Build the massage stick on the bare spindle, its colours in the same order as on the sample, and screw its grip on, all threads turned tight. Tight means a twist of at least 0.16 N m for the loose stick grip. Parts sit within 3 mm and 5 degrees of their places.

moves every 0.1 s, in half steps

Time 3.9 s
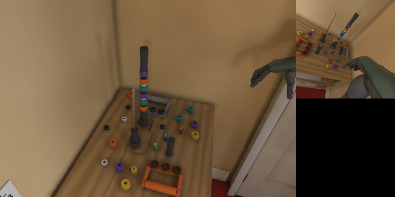C539 R608608403500600500418500558096t515488623i521606624m504606625r487607622l472604602e710567386

R500498497
R500492497
R500478497e501484501
R501462496e503466503
R501448496e503454503
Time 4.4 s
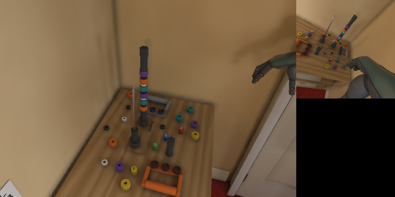C539 R608604403500600500418500558096t515488623i521606624m504606625r487607622l472604602e710564386

R501448496e501454501
R500452497e501456501
R500466497e503464503
hold
hold
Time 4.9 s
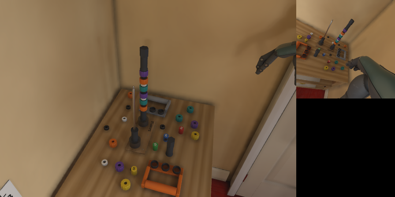C539 R608595403500600500418500558096t515488623i521606624m504606625r487607622l472604602e710554386

hold
hold
hold
B500500501
B503501507
B509502518
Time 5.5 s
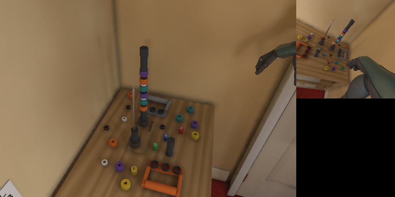C539 R607594403500600500418500557096t515488623i521606624m504606625r487607622l472604602e710554386

B515504532
B521505545
B526507556
B531508564
B534510572
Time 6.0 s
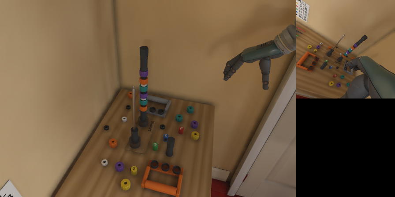C539 R575595394500600500409500541096t515488623i521606624m504606625r487607622l472604602e682554395

B536511577
B538511581
B538511582
B538511582
B536511579
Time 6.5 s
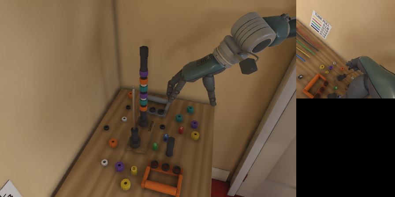C539 R528595368500600500401500514096t515488623i521606624m504606625r487607622l472604602e632554400

B534510574
B531509567
B527508558
B522506547
B517504536
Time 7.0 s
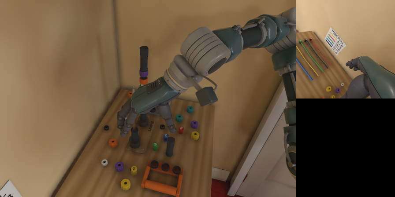C539 R500595341500600500400500493096t515488623i521606624m504606625r487607622l472604602e593554394

B511502523
B505501511
hold
hold
hold
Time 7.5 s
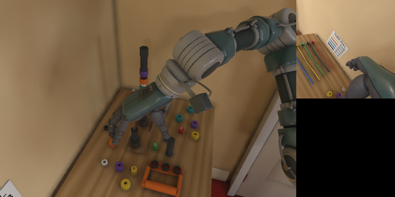C539 R498594337500600500401500490096t515488623i521606624m504606625r487607622l472604602e586554392

hold
hold
hold
hold
hold
R502500500
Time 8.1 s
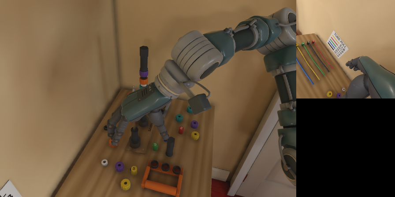C539 R497595337500600500401500490096t515488623i521606624m504606625r487607622l472604602e586554392

R498500506498502502500
R494504523496506502500
R487510543492512505500
R481518562488516505500
R476528574485520507500
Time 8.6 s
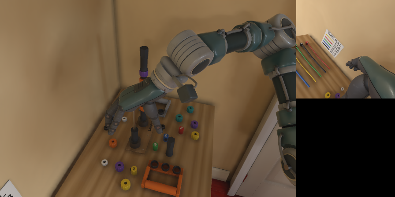C539 R494597345497600495400497497096t515488623i521606624m504606625r487607622l472604602e587559396

R473540584481522508500
R473558586481522508500
R471574585478524506500
R470590575478522506500e500620546
R469602559478520504500e491630539
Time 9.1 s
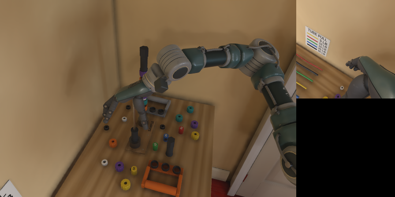C539 R485615367488596476402493519096t515488623i521606624m504606625r487607622l472604602e589582408

R467614539478518502500
R467620515480514502500e481628518
R467620491480510500500e475626508
R468612470482506499500
R471602458484504499500
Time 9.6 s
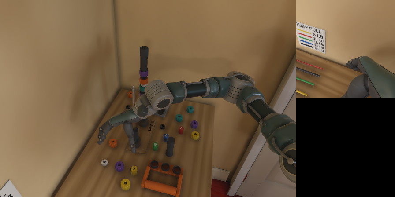C539 R476645367486590460404498529096t515488623i521606624m504606625r487607622l472604602e583614412

R474590448488502501500e469584482
R480574443490500501500e473566482
R484556447492498501500e475554482
R491540457494498500500e481542483
R494524470496498500500e487526489
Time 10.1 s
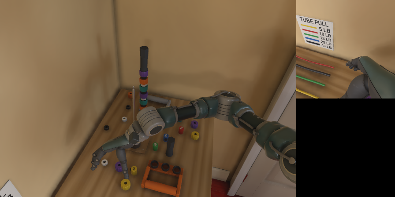C539 R471661354486587453404500528096t515488623i521606624m504606625r487607622l472604602e576632407

R499510484
hold
hold
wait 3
R504498498
hold
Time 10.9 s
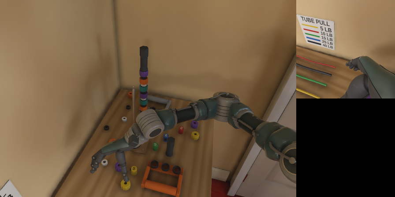C539 R471662353486587452404500528096t515488623i521606624m504606625r487607622l472604602e575633407

R504496496
hold
R502498498
hold
Rm500498500
Ri498500500m500481499r500489501l500498501
Ri496500500m500456485r500458494l502476507
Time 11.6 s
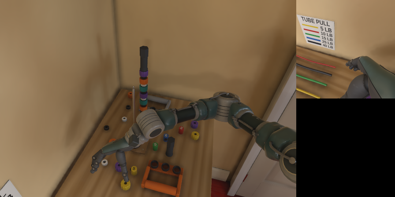C539 R471662353486587452404500528096t515488623i521606624m504604625r487606622l472604602e575633407

Ri495500500m502445462r502437467l506446496
Rm502460457r503451448l507440468
Ri498500500m502484470l505463455
Rl501490466
Rm500499494l500500486
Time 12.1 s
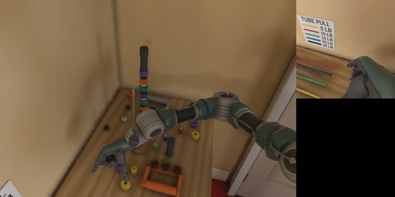C539 R471662353486587452404500528072t515488623i515605624m506544579r490540571l479538566e575633407

Ri500499500m500500495r500500495l500501494
R502500502500504500500t500506501i500494501m500500497
R501502510500512500500t500511501i500489501
R502504520500522500500t500512501i500486501
R500508528500532500500t500513500i500486500
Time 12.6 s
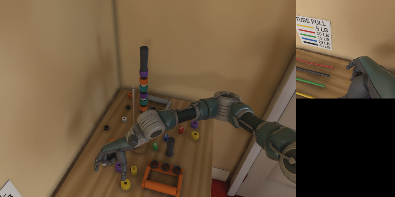C539 R471662355482587453407500536056t515498624i515593625m506544575r490540566l479539560e576632407

R501510532500538500500t500512500i500488500
R499512534502540500500t500506500i500494500
R499510534502540500500t500506500i500497500
R499510534500540500500t500505500i500495500m500500499
R499510532500540500500t501517499i501483499m500500497r500501498l500500498
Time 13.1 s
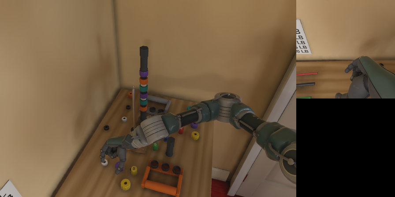C539 R469665365468587462424500565037t515511624i516581625m506544574r490540566l479539560e577634407

R499512532502540500500t499500500i500499500m500499500r500501500l501500500
R497510532502540500500t499497500i499505500m500500501
R497510534500540500500r500500501l500500501
R497510534500538500500t500498500
R499512534502538500500
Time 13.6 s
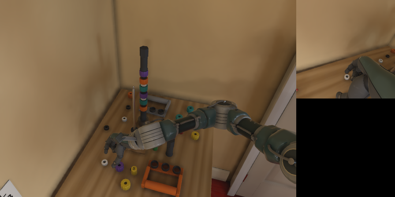C539 R468668375457587475451501587035t515512624i515580625m506544574r490541566l479539560e574641403

R497512532502540500500i500501500
R497510532500540500500
R497510532500540500500
R497508534502540500500e474518480
R497510534502540500500e470516478
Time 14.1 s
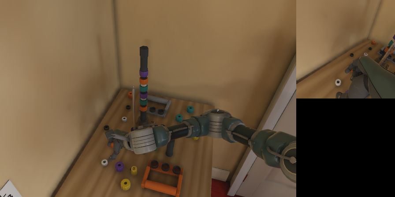C539 R466671384451587492484500599035t515512624i515581625m506544574r490541566l479539560e568647398

R495508535502540500500e470516476
R497512532500540500500
R497510534500540500500
R497510534500540500500
R495508535502540500500
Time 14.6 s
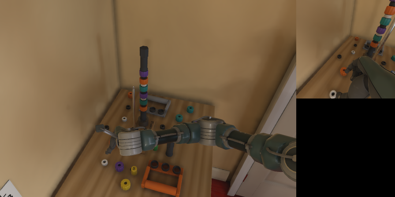C539 R465674394451587509519500598035t515512624i515581625m506544574r490541566l479539560e560651391

R495510533502540500500
R495512533502540500500
R495512535500540502500
R495512535500540502500
R495514537500540500500
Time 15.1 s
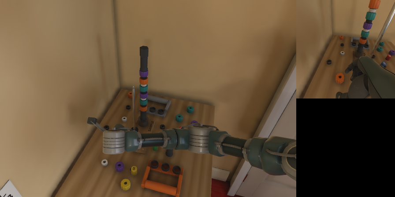C539 R463677403458587526552500585035t515512624i515581625m506544574r490541566l479539560e551653383

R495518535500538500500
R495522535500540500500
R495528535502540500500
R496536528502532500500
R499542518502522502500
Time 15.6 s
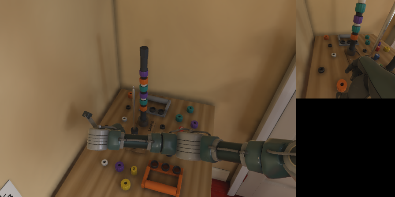C539 R462684413469587538577499564035t515512624i515581625m506544574r490541566l479539560e540650373

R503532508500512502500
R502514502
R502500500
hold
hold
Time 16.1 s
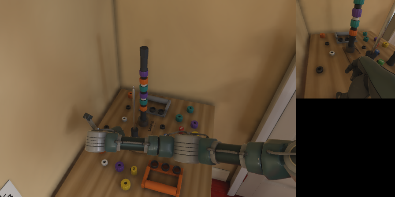C539 R462689414470587540580500560035t515512624i515581625m506544574r490541566l479539560e538650371

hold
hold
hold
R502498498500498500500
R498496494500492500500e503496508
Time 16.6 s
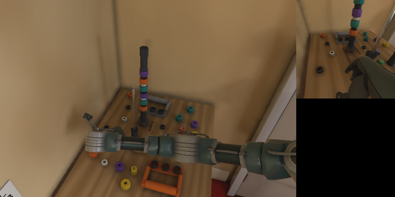C539 R462689414470587540580500560035t515512624i515581625m506544574r490541566l479539560e538650371

R493494491500484500500
R489488487500476500500
R484488481500468500500
R482486481502464500500
R482488479500462500500
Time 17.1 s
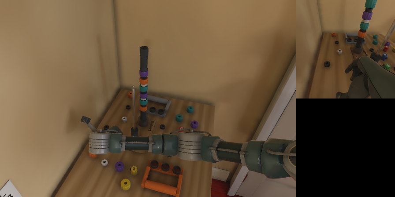C539 R458687411463587532565500576035t515512624i515581625m506544574r490541566l479539560e542652375

R480488479500462500500
R480486481500462500500
R480488481500462500500
R480488481500462502500
R480492481500462502500
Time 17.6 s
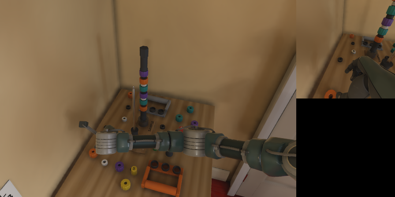C539 R452684406454587518536500593035t515512624i515581625m506544574r490541566l479539560e548653381

R480492481500462500500e518492521
R480494481500464500500e516490521
R480496481500464500500
R480504481500464500500
R481510483500464502500
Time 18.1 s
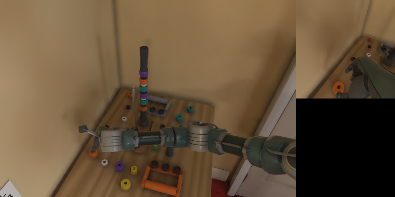C539 R446684401451587503505500600035t515512624i515581625m506544574r490541566l479539560e552651385

R487520487500472502500
R493528491500484500500
R498520494500494500500
hold
hold
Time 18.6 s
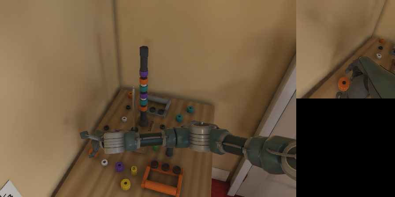C539 R443689399451587496491500600035t515512624i515581625m506544574r490541566l479539560e553652386

hold
R504500500t500501500i500499500
R502506502
R500508504
R500510504
R500508504
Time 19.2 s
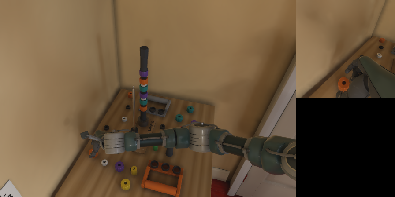C539 R443690400450587496491500600034t515513624i515580625m506544574r490541566l479539560e553653386

R502510504
R502508504
R502508504
R500508502
R502510500
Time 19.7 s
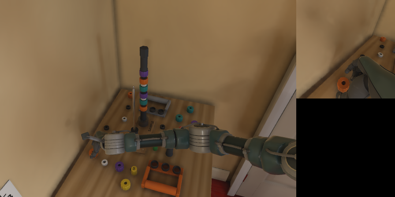C539 R443693401451587496491500600034t515513624i515580625m506544574r490541566l479539560e553653385

R502510500
R504510500
R504510500
R504510498
R504508498
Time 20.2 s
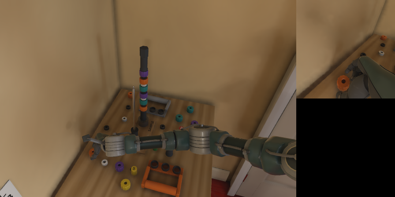C539 R443697401451587496491500600034t515513624i515580625m506544574r490541566l479539560e554654385

R504506498
R502504500
R502504498
R502506498
R504506498
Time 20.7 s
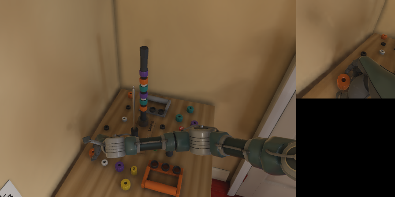C539 R443698401450587496491500600034t515513624i515580625m506544574r490541566l479539560e554655384

R502506500
R502506498
R502506498
R504504498
R502504498
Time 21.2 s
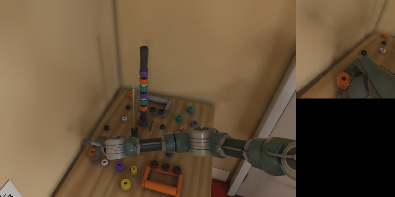C539 R443700401451587496491500600034t515513624i515580625m506544574r490541566l479539560e554656384

R502504498
R502498498
hold
hold
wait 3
R502498500i500499500
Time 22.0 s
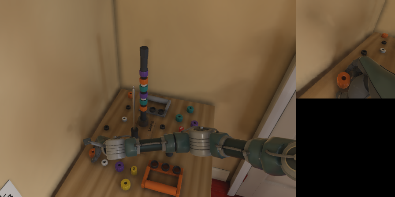C539 R443701401451587496491500600034t515513624i515580625m506544574r490541566l479539560e554656383

R500494500498500500500t500506500i500494500
R498492502t500511500i500488500
R498492500t500511500i500489500
Rt500502500i500498500
Rt500506499i501494499m500500498r500500498l500500498
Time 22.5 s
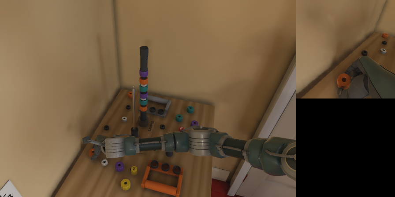C539 R443700401451587495491501600021t515522624i515571625m506544574r490540566l479539560e553655383

Rt501510498i502489498m500500497r500500497l501500497
Rt501511498i501489498m500500497
Rt501512498i501489498m500500497r500500497l501501497
Rm500500497r500500497
Rm500500497l500500498
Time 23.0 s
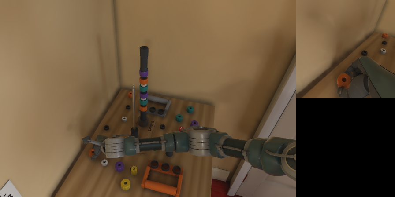C539 R443700401451587495491501600018t515524624i515569625m506544569r490540561l479540555e553655383

R502494500m500500497r500500497l500500498
R504474498
R506448496502498500500i501488497m500500497r500500497l500501498
R517418487502496500500
R530400478502494498500m500500497r499501498l500501498
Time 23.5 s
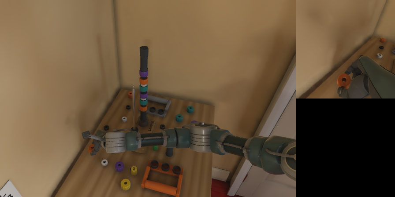C539 R445688400451587495490500599018t515524624i515569625m506544565r491540558l479540553e555653386

R546396466500492496500
R555404460500490494500e527466540
R563410455500488494500m500501499r500501499l500501499e529464540
R564410453502488494500e527464536
R564410453502488494500e520464530
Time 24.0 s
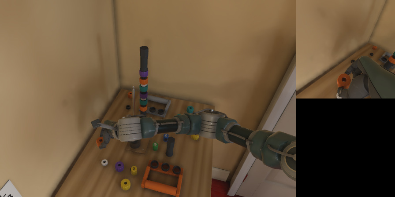C539 R458667391454589492482500598018t515524624i515569625m506545563r490542556l478542551e562645396

R564410453502488494500r500502499
R564410453500488494500
R564410453499488492500
R563408465501488492500
R563404479502488494500
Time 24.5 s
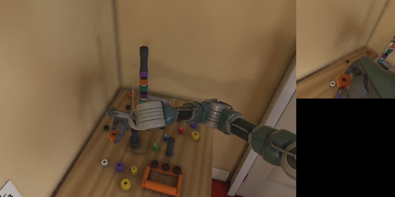C539 R474645380460591489472500596018t515524624i515569625m506545563r490543555l478542551e564637401

R559402507502488494500e522444528
R553402532502488494500e541422539
R545408559502488494500e555416540
R538414573502488494500e561426533
R532420580502490496500
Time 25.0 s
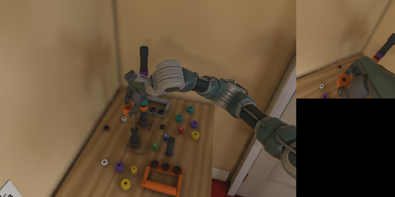C539 R487620392467593486461500592018t515524624i515569625m506545563r490543555l478542551e574620409

R528424580502490496500
R528436578502492496500
R528450572502494498500t499511497e573416514
R525470564502496500500
R522488556
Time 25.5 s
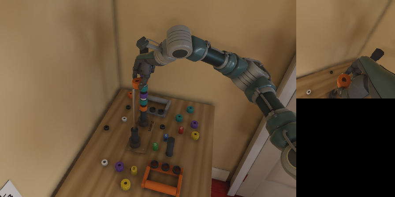C539 R494608411470594485456500590018t514524624i515569625m506545563r490543555l478542551e591601413

R520502549500500500500
R515508539
R510506523
hold
hold
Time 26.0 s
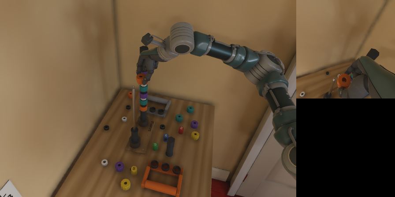C539 R496609418470594485456500590018t514524624i515569625m506545563r490543555l478542551e600594412

hold
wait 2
Rt502511498
hold
hold
R485502493
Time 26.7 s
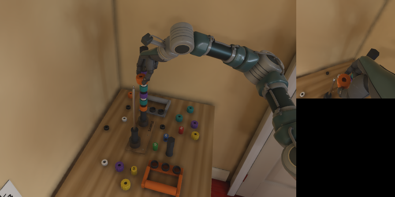C539 R496609418470594485456500590018t515523624i515569625m506545563r490543555l478542551e600594412

R469506490
R459510489
R461508491
R477504494
hold
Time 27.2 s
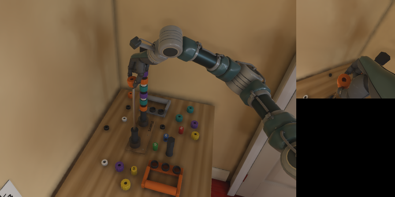C539 R488611416470594485456501590018t515523624i515569625m506545563r490543555l478542551e586606412

R504494498
hold
hold
Rt500512498
hold
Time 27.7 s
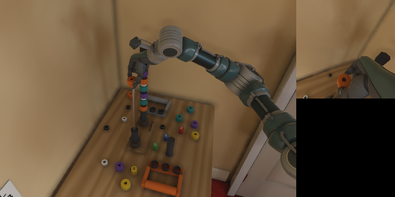C539 R488611416470594485456500590018t515524624i515569625m506545563r490543555l478542551e586606412

R502500498
R502504498
R502508498
R502508496
R500508496
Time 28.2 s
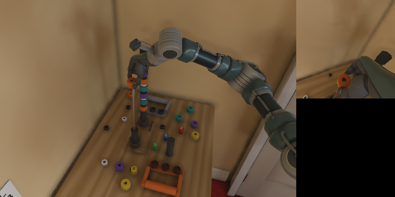C539 R488613416470594485456500590018t515524625i515569625m506545563r490543555l478542551e588604413

R498508496
R498510496
R500510496
R500510496
R502508496
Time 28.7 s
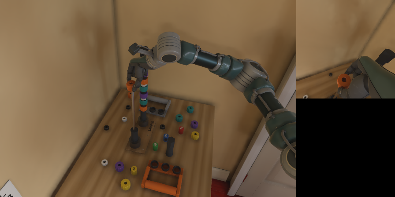C539 R487616416470594485456500590018t515524625i515569625m506545563r490543555l478542551e590602413

R502506498
R502502498
hold
hold
R506504500497500508500
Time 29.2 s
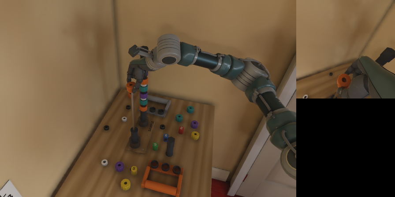C539 R487617416470594485456500590018t515524625i515569625m506545563r490543555l478542551e590601413

R510512501491500519500
R516518503490502523500
R516526503490502523500
R508542501491500515500
R504558500
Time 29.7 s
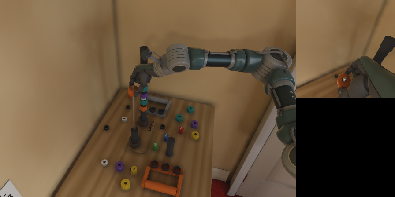C539 R489623417455587479456500590018t515524625i515569625m506545563r490543555l478542551e604590411

R500580500
R502598498
R504608498
R504608498
R502606498
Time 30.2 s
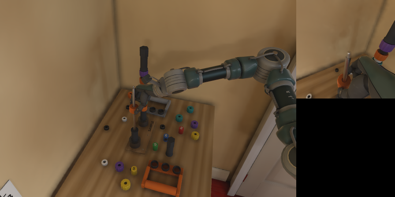C539 R488647417455587478456500590018t515524625i515569625m506545563r490543555l478542551e604591411

R502606498
R504598498
R504586498
R504560498
R502536498t500509498i502492498
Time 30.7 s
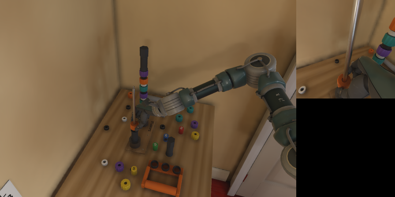C539 R488669417455587478456500590018t515524625i515569625m506545563r490543555l478542551e598597413

R502512498t500503500i501497500
R502504498t500499500i500501500
Rt500499500i499501500
Rt500498500i499502500
Rt500498500i500502500
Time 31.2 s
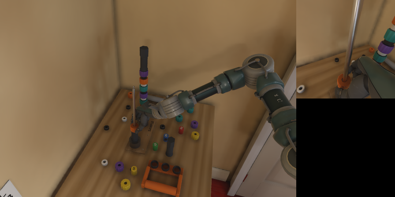C539 R488673417455587478456500590021t515522625i514571625m506545563r490543555l478542551e597598413

Rt500495500i500505500m500500502r500499501l500499501
Rm500499506r500499502
Rm500498507r500498506l501498505
R506498500t500499500m500499507r500499504l501499504
R523496508m500500505r500499506l501499506
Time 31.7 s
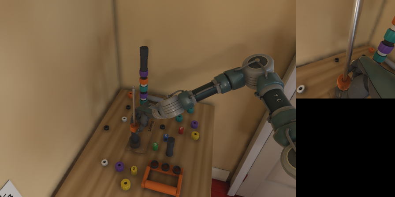C539 R488673417455587478456500590028t515517625i514576625m506543570r490541560l479540555e597598413

R535494511500502498500m500501504r500499505
R519490488500514498500l500499503
R488490455502526496500
R452492428502534496500r500500501l500500501
R433494417502536494500i501499500
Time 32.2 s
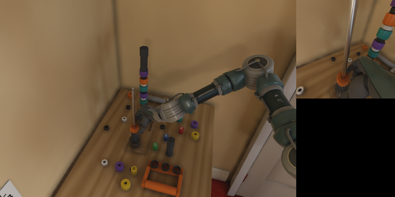C539 R489671412454588486471500596031t515517625i514582626m506544574r490540565l478539559e595601413

R421496410502536494500
R412498407500534496500i500489500
R388506415499532494500i499485499m499498500
R489502491502500498500t500495500i499485500m499497499 B500500500
R496504498504490500500t500494500m498496499 B499501504
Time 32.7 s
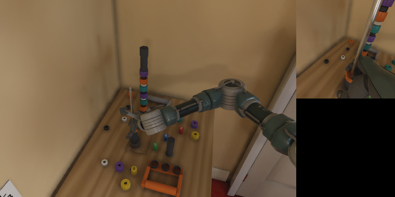C539 R483670408454589503508501600036t515517625i516588625m508547576r490540566l478539560e579620412

R501504508i498487499m498496499
R493500487500494496500
hold
Ri498487499m498496498
R490502483i498486499m498496497
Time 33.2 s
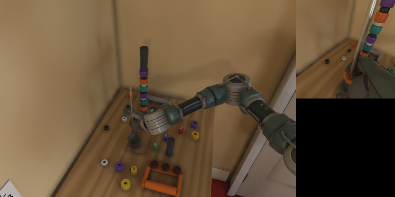C539 R484670409454589502502499600039t515511625i517586625m507544576r490540566l478539560e582616412

R490500483
R490500483i497485499m498498497
R490500485
R490500485
R493500487i498484498
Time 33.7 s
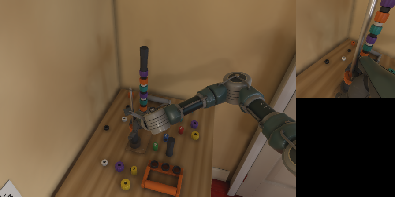C539 R484671410454589501501499600038t515511625i516585625m506542574r490540566l478539560e583615412

R493500487m499499499
R495500488m499500499
R495500488i497484498
R495500490i497487499
R502500496
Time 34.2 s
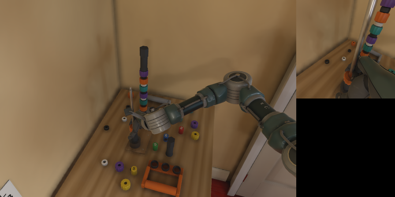C539 R484671410454589501500499600037t515511625i515584625m506542572r490540566l478539560e584615412

R510500501m500500501
R517500508
R523500512i498487499
R529502513m500501502
R531502513m500501502
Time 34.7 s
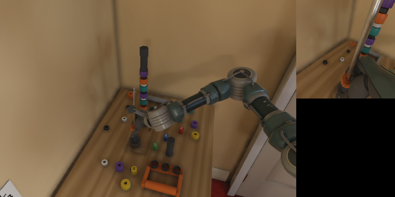C539 R488670413454589501499499600034t515511625i513578625m506542573r490540566l478539560e587610413

R537502507i500494499m500501501
R540500502i499497500
R540500500i500504500
R536498499i500508501
R522498498i501508501
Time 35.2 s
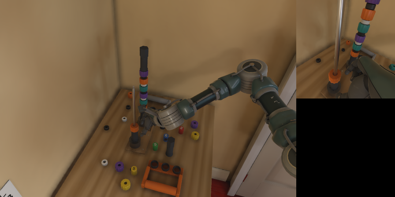C539 R497671415455589500499499600035t515511625i514578625m506543574r490540566l478539560e594603414

Ri501505500
hold
hold
hold
hold
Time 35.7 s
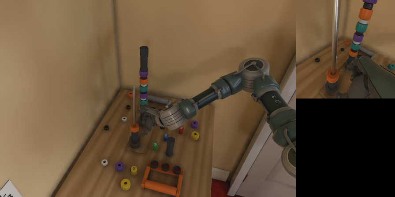C539 R498671415455589500499499600037t515511625i515583625m506543574r490540566l478539560e595602414

hold
hold
hold
hold
hold
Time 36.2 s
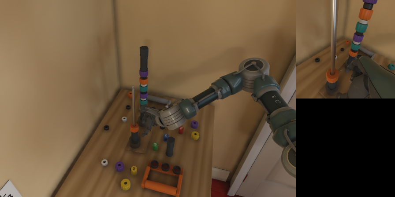C539 R498671415455589500499499600037t515511625i515583625m506543574r490540566l478539560e595602414

hold
hold
hold
hold
hold
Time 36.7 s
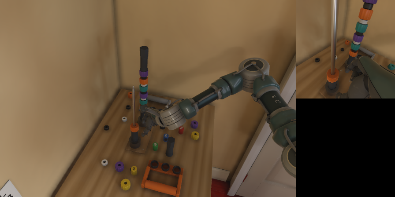C539 R498671415455589500499499600037t515511625i515583625m506543574r490540566l478539560e595602414

R510502475499508494500t500503499i500496500
R513510448499516490500t500505499i500495500
R498522420499524490500t500505500i500495500
R475532410499528494500t500502500i500498500
R440536423500524504500t501506500i501494500m500501499r500500499l500500499e401602471
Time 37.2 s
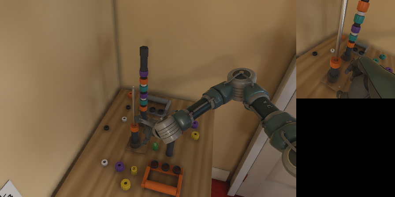C539 R499674404460592505512500599030t515516624i515578625m506543574r490540566l478539560e584615413

R411536452501518512500t500499500i500499500m500501500r499500500l501500500
R394532482504514518500t500504500i500495500
R392532500504512518500t500499500i499501500r500500501
R391524521506512516500i500501500
R395518538505512512500
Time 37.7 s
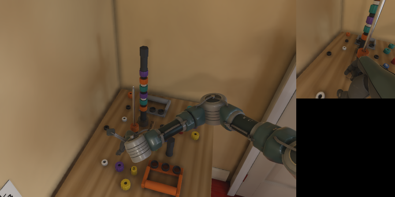C539 R474682396452587513526500596026t515518624i515575625m506544574r490540566l479539559e562634401

R410514563503516512500
R428512585503520510500
R452512603505522510500e461504470
R469514612505520510500
R479514619505512510500
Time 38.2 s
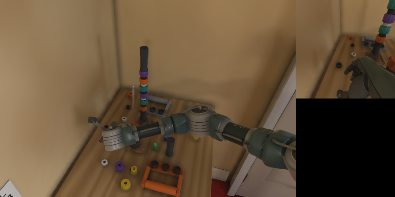C539 R454687418448582524543500590028t515517624i515576625m506544574r490540566l479539560e550638392

R485516616503504508500
R493512597503496506500
R497508571503494506500
R502502540
R504498516502498502500
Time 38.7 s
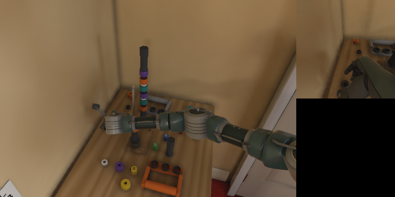C539 R451691439445580525543501591028t515517624i515576625m506544574r490540566l479539560e548638390

hold
hold
hold
R502498498
Re497518488
Re498528484
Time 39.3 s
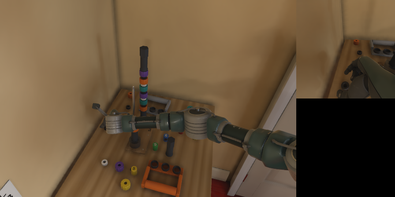C539 R451690440444579525542500591028t515517624i515576625m506544574r490540566l479539560e548639390

Re498532482
R502496498e496528482
Re496528480
Re494526478
Re494526476
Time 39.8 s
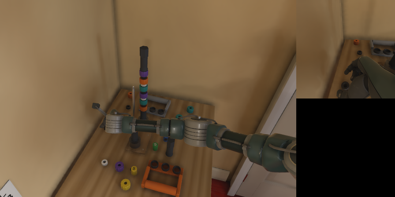C539 R451690440445579525542501591028t515517624i515576625m506544574r490540566l479539560e549646386

Re492524477
hold
hold
hold
R506514501502500502500t500501500
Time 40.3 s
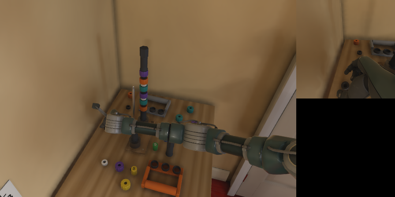C539 R451691440445579525542500591028t515517624i515576625m506544574r490540566l479539560e548650384

R509530505t500505500i500495500m500500499r500500499l500500499
R508540503t500502500i500498500m500499500r500499500l499500500
R504536502t500502500i500498500r500500499l499500500
R502528498t500507499i500494499m500500499r500500498l500500499
R504516498t500504500i499495500m500500501r500500501l501500500
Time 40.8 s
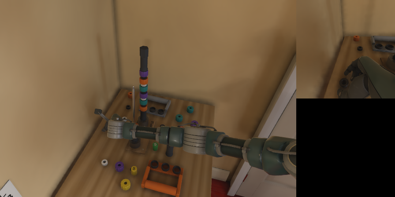C539 R451699441444579526542500591021t515522624i516572625m506543573r490540565l478539559e548652381

Rt500508500i500491500r500500501
R504500498t500501501i500497501m500500501
Rt500504499i500496499m500501499r500500499
Rt501510498i501491498m500500497r500500497l500500498
Rt501512497i501489497m500500497l501500497
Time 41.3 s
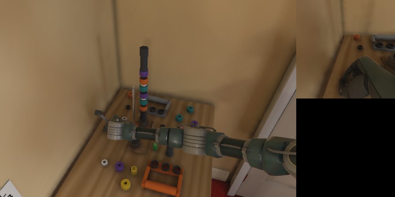C539 R451700441444579526542500591012t515528624i515566625m506543573r490540565l479539559e548652381

Rm500500497r500500497
Ri501490497m500500497r500500497l501501497
Rm500500497r500500497
Rm500500497r500500497l500500498
Rm500500497r500500497l500500498
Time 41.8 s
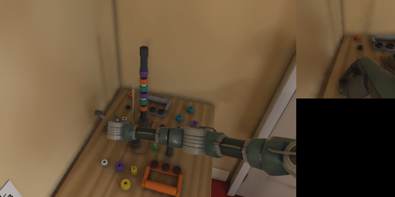C539 R451700441444579526542500591010t515529624i515564625m506544567r490540560l479540554e548652381

R504496498
Rm500500497r500501498l500501498
R504496498
hold
Rt500510498m500501498r499501499l500501499
hold
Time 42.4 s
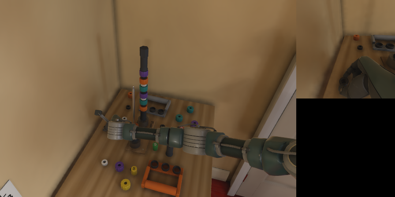C539 R452700441444579526542500591010t515529624i515564625m506544564r490541557l479541552e548652381

R502484496
R503462494m500501500r500502499
R504438480500496500500
R504422455500488500500
R503426425500482498500
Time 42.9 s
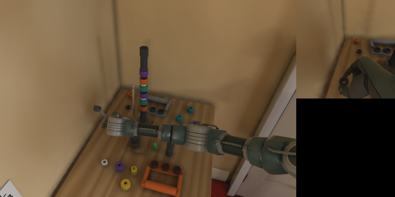C539 R452690437443579524539500592010t515529624i515564625m506545563r490543556l478542551e552652385

R505444403500478496500
R508458391500476496500
R511460390500474498500
R522454395500474498500e530502519
R535446402498476500500e533494525
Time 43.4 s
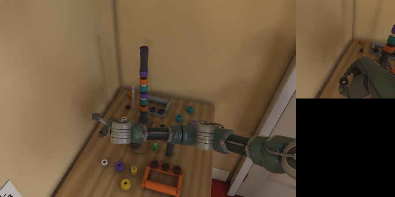C539 R454677411442580512520499598010t515529624i515564625m506545563r490543556l478542551e560654389

R548436417498476500500e539486532
R562428434500478500500e546480540
R570420455500476500500e553466549
R574414471500476500500e562454554
R575408483498474500500e566438556
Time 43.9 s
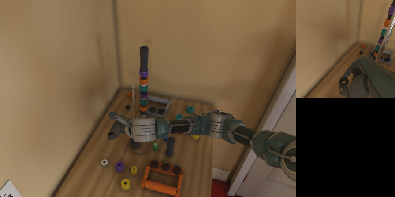C539 R469659396440580501500499600010t515529624i515564625m506545563r490543556l478542551e572648400

R573406489498472500500
R570402495500472498500
R562398502502472496500
R553394511501472494500
R546392520501474492500
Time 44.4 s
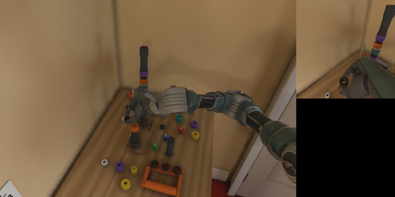C539 R486635396443581487476499597010t515529624i515564625m506545563r490543556l478542551e587632410

R537392531503476488500
R528390538505478485500
R523398546507480485500
R521414554507484487500
R516446561505488491500
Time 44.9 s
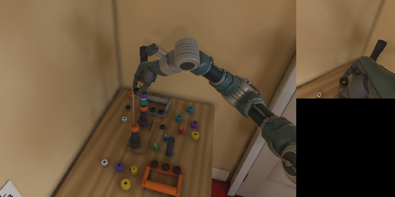C539 R493612405455587480459500591010t515529624i515564625m506545563r490543556l478542551e587620413

R512480559
R507506554
R507514548
R505510534
R505504514
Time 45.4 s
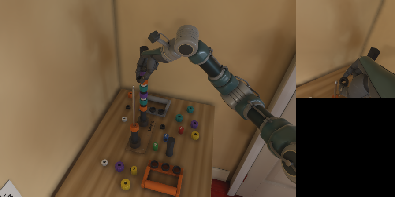C539 R495609419458589479456500590010t515529624i515564625m506545563r490543556l478542551e587624412

hold
R502498498
hold
R493502495
R483504488
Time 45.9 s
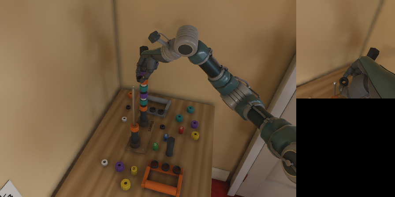C539 R495610420458589480456500590010t515529624i515564625m506545563r490543556l478542551e587624412

R472506485
R470508483
R477506486
R489502491
hold
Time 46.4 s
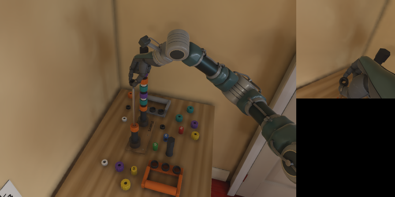C539 R488612417458589480456500590010t515529624i515564625m506545563r490543556l478542551e587618413

hold
hold
R502500498
R502504498
R502508498
R502510498
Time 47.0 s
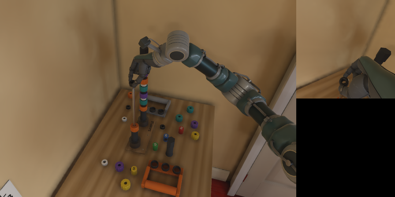C539 R488613417458589480456500590010t515529624i515564625m506545563r490543556l478542551e587619413

R502510498
R502510496
R500508496
R500508496
R500510496e502502500
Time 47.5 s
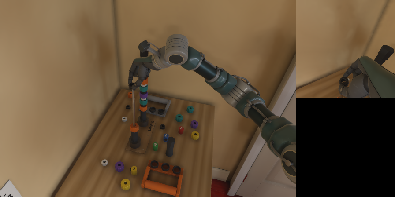C539 R488615417458589480456500590010t515529624i515564625m506545563r490543556l478542551e587622412

R502512496
R502508498t500511497i502491498
R502502498500500500500
hold
hold
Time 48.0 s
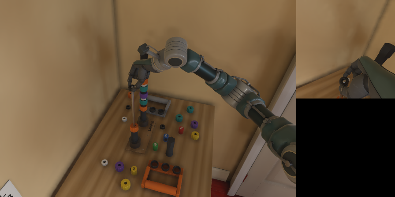C539 R488617417458589480456500590010t514530624i516565625m506545563r490543556l478542551e587622412

R506506499497500508500
R508514501492500517500
R510524503488500521500
R512528503490500521500
R510546501493500515500
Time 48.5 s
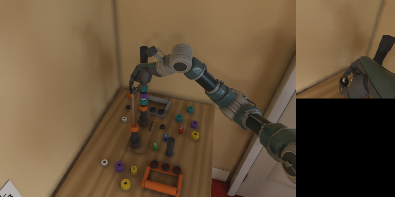C539 R489622417448581474456500590010t514530624i516565625m506545563r490543556l478542551e587638408

R504568500
R500590498
R502606498e533570467
R504614498e537568462
R504612498e537562462
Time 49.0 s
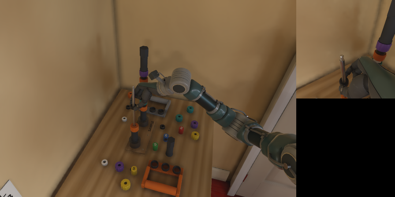C539 R489645417445579473456500590010t514530624i516565625m506545563r490543556l478542551e594656400

R502606498e533554463
R502596498e529544465
R502570498t502510497e522530474
R502542498t502507498i501492498
R502518500t500502499i500497499
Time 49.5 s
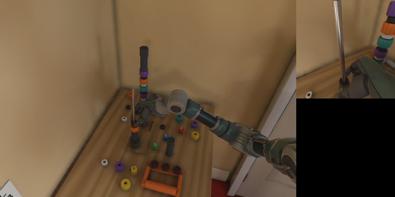C539 R489666417446579473456500590010t515530624i516565625m506545563r490543556l478542551e600666392

R502506500t499500500i500501500
Rt499499500i500502500
Rt499499500i500502500
Rt500498500i500502500
Rt500495500i500504500m500499502r500499501l500499501
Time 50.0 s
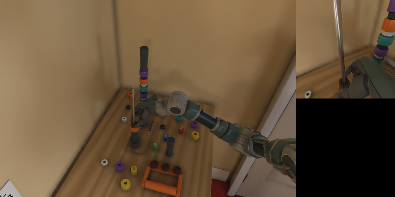C539 R489667417446579473456500590014t514527624i516567625m506545563r490543556l478542551e600666392

Rm500499505r500499502l501498503
Rt501496500m500500506r500498506l501498505
Ri499501500m500500506r500499504l500500504 E498500
Rm500500505l500500503 E484502
Rm500500502r500500502 E456505
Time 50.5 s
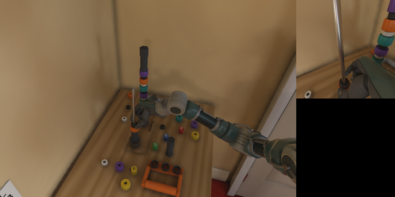C539 R489667417446579473456500590020t515523624i515571625m506544570r490541561l478540556e600666392

Rm500500502l500500502 E421509
Rm500500502r500500502 E388512
R501498498r500500502l500500502 E365514
Rm500500502r500500502 E355515
Rr500500502 E360515
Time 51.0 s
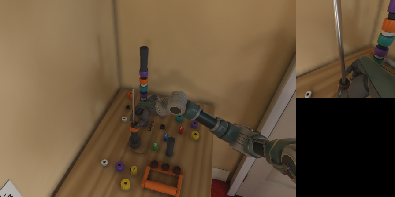C539 R489667417446579473456500590020t515522624i515571625m506544573r490541564l478540559e600666392

E379513
Rr500499501 E410510
E446506
hold
hold
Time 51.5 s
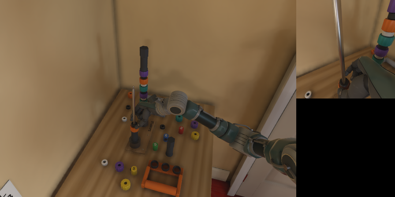C539 R489667417446579473456500590020t515522624i515571625m506544574r490540566l478540559e600666392

hold
hold
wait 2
R521496506t500495500i500504500
R544496519501502503500t500490500i500510500
R567502536502510501500
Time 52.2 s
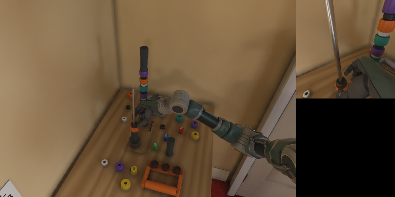C539 R493666419445579474456500590027t515518624i515576625m506544574r490540566l478540559e603667391

R581510549502520496500
R586516556503528495500
R587520559501532494500e546514478
R584524560501536494500e541512480
R583524561502536492500e537510480
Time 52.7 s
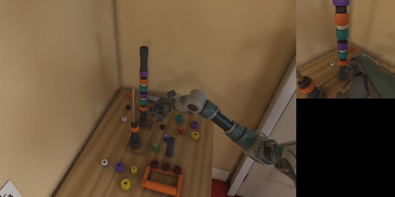C539 R514671434443582488479500598035t515512624i515581625m506544574r490540566l478540559e615671386

R584524560502536492500e530510479
R584524560502536492500e527508482
R583526561501536494500e523508485
R582528560501534494500e519506485
R576540558499532493500e515508483
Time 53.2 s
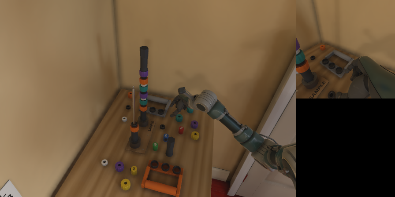C539 R536678450447585505510500599035t515512624i515581625m506544574r490540566l478540559e622673381

R567550549501530494500e511510483
R544554533500520496500
R522546515501510498500
R507528504
hold
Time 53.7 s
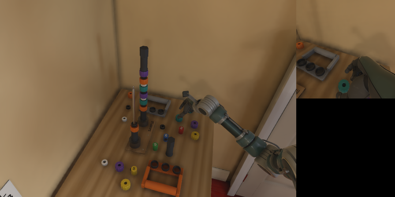C539 R546689458451587512525500597035t515512624i515581625m506544574r490540566l478540559e624676377

hold
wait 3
R496498498
R496500500
hold
hold
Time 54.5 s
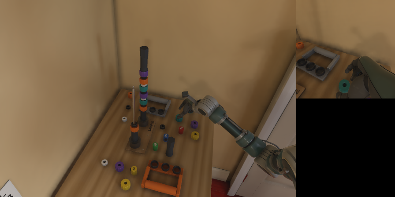C539 R545690458451586513525500597035t515512624i515581625m506544574r490540566l478540559e623676377

hold
R503514499t500503500i500498500
R506532501t500507500i500494500m500500499r500500499l501500499
R506542501t500502500i500499500m500499500r500501500l501499500
R503538499t500506500i500495500m500500499r500500499l501500500
R499528497t500501500i500498500m500500501r500500501l500500501
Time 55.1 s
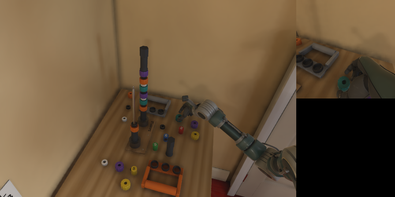C539 R546697459451586513525500597029t515517624i515578625m506544574r490540566l479539559e624678374

R499520497t500506500i500492500
Rt500503500i500495500
R501502498t500503500i500495500
Rt500503500i500496500
Rt500503500
Rt500499500i500499500
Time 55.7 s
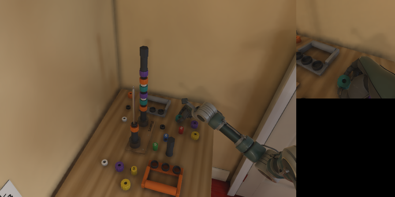C539 R546700459451586513525500597020t515522624i515570626m506544575r490540566l479539560e623679373

Rt500503500i500495499m500500499r500500499l500500499
Rt501508499i501491498m500500497r500500497l500500497
Rt501512498i502489497l501500497
R501496498m500500497r500500497e503492508
R499476497498500499500t501512497i501488497m500500497r500500497l501501498
R496452496m500500497r500500497l500500498
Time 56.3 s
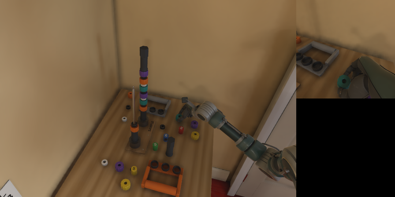C539 R546697459452587512525500597018t515523624i515568625m507544570r490540562l479540556e624677374

R487422489499494497500i501489498m500500497r500500497l500500498
R478402482500490496500m500500497r500500497l500500498
R467392472500484496500e488464552
R459396466500480496500m500500497r500501498l500501498e482460554
R454400462499476493500e477458556
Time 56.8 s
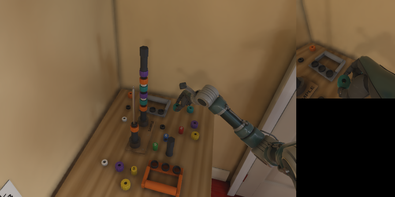C539 R539673453454588506513500599018t515524624i515568626m507544565r491540558l479540553e621671384

R451402460499476493500e468456556
R449402459498476495500m500501498r499501499l500501499e462452555
R451404460500476496500e458448553
R452402458501476494500
R452402458501476494500r500501499
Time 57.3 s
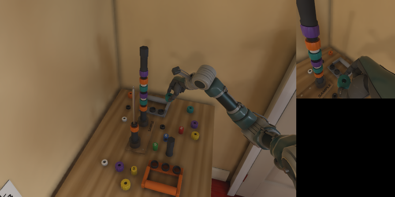C539 R528651444458591498494500600018t515524624i515568626m507545563r490541557l478542552e612658398

R450402457501476494500
R451404460501476494500
R451402460501474494500e455418542
R452404458501476494500e456410539
R452402458501476494500e457406532
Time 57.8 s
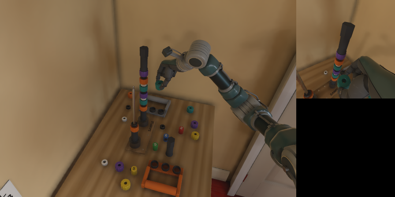C539 R515626434464593490473500596018t515524624i515568626m507545563r490542556l478542551e599638409

R452404458503476495500e461404525
R452416458502478496500
R454436457501482498500
R455462460501490498500
R459486462500494500500
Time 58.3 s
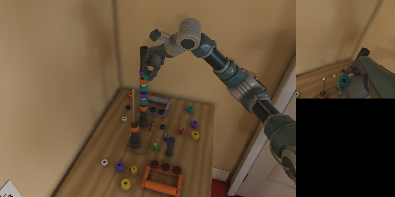C539 R503608424470594486457500590018t515524624i515568626m507545563r490542556l478542551e591616414

R463502466
R469508472
R482504482
R495500491500500500500
hold
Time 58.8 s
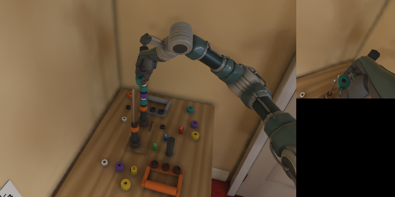C539 R496609418470594486456500590018t515524624i515568626m507545563r490542556l478542551e589610414

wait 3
R504498497
R505498498
hold
R504498497
hold
hold
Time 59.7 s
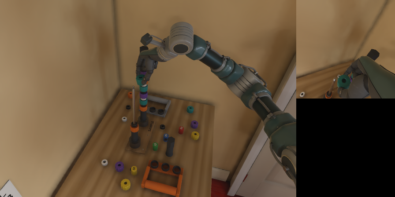C539 R496609418470594485456500590018t515524624i515568626m507545563r490542556l478542551e589610414

R487502496
R470506494
R462508492
R465508494
R479504497
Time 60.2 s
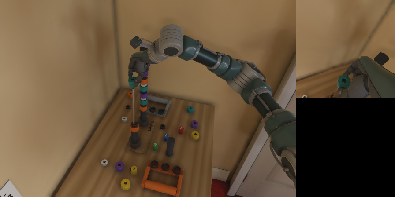C539 R489611417471594486456500590018t515524624i515568626m507545563r490542556l478542551e587604413

R495500497
hold
hold
R504500497
R504504497
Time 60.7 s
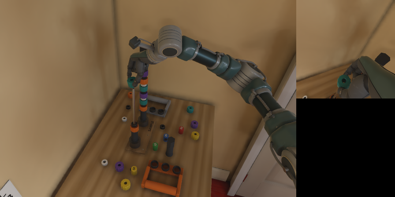C539 R488611417470594486456500590018t515524624i515568626m507545563r490542556l478542551e587604413

R504508497
R501510498
R501510498
R500510496
R500508496
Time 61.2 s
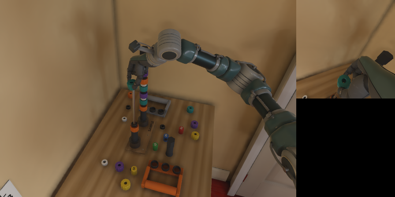C539 R488614417470594486456500590018t515524624i515568626m507545563r490542556l478542551e587605413

R500508496
R499510497
R502512496499500502500
R502508496
hold
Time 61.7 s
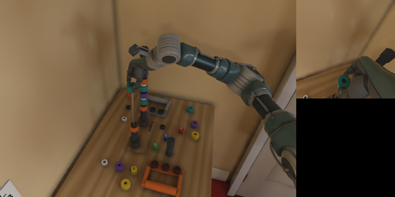C539 R487617417470594485456500590018t515524624i515568626m507545563r490542556l478542551e588607413

hold
hold
R506506501496500509500
R510512503492500516500
R513520504489500522500
R513526504491500522500
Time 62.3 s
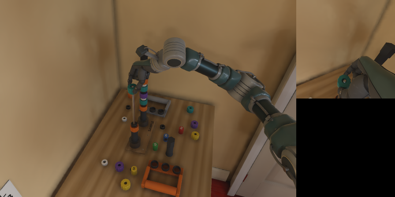C539 R488620418459589480456500590018t515524624i515568626m507545563r490542556l478542551e591615414

R509546500493500514500e529570495
R504564500e525550495
R501584498e526546493
R501598498500500500500e529552490
R504604497e529552487
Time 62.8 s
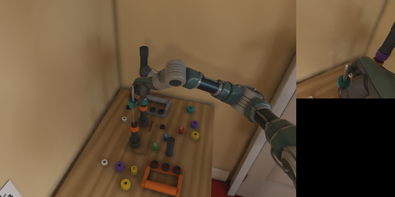C539 R489639418456587478456500590018t515524624i515568626m507545563r490542556l478542551e597629412

R504604497e529548487
R504598497e524540487
R504588497e521534488
R503562499e515524492
R503538499t501508499i501491498r500501499e509514495
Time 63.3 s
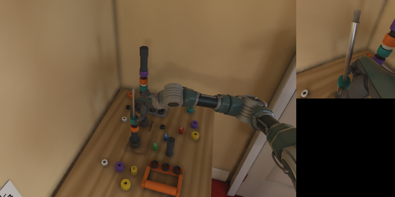C539 R489660418456587478456500590018t515524624i515568626m507545563r490542556l478542551e603639409

R501516498t500503500i500497500r500501500
Rt500499500i500501500r500499500
Rt500499500i500502500r500499500
Rt500498500i500502500
Rt500498500i500502500
Rt500495500i500506500m500500502r500500502l500499501
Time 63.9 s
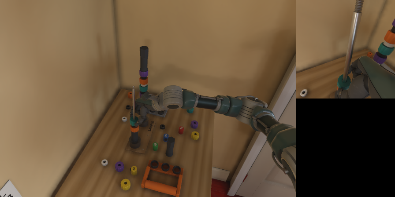C539 R489662418456587478456500590022t515521624i515571626m507545563r490542556l478542551e603639409

Rt500496500m500499505r500499504l500498504
Rt500498500m500500506r500499503l500499503
R504498500m500500506r500499506l501498503
R522496509m500500506l501498503
R545496513499500502500r500500504
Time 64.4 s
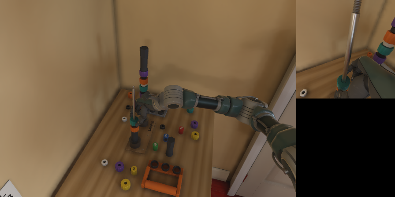C539 R490662418456587478456500590028t515517624i515577626m507544571r490540563l479539556e604641408

R568500489499502502500m500499503r500500502
R579508457500506500500r500500502l500500501e560546469
R581514426501510498500e563542467
R573520411500512500500l500501501e556536468
R558526401500512500500
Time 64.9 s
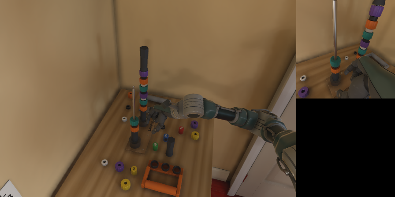C539 R506664410454587481461500592027t515518624i515577626m507543574r490540566l479538558e618652401

R535530401500514500500l500501501
R484532420498514499500
R432534444498514499500
R399532470499514497500e380470535
R391526486501512498500
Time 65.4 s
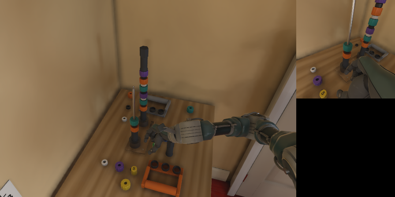C539 R501673391452587487474500596027t515518624i515577626m507543574r490540566l478539559e606653402

R391522495500512500500
R391522495500512500500
R389522494500510500500
R388526492499510502500
R395538491499510502500
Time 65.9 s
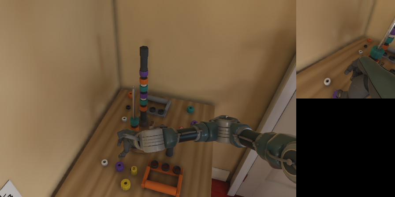C539 R472679390451587492484500599027t515518624i515577626m507543574r490540566l478539559e577656396

R406548491501508503500
R436552493502504501500
R470550494500502500500
R493532496e494508490
hold
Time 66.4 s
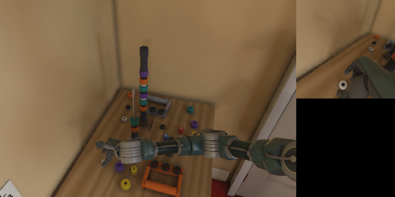C539 R458690389451587494488500599027t515518624i515577626m507543574r490540566l478539559e565662386

hold
hold
R500516504t500503500i500497500
R498534513t500504500i500495499
R499544511t500502500i500497500
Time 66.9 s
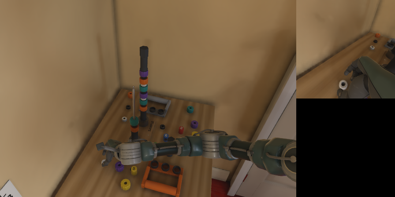C539 R457695391451587494488500599023t515520624i515573625m507543574r490540566l478539559e566663386

R501538503t500503500i500496500
R502528496t501507499i501492499m500500498r500500498l501500499
R502518496t500504500i500496500m499500500r499500500l501500501
Rt500507500i500496500l500500501
Rt499508500i499497500m500500501r500500501l500500501
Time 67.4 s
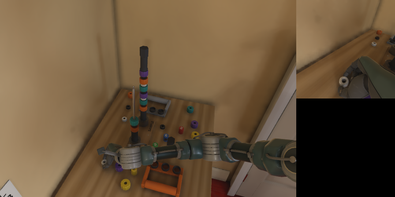C539 R457701391451587494488500599013t515527624i516567625m506543574r490540566l479539560e567665384

Rt500503500i500495500
Rt500499500i500499500
Rt501502499i501495499r500500499l500500499
Rt501509498i501492498m500500497r500500497l500500497
Rt501512497i501490497l501500497
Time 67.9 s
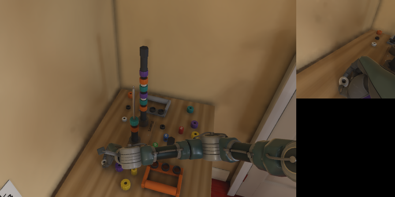C539 R457700391451587494488500599010t516529624i516565625m506543572r490540564l478539558e567665384

Rm500500497r500500497
R503494499t500511497i501489497m500500497r500500497l501501498
R504474500m500500497l501500498
R508448502m500500497r500500497l500500498
R521420503500498500500m500500497l500500498e507470530
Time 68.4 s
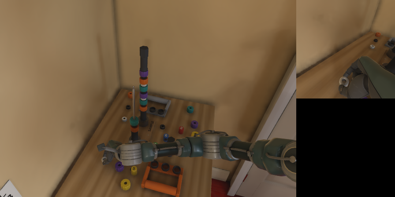C539 R458694391451587494488500599009t515530624i515565625m507543568r490540560l479540554e567664386

R536402504501496498500m500500497r500501497l500500498e516460544
R554398509502492496500
R566402510501490494500m500500497r500501498l500501498
R573408514501490494500
R578410514501490494500
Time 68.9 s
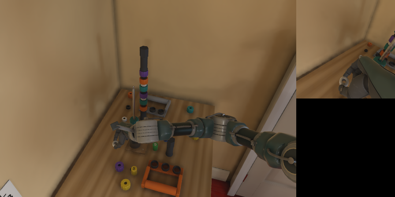C539 R473670394454588491481500598009t515530624i515565625m507543563r490541557l479541552e575653398

R578412514501490494500m500502499r499501499l500501499
R576410513501488494500
R576410513501488494500
R577410511501488494500r500502499
R576410513501490494500
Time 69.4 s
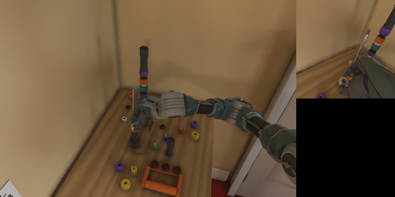C539 R492647398459591488471500596010t515530624i515565625m507545563r490543556l478541551e588640408

R573408516504490493500
R562404519504488493500
R548398524504488493500
R518392531502488492500
R489396535502488492500
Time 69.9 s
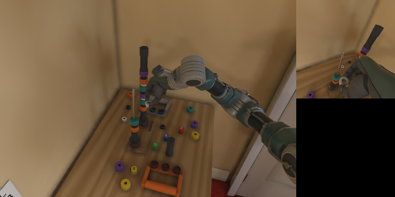C539 R504625403465593486463500593010t515530624i515565625m507545563r490543556l478541551e589634410

R465408539503490495500
R456428539502492496500
R455458538501494498500
R456484534
R460504531
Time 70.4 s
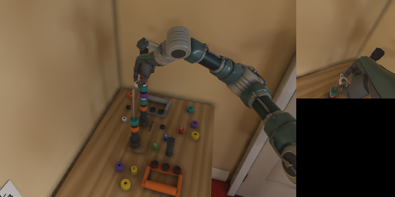C539 R492610414470594485456501590010t515530624i515565625m507545563r490543556l478541551e588609413

R467508526
R479506514
R494502504
hold
hold
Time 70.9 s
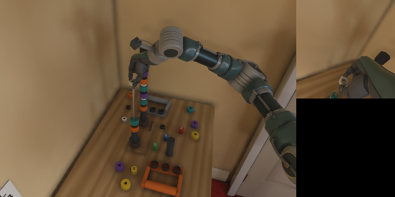C539 R489612417470594485456500590010t515530624i515565625m507545563r490543556l478541551e588604413

hold
R502502496
R502506496
R502510496
R502510496
R502510496
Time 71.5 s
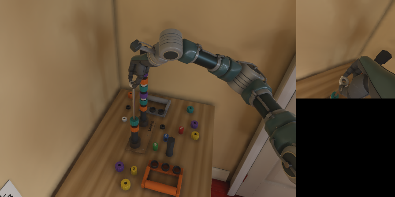C539 R488614417470594485456500590010t515530624i515565625m507545563r490543556l478541551e588605413

R500510496
R500510496
R499510497
R501510498
R502508496
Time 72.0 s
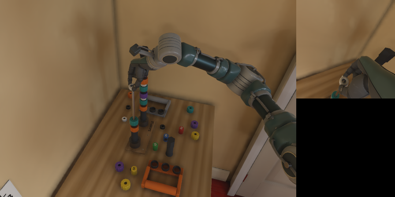C539 R488617416470594485457500590010t515530624i515565625m507545563r490543556l478541551e588607413

R502504496
hold
hold
hold
R507506499497500510500
R511514501493500519500e506592496
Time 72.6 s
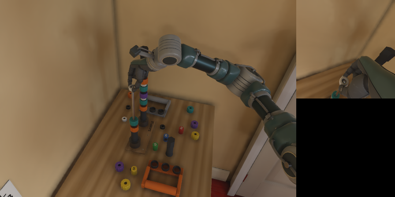C539 R488617416468593485456500590010t515530624i515565625m507545563r490543556l478541551e588611413

R512522504488498523500e505612489
R512528504489498522500
R509550500493500514500
R504574500
R501594498
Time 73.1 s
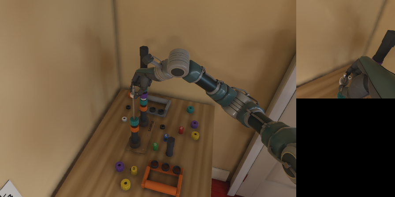C539 R489629417455587478456500590010t515530624i515565625m507545563r490543556l478541551e590636409

R501606498
R504608497e531566473
R504600497
R503574499
R501548498t500508498i501492498
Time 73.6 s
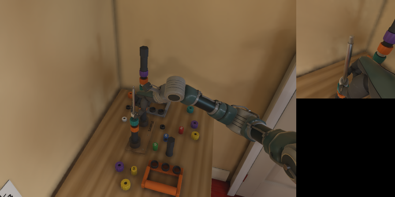C539 R489652417455587478456500590010t515530624i515565625m507545563r490543556l478541551e596651403

R501522498t500503499i500497499
Rt500499500i500501500
Rt500499500i500501500
R503498499t500498500i500502500
Rt500498500i500502500
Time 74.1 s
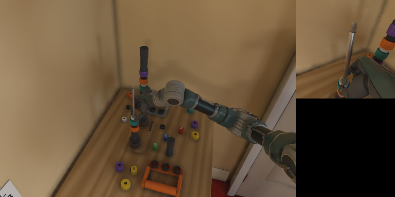C539 R489657417455587478456500590013t515528624i515567625m507545563r490543556l478541551e597653402

Rt500495500i500504500m500499502r500499501l500499501
Rm500499505r500499502
Rm500500506r500498506l501498505
R505498498t500497500i500502500m500500506r500499504l501499504
R521496506t500492500i500507500m499500506r500499507
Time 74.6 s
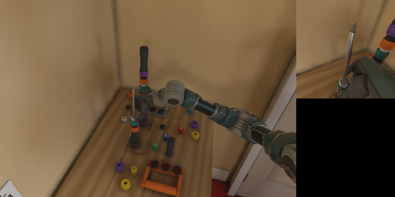C539 R489657417455587478456500590019t515523624i515571625m507544568r490541560l478540554e597653402

R541494511t500489500i500510500m499500502r500499505l500500502
R564496492m500500502r500499503
R577502462500498500500m500499502r500500502l500500502
R578506433r500500501e560540469
R572510417500496500500l500500502
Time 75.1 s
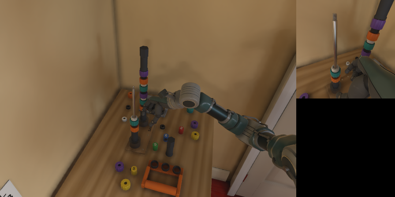C539 R504657412455587478456500590035t514512624i515581625m506543574r490540566l478539558e608661397

R560512407
R539516403501496498500l501500501
R492518413l501500501
R443518430498496499500
R408516452498496499500e425474530
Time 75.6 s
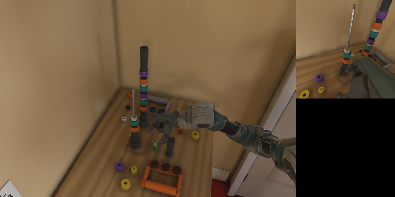C539 R508661391456587478454499589035t514512624i515581625m506543574r490540566l479539559e609665393

R397514469e413468531
R395516477500498500500e412472521
R398524481
R410546482499498502500
R427568486
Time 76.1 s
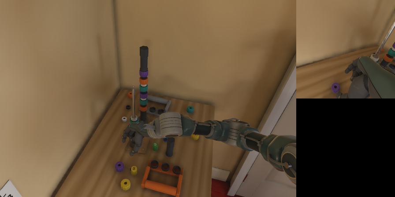C539 R482667385457587476452500588035t514512624i515581625m506543574r490540566l479539560e588660396

R453590490
R477596493e506532474
R493586496
R499560497
R503532499
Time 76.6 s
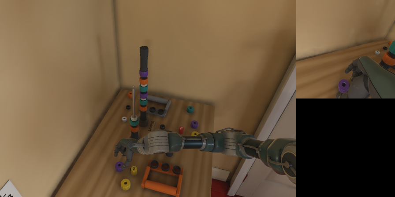C539 R475688384457587476451500587035t514512624i515581625m506543574r490540566l479539560e588667391

R503512499
hold
hold
R498514504t500503500i500497500
R496532509t501504500
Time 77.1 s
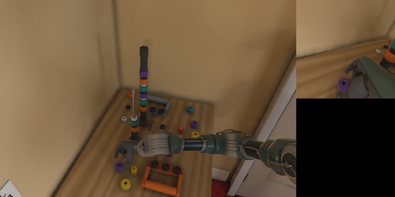C539 R475691384456587476451500587034t514512624i515580625m506543574r490540566l479539560e589668390

R498542508t501508500i501492500m500500498r500500498l500500498
R501536503t500504500i500497500m500500501r499500500l500499500
R503528499t500507500i500495500m500500501r500500501l500500501
R501518498t500508500i500495500r500500501l500500501
R501508498t500503500i500495500
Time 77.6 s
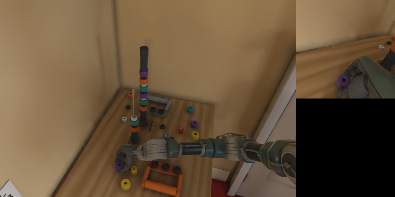C539 R474699385456587476451500587021t515522624i515573625m506543574r490540566l479539560e590670387

Rt500503500i500495500
Rt500501500i500497500
Rt500506499i500494499m500500498r500500498l500500498
Rt501511498i501490498m500500497r500500497l501500497
Rm500500497r500500497
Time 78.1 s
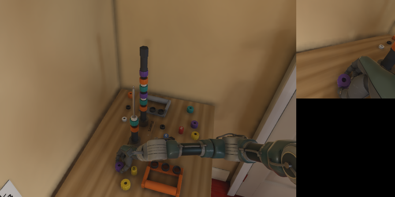C539 R474700385456587476451500587018t515523624i515570626m506543573r490540565l478539558e590671387

Rt500512497i501488497m500500497r500500497l501501497
Rm500500497r500500497
R503494499m500500497r500500497l500500498
R503476499t501512498m500500497r500500497l500500498
R506452501e497478521
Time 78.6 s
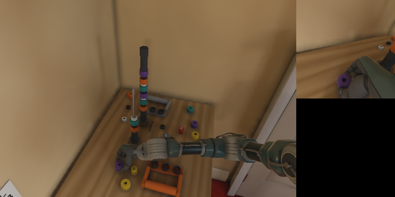C539 R474697385456587476452500587017t515524624i515569625m506543567r490540560l479540554e590670388

R513424504501498498500m500500497r500501497l500501498
R525404508502500496500
R536396513502500496500
R547400519502502496500m500501498r500501499l500501499
R552404521503502495500
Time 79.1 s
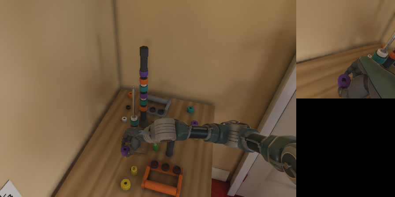C539 R482674389458588477452500588017t515524624i515569625m506544564r490541557l478541552e591661396

R556404523505500494500
R556404523505500494500t500512497m500501499r499501499e518458531
R556406523503502495500e514462527
R556406523503502495500e510466521
R556406523503502495500
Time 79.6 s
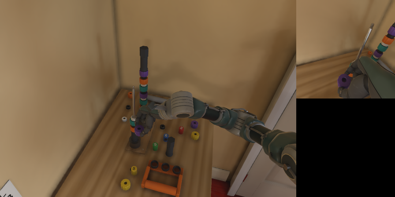C539 R495653395462590480453500588018t515524624i515569625m506545563r490542556l478542551e594652403

R552404526504502493500
R545402527504502493500
R530396530503502495500
R514396531503502495500
R491396531504502493500
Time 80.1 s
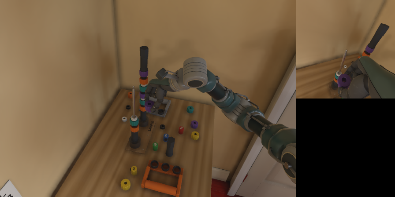C539 R504628403466593483454500589018t515524624i515569625m506545563r490542556l478542551e591639408

R472402533504502493500
R461418534503502495500
R458438535
R456464534
R459488533502502501500
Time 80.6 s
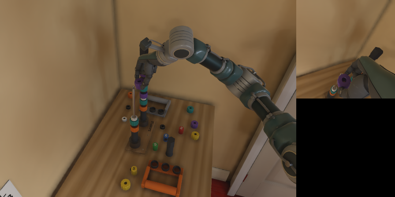C539 R495610412470594485455500590018t515524624i515569625m506545563r490542556l478542551e588610413

R462504528
R469508522
R483506512
R496502504
hold
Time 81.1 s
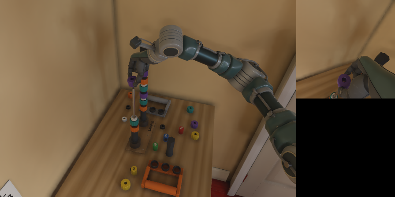C539 R488611417470594486456500590018t515524624i515569625m506545563r490542556l478542551e588602413

hold
R502500496
R502502496
R502508496
R502510496
R502510496
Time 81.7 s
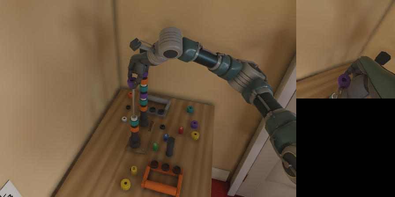C539 R488612417470594486456500590018t515524624i515569625m506545563r490542556l478542551e588604413

R500510496
R500510496
R499510497
R499510497
R499510497
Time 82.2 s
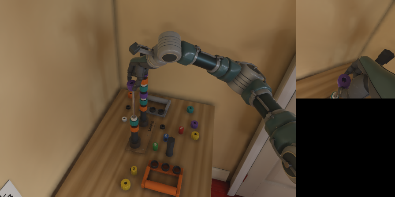C539 R488615417470594486456500590018t515524624i515569625m506545563r490542556l478542551e588605413

R502508496
hold
hold
hold
R504506500496500509500
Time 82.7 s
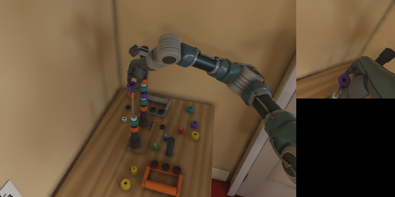C539 R488617416470594486456500590018t515524624i515569625m506545563r490542556l478542551e588607413

R510512503491500518500e504590497
R512522504487500522500e504614491
R513528504489500522500e505608485
R509546500493500514500t499512497r500501499e509592482
R505566498e513576482
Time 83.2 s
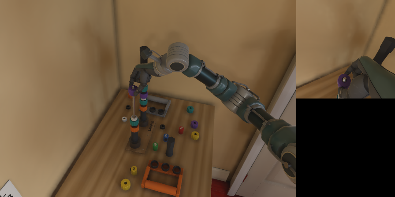C539 R489623417456587478456500590018t514524624i515569625m506545563r490542556l478542551e589630411

R501584498e516568481
R501596498e522570478
R503598499e525566477
R504590497e525556477
R502566496
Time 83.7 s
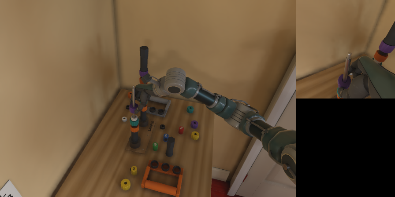C539 R489647417456587478456501590018t513524624i515569625m506545563r490543556l478542551e594646406

R502542496t501509498i502491498
R503518499t500503500i500497500
R503508499t500499500i500501500
Rt500499500i500501500
Rt500498500i500502500
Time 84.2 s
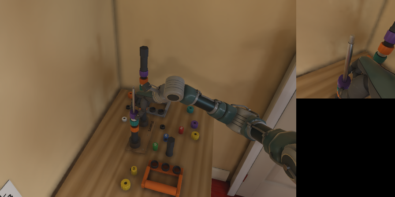C539 R489653417456587478456500590021t513522624i515571626m506545563r490543556l478542551e596650404

Rt500498500i500502500
Rt500495500i500505500m500499502r500499501l500499501
Rt501496500m500499506r500499502l500500503
Rm500498507r500498506l501498505
R505498498t501499500m500499507r500499504l500499503
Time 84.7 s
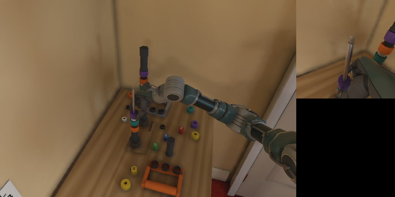C539 R489653417456587478456500590027t514518624i515576626m506543568r490541559l478541554e596650404

R523496507m500500505l501498504
R544496519502500501500t501500500m500501504r500498503
R566504537502512501500r500498503l501499503
R577516547500524500500r500499503
R578528554500534500500e547540472
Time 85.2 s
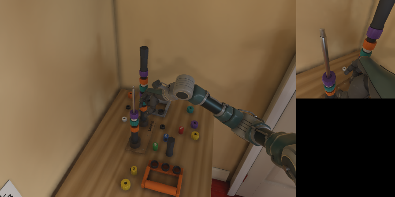C539 R501654424454587482463500593028t515518624i515576626m506544574r490539564l479539559e603656400

R575534555500538500500r500501501e545534473
R573542556500540500500r500501501e543534472
R570550552500538500500r500501501e538534468
R562568546500534500500e537536462
R552584539500530500500r500500501e534536459
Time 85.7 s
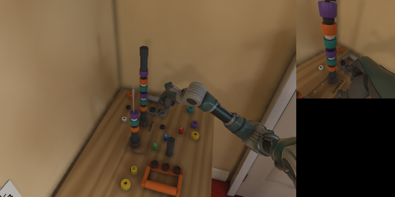C539 R518666439450586497495500600028t515518624i515576626m506544574r490540565l479539559e613665392

R536600527501520498500e530536457
R520602514503512499500e522534460
R507588504e516526468
R503564499500502500500
R501532498
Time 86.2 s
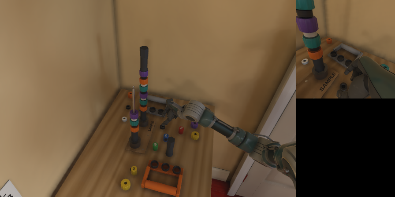C539 R523687443450587503505499600028t515518624i515576626m506544574r490540566l479539559e619672383

R501512498
hold
hold
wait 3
R498498499
hold
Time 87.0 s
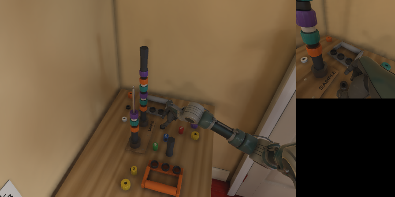C539 R523690443450587503505500600028t515518624i515576626m506544574r490540566l479539559e619673382

hold
hold
R503516504t500503500i500497500
R503532508t500504500i500495500
R504542506t500502500i500497500
R502538501t500503499i500496499
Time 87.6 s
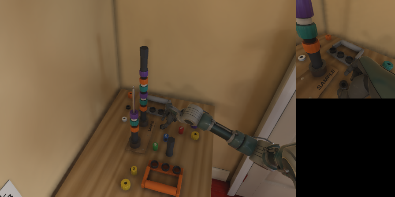C539 R523696444451587503505500600023t515520624i515573626m506544574r490540566l479539559e619674381

R501530498t500508499i501492499m500500498r500501498l500501499
R499518497t500504500i500495500m500500501r500501500l500500501
R501508498t500507501i500492501m500500501l500500501
Rt500507501i500497501r500500501
Rt500503500i500494500
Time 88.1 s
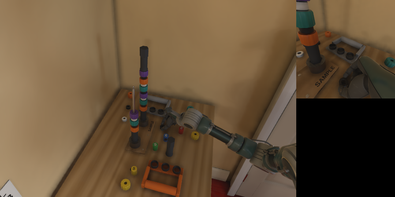C539 R523700444451587503505500600011t515528625i515565626m506544574r490541566l478539560e619675379

Ri500495498
Rt500505498i501490497m500500498r500500498l501500498
Rt501511496i502488496m500500497r500500497
Rt501513496m500500497r500500497l501500497
Rm500500497r500500497
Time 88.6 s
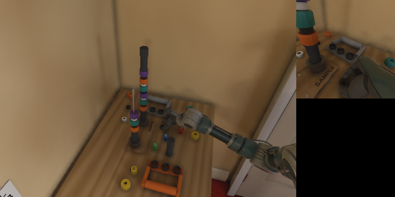C539 R523700444451587503505500600010t515528624i515563625m506544572r490541564l479539558e619675379

R499494497t501512497m500500497r500500497l501500497
R499476497m500500497r500500497e501492512
R499448497m500500497r500500497l500500498e499484520
R501416498m500500497r500500497l500500498e497476530
R499394497e489472537
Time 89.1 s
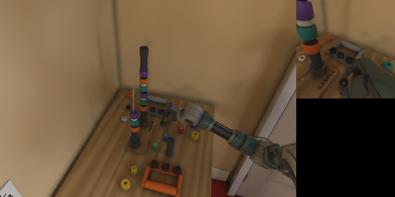C539 R523691444450587503505500600010t515528624i515563625m507544567r490540559l479539554e619673383

R496384496500498500500m500500497r500501498l500501498e482466545
R490382493501496498500e474460548
R482382487500490496500e468454551
R475386479500486496500t502512497m500501498r499501499l500501499e461448552
R465390472501480494500e456442554
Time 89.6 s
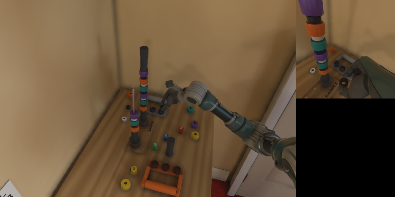C539 R521665442452588501501500600010t515528624i515563625m507544564r490541557l479540552e612662395

R458394468500478491500e451434554
R455394464500476491500r500501499l500501499e447426552
R455394464502474492500
R455396464502474492500
R455396464502474492500
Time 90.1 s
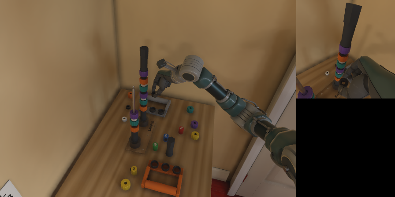C539 R509635433459591491478500598011t515528624i515563625m507545562r490543556l478542551e599643407

R455396464503474490500
R456398463503476490500
R454408462504478493500
R454424462502480496500
R456454463501486498500
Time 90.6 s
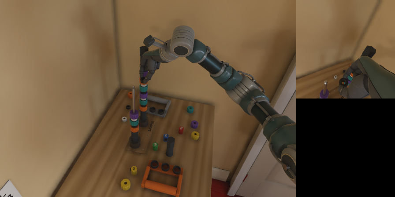C539 R498614425468594487460500592011t515528624i515563625m507545562r490543556l478542550e590616413

R459480462
R461500465500498500500
R468506471
R482506482
R495502491
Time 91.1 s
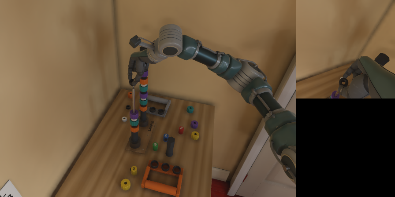C539 R488611417470594485456500590011t515528624i515563625m507545562r490543556l478542550e587603413

hold
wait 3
R504498497
R505498498
hold
hold
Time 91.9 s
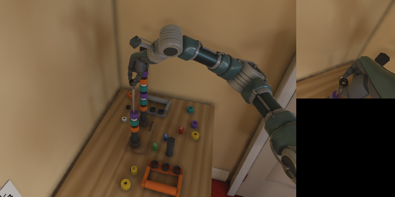C539 R488611417470594485456500590011t515528624i515563625m507545562r490543556l478542550e587603413

hold
R502500496
R503504499
R503508499
R503512499
R501512498
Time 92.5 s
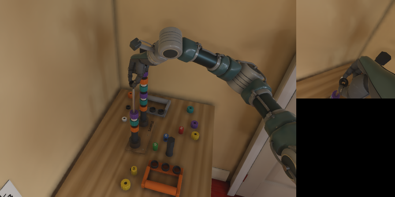C539 R488612417470594485456500590011t515528624i515563625m507545562r490543556l478542550e588605413

R501510498
R502508496
R500508496
R500510496
R499510497
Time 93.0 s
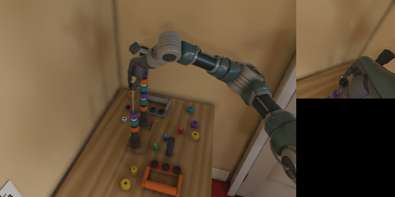C539 R488616417470594485456500590011t515528624i515563625m507545562r490543556l478542550e588606413

R502510496
R502508496
hold
hold
hold
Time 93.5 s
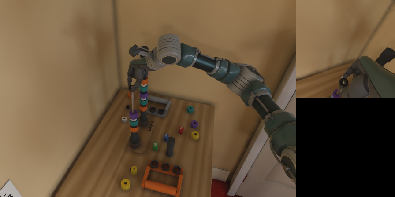C539 R487617417470594485456500590011t515528624i515563625m507545562r490543556l478542550e588607413

R506506501496500509500
R510514503491500518500
R513522504489500522500e523582498
R512526504489500522500e523580494
R509540500493500514500
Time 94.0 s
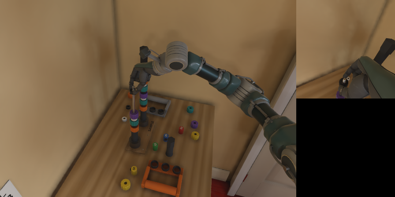C539 R489622418456587479456500590011t515528624i515563625m507545562r490543556l478542550e592621413

R503552499
R501566498
R501576498
R504578497
R504572497
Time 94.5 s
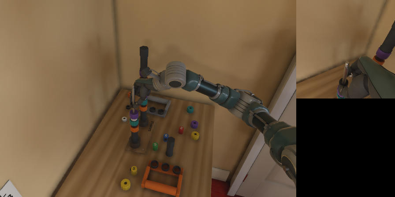C539 R489638418455587478456500590011t515528624i515563625m507545562r490543556l478542550e596635410

R504552497e517526493
R502532496t501509498i501492498
R503514499t500503499i500497499
Rt500499500i500501500
R503500499t500499500i500501500
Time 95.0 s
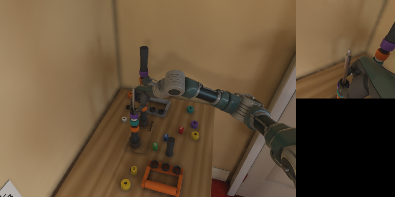C539 R489646418455587478456500590013t515527624i515564625m507545562r490543556l478542550e598639409

Rt500498500i500502500
Rt500498500i500502500
Rt500495500i500506500m500500502r500499502l500499501
Rt500497500m500499506r500497503l501497503
Rr500498506l500499504
R504498500t500498500i500503500m500500506l501499503
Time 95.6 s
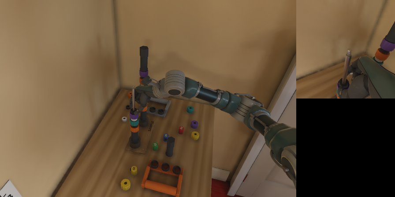C539 R489647418455587478456500590020t515523624i515571625m507544567r490540559l478539553e598638409

R522496509t500493500i500507500m500500506r500500503l501500505
R546496520500502500500t500490500i500510500r500500502
R569508536500512500500r500500502l500500504
R583522552500522500500m500500501r500500502l500500502e550556471
R588536561500532500500r500500502e556554468
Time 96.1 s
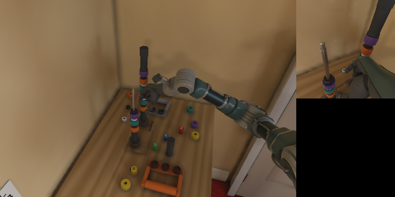C539 R501648425454587481463500593035t515513624i515581625m507544573r490540564l479539559e605648405

R587540563502536501500r500500502e554548467
R585542562502538501500e548544466
R584542564500540500500e545538467
R584544564501540498500e540532469
R584544564501540498500e537528469
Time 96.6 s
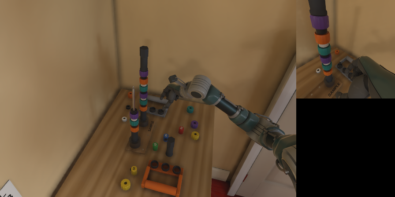C539 R521658441450586496492500600035t515512624i515581625m507544574r490540566l479539559e618659396

R583544563500538500500e533526469
R583544563500538500500e528522471
R583544563500538500500e523520476
R582542565501540498500e520516478
R582544565501540498500e513514482
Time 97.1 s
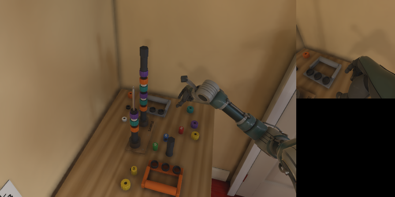C539 R544671460452587514529501596035t515512624i515581625m507544574r490540566l479539559e625664389

R580546564502538501500e509514482
R576556558502536501500e506516483
R566562551500532500500e501516485
R544562533501522498500e498514486
R522554518501512498500e497512487
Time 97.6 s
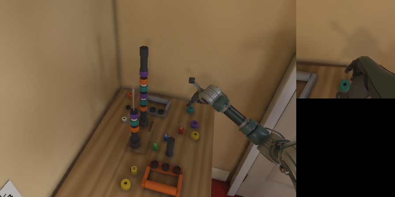C539 R562685474458587527555500584035t515512624i515581625m507544574r490540566l479539559e627668385

R507532504
hold
hold
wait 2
R498500499
R496500500
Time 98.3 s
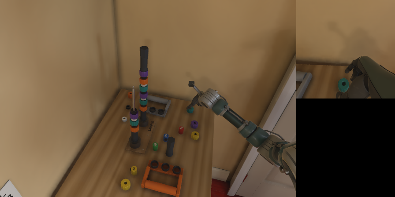C539 R563690475459587528556500583035t515512624i515581625m507544574r490540566l479539559e627669384

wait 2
R499498497
hold
R499500497t500503500i500498500
R504514502t500504500i500496500
R509530504t500502500i500499500
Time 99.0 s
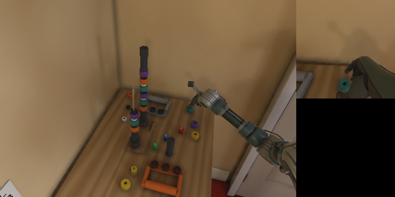C539 R562691475459587528556500583032t515514624i515579625m507544574r490540566l479539559e626669384

R507540504t500503500i500497500
R504538500501500503500t500501500
R501530498t500507500i500492500
R501520498t500510500i500495500
Ri500495500
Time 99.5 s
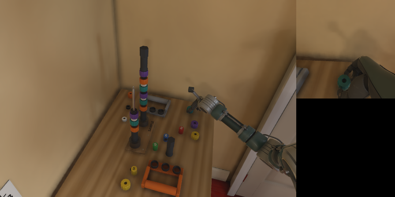C539 R563699476458586528556500583022t515521624i515573626m507544574r490540566l479539559e626672381

R499504497t500503500i500495500
R499500497t500498500i500498500
Rt500503500i500494499r500500499
Rt501509498i501491498m500500497r500500497l500500497
Rt501512498i501490498l501500497
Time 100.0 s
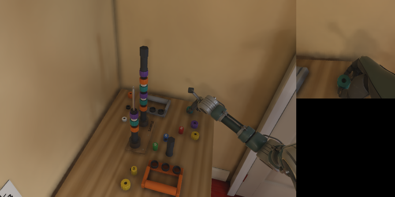C539 R563700476458586528556500583018t515524624i515570625m507544573r490540565l479539559e626672381

Rm500500497r500500497
Rt501512497i502489497m500500497r500500497l501501498
R501496498m500500497l500500498
R501476498m500500497r500500497l500500498e503488513
R499450497501500498500m500500497l500500498
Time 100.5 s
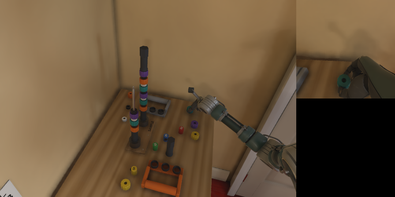C539 R564698476459587528556500583017t515525624i516570625m507544568r490540560l479540555e626672381

R499418497t501511498m500500497r500501497l500501498
R497396496
R492384494500498500500m500500497l500501498e494464539
R484384488498494499500m500501498r500501498e492460543
R468392475497486496500e489460541
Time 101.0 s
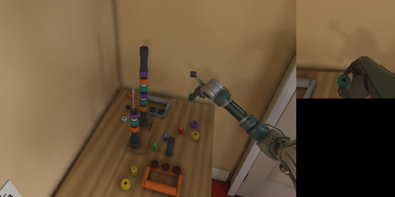C539 R563677475459587528556500583017t515525624i516570625m507544564r490541557l478541552e626664389

R453400464497478496500e481464538
R439414452498472495500i500489498r499502499l500501499e478466536
R432424444498468495500e474466534
R426430441498466495500e470466534
R425430440498466495500e465462534
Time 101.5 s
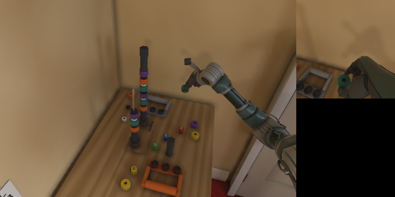C539 R547652463457589516534500594018t515525624i514570625m507545563r490543556l478542551e620655398

R425432440498466495500e462458537
R425432440498464495500e458454535
R425432440498464495500e456450534
R425430440498466495500
R425430440500466496500
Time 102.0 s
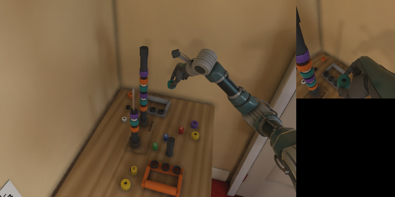C539 R528635448459591502504500600018t515525624i514570625m507545563r490543556l478542551e610643407

R425432440501466494500
R425432440501466494500
R427432439501466494500
R427430439500466496500
R427432439500466496500
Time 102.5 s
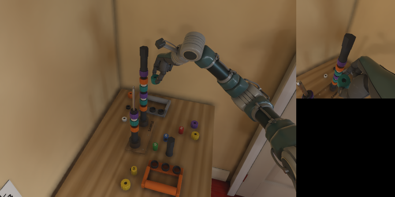C539 R509618433466593491474500597018t515525624i514570625m507545563r490543556l478542551e597625413

R430442443502470496500
R435456446502476496500
R445476453501484498500
R453492459500492500500
R461504465499496502500
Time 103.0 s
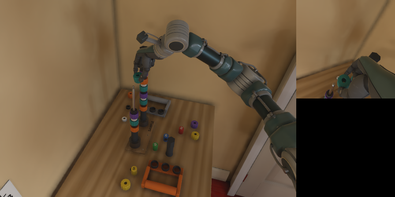C539 R493609420471595486457500590018t515525624i514570625m507545563r490543556l478542551e588607413

R468506471
R482506482t500511497i502488497
hold
R502498496
hold
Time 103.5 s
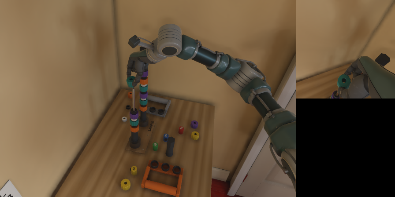C539 R488610417470594485456500590018t514524624i515569625m507545563r490543556l478542551e586603413

R502498496
R504502497
R504506497
R504508497
R504510497
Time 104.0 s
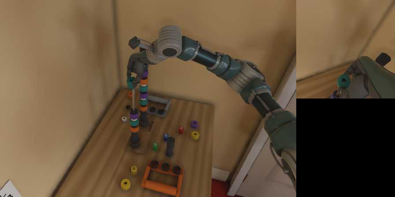C539 R488611417470594485456500590018t514524624i515569625m507545563r490543556l478542551e587604413

R502510496
R499510497
R499508497
R500510496
R502510496
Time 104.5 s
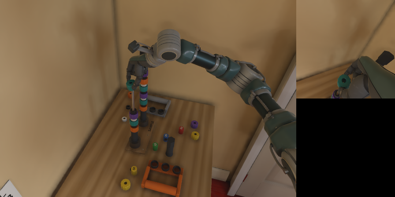C539 R487614416470594485456500590018t514524624i515569625m507545563r490543556l478542551e587605413

R502510496
hold
hold
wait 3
R505498498
hold
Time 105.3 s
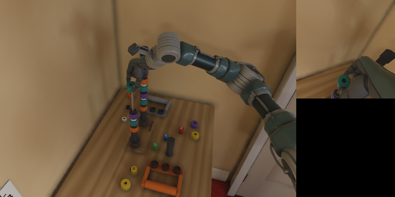C539 R487616416470594485456500590018t514524624i515569625m507545563r490543556l478542551e587606413

hold
R504498497
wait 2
R505504498496500507500
R511510501492500516500
R513520504489500522500
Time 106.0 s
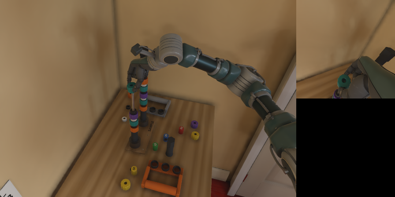C539 R488617416466592483456500590018t514524624i515569625m507545563r490543556l478542551e589610414

R513526504488500523500e536566500
R510544503492500516500e537556498
R507564499496500507500
R502578496
R502584496
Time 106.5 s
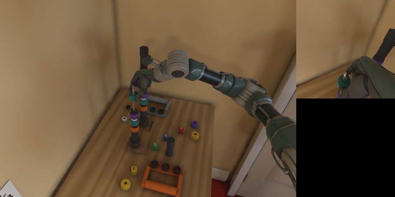C539 R489629417456587478456500590018t514524624i515569625m507545563r490543556l478542551e597623413

R503572499
R503550499t501510498i501491498
R502526496t501504499i501496499
R502510496t500499500i500501500
hold
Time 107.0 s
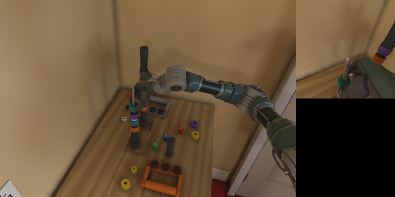C539 R489641417456587478456500590019t514524624i515571625m507545563r490543556l478542551e600628412

R503498499t500498500i500501500
Rt500498500i500502500
Rt500496500i500504500m500500501
Rt500496500i500504500m500499505r500499502l500499501
Rt501497500m500498507r500498506l501498505
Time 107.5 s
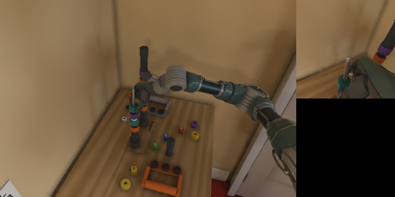C539 R489641417456587478456500590025t514520624i515575625m507545565r490543556l478542551e600628412

Rt501498500m500499507r500499505l500498504
Rm499500506r500497504l501499506
Rr500498504
Rl501499504
Rm500500501l500500502
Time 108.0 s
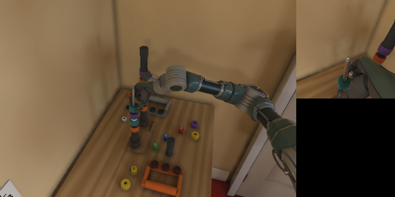C539 R489641417456587478456500590027t515518624i515576625m506544573r490539563l479540558e600628412

Rr500501502l500500501
hold
R519496507
R541496516e533532492
R568514507500502500500
R583538485500506500500
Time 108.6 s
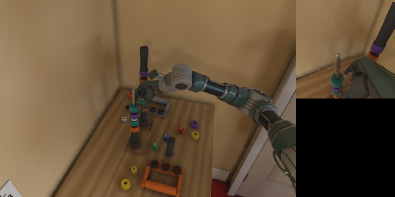C539 R494641419455587478456500590027t515518624i515576625m506543574r490540566l478539559e605634410

R587560465500508500500
R585570455500508500500
R580574450500510500500e582560451
R578572451500510500500e584550448
R566560457500508500500
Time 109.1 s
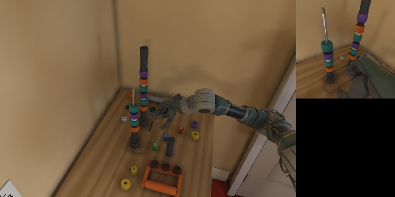C539 R517659409453587482464500593027t515518624i515576625m506543574r490540566l478539559e625651399

R550546467
R528526480501502498500
R511512492
R501502498
hold
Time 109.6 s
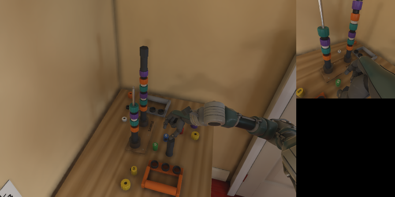C539 R524666405453587484466499594027t515518624i515576625m506543574r490540566l478539559e633655393

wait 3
R498500499
hold
hold
R499500497
hold
B500499501
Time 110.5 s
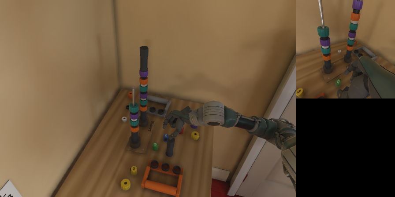C539 R524666405453587484466499594027t515518624i515576625m506543574r490540566l478539559e632655393

B497495505
B493487510
B488477516
B484469522
B481462527
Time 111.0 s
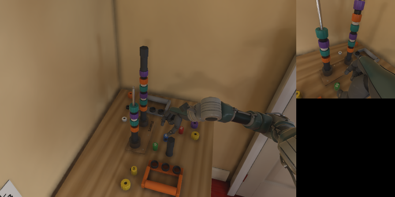C539 R522666410454587481462500592027t515518624i515576625m506543574r490540566l478539559e631655402

B478457531
B476452534
B475450536
B475448537
B475449537
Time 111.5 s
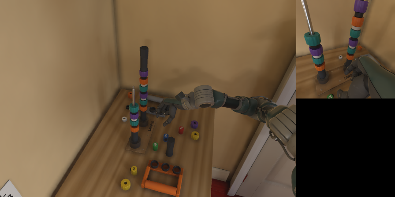C539 R517666424457587476451499587027t515518624i515576625m506543574r490540566l478539559e627655428

B475450536
B477454534
B479458530
B482464526
B485470521
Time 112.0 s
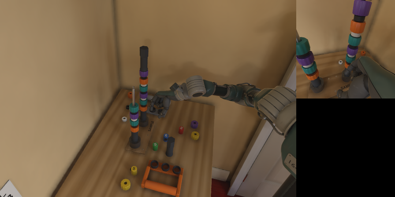C539 R512666434459587472442500581027t515518624i515576625m506543574r490540566l478539559e620655452

B489478516
B493487510
hold
hold
hold
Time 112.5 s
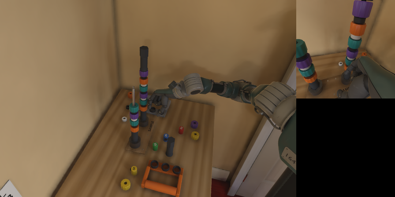C539 R510666436460587471439499579027t515518624i515576625m506543574r490540566l478539559e617655458

hold
hold
hold
hold
hold
R512492520501494499500
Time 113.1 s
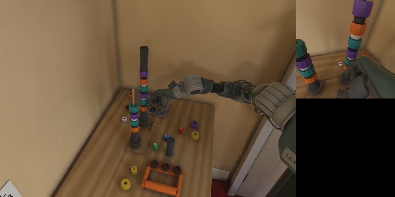C539 R510666437460587470439499580027t515518624i515576625m506543574r490540566l478539559e617655458

R521486545501488499500
R520488575501476499500
R507494590500468500500
R478510590497462503500
R450526574494462506500
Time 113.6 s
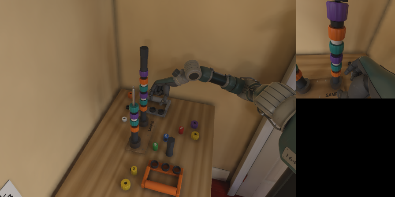C539 R512665454469587462423500564027t515518624i515576625m506543574r490540566l478539559e624652459

R428542558490462507500
R416550547490462507500
R410554538490462507500
R410554530490462504500
R414550514490462504500
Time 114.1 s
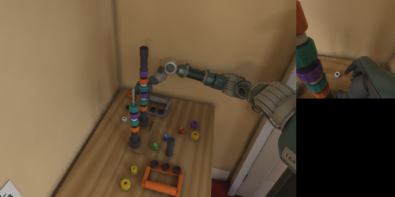C539 R494676465478581446407500538027t515518624i515576625m506543574r490540566l478539559e603650462

R421546496492462503500
R434546470494462503500
R447548451499466501500
R454540453503474500500
R457526467506482500500
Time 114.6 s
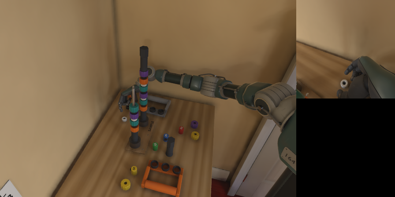C539 R476689458498577437400500504027t515518624i515576625m506543574r490540566l478539559e577648458

R473510485506490500500
R491502494504496501500
hold
hold
hold
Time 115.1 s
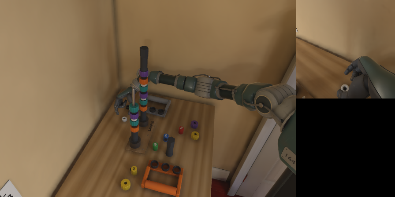C539 R472691457500579439400500499027t515518624i515576625m506543574r490540566l478539559e571647456

hold
R506498497
R507496498
R507496498
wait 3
R504500499t500501500i500499500
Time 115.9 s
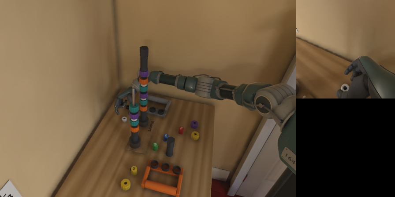C539 R472691457500579439400500499027t515518624i515576625m506543574r490540566l478539559e572647456

R504504499t501505500i501494500m500500499r500500499l501500499
R506508500t500502500i500498500m500500501r500500501l501500500
R506510500t500502500i500498500m500500501r500500501
R506510500t500500501
R506510500
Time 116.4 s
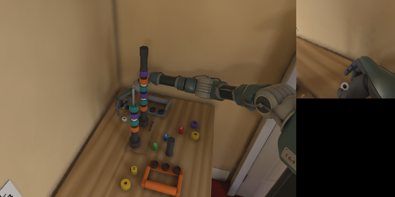C539 R473693457500579439400500499023t515521624i515573625m506543574r490540566l479539559e572648455

R506510500
R506510500t500501500i500499500
R504510499
R504510499
R504510499
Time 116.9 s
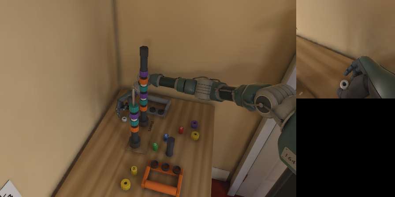C539 R473696457500579439400500499022t515521625i515573625m506543574r490540566l479539559e571649454

R504510499
R504510499
R504510499
R503508500
R501506499
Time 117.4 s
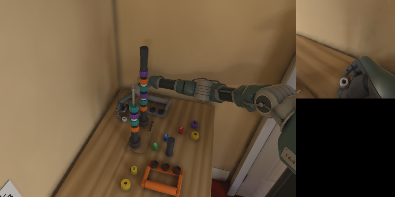C539 R473699457500579439400500499022t515521625i515573625m506543574r490540566l479539559e570650453

R503504497
R506504497
R504504499
R504506499
R504506499
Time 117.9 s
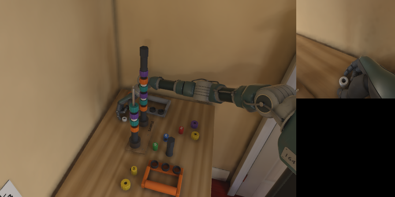C539 R473701457500579439400500499022t515521625i515573625m506543574r490540566l479539559e570651452

R504504499
R503496497
R504496496
Rt499501499
Rt499500500
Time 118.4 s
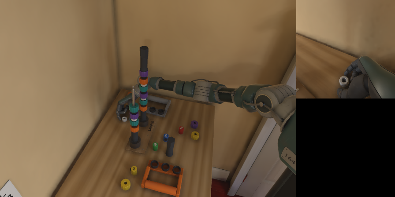C539 R473701457500579439400500499021t516522624i515573625m506543574r490540566l479539559e570651452

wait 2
R501496499t500504500i500496500
Rt500509500i500491500
Rt500503500i500495500
Rt500506499i500495499m500500499r500500499l500500499
Rt501510497i501491497m500500497r500500497l500500497
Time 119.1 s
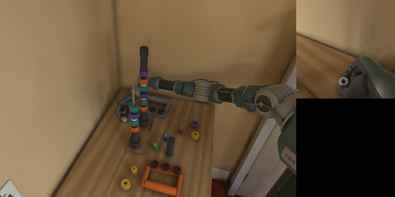C539 R473701457500579439400500499012t515527624i515566625m506543574r490540566l479539559e569651452

Rt501513497i501489497
Rm500500497r500500497l501500497
Rt501510498m500500497r500500497
Rm500500497r500500497l501501498
Rm500500497r500500497l500500498
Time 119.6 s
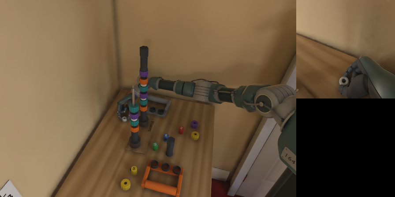C539 R473701457500579439400500499009t515530624i515565625m506543569r490540561l479540555e569651452

hold
Rm500500497r500501497l500500498
R503484497
R503460497500502500500m500500497l500501498
R503428503500504500500
R502402513499508501500m500501498r500501499l500501499
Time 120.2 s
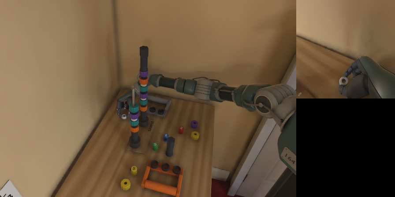C539 R473694458500579439400500501010t515530624i515565625m506544564r490541557l478541552e572649455

R499386524497514500500
R498386534497522500500
R497388541500526500500m500501499r499501499l500501499
R497388541499526501500
R496384535499526501500e507452521
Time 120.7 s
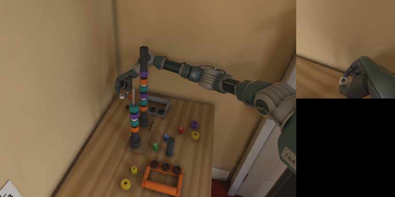C539 R471666467488578439402500519010t515530624i515565625m506545563r490542556l478542551e577638462

R498384526500526500500
R499382510503526500500
R501380493504526499500
R501380476506526497500
R502384463507524496500
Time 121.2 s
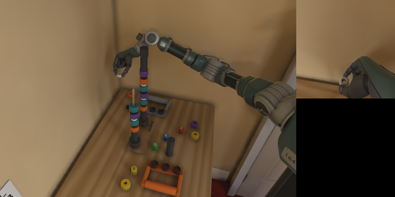C539 R470637470475580446409500542010t515530624i515565625m506545562r490542556l478542551e578629465

R502386455508524494500
R500388448508524494500
R496392441507526496500
R493398435506528497500
R496408424504530496500
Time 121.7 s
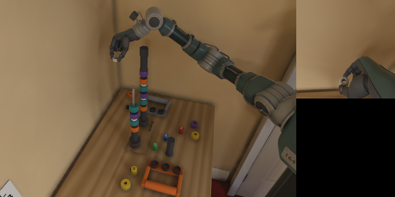C539 R469612459468584457419500559010t515530624i515565625m506545562r490542556l478542551e572616466

R504422409504534496500
R514446408504532496500
R520472422503526497500
R524492437501522496500
R526496444501520496500
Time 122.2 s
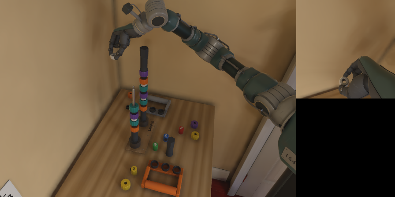C539 R471597438461587470439500579010t515530624i515565625m506545562r490542556l478542551e567602463

R534502433501522496500
R547510414501526496500e483472486
R561528417501524496500e489488492
R571548444501516499500e503526506
R573554476t500510497r500501500
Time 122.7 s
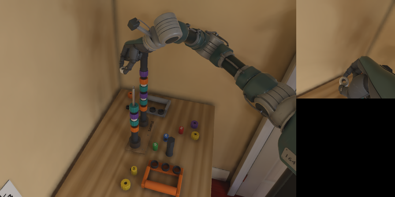C539 R482602421458588480456499590010t515530624i515565625m506545562r490542556l478542551e565598461

R566544495499502499500
R557526496
R551516493
R539508494
hold
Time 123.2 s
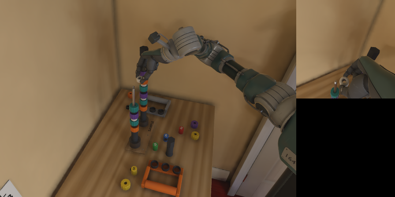C539 R495609420458588480457500590010t514530624i515565625m506545562r490543556l478542551e569608464

R507500498
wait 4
R503498500
hold
hold
hold
R486504495
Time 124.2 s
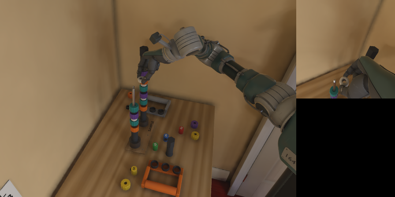C539 R496610420458589480457500590010t514530624i515565625m506545562r490543556l478542551e569608465

R472508489
R463510487
R466508486
R479504490500500500500
hold
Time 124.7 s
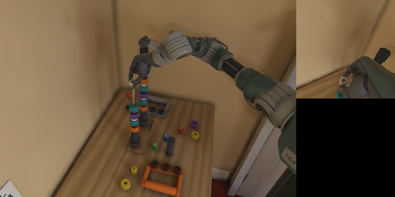C539 R488612417458589480457500590010t514530624i515565625m506545562r490543556l478542551e567603463

hold
hold
hold
hold
R503502500
R503508500
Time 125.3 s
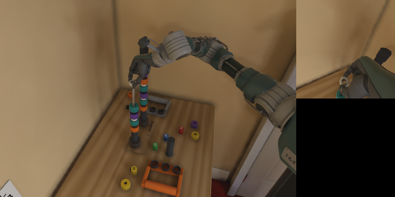C539 R488612418458589480457500590010t514530624i515565625m506545562r490543556l478542551e567603463

R501510499t502509498
R503510497
R501508496
R500510497
R500510497
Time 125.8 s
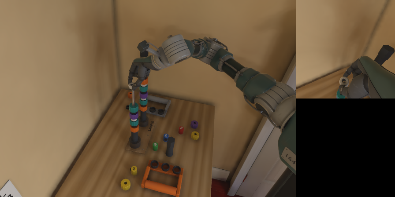C539 R488615417458589480457500590010t515530624i515565625m506545562r490543556l478542551e567604463

R500510497
R501510499
R501510499
hold
hold
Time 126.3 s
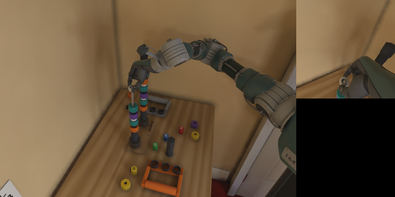C539 R487618417458589480457500590010t515530624i515565625m506545562r490543556l478542551e567605463

hold
R508506500494500509500
R510514501492500517500
R513522504489500523500
R511528503490500521500
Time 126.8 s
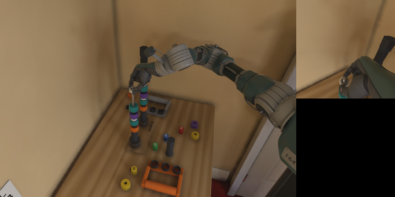C539 R488621418449582475457500590010t515530624i515565625m506545562r490543556l478542551e571612465

R508538500492498514500
R504548499
R503556500
R503558500
R504546499
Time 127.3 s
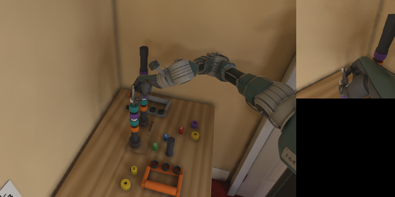C539 R489634418445579473456500590010t515530624i515565625m506545562r490543556l478542551e577623467

R503532497t501508498i501492498
R503516497t500503499i500497499
Rt500499500i500501500
Rt500499500i500501500
Rt500498500i500502500
Rt500498500i500502500
Rt500496500i500504500
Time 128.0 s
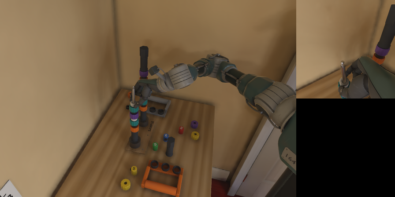C539 R489637418445579473456500590014t514527624i515568625m506545562r490543556l478542551e579624467

Rt500496500i500502500m500499504r500498502l500499501
Ri500502500m500499506r500499504l501498505
Rt501498500m500500506r500497505l500498504
Rm500500506r500499506l501498504
Rm500499505l501499504
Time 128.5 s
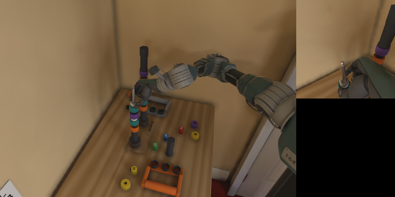C539 R489637418445579473456500590020t515523624i515571625m506544570r490540562l478539555e578624467

Rm500499504r500501503l501500504
Rm500500502r500500502
Rm500500502r500500502
R506498500t500496500i500503500l500500501
R521498510t500490500i500509500e523522502
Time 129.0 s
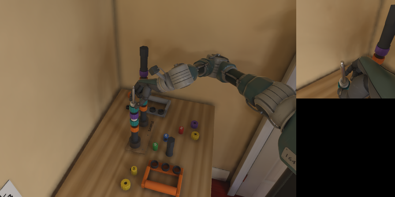C539 R489637418445579473456500590023t515521624i515573625m506543574r490540566l479539559e579624467

R544496520t500490500i500509500e544544503
R570494534503490497500e571578499
R586494544504478496500e596600490
R590500551506470494500e610602481
R587504556506468494500e610588473
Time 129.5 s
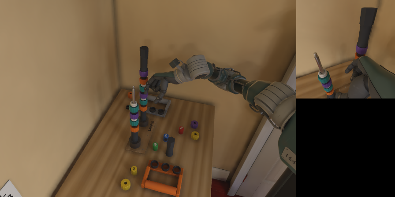C539 R508637428453582467443500582035t515512624i515581625m506543574r490540566l478539560e597643465

R572512569507472493500e600570468
R554520585506482494500e587554467
R530530598504494496500e569536472
R512536603503504497500
R496540602503510497500
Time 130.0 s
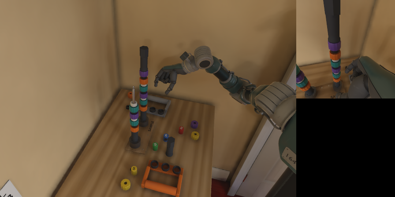C539 R518644451459585466436500577035t515512624i515581625m506543574r490540566l478539560e617655458

R489542601504516496500
R482546597506520494500
R475550592506524494500e496494504
R465554586506526494500e485490510
R456558580506530494500e472490512
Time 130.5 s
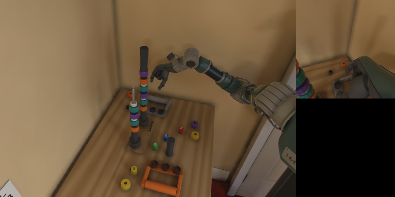C539 R512657476458588476451501587035t515512624i515581625m506543574r490540566l478539560e618656458

R448560572506534494500
R440562568504536496500
R436564561503536497500
R432566556501536501500
R427564552501538501500e425488503
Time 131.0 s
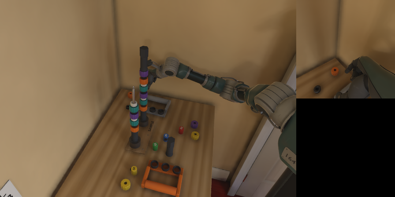C539 R497674493456589490479501598035t515512624i515581625m506543574r490540566l478539560e605655460

R427564549500540503500e417484503
R426562548501540504500
R427560544502538507500
R437544534502530507500
R454528519502522507500
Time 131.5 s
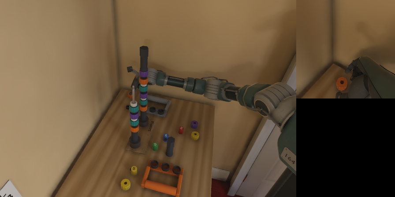C539 R479689505452588504509501600035t515512624i515581625m506543574r490540566l478539560e584652458

R476510507503512506500
R493500502
hold
hold
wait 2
R500496497
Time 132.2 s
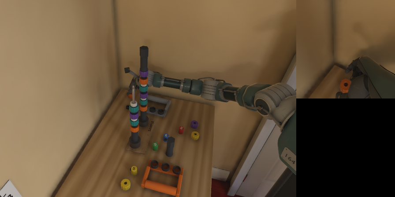C539 R477690505451587506512500599035t515512624i515581625m506543574r490540566l478539560e579652457

hold
hold
hold
R510516504t500503500i500498500
R517532508t500508500i500493500m500500498r500500499l501500499
R516542507t500503500i500498500m499500500r500499500l501500500
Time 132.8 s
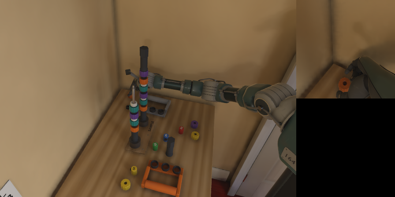C539 R478694506451587506512500599028t515517624i515577625m506543573r490540566l479539559e580653456

R507536501t500506500i500495500m500500499r500500499l500500499
R504530499t500503500m500500501r500500501l500500501
R501518499t500508500i500495500
Rt500503500i500496500
R503502497t500503500i500496500
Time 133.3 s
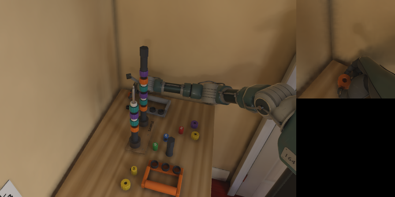C539 R478700506451587506512500599020t515523624i515572625m506543574r490540566l479539560e580655455

Rt500503500i500499500
Ri500497499r500500499l500500499
R503498500t500505499i500495499m500500497r500500497l500500497
Rt500503499i501496499
Rt500505499i501495500m500500497r500500497l501500497
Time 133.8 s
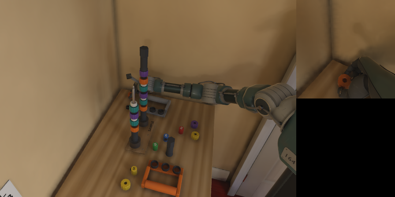C539 R479700506451587506512500599019t515524624i515571625m506543571r490540564l478539557e580655455

Rm500500497r500500497
R501494499m500500497r500500497l501501498
R501474499t500506499i500494499m500500497l500501498e499486507
R500446497499498501500i500493499m500500497r500501498e500476514
R489414495500492500500t501507499m500501498r500501498l500501498e495464520
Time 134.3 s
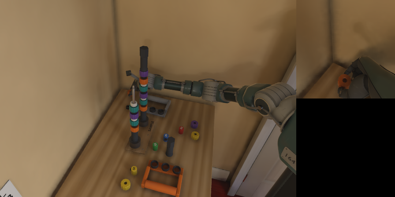C539 R478693506450587505511500599018t515524624i515571625m506543567r490541560l479540554e581653456

R476396491500482497500m500501498e485454521
R463388487501472493500r500501498e471442522
R454390484500466492500i501492499m500500499l500500499e464434518
R454392478500466494500i501492498m500500499e465436513
R461390474500468497500t500508498r499501499e472440512
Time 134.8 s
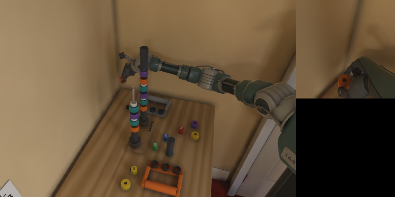C539 R469669503455589495489500599018t515524624i515570626m506544565r490542558l478541553e575639461

R473388468501470499500m500501499e479446510
R478386465500472500500t501509498r500501499l500501499e479446507
R481388462500474503500m500500499r500501499e482444507
R484388459499474504500i501491498m500500499
R484390459499476504500
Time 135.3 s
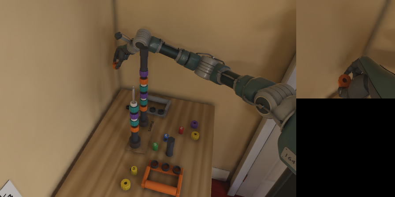C539 R462641494457589484465500594018t515524624i515570625m506545564r490543557l478542552e570626463

R487388459497476503500m500500499r500500499
R486392454497476503500t500510498
R488396446497478506500
R490408432497480506500i501491498
R494420417497482506500t501511498i501490498
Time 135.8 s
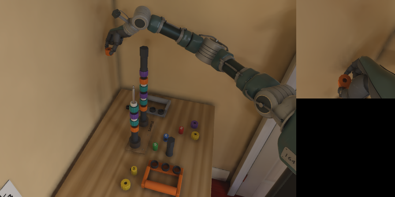C539 R457613479458587473446500584018t515524624i515570625m506545563r490543556l478542551e569605464

R495438401494484506500
R499452394494488506500
R502460388494490506500i502489498
R506464387494492506500
R519470388497496503500
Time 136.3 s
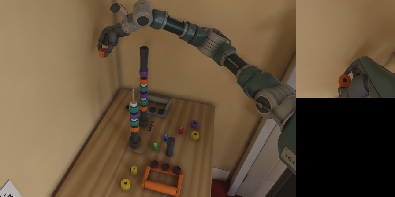C539 R457602454457584466439500579018t515525624i515570625m506545563r490543556l478542551e569595463

R535478389501500499500
R556486396506508491500e501478496
R573494407510514484500e500468492
R588502421512520479500e501460490
R593510429514524477500
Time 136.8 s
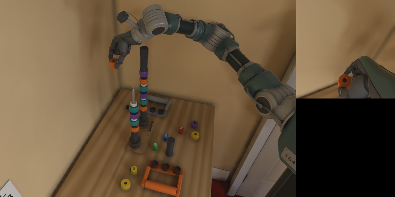C539 R473600428463590477448500585018t515525624i515570625m506545563r490543556l478542551e569587461

R591526443511522480500
R583544455508516483500
R570544470
R559532482
R551520488500500497500
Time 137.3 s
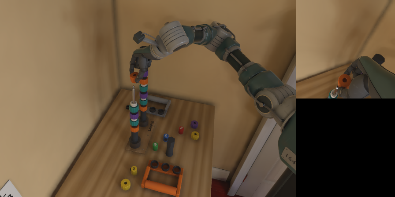C539 R491609420469594485456500590018t515525624i515570625m506545563r490543556l478542551e570588462

R545514488
R528506491
R513502496
Rt502511498
hold
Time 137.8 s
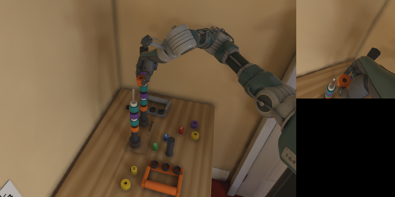C539 R496610419470594485456500590018t515525624i515570625m506545563r490543556l478542551e571593463

hold
hold
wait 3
R487500496
R472504492
R463504489
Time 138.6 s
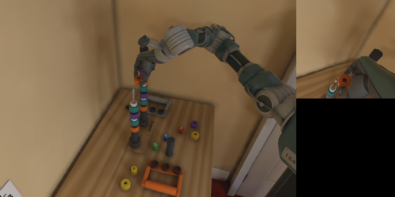C539 R493611418470594485456500590018t516525624i515570625m506545563r490543556l478542551e570589462

R464504488
R479500493
hold
hold
hold
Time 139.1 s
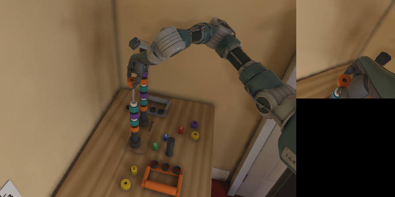C539 R488611417470594485456500590018t516525624i515570625m506545563r490543556l478542551e569584460

hold
R501502499
R501506499
R501510499
R503510497
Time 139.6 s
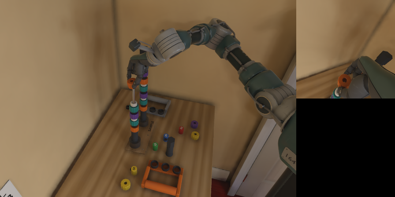C539 R487613417470594485456500590018t516525624i515570625m506545563r490543556l478542551e569584460

R501510496
R500510497
R500510497
R500510497
R500510497
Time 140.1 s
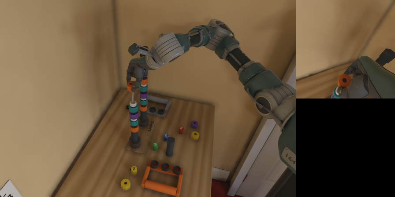C539 R487616417470594485456500590018t516525624i515570625m506545563r490543556l478542551e569585460

R501510499
hold
hold
hold
R507504501496500510500
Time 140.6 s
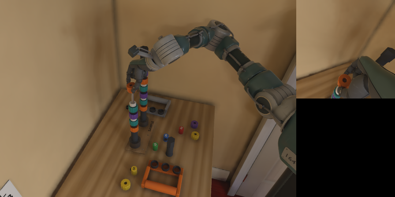C539 R487617417469594485456500590018t516525624i515570625m506545563r490543556l478542551e568586460

R511512503492500517500
R513522504489500523500
R511528503490500521500
R508544500493500516500
R504558499e500612489
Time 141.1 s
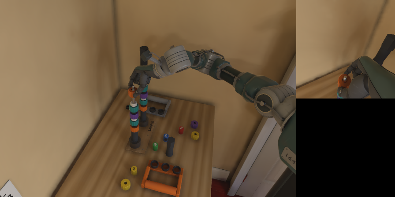C539 R488623418455587478456500590018t516525624i515570625m506545563r490543556l478542551e568618463

R501556499e507566493
R503540497t501508498i501492498e508542494
R503520497t500503500i500497500
R501508499t500499500i500501500
R501502499t500499500i500501500
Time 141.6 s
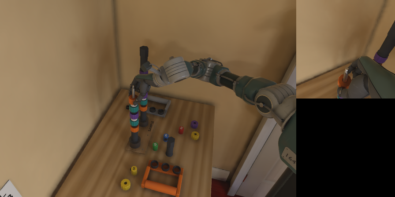C539 R488633417455587478456500590020t516523625i515571625m506545563r490543556l478542551e569627462

Rt500498500i500502500
Rt500498500i500503500
Rt500495500i500504500m500500502r500499501l500499501
Rm500499506r500497503
Rm500498507r500498506l500499503
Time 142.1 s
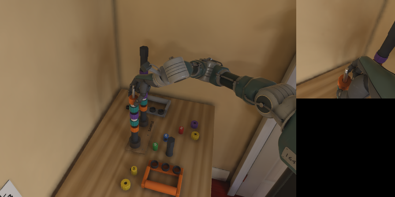C539 R488633418455587478456500590027t516518625i515576625m506544567r490541558l478541552e569628462

R506498500t500499500m500499507r500500505l501498506
R524496507t499499500m500500505r500500503
R547498518500498500500m500501504r500500502l500500503
R566520530499490501500r500500502l500500502
R577546541497482503500m500500501r500500502
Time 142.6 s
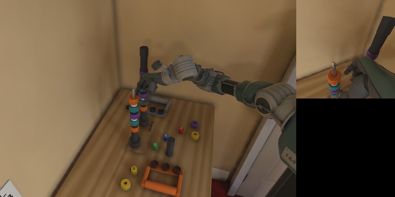C539 R498635422456586475452501588028t515517625i515576625m506544574r490541564l478539559e574641460

R579568548497478503500r500500502e624644461
R574574550500474503500r500500502l501500501e641620455
R566576555501472501500e641592452
R558574567504472499500e632566452
R542568580508474494500e606534468
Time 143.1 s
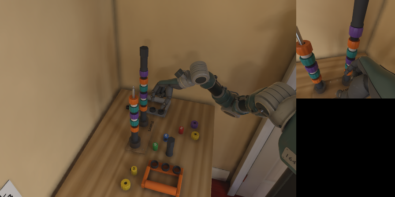C539 R514653435461586466435500576028t515517625i515576625m506544574r490540566l479539560e607669449

R527560590511476491500e573508485
R503554598508476491500e541494501
R483552601506476494500
R464548598503476500500
R449544593500478503500
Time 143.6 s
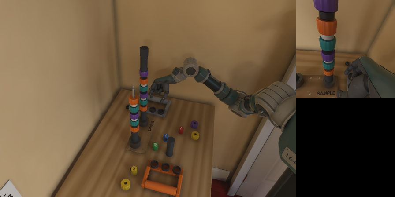C539 R513668462474589463419500558028t515517625i515576625m506544574r490541566l479539560e616668449

R432544582496480504500
R419546569496482504500
R409548554494488506500
R403550540493494504500
R403554531496502504500
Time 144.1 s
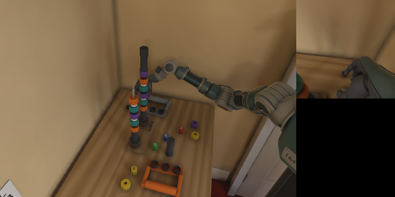C539 R492681477476585454412501548028t515517625i515576625m506544574r490541566l479539560e599663453

R409554526500508503500
R427548518504514499500
R446534509506516497500
R472518501
hold
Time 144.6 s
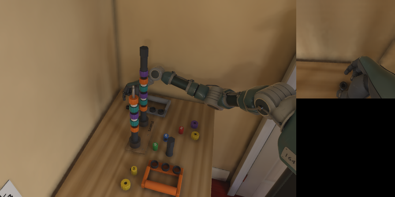C539 R477691481473587458417501556028t515517625i515576625m506544574r490541566l479539560e586661452

R500498497
hold
R501500499t500503500i500497500
R500516500t500505499i500496499
R499532501t500503500i500498500
R500540500t500503500i500497500
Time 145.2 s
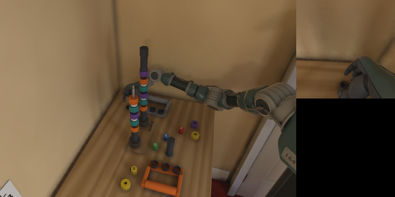C539 R477694481472587458417500556022t515521624i515573625m506543574r490541566l479539560e585661452

R503536500t500506499i500494499m500500498r500500498l500500498
R503528500501502501500t500503500i500497500m500500501r500499500l500499500
R501518499t500507500i500493500m500500501r500500501
R503508497t500501501i500498501r500500501l500500501
Rt500504499i500496499m500500499r500500499l500501499
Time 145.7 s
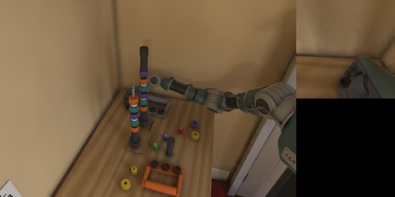C539 R477701481472587459418500557013t515527624i516566625m506543574r490540566l479539560e585663450

Rt501510498i501491498m500500497r500500497l501500497
Rt501512497i501489497l501500497
R501498499m500500497r500500497
Rm500500497r500500497l501500497
Rm500500497r500500497
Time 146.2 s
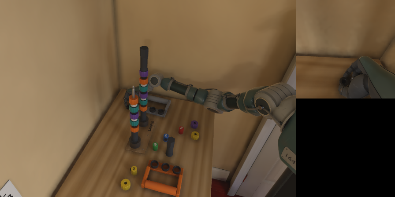C539 R477701481472587459418500557010t515530624i515565625m507543570r490540562l479539556e585664450

Rm500500497r500500497l500500498
R501494499m500500497r500501497l500500498
R501472499500498500500
R501446499m500500497r500501498l500501498
R500414497
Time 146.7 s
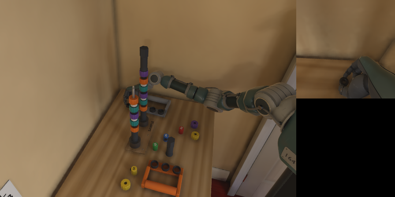C539 R477696481472587459417500556010t515530624i515565625m507544566r491541558l479539553e585662451

R499394499
R494380500499498501500m500501498r499501499l500501499
R494382500e482450530
R492382500496498501500e479446527
R492382500t500509498r500502499l500501499
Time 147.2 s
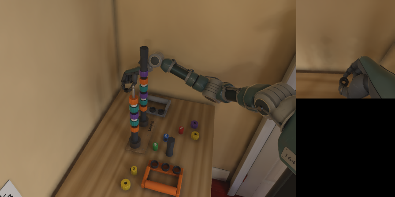C539 R476671482472586458417500556010t515530624i515565625m507545563r490542557l478541551e582652458

R492380500
R490382496499500501500
R484382490497500503500
R480386483497502503500
R473390471497506503500
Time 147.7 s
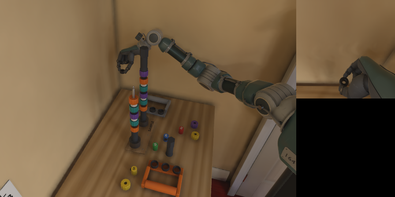C539 R471638481470585456417500556010t515529624i515565625m507545563r490543556l478542550e575636462

R468398455499510501500
R468406438501514499500
R472412426504516496500
R480416414508516494500
R486420408511516491500
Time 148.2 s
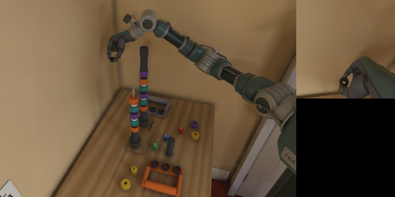C539 R463615466467587462424500565010t515529624i515565625m507545563r490543556l478542550e570616464

R491428403511518488500
R497434400511522488500e483384481
R514454394508526489500e480408475
R531478391508528489500
R548508399506530491500
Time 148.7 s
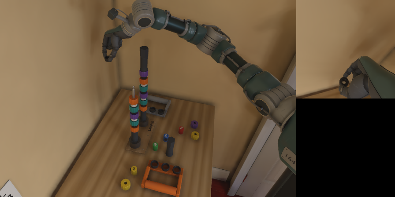C539 R463602443470592476437500578010t515529624i515565625m507545563r490543556l478542550e566590460

R562530407504528493500
R572542420503526494500
R575538431501520496500
R568526446500512497500
R559518462
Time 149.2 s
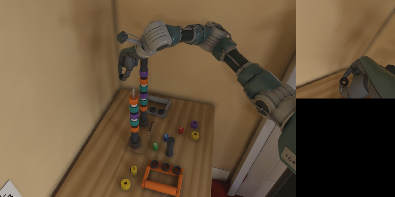C539 R480609422470594487456499590010t515529624i515565625m507545563r490543556l478542550e565587459

R550512474
R542510479
R527506487
hold
hold
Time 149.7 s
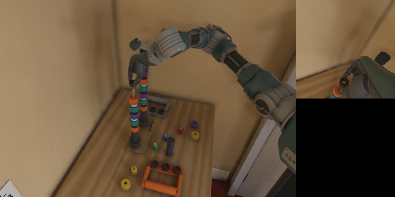C539 R488612417470594486457499590010t515529624i515565625m507545563r490543556l478542550e566590460

hold
R501500499
R503504497499500499500
R503508497t502510498
R501510499
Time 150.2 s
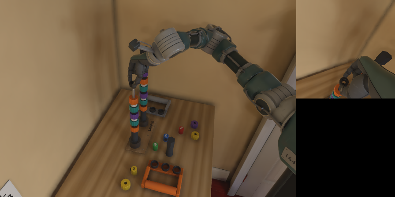C539 R488613417471595486457500590010t515530624i515565625m507545563r490543556l478542550e566590460

R501510499
R500510497
R500510497
R500510497
R500510497
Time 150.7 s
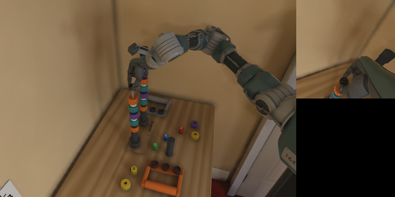C539 R487616417471595486457500590010t515530624i515565625m507545563r490543556l478542550e566591461

R501510496
R503508497
hold
hold
hold
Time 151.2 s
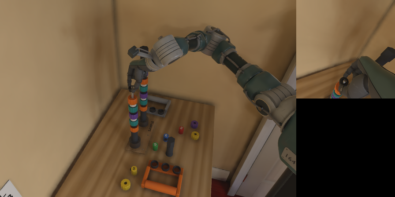C539 R487618417471595486457500590010t515530624i515565625m507545563r490543556l478542550e566592461

R507506501496500510500
R510514504492500520500
R513522504488500524500
R511524503489500523500
R508526500493500516500
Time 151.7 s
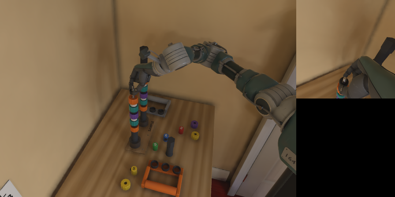C539 R488622418456587479457500590010t515530624i515565625m507545563r490543556l478542550e569609464

R504526499
R501522499
R501516499t500507498i501493498
R504508499t500502499i500498499
R504504499t500499500i500501500
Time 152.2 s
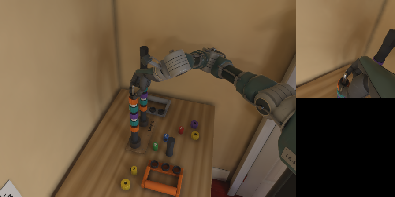C539 R488627418455587478457500590011t515529624i515565625m507545563r490543556l478542550e570616464

Rt500499500i500501500
Rt500498500i500502500
Rt500498500i500502500
Rt500496500i500504500
Rt500496500i500502500m500499502r500499502l500499501
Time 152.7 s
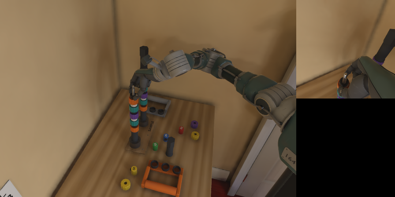C539 R488627418455587478457500590017t515525624i515569625m507545563r490543556l478542550e570616464

Ri500502500m500499506r500498504l500499503
Rm500499508r500496505l501498506
Ri500501501r500499506l500500504
Rm499500505r500500504l500500502
Rm500500502r500501503l500500502
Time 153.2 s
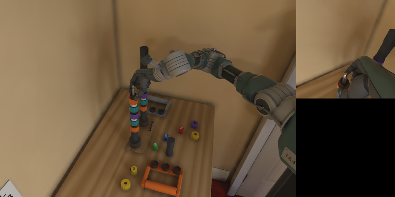C539 R488627418455587478457500590019t515523624i515571626m506543572r490541563l478540556e570616464

Rm500500502r500500502
Rm500501502r500500502
R506498500t500497500i500502500l501500502
R524496509t500492500i500508500
R546498519500498500500t500490500i500510499e521580498
R561528526499490501500l500499501e546632489
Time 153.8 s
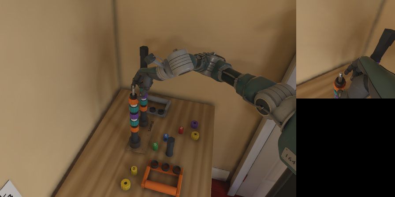C539 R493627420455587478456500590030t515516624i515578626m506544574r490541566l479540559e571624464

R568560530499480504500i500503500e580666477
R571582536497472506500e615676461
R573582543499468504500e636654451
R576574551499464501500e646622444
R580566558500462500500e643590441
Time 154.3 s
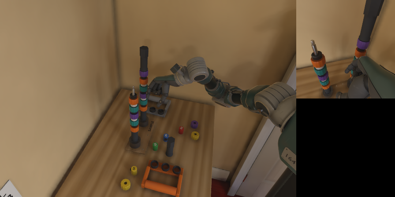C539 R510645429460585466436501577035t515513624i515581625m506544574r490541566l478539560e599661455

R585560562503462500500e635562441
R585558559503466500500
R581562540499474501500
R580570518496484504500
R581576508496490504500
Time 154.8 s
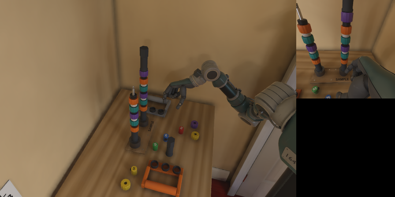C539 R532661441469584456418500558035t515513624i515581626m506544574r490541566l478539560e630674437

R585578510497494503500
R587578517500498500500
R588576521504500496500
R588574521507500496500
R585570521508500494500e582464441
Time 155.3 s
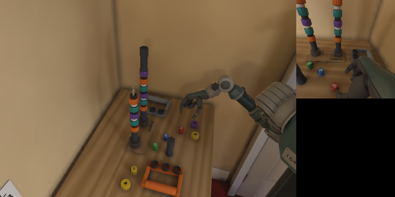C539 R554681445470584456417500556035t515513624i515581626m506544574r490541566l478539560e652676414

R571558516e579450465
R553542512504500496500e563450486
R527522504e532472495
hold
R497500497
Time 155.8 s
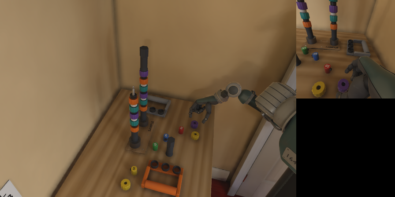C539 R566690448472586458417500556035t515513624i515581626m506544574r490541566l478539560e665667409

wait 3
R497500497
hold
hold
R499500499
hold
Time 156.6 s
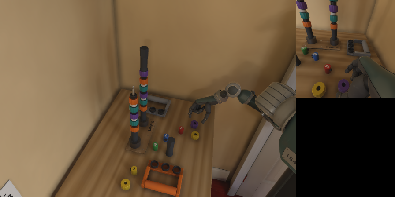C539 R565690448472586458417500555035t515513624i515581626m506544574r490541566l478539560e665667409

hold
R496518499501502499500t500503500i500498500e504492504
R494536500t501507500i501494500m500500499r500500499l500500499e510484510
R496544501t500502500i500499500m500499500r500499501l501500500e516478512
R499540501t500506500i500495500m500500499r500500499l501500499e514478514
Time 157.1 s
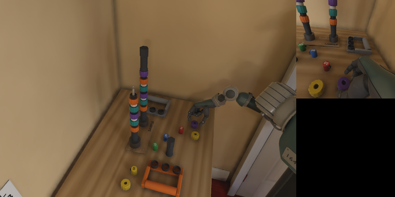C539 R564697448472587459417500556029t515517624i515578626m506544574r490540566l479539559e666665410

R500530497t500501500i500498500m500500501r500500501l500500501e513482512
R500520497t500506500i500495500e509486511
R500510497t500504500i500495500e504492507
Rt500504500i500495500
Rt500504500i500495500
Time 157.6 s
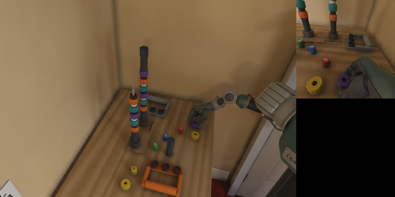C539 R565700448472587459417500556020t515522624i515571626m506544575r490540566l478539560e668662412

Rt500504500
Rt500503499i500496499m500500499r500500499l501500499
Rt501507499i501492498m500500497r500500497l501500498
Rt501510498i501488497l501500497
Rt501511498m500500497r500500497
R499496499t501512497i501488497m500500497r500500497l501500497
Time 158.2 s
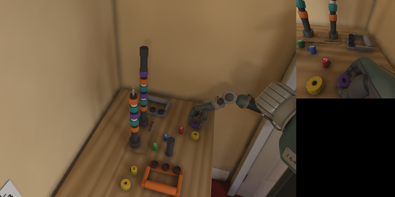C539 R565700448472587459417500556018t515524624i515569625m506544571r490540563l479539557e668662412

R497474497m500500497r500500497e512472525
R491450497m500500497r500500497l500500498e513462538
R469428498499506501500m500500497r500500497l500500498e488496533
R441420501497514503500e458528538
R414430503496520504500m500500497r500501497l500501498e436540552
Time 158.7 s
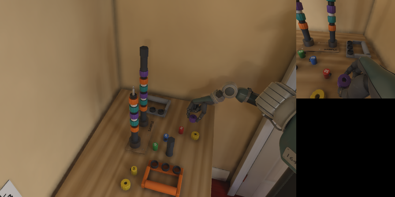C539 R559688449470586460420500560017t515524624i515569625m507544567r491540559l479539554e667660419

R400446503496524504500e419542564
R393456502496526504500
R392454499496526504500m500501498r499501499l500501499
R398444488499518501500
R408432475500510500500
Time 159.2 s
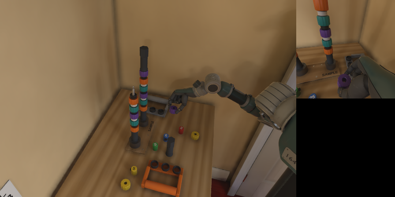C539 R532675450459584464434500575018t515524624i515569625m507545563r490542557l478541552e643670435

R423422459503500497500t500511498r500502499l500501499
R438414449504490496500
R454410439507482493500
R462408433507478493500
R465408430507478493500
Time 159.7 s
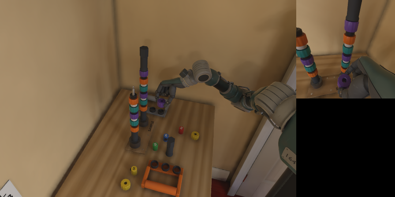C539 R517653437466587464428500569018t514524624i515569625m507545563r490543556l478542551e616662454

R465408427507480493500e394422559
R463414423506488494500e395412551
R462420419e393402539
R460426414501510499500
R460434414500520500500
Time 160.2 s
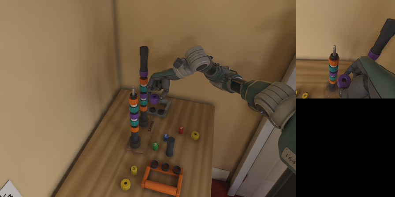C539 R508632418472590466423500564018t514524624i515569625m507545563r490543556l478542551e588638466

R466446431500524500500
R474456452500522500500
R480460466501520499500
R482462469503520497500
R483462475504518496500
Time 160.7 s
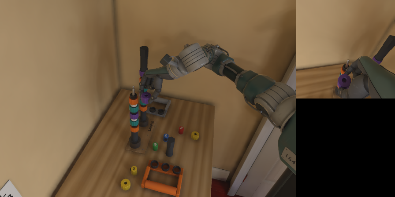C539 R500620406467590473437500578018t514524624i515569625m507545563r490543556l478542551e570610465

R483462481504518496500
R484462488504518493500
R483464492504520493500
R475464509506520491500
R468468527506520491500
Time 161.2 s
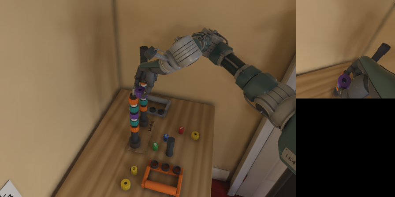C539 R495611404468593482451500587018t514524624i515569625m507545563r490543556l478542551e562592458

R468484544503514494500
R474502550501506499500
R481512548t502512498
R487510540
R492506523
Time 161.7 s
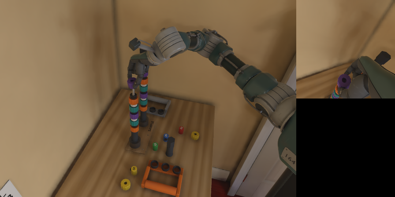C539 R488611416470594485457500590018t515524624i515569625m507545563r490543556l478542551e563594460

hold
hold
hold
hold
hold
R506498500
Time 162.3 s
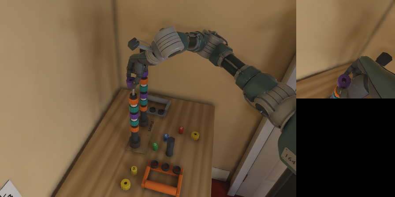C539 R487612417470594486456500590018t515524624i515569625m507545563r490543556l478542551e563595460

R507496498
R507496498
hold
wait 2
R501500499
R501504499
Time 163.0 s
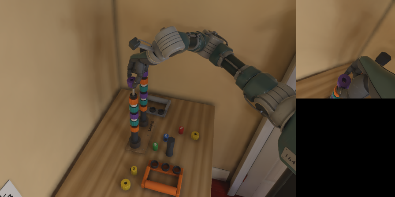C539 R488611417470594486456500590018t515524624i515569625m507545563r490543556l478542551e563595460

R501508499
R504510499
R503510497
R501510499
R500510497
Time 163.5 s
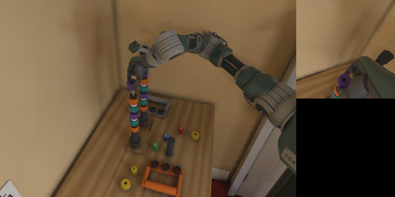C539 R487614417470594486456500590018t515524624i515569625m507545563r490543556l478542551e564596460

R500510497
R500510497
R501510499
R501508499
hold
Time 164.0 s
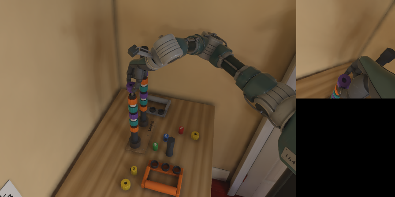C539 R487617417470594486456500590018t515524624i515569625m507545563r490543556l478542551e564597460

R503500497
hold
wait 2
R507506501496500510500
R511514503490500519500
R514522505489500523500
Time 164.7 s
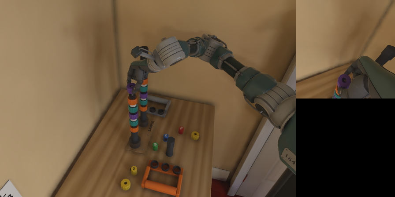C539 R487619417465592483457500590018t515524624i515569625m507545563r490543556l478542551e566602462

R513522504489500523500t500512497
R510518501
R504512499497500506500t500509498i501492499
R501506499t501503500i501497500
R501504499t501499500i500501500
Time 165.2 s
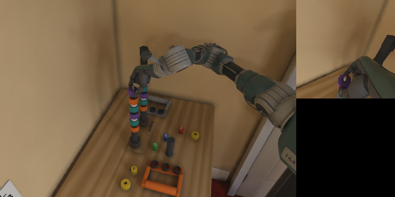C539 R488623418455587479457500590019t514524624i515570626m507545563r490543556l478542551e570611465

Rt501498500
Rt500498500i500501500
Rt500498500i500502500
Rt500495500i500505500m500500502r500499501l500499501
Rt500496500m500499505r500499502
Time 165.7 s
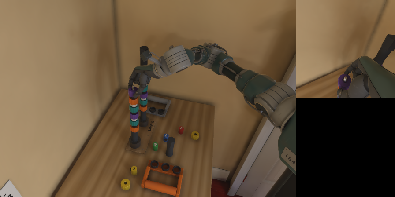C539 R488623418455587479457500590023t515521624i515572625m507545563r490543556l478542551e570611465

Ri500503500m500500506r500498506l501498505
Rm500500506r500499504l501499504
Ri500501500m500500506r500499507
Rr500499505l501499503
Rm500499503r500499503
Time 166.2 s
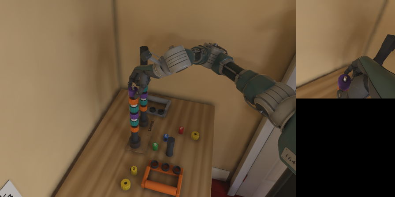C539 R488623418455587479457500590028t515517624i515576625m507544573r490540564l479539556e570611465

Rr500500502l500499502
Rl500500502
R507498501t500498500i500502500
R524496509t500494500i500506500
R544496518500496500500e530546509
R553502515501484499500
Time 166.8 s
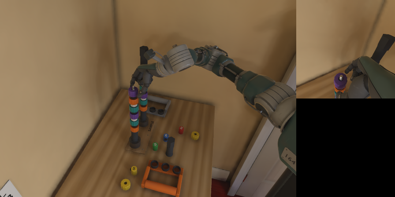C539 R492623420455587478456500590035t515513624i515581625m507543574r490540566l479539559e572615466

R550512509503472494500
R535520498506464491500
R527522492507462493500
R522524488507460493500
R522524488507460493500
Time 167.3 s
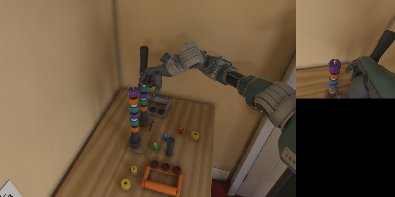C539 R501628420468590471432500573036t515512624i515582625m507543574r490540566l479539559e581629467

R521524490507460493500
R522524488508460494500
R522522488508462494500
R521522487507462496500
R521524487508460497500e527524498
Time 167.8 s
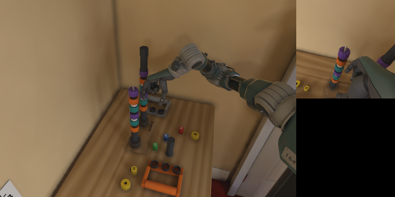C539 R506634417483593469412500548036t515511624i515582625m507543574r490540566l479539559e587638466

R522524488508460497500
R522524488508462497500
R521522487510462498500
R521524487510460498500
R524524487510460498500
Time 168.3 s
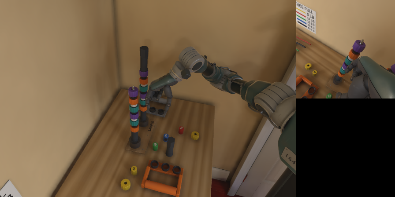C539 R512640414495596473401500515036t515511624i515582625m507543574r490540566l479539559e592642465

R522524488508462500500
R522524485510462501500
R522524485510460501500
R524524487510460501500
R524524487509462503500
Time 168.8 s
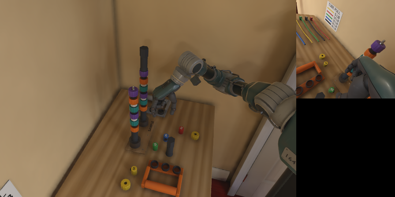C539 R518646412504598481402500480036t515511624i515582625m507543574r490540566l479539559e596646464

R524524487509462503500e518506498
R522524485510460504500
R522524485510460504500
R522524485509462506500
R522524485509462506500
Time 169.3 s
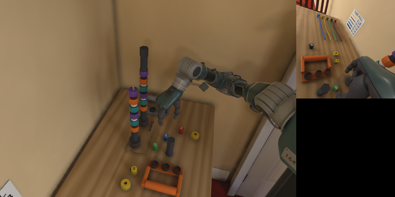C539 R523653409506599491414500448036t515511624i515582625m507543574r490540566l479539559e600648463

R522524485507460507500
R522526485506460506500
R519536483506462506500
R518548481506466506500
R511554486503476506500
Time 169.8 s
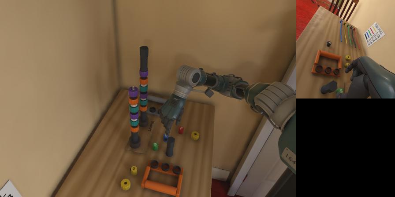C539 R528662405501600499439500421036t515511624i515582625m507543574r490540566l479539559e603651462

R507552493503488503500
R503534497
hold
hold
hold
hold
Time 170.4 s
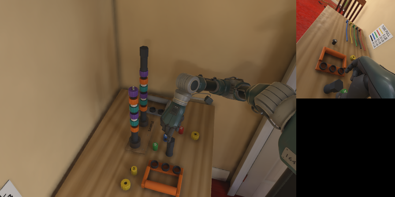C539 R529670404500600500443500418036t515511624i515582625m507543574r490540566l479539559e606653461

hold
R499500499
R497500497
hold
hold
hold
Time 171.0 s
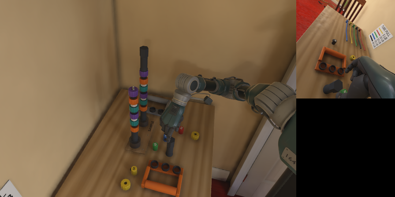C539 R529670404500600500443501418036t515511624i515582625m507543574r490540566l479539559e605653461

R503516503499512501500t500503500i500498500
R503534506499520501500t501508500i501493500m500500499r500500498l500501499
R503546506500516500500t500502500i500499500m499500500r500499500l500501500e535514489
R501546501t500506499i500495499m500500499r500500499
R501538499t500501500i500498500m500500501r500500501l500500501
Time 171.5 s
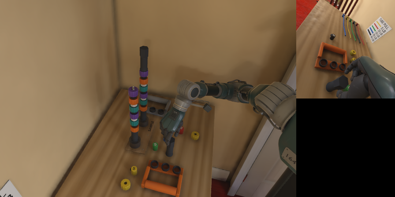C539 R529679405500600500436500424027t515518624i515577625m506543574r490540566l478540559e611655459

R501526499t500506500i500492500
R501512499t500510500i500489500
Rt500502500i500496500
Rt501507499i501493499m500500498r500500498l501500499
Rt501513497i502488497m500500497r500500497l501500497
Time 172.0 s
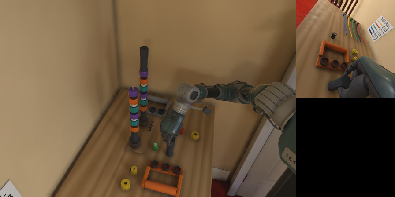C539 R529681405500600500436500423017t515524624i516569625m506543574r490540566l479539559e613656458

Rt501517496i502484496m500500497r500500497
Rm500500497r500500497l501500497
Rt501516496i501484495m500500497r500500497
Rm500500497r500500497l500500498
R500494497m500500497r500500497l500500498
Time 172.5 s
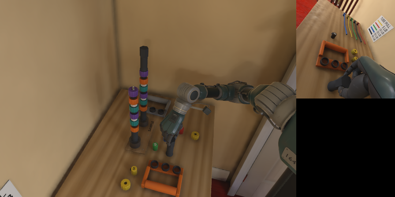C539 R529681405500600500436500423014t515526624i515567625m506543569r490540561l479540555e613656458

R500474497
R499448499i503485496m500500497r500501497l500501498
R497418500
R494394500m500500497l500501498
R483384503500496500500m500501498r499501499
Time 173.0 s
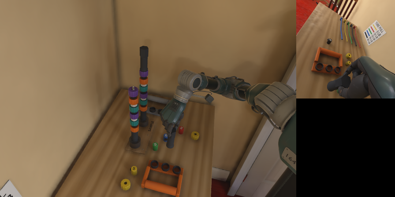C539 R528663406500600500436500423014t515526624i516567625m507543564r491541557l479541552e606652461

R472386506500494500500
R466388509500492500500
R463388509500492500500t502516496m500501499r500501499l500501499
R463388509500492500500
R462388511501492499500
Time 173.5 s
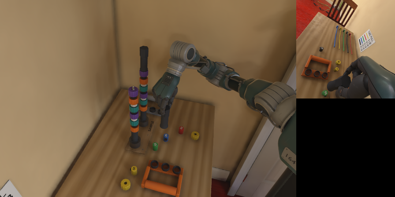C539 R520638408500600500441500420015t515526624i516567625m506545563r490542556l478542551e586637466

R462388513500492500500
R459390513500492500500
R456392516500494500500
R451394519500494500500
R448398522500494500500
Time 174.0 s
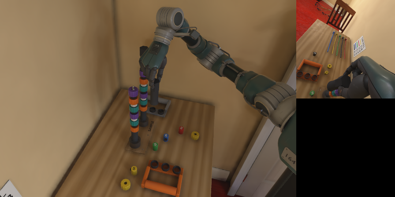C539 R507607413501600499447500415015t515526624i516567625m506545563r490542556l478542551e572613466

R444402524501494501500
R441414527501494501500
R441430527501494501500e467424471
R444460526
R450486524
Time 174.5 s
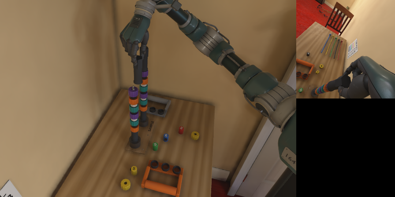C539 R492591420501600500451500413015t515526624i516567625m506545563r490542556l478542551e563592459

R457502522
R465506519
R479506510
hold
hold
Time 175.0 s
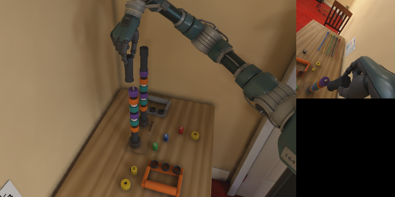C539 R485592423501600500451500413015t515526624i516567625m506545563r490542556l478542551e560588456

hold
hold
hold
R506498500
hold
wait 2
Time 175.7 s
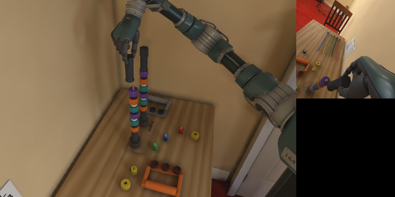C539 R486592423500600500451500413015t515526624i516567625m506545563r490542556l478542551e561588457

R512498484
R521498473
R523500470
R517502477
R511504486
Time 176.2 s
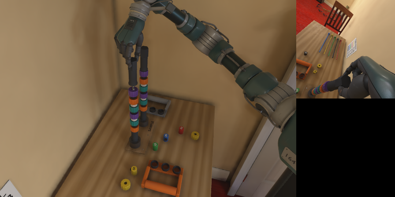C539 R489592419500600500451500413015t515526624i516567625m506545563r490542556l478542551e562590458

R508502491
R506500494
hold
hold
hold
R503500500
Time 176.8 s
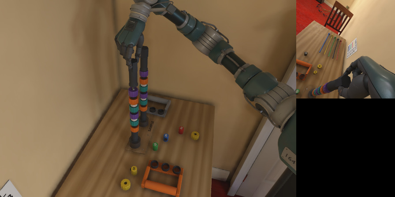C539 R489593418500600500450500413015t515526624i516567625m506545563r490542556l478542551e562590458

R503504500
R503508500
R503510500
R503508500
R504508499
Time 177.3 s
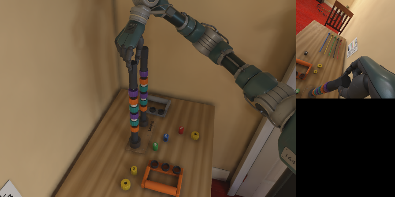C539 R489595418500600500450500413015t515526624i516567625m506545563r490542556l478542551e562592459

R504506499
R504506499
R504504499
R504504499
R503498500
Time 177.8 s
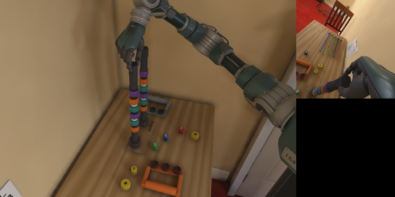C539 R490596418500600500451500413015t515526624i516567625m506545563r490542556l478542551e563592459

hold
Rt503516496r500501500
hold
hold
hold
R504500499500544500500
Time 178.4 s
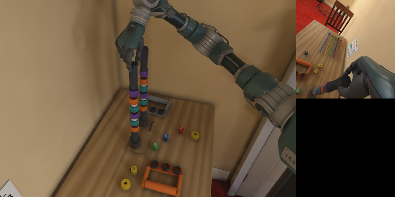C539 R489596418500600500449500414015t516526624i516567625m506545563r490543556l478542551e563592459

R506500500500590500500t502514496i501486496
R506500500500616503500t502513497i501487497
R504500499500618503500t502512497i501488497
R503500497500618500500i501489497
R503500497500618500500t502511497
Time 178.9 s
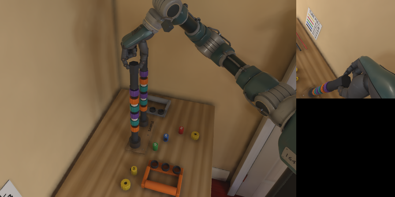C539 R490596418500600500400500496015t516527624i515568625m506545563r490543556l478542551e566596462

R501500499500618500500e477456478
R503502500501610501500t501508498i501492498
R503502497500574500500t500503500i500497500
R504500499500534500500t500499500i500501500
Ri500501500
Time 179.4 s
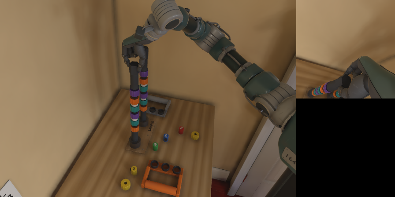C539 R490596418500600500418500557017t515525624i515569625m506545563r490543556l478542551e562586456

Rt500498500i500502500
Rt500498500i500502500
Rt500494500i500505500m500499502r500499501l500499501
Rt500493500i500506500m500499505r500498504
Ri500505500m500498507l501498505
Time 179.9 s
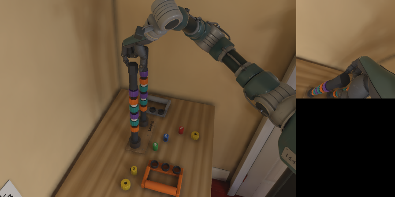C539 R490596418500600500418500557026t515519624i515575625m506544566r490541559l478541552e562586456

Ri500503500m500499507r500499507l501499504
Rm500500506
Rr500500504l500499504
Rr500500502l500499504
R503498497500488500500t500502500i500498500m500500501r500500502
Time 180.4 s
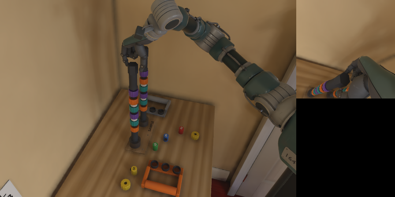C539 R490596418500600500418500557028t515517624i515577625m506543573r490541565l478539559e562586456

R501498496500454500500t500507499i501494499m500500499r499500500l501500500
R501498496500422500500t500500501i500499500m500500501r500500501l500500501
R503498497500404500500t500499500
R503498497499402501500l500500501
R501498496499400501500t500499500
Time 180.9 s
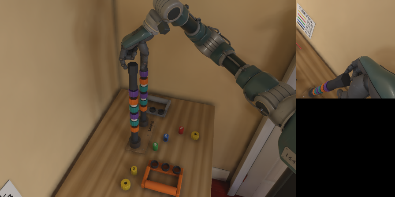C539 R489596418500600500401500489026t515518624i515576625m506543574r490540566l478539560e565594461

R501498496499400501500
R501498499500400500500
R504498501500402500500
R503498503500400503500e477480483
R503498503500400503500t500504500i500496500
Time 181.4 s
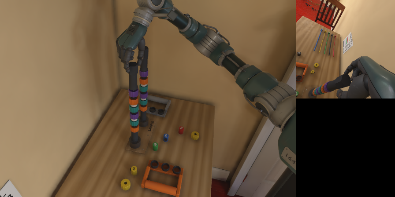C539 R489596418500600500445500417027t515518624i515575625m506543574r490541566l478539560e564594460

R501500501500400500500t500510500i500491500
R501498499500412500500t500502500i500498500
R503500497500448500500t500507499i501494499m500500498r500500498l500500498
R504498499500498500500t500511498i501489498m500500497r500500497l501500497
R507498501501554501500t501512498i501488498m500500497
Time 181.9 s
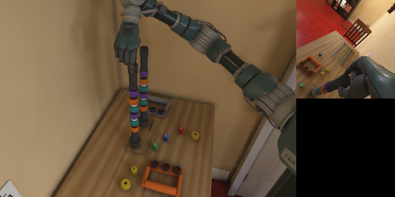C539 R489596418500600500488500401015t515526624i516568625m507543573r490541565l479539558e558586454

R507498498501594501500m500500497r500500497l501501497
R507498496499612501500t502511497i501489497m500500497r500500497
R504498493499616501500m500500497r500500497l501500498
R503500491500616500500m500500497r500500497l500500498
R500498492500616500500
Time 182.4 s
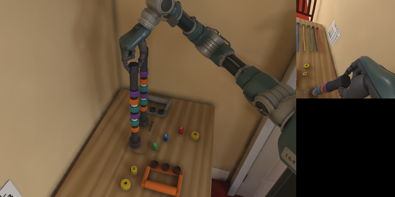C539 R489596417500600500409500458015t514526624i515567625m507544567r491540560l479540554e566596462

R500498494500616500500m500500497r500500497l500500498e490490493
R501498496500616500500
R500500494500616500500m500500497r499501498l500501498
R499500496501602501500t502507499i501493499m500500499r500501499l500501499
R500500497501564501500t500502500i500498500m500500501r500500501l500500501
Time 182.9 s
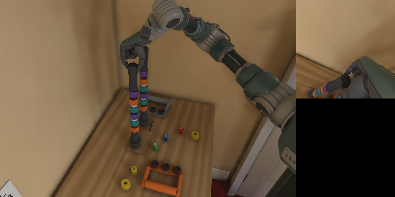C539 R489596416499600501413499549015t514526624i515568625m507544564r490541557l479540552e562587457

R503500500500514500500t500499500i500501500
R506500503500452497500t500499500i500501500
R507498501500408497500t501498500i500502500
R506496503500386500500t500497500i500502500
R507496501499382501500t500494500i500506500m500500502r500500502l500500502
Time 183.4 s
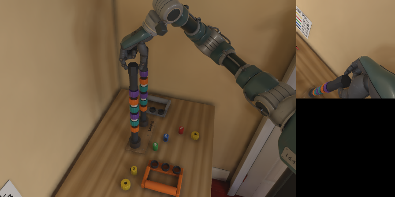C539 R489596417500600500400500493021t514522624i515572625m507544566r490541559l479540553e565593461

R504498501499382501500t500494500i500506500m500500505r500499503
R504498501499382501500i500504500m500500506r500498503
R503500503500384500500t501499500i500501500m500500505r500500502l500500502
R503500503501382501500t501506500i500495500m499500504r500501505l501499505e470470477
R501498501500382503500t500512500i500490500
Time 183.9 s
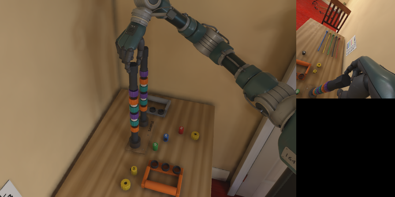C539 R489596418500600500455500411023t515521624i515574626m506543573r491540565l479539558e563593460

R500498500499396501500t500503500i500497500m500500501
R501496499499440501500t500506499i501493499m500500499r499500499l500500499
R504498499500494500500t501509498i502490498m500500497r500500497l500500497
R508500500500552500500t501511498i501489498m500500497r500500497
R508498500500594500500t501506499i500494499m500500497r500500497l501500497
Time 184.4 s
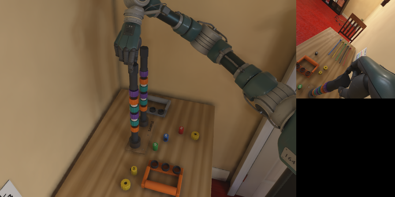C539 R489596418500600500467500405015t514526624i516569625m506543571r490540563l479539557e560588456

R507498496500612500500t501504499i500496499m500500497r500500497
R504498493501616501500t502505499i501494499m500500497r500500497l500501498
R501498490501616501500t502507499i501493499m500500497r500500497l500501498
R501500493500616500500t502508498i501492498m500500497l500501498
R500500494499616501500t502510498i501491498m500500497r500501498l500501498
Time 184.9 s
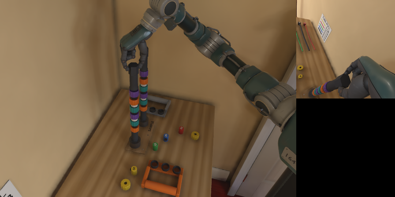C539 R489596417500600500403500478015t515526624i516568625m506543566r490540559l479540553e566596462

R500500494500616500500t502511498i501490498r500501498l500501498e484468485
R500500494500616500500m500501498
R499500496500602500500t501507499i500493499m500501499
R500500497500564500500t500501500i500498500m500500501r500500501l500500501
R501500499500514500500t500499500i501500500
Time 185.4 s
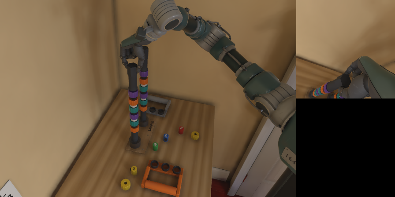C539 R489596416499600500415499553016t514525624i515569626m506544565r491541558l478541552e562585456

R504500501501452499500t501498500i501501500
R507500501501408499500t501498500i500502500
R509498503500386500500t501497500i500503500
R507496501499382501500t500495500i500505500m500500502r500500502l500499501
R504498501499382501500t500495500i499504500m500500505l500499504
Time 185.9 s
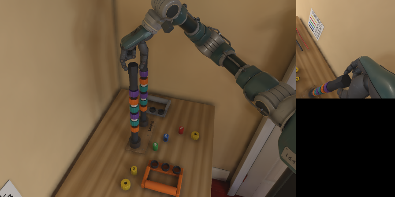C539 R489596417500600500404500472023t515521624i516574626m506543566r491541560l478540553e566595462

R503498503500382500500m500500506
R503498503500382500500m500500506r500500502l500500503e486488489
R503498503500382500500
R501500501500382500500r499500502l500500502
R500498500499396501500m500500501r499500502
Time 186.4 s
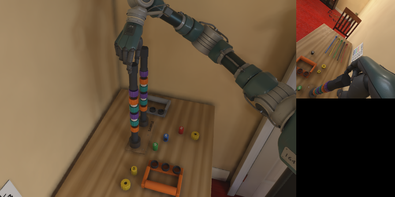C539 R489596418501600500474500403026t515518624i515576626m506543573r490541563l478540558e561590457

R501498499499436501500m500500501r500500502
R504498499r500500502
Rr500500502l501499501
hold
hold
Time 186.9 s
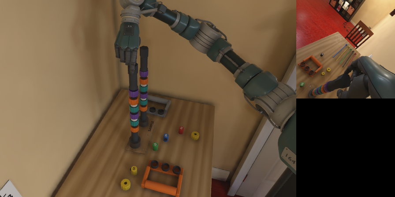C539 R489596418500600500492500400026t515518624i515576626m506543574r490541565l479539560e558585454

R503500497500502500500t500501500i500497500
R503500497500504500500t500507500i500493500
R504498499501506501500t500511500
R504498499501512501500t500505500i500493500
R506498497500544500500t501500500i500496499
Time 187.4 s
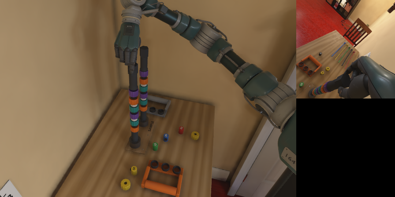C539 R489596418500600500485500401018t514524625i515570626m506543574r490541566l479539560e558586454

R506498497500578500500t501503499i501491498m500500499l500500499
R506498497500598500500t502510498i501489497m500500497r500500497l500500497
R504498496499600501500t502513497i501489497l501500497
R504498493499600501500m500500497r500500497l501501497
R504498493500602500500i502488497m500500497r500500497l501501497
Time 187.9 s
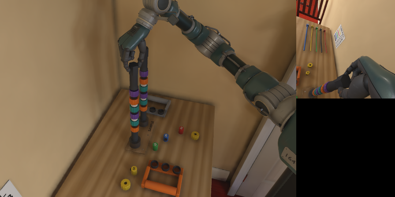C539 R489596417500600500421500439016t515524624i515568625m506543571r490540563l479539556e566596462

R503498494500602500500m500500497e501504501
R501498496500602500500i501488497m500500497r500500497l500500498
R500498497500602500500
R500498497500602500500m500500497r500501497l500500498e481456479
R500498497500602500500
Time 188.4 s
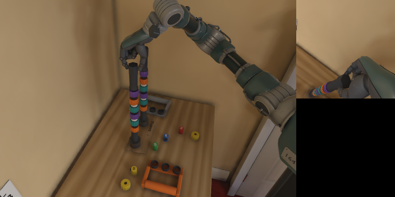C539 R489596417500600500403500523016t515524624i515568625m506543566r490541559l479540553e565590460

R499500496500596500500t501509498i501491498
R500498497501566501500t500503500i500497500m500500501r500499501l500500501
R501498499500522500500t500499500i500501500m500500502
R506500500500464500500i500501500
R507500501499416499500t501498500i501501500
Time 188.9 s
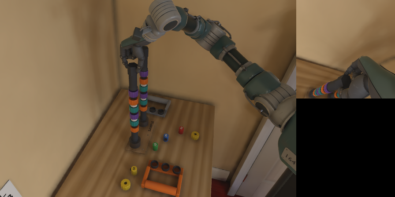C539 R489596416500600500413500550019t514523624i514570626m506543567r490540559l478540553e562583456

R507498501500392500500t500497500i500502500
R506496500500386500500t500495500i500505500m500500501r500500501l500500501
R504496499501386501500i500505500m500500504r500500503l501499502
R506498500500386500500m500500505r500500504l501498503
R504500501499386501500m500500505r500499503
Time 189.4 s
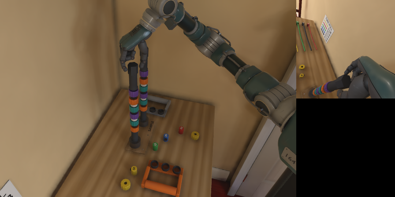C539 R489596417501600500411501454026t514518624i515576626m506543571r490540562l479538556e566595462

R503500503499386501500r500500502l500500502e484492490
R503498503499386501500m500500502r500500502l500500502
R501498501500386500500t501503500i500496500r500501503l500501503
R501498501501386501500t501509500i500491500
R501498499500394503500t500502500i500497500
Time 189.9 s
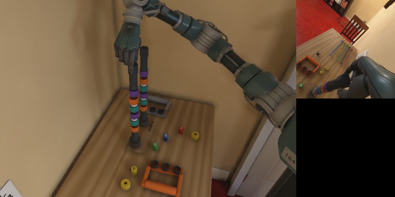C539 R489596418500600500490500401019t515523624i515571626m507543574r490540566l479539559e559587455

R503500497499432501500t501507499i501493498m500500499r500500499l500500499
R504498499500482500500t501511498i502488497m500500497r500500497l501500497
R507498501500540500500t500512498
R508498500500584500500i501490498m500500497r500500497l501501497
R507498498500608500500t502510498m500500497r499500497e548562551
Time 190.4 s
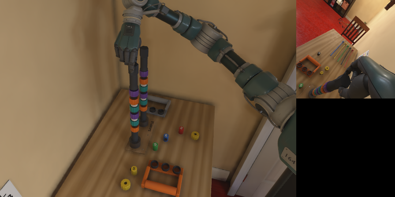C539 R489596418500600500473500404015t514526624i516568625m507543570r491540562l479540556e560586455

R504498496500614500500m500500497l500500498
R501498493501614501500m500500497r500500497l500500498
R503498491501612501500
R503498494499612501500m500500497r500501497l500501498
R501498496499612501500
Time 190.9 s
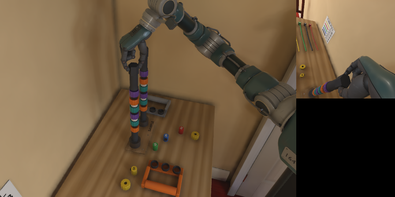C539 R489596417500600500408500461015t515526624i516567625m507543566r490541558l479540553e566596462

R501500496500612500500
R501500496500612500500m500501498r500501499l500501498e481456479
R500500494500612500500
R499500496500606500500t502508498i500493498l500500499
R500500497501572499500t501503500i500498500m500499501l500500501
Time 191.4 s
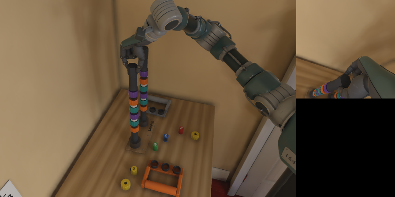C539 R489596416499600500419500559015t515526624i515568625m507544563r490542557l478541551e562584456

R503500500501526499500t500499500i500501500r500499501
R504500501501466499500t500498500i501501500l500500501
R507498501500418500500t500498500i500501500
R507498501500392500500t500498500i500502500
R507498501500386500500t500494500i500505500m500500502r500500501l501500501
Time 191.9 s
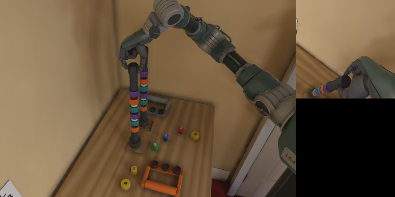C539 R489597417500600501401500513020t515522624i515571625m507543564r490541558l478541552e565590460

R504498499500386500500i500506500m500500505r500500502l501499504
R504498499499386501500i500505500m500500506r500501504l500500503
R504498501499386501500i500502500m500500506r500500504l500500503
R504498504500386500500t501500500m500501505r500500504l500500502e483490489
R503498503500386500500
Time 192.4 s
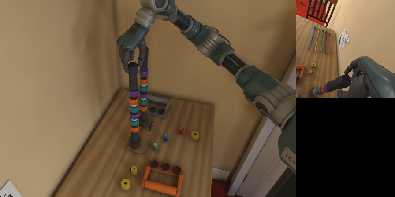C539 R489596417500600500428500430027t514518624i515576625m507543572r490541563l478541556e565595461

R501500501500386500500r500500502l500500502
R501498501499386501500r500500502
R501498499499392501500
R501498499499428501500r500499501l501498502
R503498497
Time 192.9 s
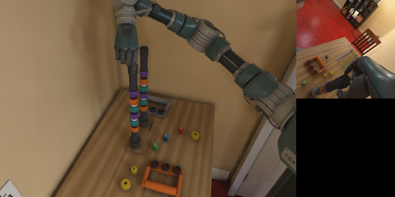C539 R489596418500600499512499401027t515518624i515576625m507544574r490540566l479539559e555583450

Rl500499501
hold
hold
hold
R504500499501502501500t500505500i500495500l501500500
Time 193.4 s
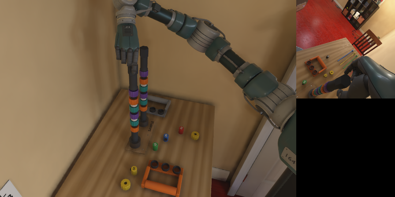C539 R489596418500600499512499401027t515518624i515576625m507544574r490540566l478539560e554582450

R506500500501504501500t500511500i500490500
R506498500500506500500t500504500i500494500
R504498499501512499500t500504499i500496499m500500499l500500499
R504498499501546499500t501507498i501493498m500500497r500500497l500500497
R506498497501584501500t501510498i501491498
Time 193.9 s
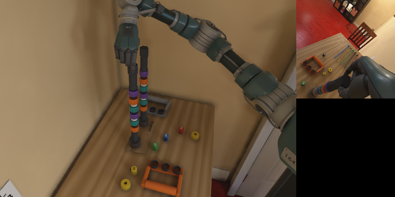C539 R489597418501600501489501401015t515526624i516568625m507544572r491540564l479539558e557584453

R507498498500606503500m500500497r500500497l501500497
R507498496499612501500t502510498i501491498m500500497r500500497l501501497
R503498491499612501500i501490498m500500497
R501498493500612500500m500500497r500500497l500500498
R501498493500610500500m500500497r499500497l500500498e501518504
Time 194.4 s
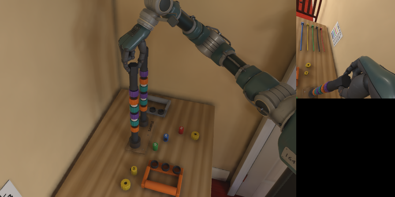C539 R489597417501600501412501453015t514527624i516568625m507544567r491540560l479540554e567595462

R501498496500610500500
R500500497500612500500m500500497r500501498l500501498
R500498497500612500500
R500500497500612500500
R500500497500606500500t502508499i501493499m500501499
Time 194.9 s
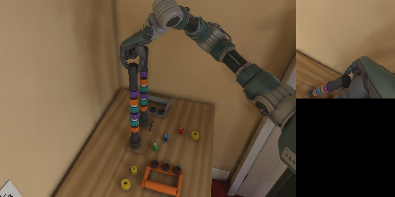C539 R489597417501600500407501537015t514526624i516568625m507544564r491541557l479541552e564587458

R500500497500572500500t501503500i500498500m500501500
R501500499500526500500t500499500i500501500m500500501
R504500501501464499500t500498500
R507500501500416500500t500498500i500501500
R507498501500390500500t500498500i500502500
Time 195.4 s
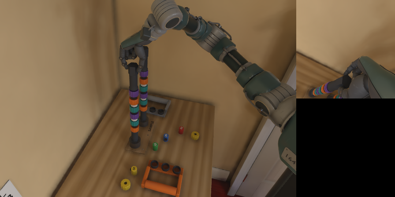C539 R489597417501600500405501532019t514524624i516571625m507544565r491541557l479541552e564586458

R506496500500386500500t500494500i500505500m500499502r500500502l500499502
R504496499500386500500t501494500i500506500m500499505l500498503
R506498500499386501500i500503500m500500506r499500504l500499505
R506498503499386501500m500500506r500499504
R504498504499386501500m499500504l501499502e489492492
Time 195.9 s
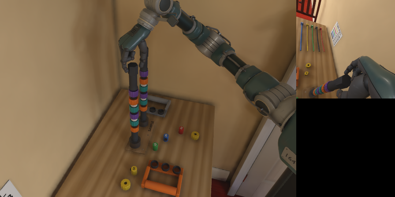C539 R490597417501600500422501437027t515518624i516576625m507543572r490540562l478539557e567595462

R503498503500386500500m499500503r500500502l500500502
R501500501500386500500t500504500i500498500r500501504l500500503
R501498499501386501500t500509500i500492500m500500501
R501500499500394503500t500502500i500496500
R501498499499432501500t500505499i500495499m500500499r500500499l501500499
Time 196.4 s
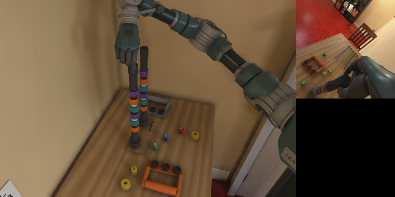C539 R489597418500600500506500400019t515523624i516571625m506543574r490541566l478539560e557583453

R503498500499482501500t499501500i499498500m500500501r499500500l501500500
R507498501500542500500t499503500i499496500m500500501
R508498500500586500500t500503500i500502500e542550549
R508498497500608500500t500504500i500502500
R506498494500612500500t501502499i500496499
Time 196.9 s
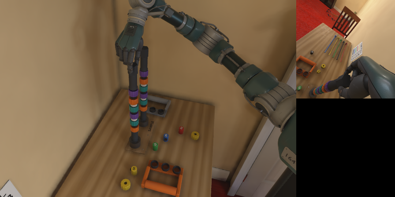C539 R490597418500600500463501407017t514526624i515572625m506543575r490541566l479539560e562590458

R503498491500612500500t501505499i501488498m500500497r500500498l500500498
R501498493500612500500t501510497i501486497r500500497
R500500494501612501500t501509498m500500497l501500497
R501500496501612501500t502510498m500500497r500500497
R501498496499612501500t502507499i501494499m500500497r500500497l501501497e490478490
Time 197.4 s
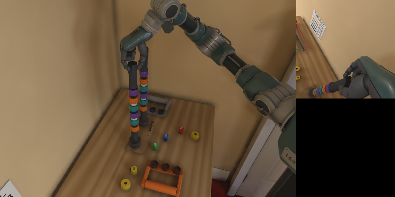C539 R489597417501600501402501479010t515529623i516564624m506543571r490540563l479539557e567595462

R500498497499612501500t501505499i500495499m500500497
R497500497500612500500t501504499i500496499m500500497r500500497l500500498
R499500499500606500500t501501500i500499500l500500499
R501500499500572500500t500501500m500500501r500500501
R503498500500526500500t499499500i500501500m500500502l500500501
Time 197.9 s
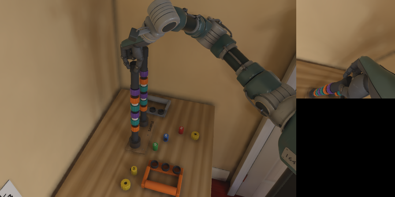C539 R488597416500600500423500564008t515530623i516564625m506543568r490540560l479540554e562581455

R506498500500464500500t499497500i500502500
R506498500500416500500t500497500i500503500
R508498500500390500500t500496500i500504500
R506498500500386500500t501492501i500508501m500500502r500500501l501500501
R506498500499386501500t500492501i499508501r500500502l501500502
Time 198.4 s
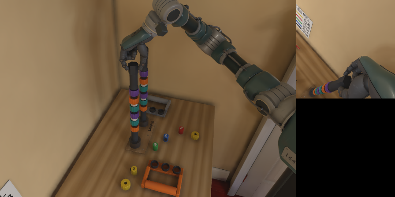C539 R489597417501600500400501492019t515523624i516571625m506543570r490540562l479539556e566592461

R506498500499386501500t500494501m500500504l500500503
R504498501499386501500t500496500r500500502l500500502
R503498503501386501500i500501500m500500503r500500502l500500502e487490490
R503498503501386501500i500501500r500500502
R501500501500386500500r500500502
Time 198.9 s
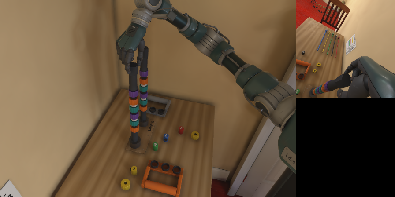C539 R489597418500600501453501412026t515518624i515576626m506543574r490540565l478539559e564592460

R501498501500386500500
R503498500499394501500
R503498497499430501500
R503498497499470501500
hold
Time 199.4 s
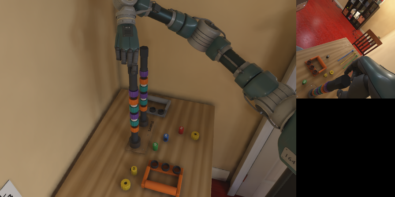C539 R489596418500600500512500401027t515518624i515576626m506543574r490540566l478539559e555582450

hold
R503500500
hold
R503500497501502499500t500505500i500494500
R503498497501504499500t500511500i500489500
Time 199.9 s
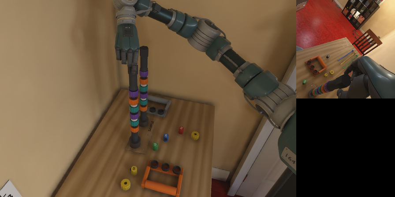C539 R489597418500600500511500401023t515520624i515573626m506543574r490540566l478539559e555582450

R503498497500506500500t500504500i500496500
R504498499501506501500t501508499i501492498m500500498r500500498l500500499
R504500499501528501500t501511498i502488497m500500497r500500497l501500497
R506500497500568500500i501489497m500500497r500500497
R507498498500602500500t501511498m500500497r500500497l501501497
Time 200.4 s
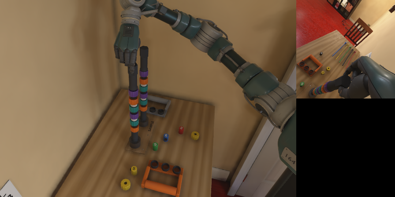C539 R489597418500600501488501401015t514525624i516567625m506543571r490540563l479539557e559585454

R506498497499614501500t503511497m500500497r500500497e542564546
R503498494499614501500i501490498m500500497r500500497l500500498
R501498493499614501500m500500497r500500497l500500498
R503498494500614500500
R504498496500616500500m500500497r500501497l500501498
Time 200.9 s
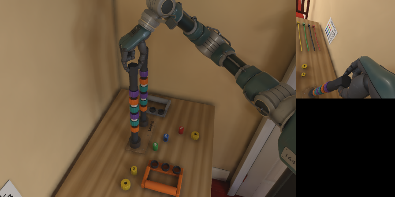C539 R489597417501600500406501465015t514526624i515568625m506543566r490540559l479540553e567596462

R503498497500616500500
R500498497500616500500e483456481
R499500496500616500500m500501498r500501499l500501499
R499500496500616500500
R501500499500592500500t501505499i500495499m500500499
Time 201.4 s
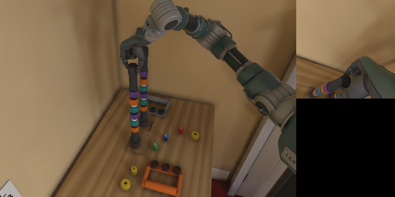C539 R489597417500600500420500560015t514526624i515568625m506544563r490542557l478542551e563583456

R501500499500552500500t501500500i500500501m500499501r500499500l500499501e492454476
R504500501501494499500t500499500i500501500
R506498500501436499500t500498500i500501500
R507498501499398499500t500498500i500502499
R506498500499384501500t500497500i501502500
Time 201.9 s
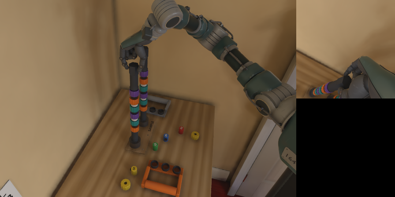C539 R489597417501600500408501538019t514523624i515570626m507543564r490540557l478541552e565585458

R506498500499382501500t500494500i500506500m500500504r500499502l501499502
R504498499500382500500t500495500i500505500m500500506r500501505l501498503
R504498501500382500500m500500506r500500505l501499505
R504498501501382501500m500500506r500499504
R503498503500382503500r500499503l500500503
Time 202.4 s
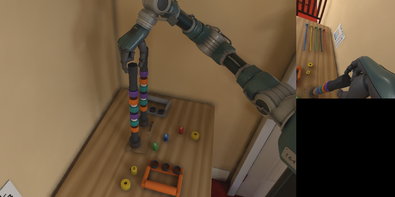C539 R489597417501600501427501432026t514518624i515576625m507543573r491540563l479539557e567594462

R501498501499382501500
R501500501500384500500t501506501i500494500r499501503l500500502
R503498500500382500500t501511500i500489500e441442440
R503498497499408501500t500503500i500496500
R503498497499452501500t501508498i501492498m500501498r500500498l500500498
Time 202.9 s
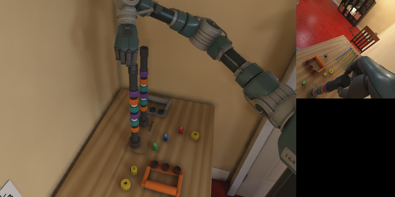C539 R489597417500600500509500400018t515524624i515570626m507543574r490540566l479539560e557581451

R506498500501512501500t500511497i501488497m500500497r500500497l501500497
R508498500500568500500m500500497r500500497
R507498498500604500500m500500497r500500497l501501497
R506498497500616500500t503510498m500500497r500500497
R503496494501616501500m500500497r500500497l500500498
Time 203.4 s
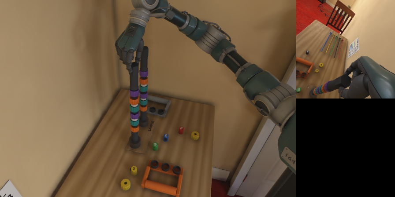C539 R490597418501600501443501418016t514525624i515568625m507544569r490540561l479540555e565589459

R501498493500616503500t503511498m500500497r500501497l500500498
R501498493499616501500
R503498494499616501500m500500497r500501497l500501498e501504501
R501498496500616500500
R501498496500616500500
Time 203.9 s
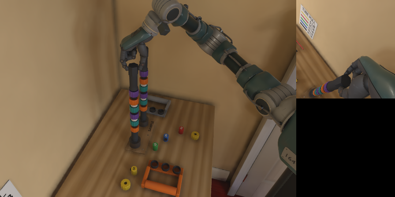C539 R489597417501600500400501504015t514525624i515568625m507544564r490541557l478541552e567592462

R500498497500616500500m500501498r500501499l500501499
R500500497500616500500e477418458
R500500497501594499500t502505499i501495499m500501500
R501500499501554499500t500499500i500499500m500499501r500499500l500499501
R504498501500494500500i500501500e510496504
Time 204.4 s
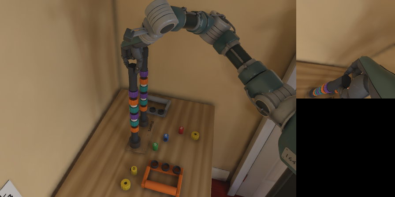C539 R488597416500600500428500570017t514525624i515568625m507544564r490542556l478542552e563575453

R506498503500436500500t500498500i500502500
R507498501500398500500t500498500i500502500
R506500500500384500500t500497500i500502500
R504498499500382500500t500495500i500505500m500500504r500499502l501499502
R504498499499382501500m500500506r500499506l501498503
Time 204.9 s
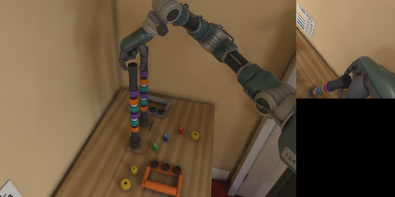C539 R489597417501600500401501488024t514519624i514574625m507543566r490540558l478540553e568590462

R504496499499382501500m500500506r500500505l501499505
R504498501500382500500t501499500i501501500m499500506r500500503
R503498503501382501500r500500502l500500503
R503500503500382500500r500500502e470454471
R503498500499382501500r500500502l500500502
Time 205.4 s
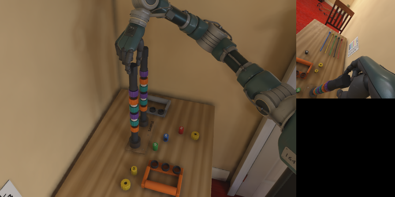C539 R489597418501600501451501413027t515518624i515576625m506543573r490540563l478539558e565588459

R501498499499382501500m500500501r500500502
R503498497499406501500
R503498497499450501500r500500501
hold
hold
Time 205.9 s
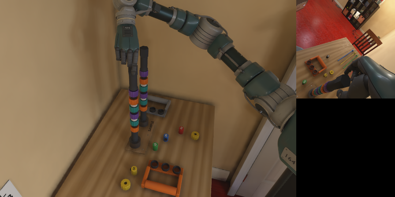C539 R489597418500600500512500401027t515518624i515576625m506543574r490540566l478539560e556579450

hold
R503500497
hold
R503500497
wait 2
Rt500505500i500495500
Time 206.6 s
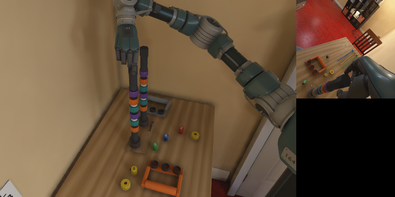C539 R489597418500600500511500401027t515518624i515576625m506543574r490540566l478539560e556579450

R504500499501504499500t500511500i500489500
R504500499501506499500t500503500i500497500
R504498499500512500500t500506499i500494499m500500498r500501499l501500498
R506498500501546501500t501510498i501490498m500500497r500500497
R506498500501584501500i501490498m500500497l501500497
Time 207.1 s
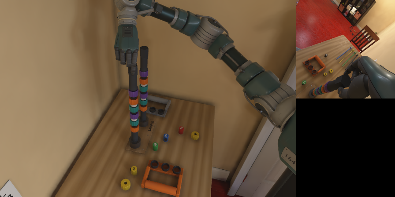C539 R489597418501600501497501400017t515524624i515570625m506543572r490540564l479539558e559580452

R507498498499606501500t501511498i501489498m500500497r500500497
R504498496499610501500t502511498m500500497r500500497l501500497
R504498493500612500500i501490498m500500497r500500497e525558529
R501498493500612500500i501489497m500500497r500500497l500500498
R501498496499612501500m500500497r499500497l500500498
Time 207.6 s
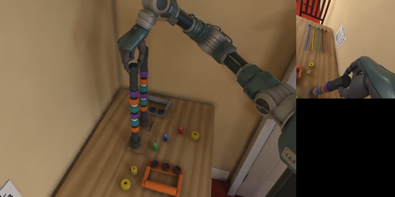C539 R489597417501600501417501444015t514526624i516568625m506543568r491540560l479539554e568593462

R503498497500612500500
R503498497500612500500m500500497r500501498l500501498
R501498496500612500500
R500500497500612500500e487424468
R499500499500612500500i501490498m500501499r499501499l500501499
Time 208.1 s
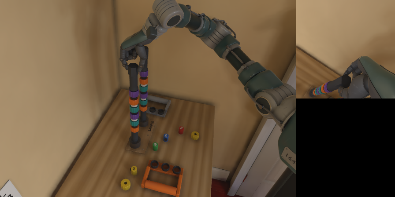C539 R489597417501600500407501538015t514526624i516568625m506543564r491541557l479540552e568582459

R497500497500612500500e476404438
R499500499500604500500t503509498i501492498e487388424
R501500499501570501500t501503499i500497499r501500500e497416439
R504498501501526501500t500499500i500501500m500499501l500499501e509456473
R504500501500464500500t500498500i500501500e526510525
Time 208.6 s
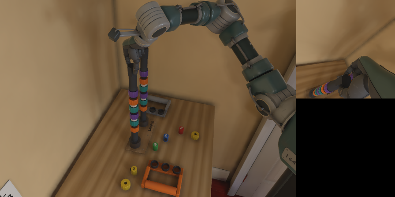C539 R488597416500600500453500588016t514525624i515569625m506544563r491541556l478541551e566560445

R507498501499414499500t500498500i500502500
R508498500497386500500t500498500i500502500
R507498498499382501500t500494500i501505500m500500501r500499502l501500501
R503498497500382503500i500504500m500500505r499500504l501499502
R503498497501382501500m500500506r499499503l501499505
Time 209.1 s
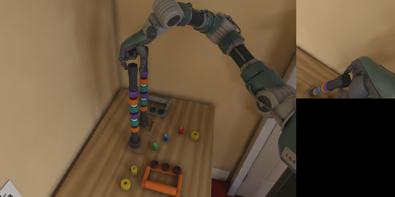C539 R489597417501600499402501519025t514519624i516575625m506543566r491540558l479540553e572581460

R504498499501382501500m500500506r499500506
R504498501501382501500m500500505l500499503
R506498503500382500500r500500504l500500502
R503496503500382500500m500501502l500500502e476480482
R503498503500382500500t501500500r500500502
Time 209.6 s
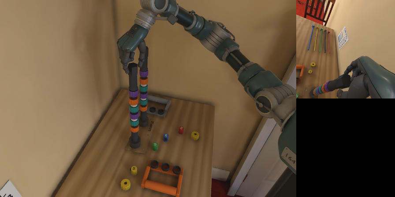C539 R489597417501600501434501425027t514518624i515575625m506543573r490540565l479539558e569588461

R500500500500382500500t501503500i500497500m500500501
R501498499499382501500t501508500i500492500m500500501
R501498496499390501500t500503500i500497500
R503498497499430501500t500505499i500495499m500500499r500500499l500500499
R504498499499480501500t500509498i501491498m500500497r500500497l501500498
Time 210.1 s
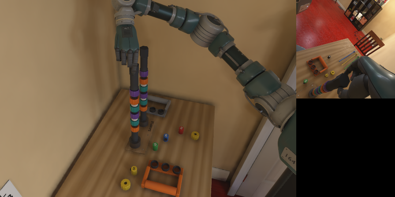C539 R489597418500600500516500401020t515522624i515571625m506543574r490540566l478539559e556575448

R507498501501542501500t501511498i501489498l501501497
R507498501501588501500m500500497r500500497
R508498500500612500500t502510498i501491498m500500497r500500497l501501497
R506498497499618501500i501490498m500500497r500500497
R504498493499618501500t502511498m500500497r500500497l500500498
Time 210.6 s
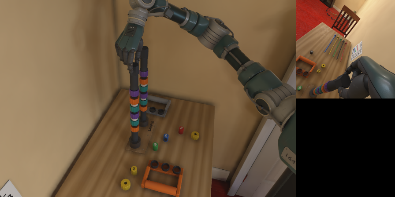C539 R490597418501600501452501412016t515525624i516568625m506543569r490540561l479540555e567585460

R503498491500616500500m500500497r500501497l500500498
R501498493500616500500e513524512
R500500494500616500500m500500497r500501498l500501498
R501500496500616500500
R501500499500618500500m500501498r500501498
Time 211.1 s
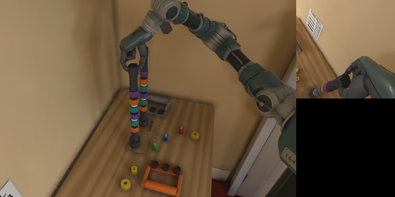C539 R489597417501600500400501494015t515525624i516568625m506544564r490541558l479541552e572586462

R500500497500618500500
R500500497500616500500e486396442
R497500497500616500500m500501499r499501499l500501499
R499502499500610500500t501508498i500492498
R499500499501574501500t500503500i500497500r500501500l500500501
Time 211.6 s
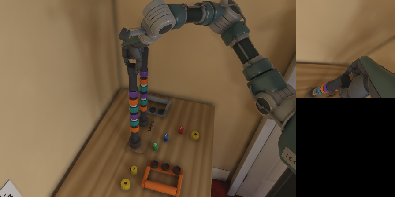C539 R488597417501600499442501581016t515525624i515568625m506545563r490542556l478542551e568561447

R501500499500526500500t500499500i500501500m500499501r501499501l500499501e497474475
R504500501497464500500t501499500i501501500
R507500501499414499500t501498500i500502500e538554567
R507498501499388501500t500498500i500502500
R507498498500384503500t500495500i500505500m500500501r500500501l501500501
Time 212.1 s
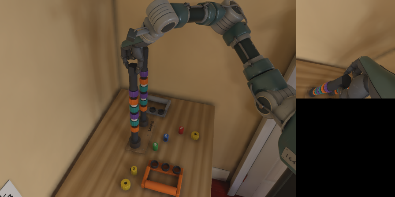C539 R489597417501600499418501557019t515523624i515571625m506544564r491541557l478541552e573567454

R506498497500384503500t500495500m500499505r500498503l501498503
R504498496501384501500i500503500m500499507r499499506l501498505
R504496499501384501500m500499507
R504498501500384500500m500500505r500499503l500500503
R503498503500384500500i500501500r500500502l500500503e482518496
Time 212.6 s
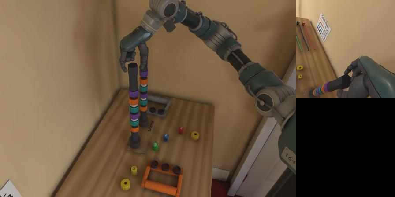C539 R489597417501600500408501460026t515518624i515575625m506543572r490540563l479539557e572589463

R503498503500384500500m500501502r500500502l500500502
R503498500501384501500r500500502
R501498499500392503500r500500502
R503498497499430501500
R503498497499470501500
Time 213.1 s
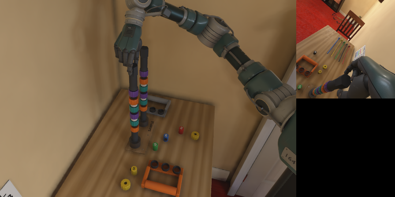C539 R489597417500600500471501404027t515518624i515576625m506544574r490540566l478539559e565580456

hold
hold
hold
hold
R504500499500502500500t500505500i499494500
R506498500500504500500t501511500i500489500
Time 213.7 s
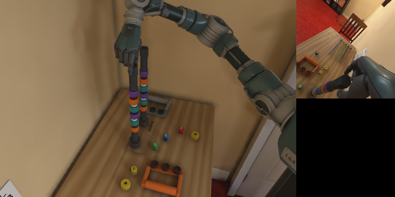C539 R489597417500600500477500403025t515519624i515575626m506544574r490540566l478539559e564580456

R504498501500506500500t500511500i500488500
R503498500500514500500t500510500i500494500
R504500499501548499500t500504499i501492498m500500499r500500499
R506500497501588499500t502514495i503482494m500500497r500500497l501501498
R506500497501610501500t504524491i504473489e530560535
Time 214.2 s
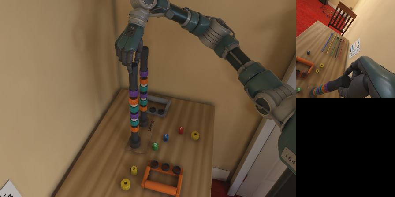C539 R489597418501600501446501416015t514525624i515567625m506544573r490540565l479539559e569585460

R504498496500610503500t505527491m500500497r500500497l501501497
R501496496499582501500t505529490i505474490m500500497r500500497
R501496496499552501500m500500497r500500497l500500498
R503498497500536500500m500500497r500500497l500500498
R503498497500532500500m500500497r500500497l500500498
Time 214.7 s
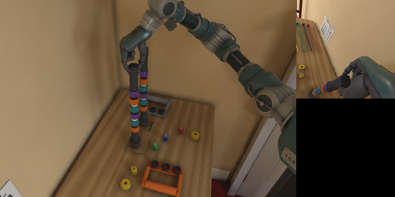C539 R489597417500600500406500465014t514526624i520566625m506544568r490540560l479540555e572590463

R504498499500530500500
R503498497500530500500t507528490i500473489m500500497r500501498l500501498
R503498497500530500500
R503498497500530500500
R503498497500530500500t509528490i496473488m500501498r499501499l500501499
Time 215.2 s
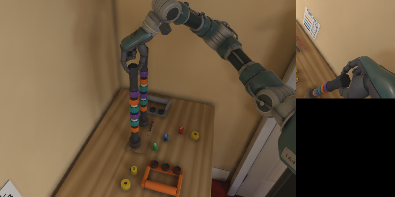C539 R489597417500600500401500489013t513527624i525565625m506544564r490541558l478541552e573586462

R503498497500530500500
R501498499500530500500t511528490i498472489r500501499
R503498500500530500500t507528490i505475491r500501499l500500499
R503498497501530499500t503528490i501473490
R504498496501530499500i496471488r500502499
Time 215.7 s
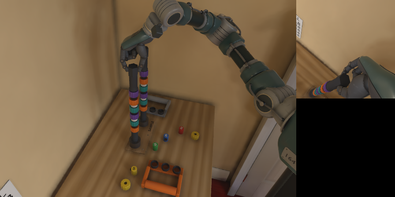C539 R489597417501600499402501518014t519526624i520566626m506545563r490542556l478542551e573579460

R503498497500530500500i500472489
R503498500500530500500i505475490
R503498500500530500500
R501498499501532501500
R501500499501532501500t501528490i502474490
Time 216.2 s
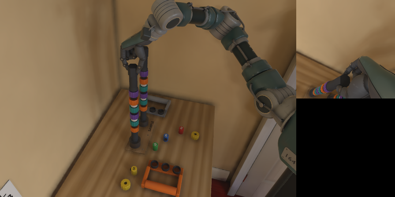C539 R489597417500600500410501544014t520526624i518566626m506545563r490543556l478542551e573571456

R503500497500530500500
R503500497500530500500
R501498499500530500500
R501498499500530500500
R501500499500530500500
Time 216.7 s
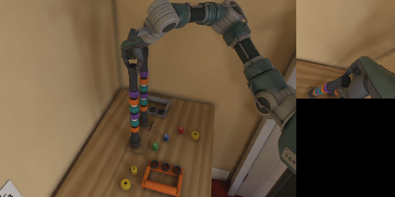C539 R489597417500600500425501566014t516526624i515566625m506545563r490543556l478542551e572564451

R503500500500524500500
R504500499500516500500
R504498499500512500500
R501498499500510500500
R501500499500510500500
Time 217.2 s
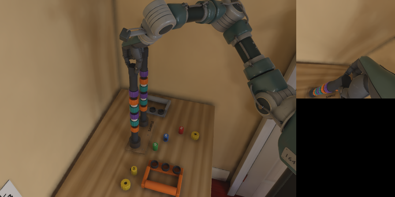C539 R488597417500600499435501576014t514526624i515566625m506545563r490543556l478542551e570560448

R503500497500512500500
R504500499500512500500
R504498499500512500500
R504500499500512500500
R503500497500512500500
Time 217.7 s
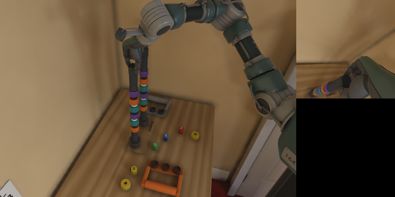C539 R488597417500600499442501581014t513526624i515566625m506545563r490543556l478542551e570559446

R503500497500510500500
R504498499500500500500
hold
hold
hold
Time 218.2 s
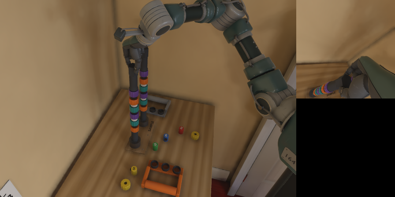C539 R489597417500600499444501583014t513527624i515566625m506545563r490543556l478542551e570558445

Rt510528490
R503498497500500500500t508524492i504477492
R503498497500496500500t503510498i501490498
R503498497500490500500t499500500i500501500
R504498499500488500500t500499500
R503494500500492500500t500501500i500499500
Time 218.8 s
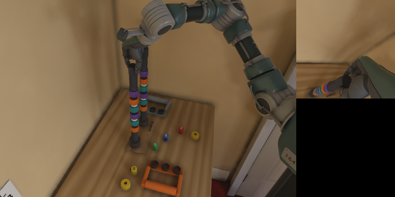C539 R489597417500600499438501579017t513525624i515569626m506545563r490543556l478542551e570559446

R503478500500496500500t500500499i500499500
R507456496t500498500i500501500
R528444477501492501500t501492500i501507499m500499504r500499502l500499501
R554446455501484501500t502487500i501514499m500498507r500498506l501498505
R577464435500478500500t501484500i500517499m500498508r500498504l501499504
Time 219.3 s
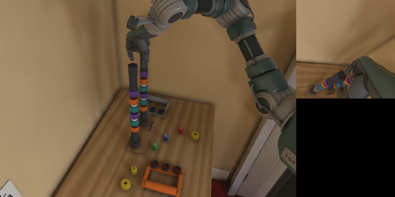C539 R495587411500600500432500573031t514515624i515579625m506543568r490542560l478540554e573556445

R588484429500474500500t501484500i500516500m500500506r500497504l501498504
R591498423500472500500t500484500i500515500m500501504r500498504l500499504
R589502425500472500500t500487500i500512500m500501503l500499504
R577500435499476499500i500507500
R559500451499484499500r500500502
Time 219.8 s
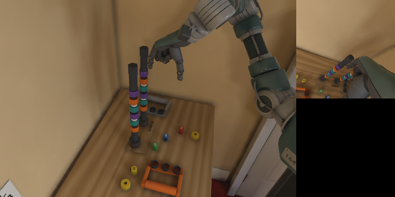C539 R516586394499600500417499556062t514494624i515600625m506544574r490539564l478539559e580555447

R535500472499492499500
R515500487r500501501
Rr500501501
hold
hold
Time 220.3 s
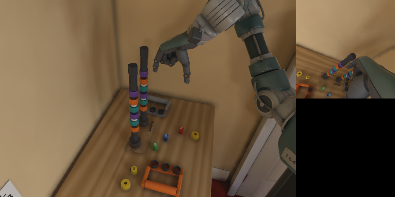C539 R518586391500600500416500554063t514494624i515600625m506544574r490540566l478539559e582554447

hold
hold
R503498500
hold
hold
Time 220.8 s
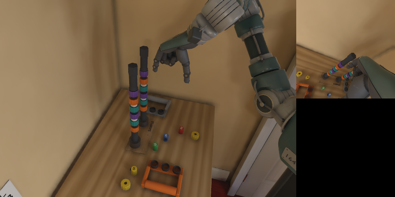C539 R518586391500600500416500555063t514494624i515600625m506544574r490540566l478539559e581554447

R504498499
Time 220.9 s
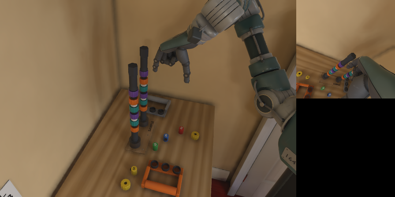C539 R518586391500600500416500555063t514494624i515600625m506544574r490540566l478539559e581554447

hold
hold
hold
hold
hold
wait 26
done
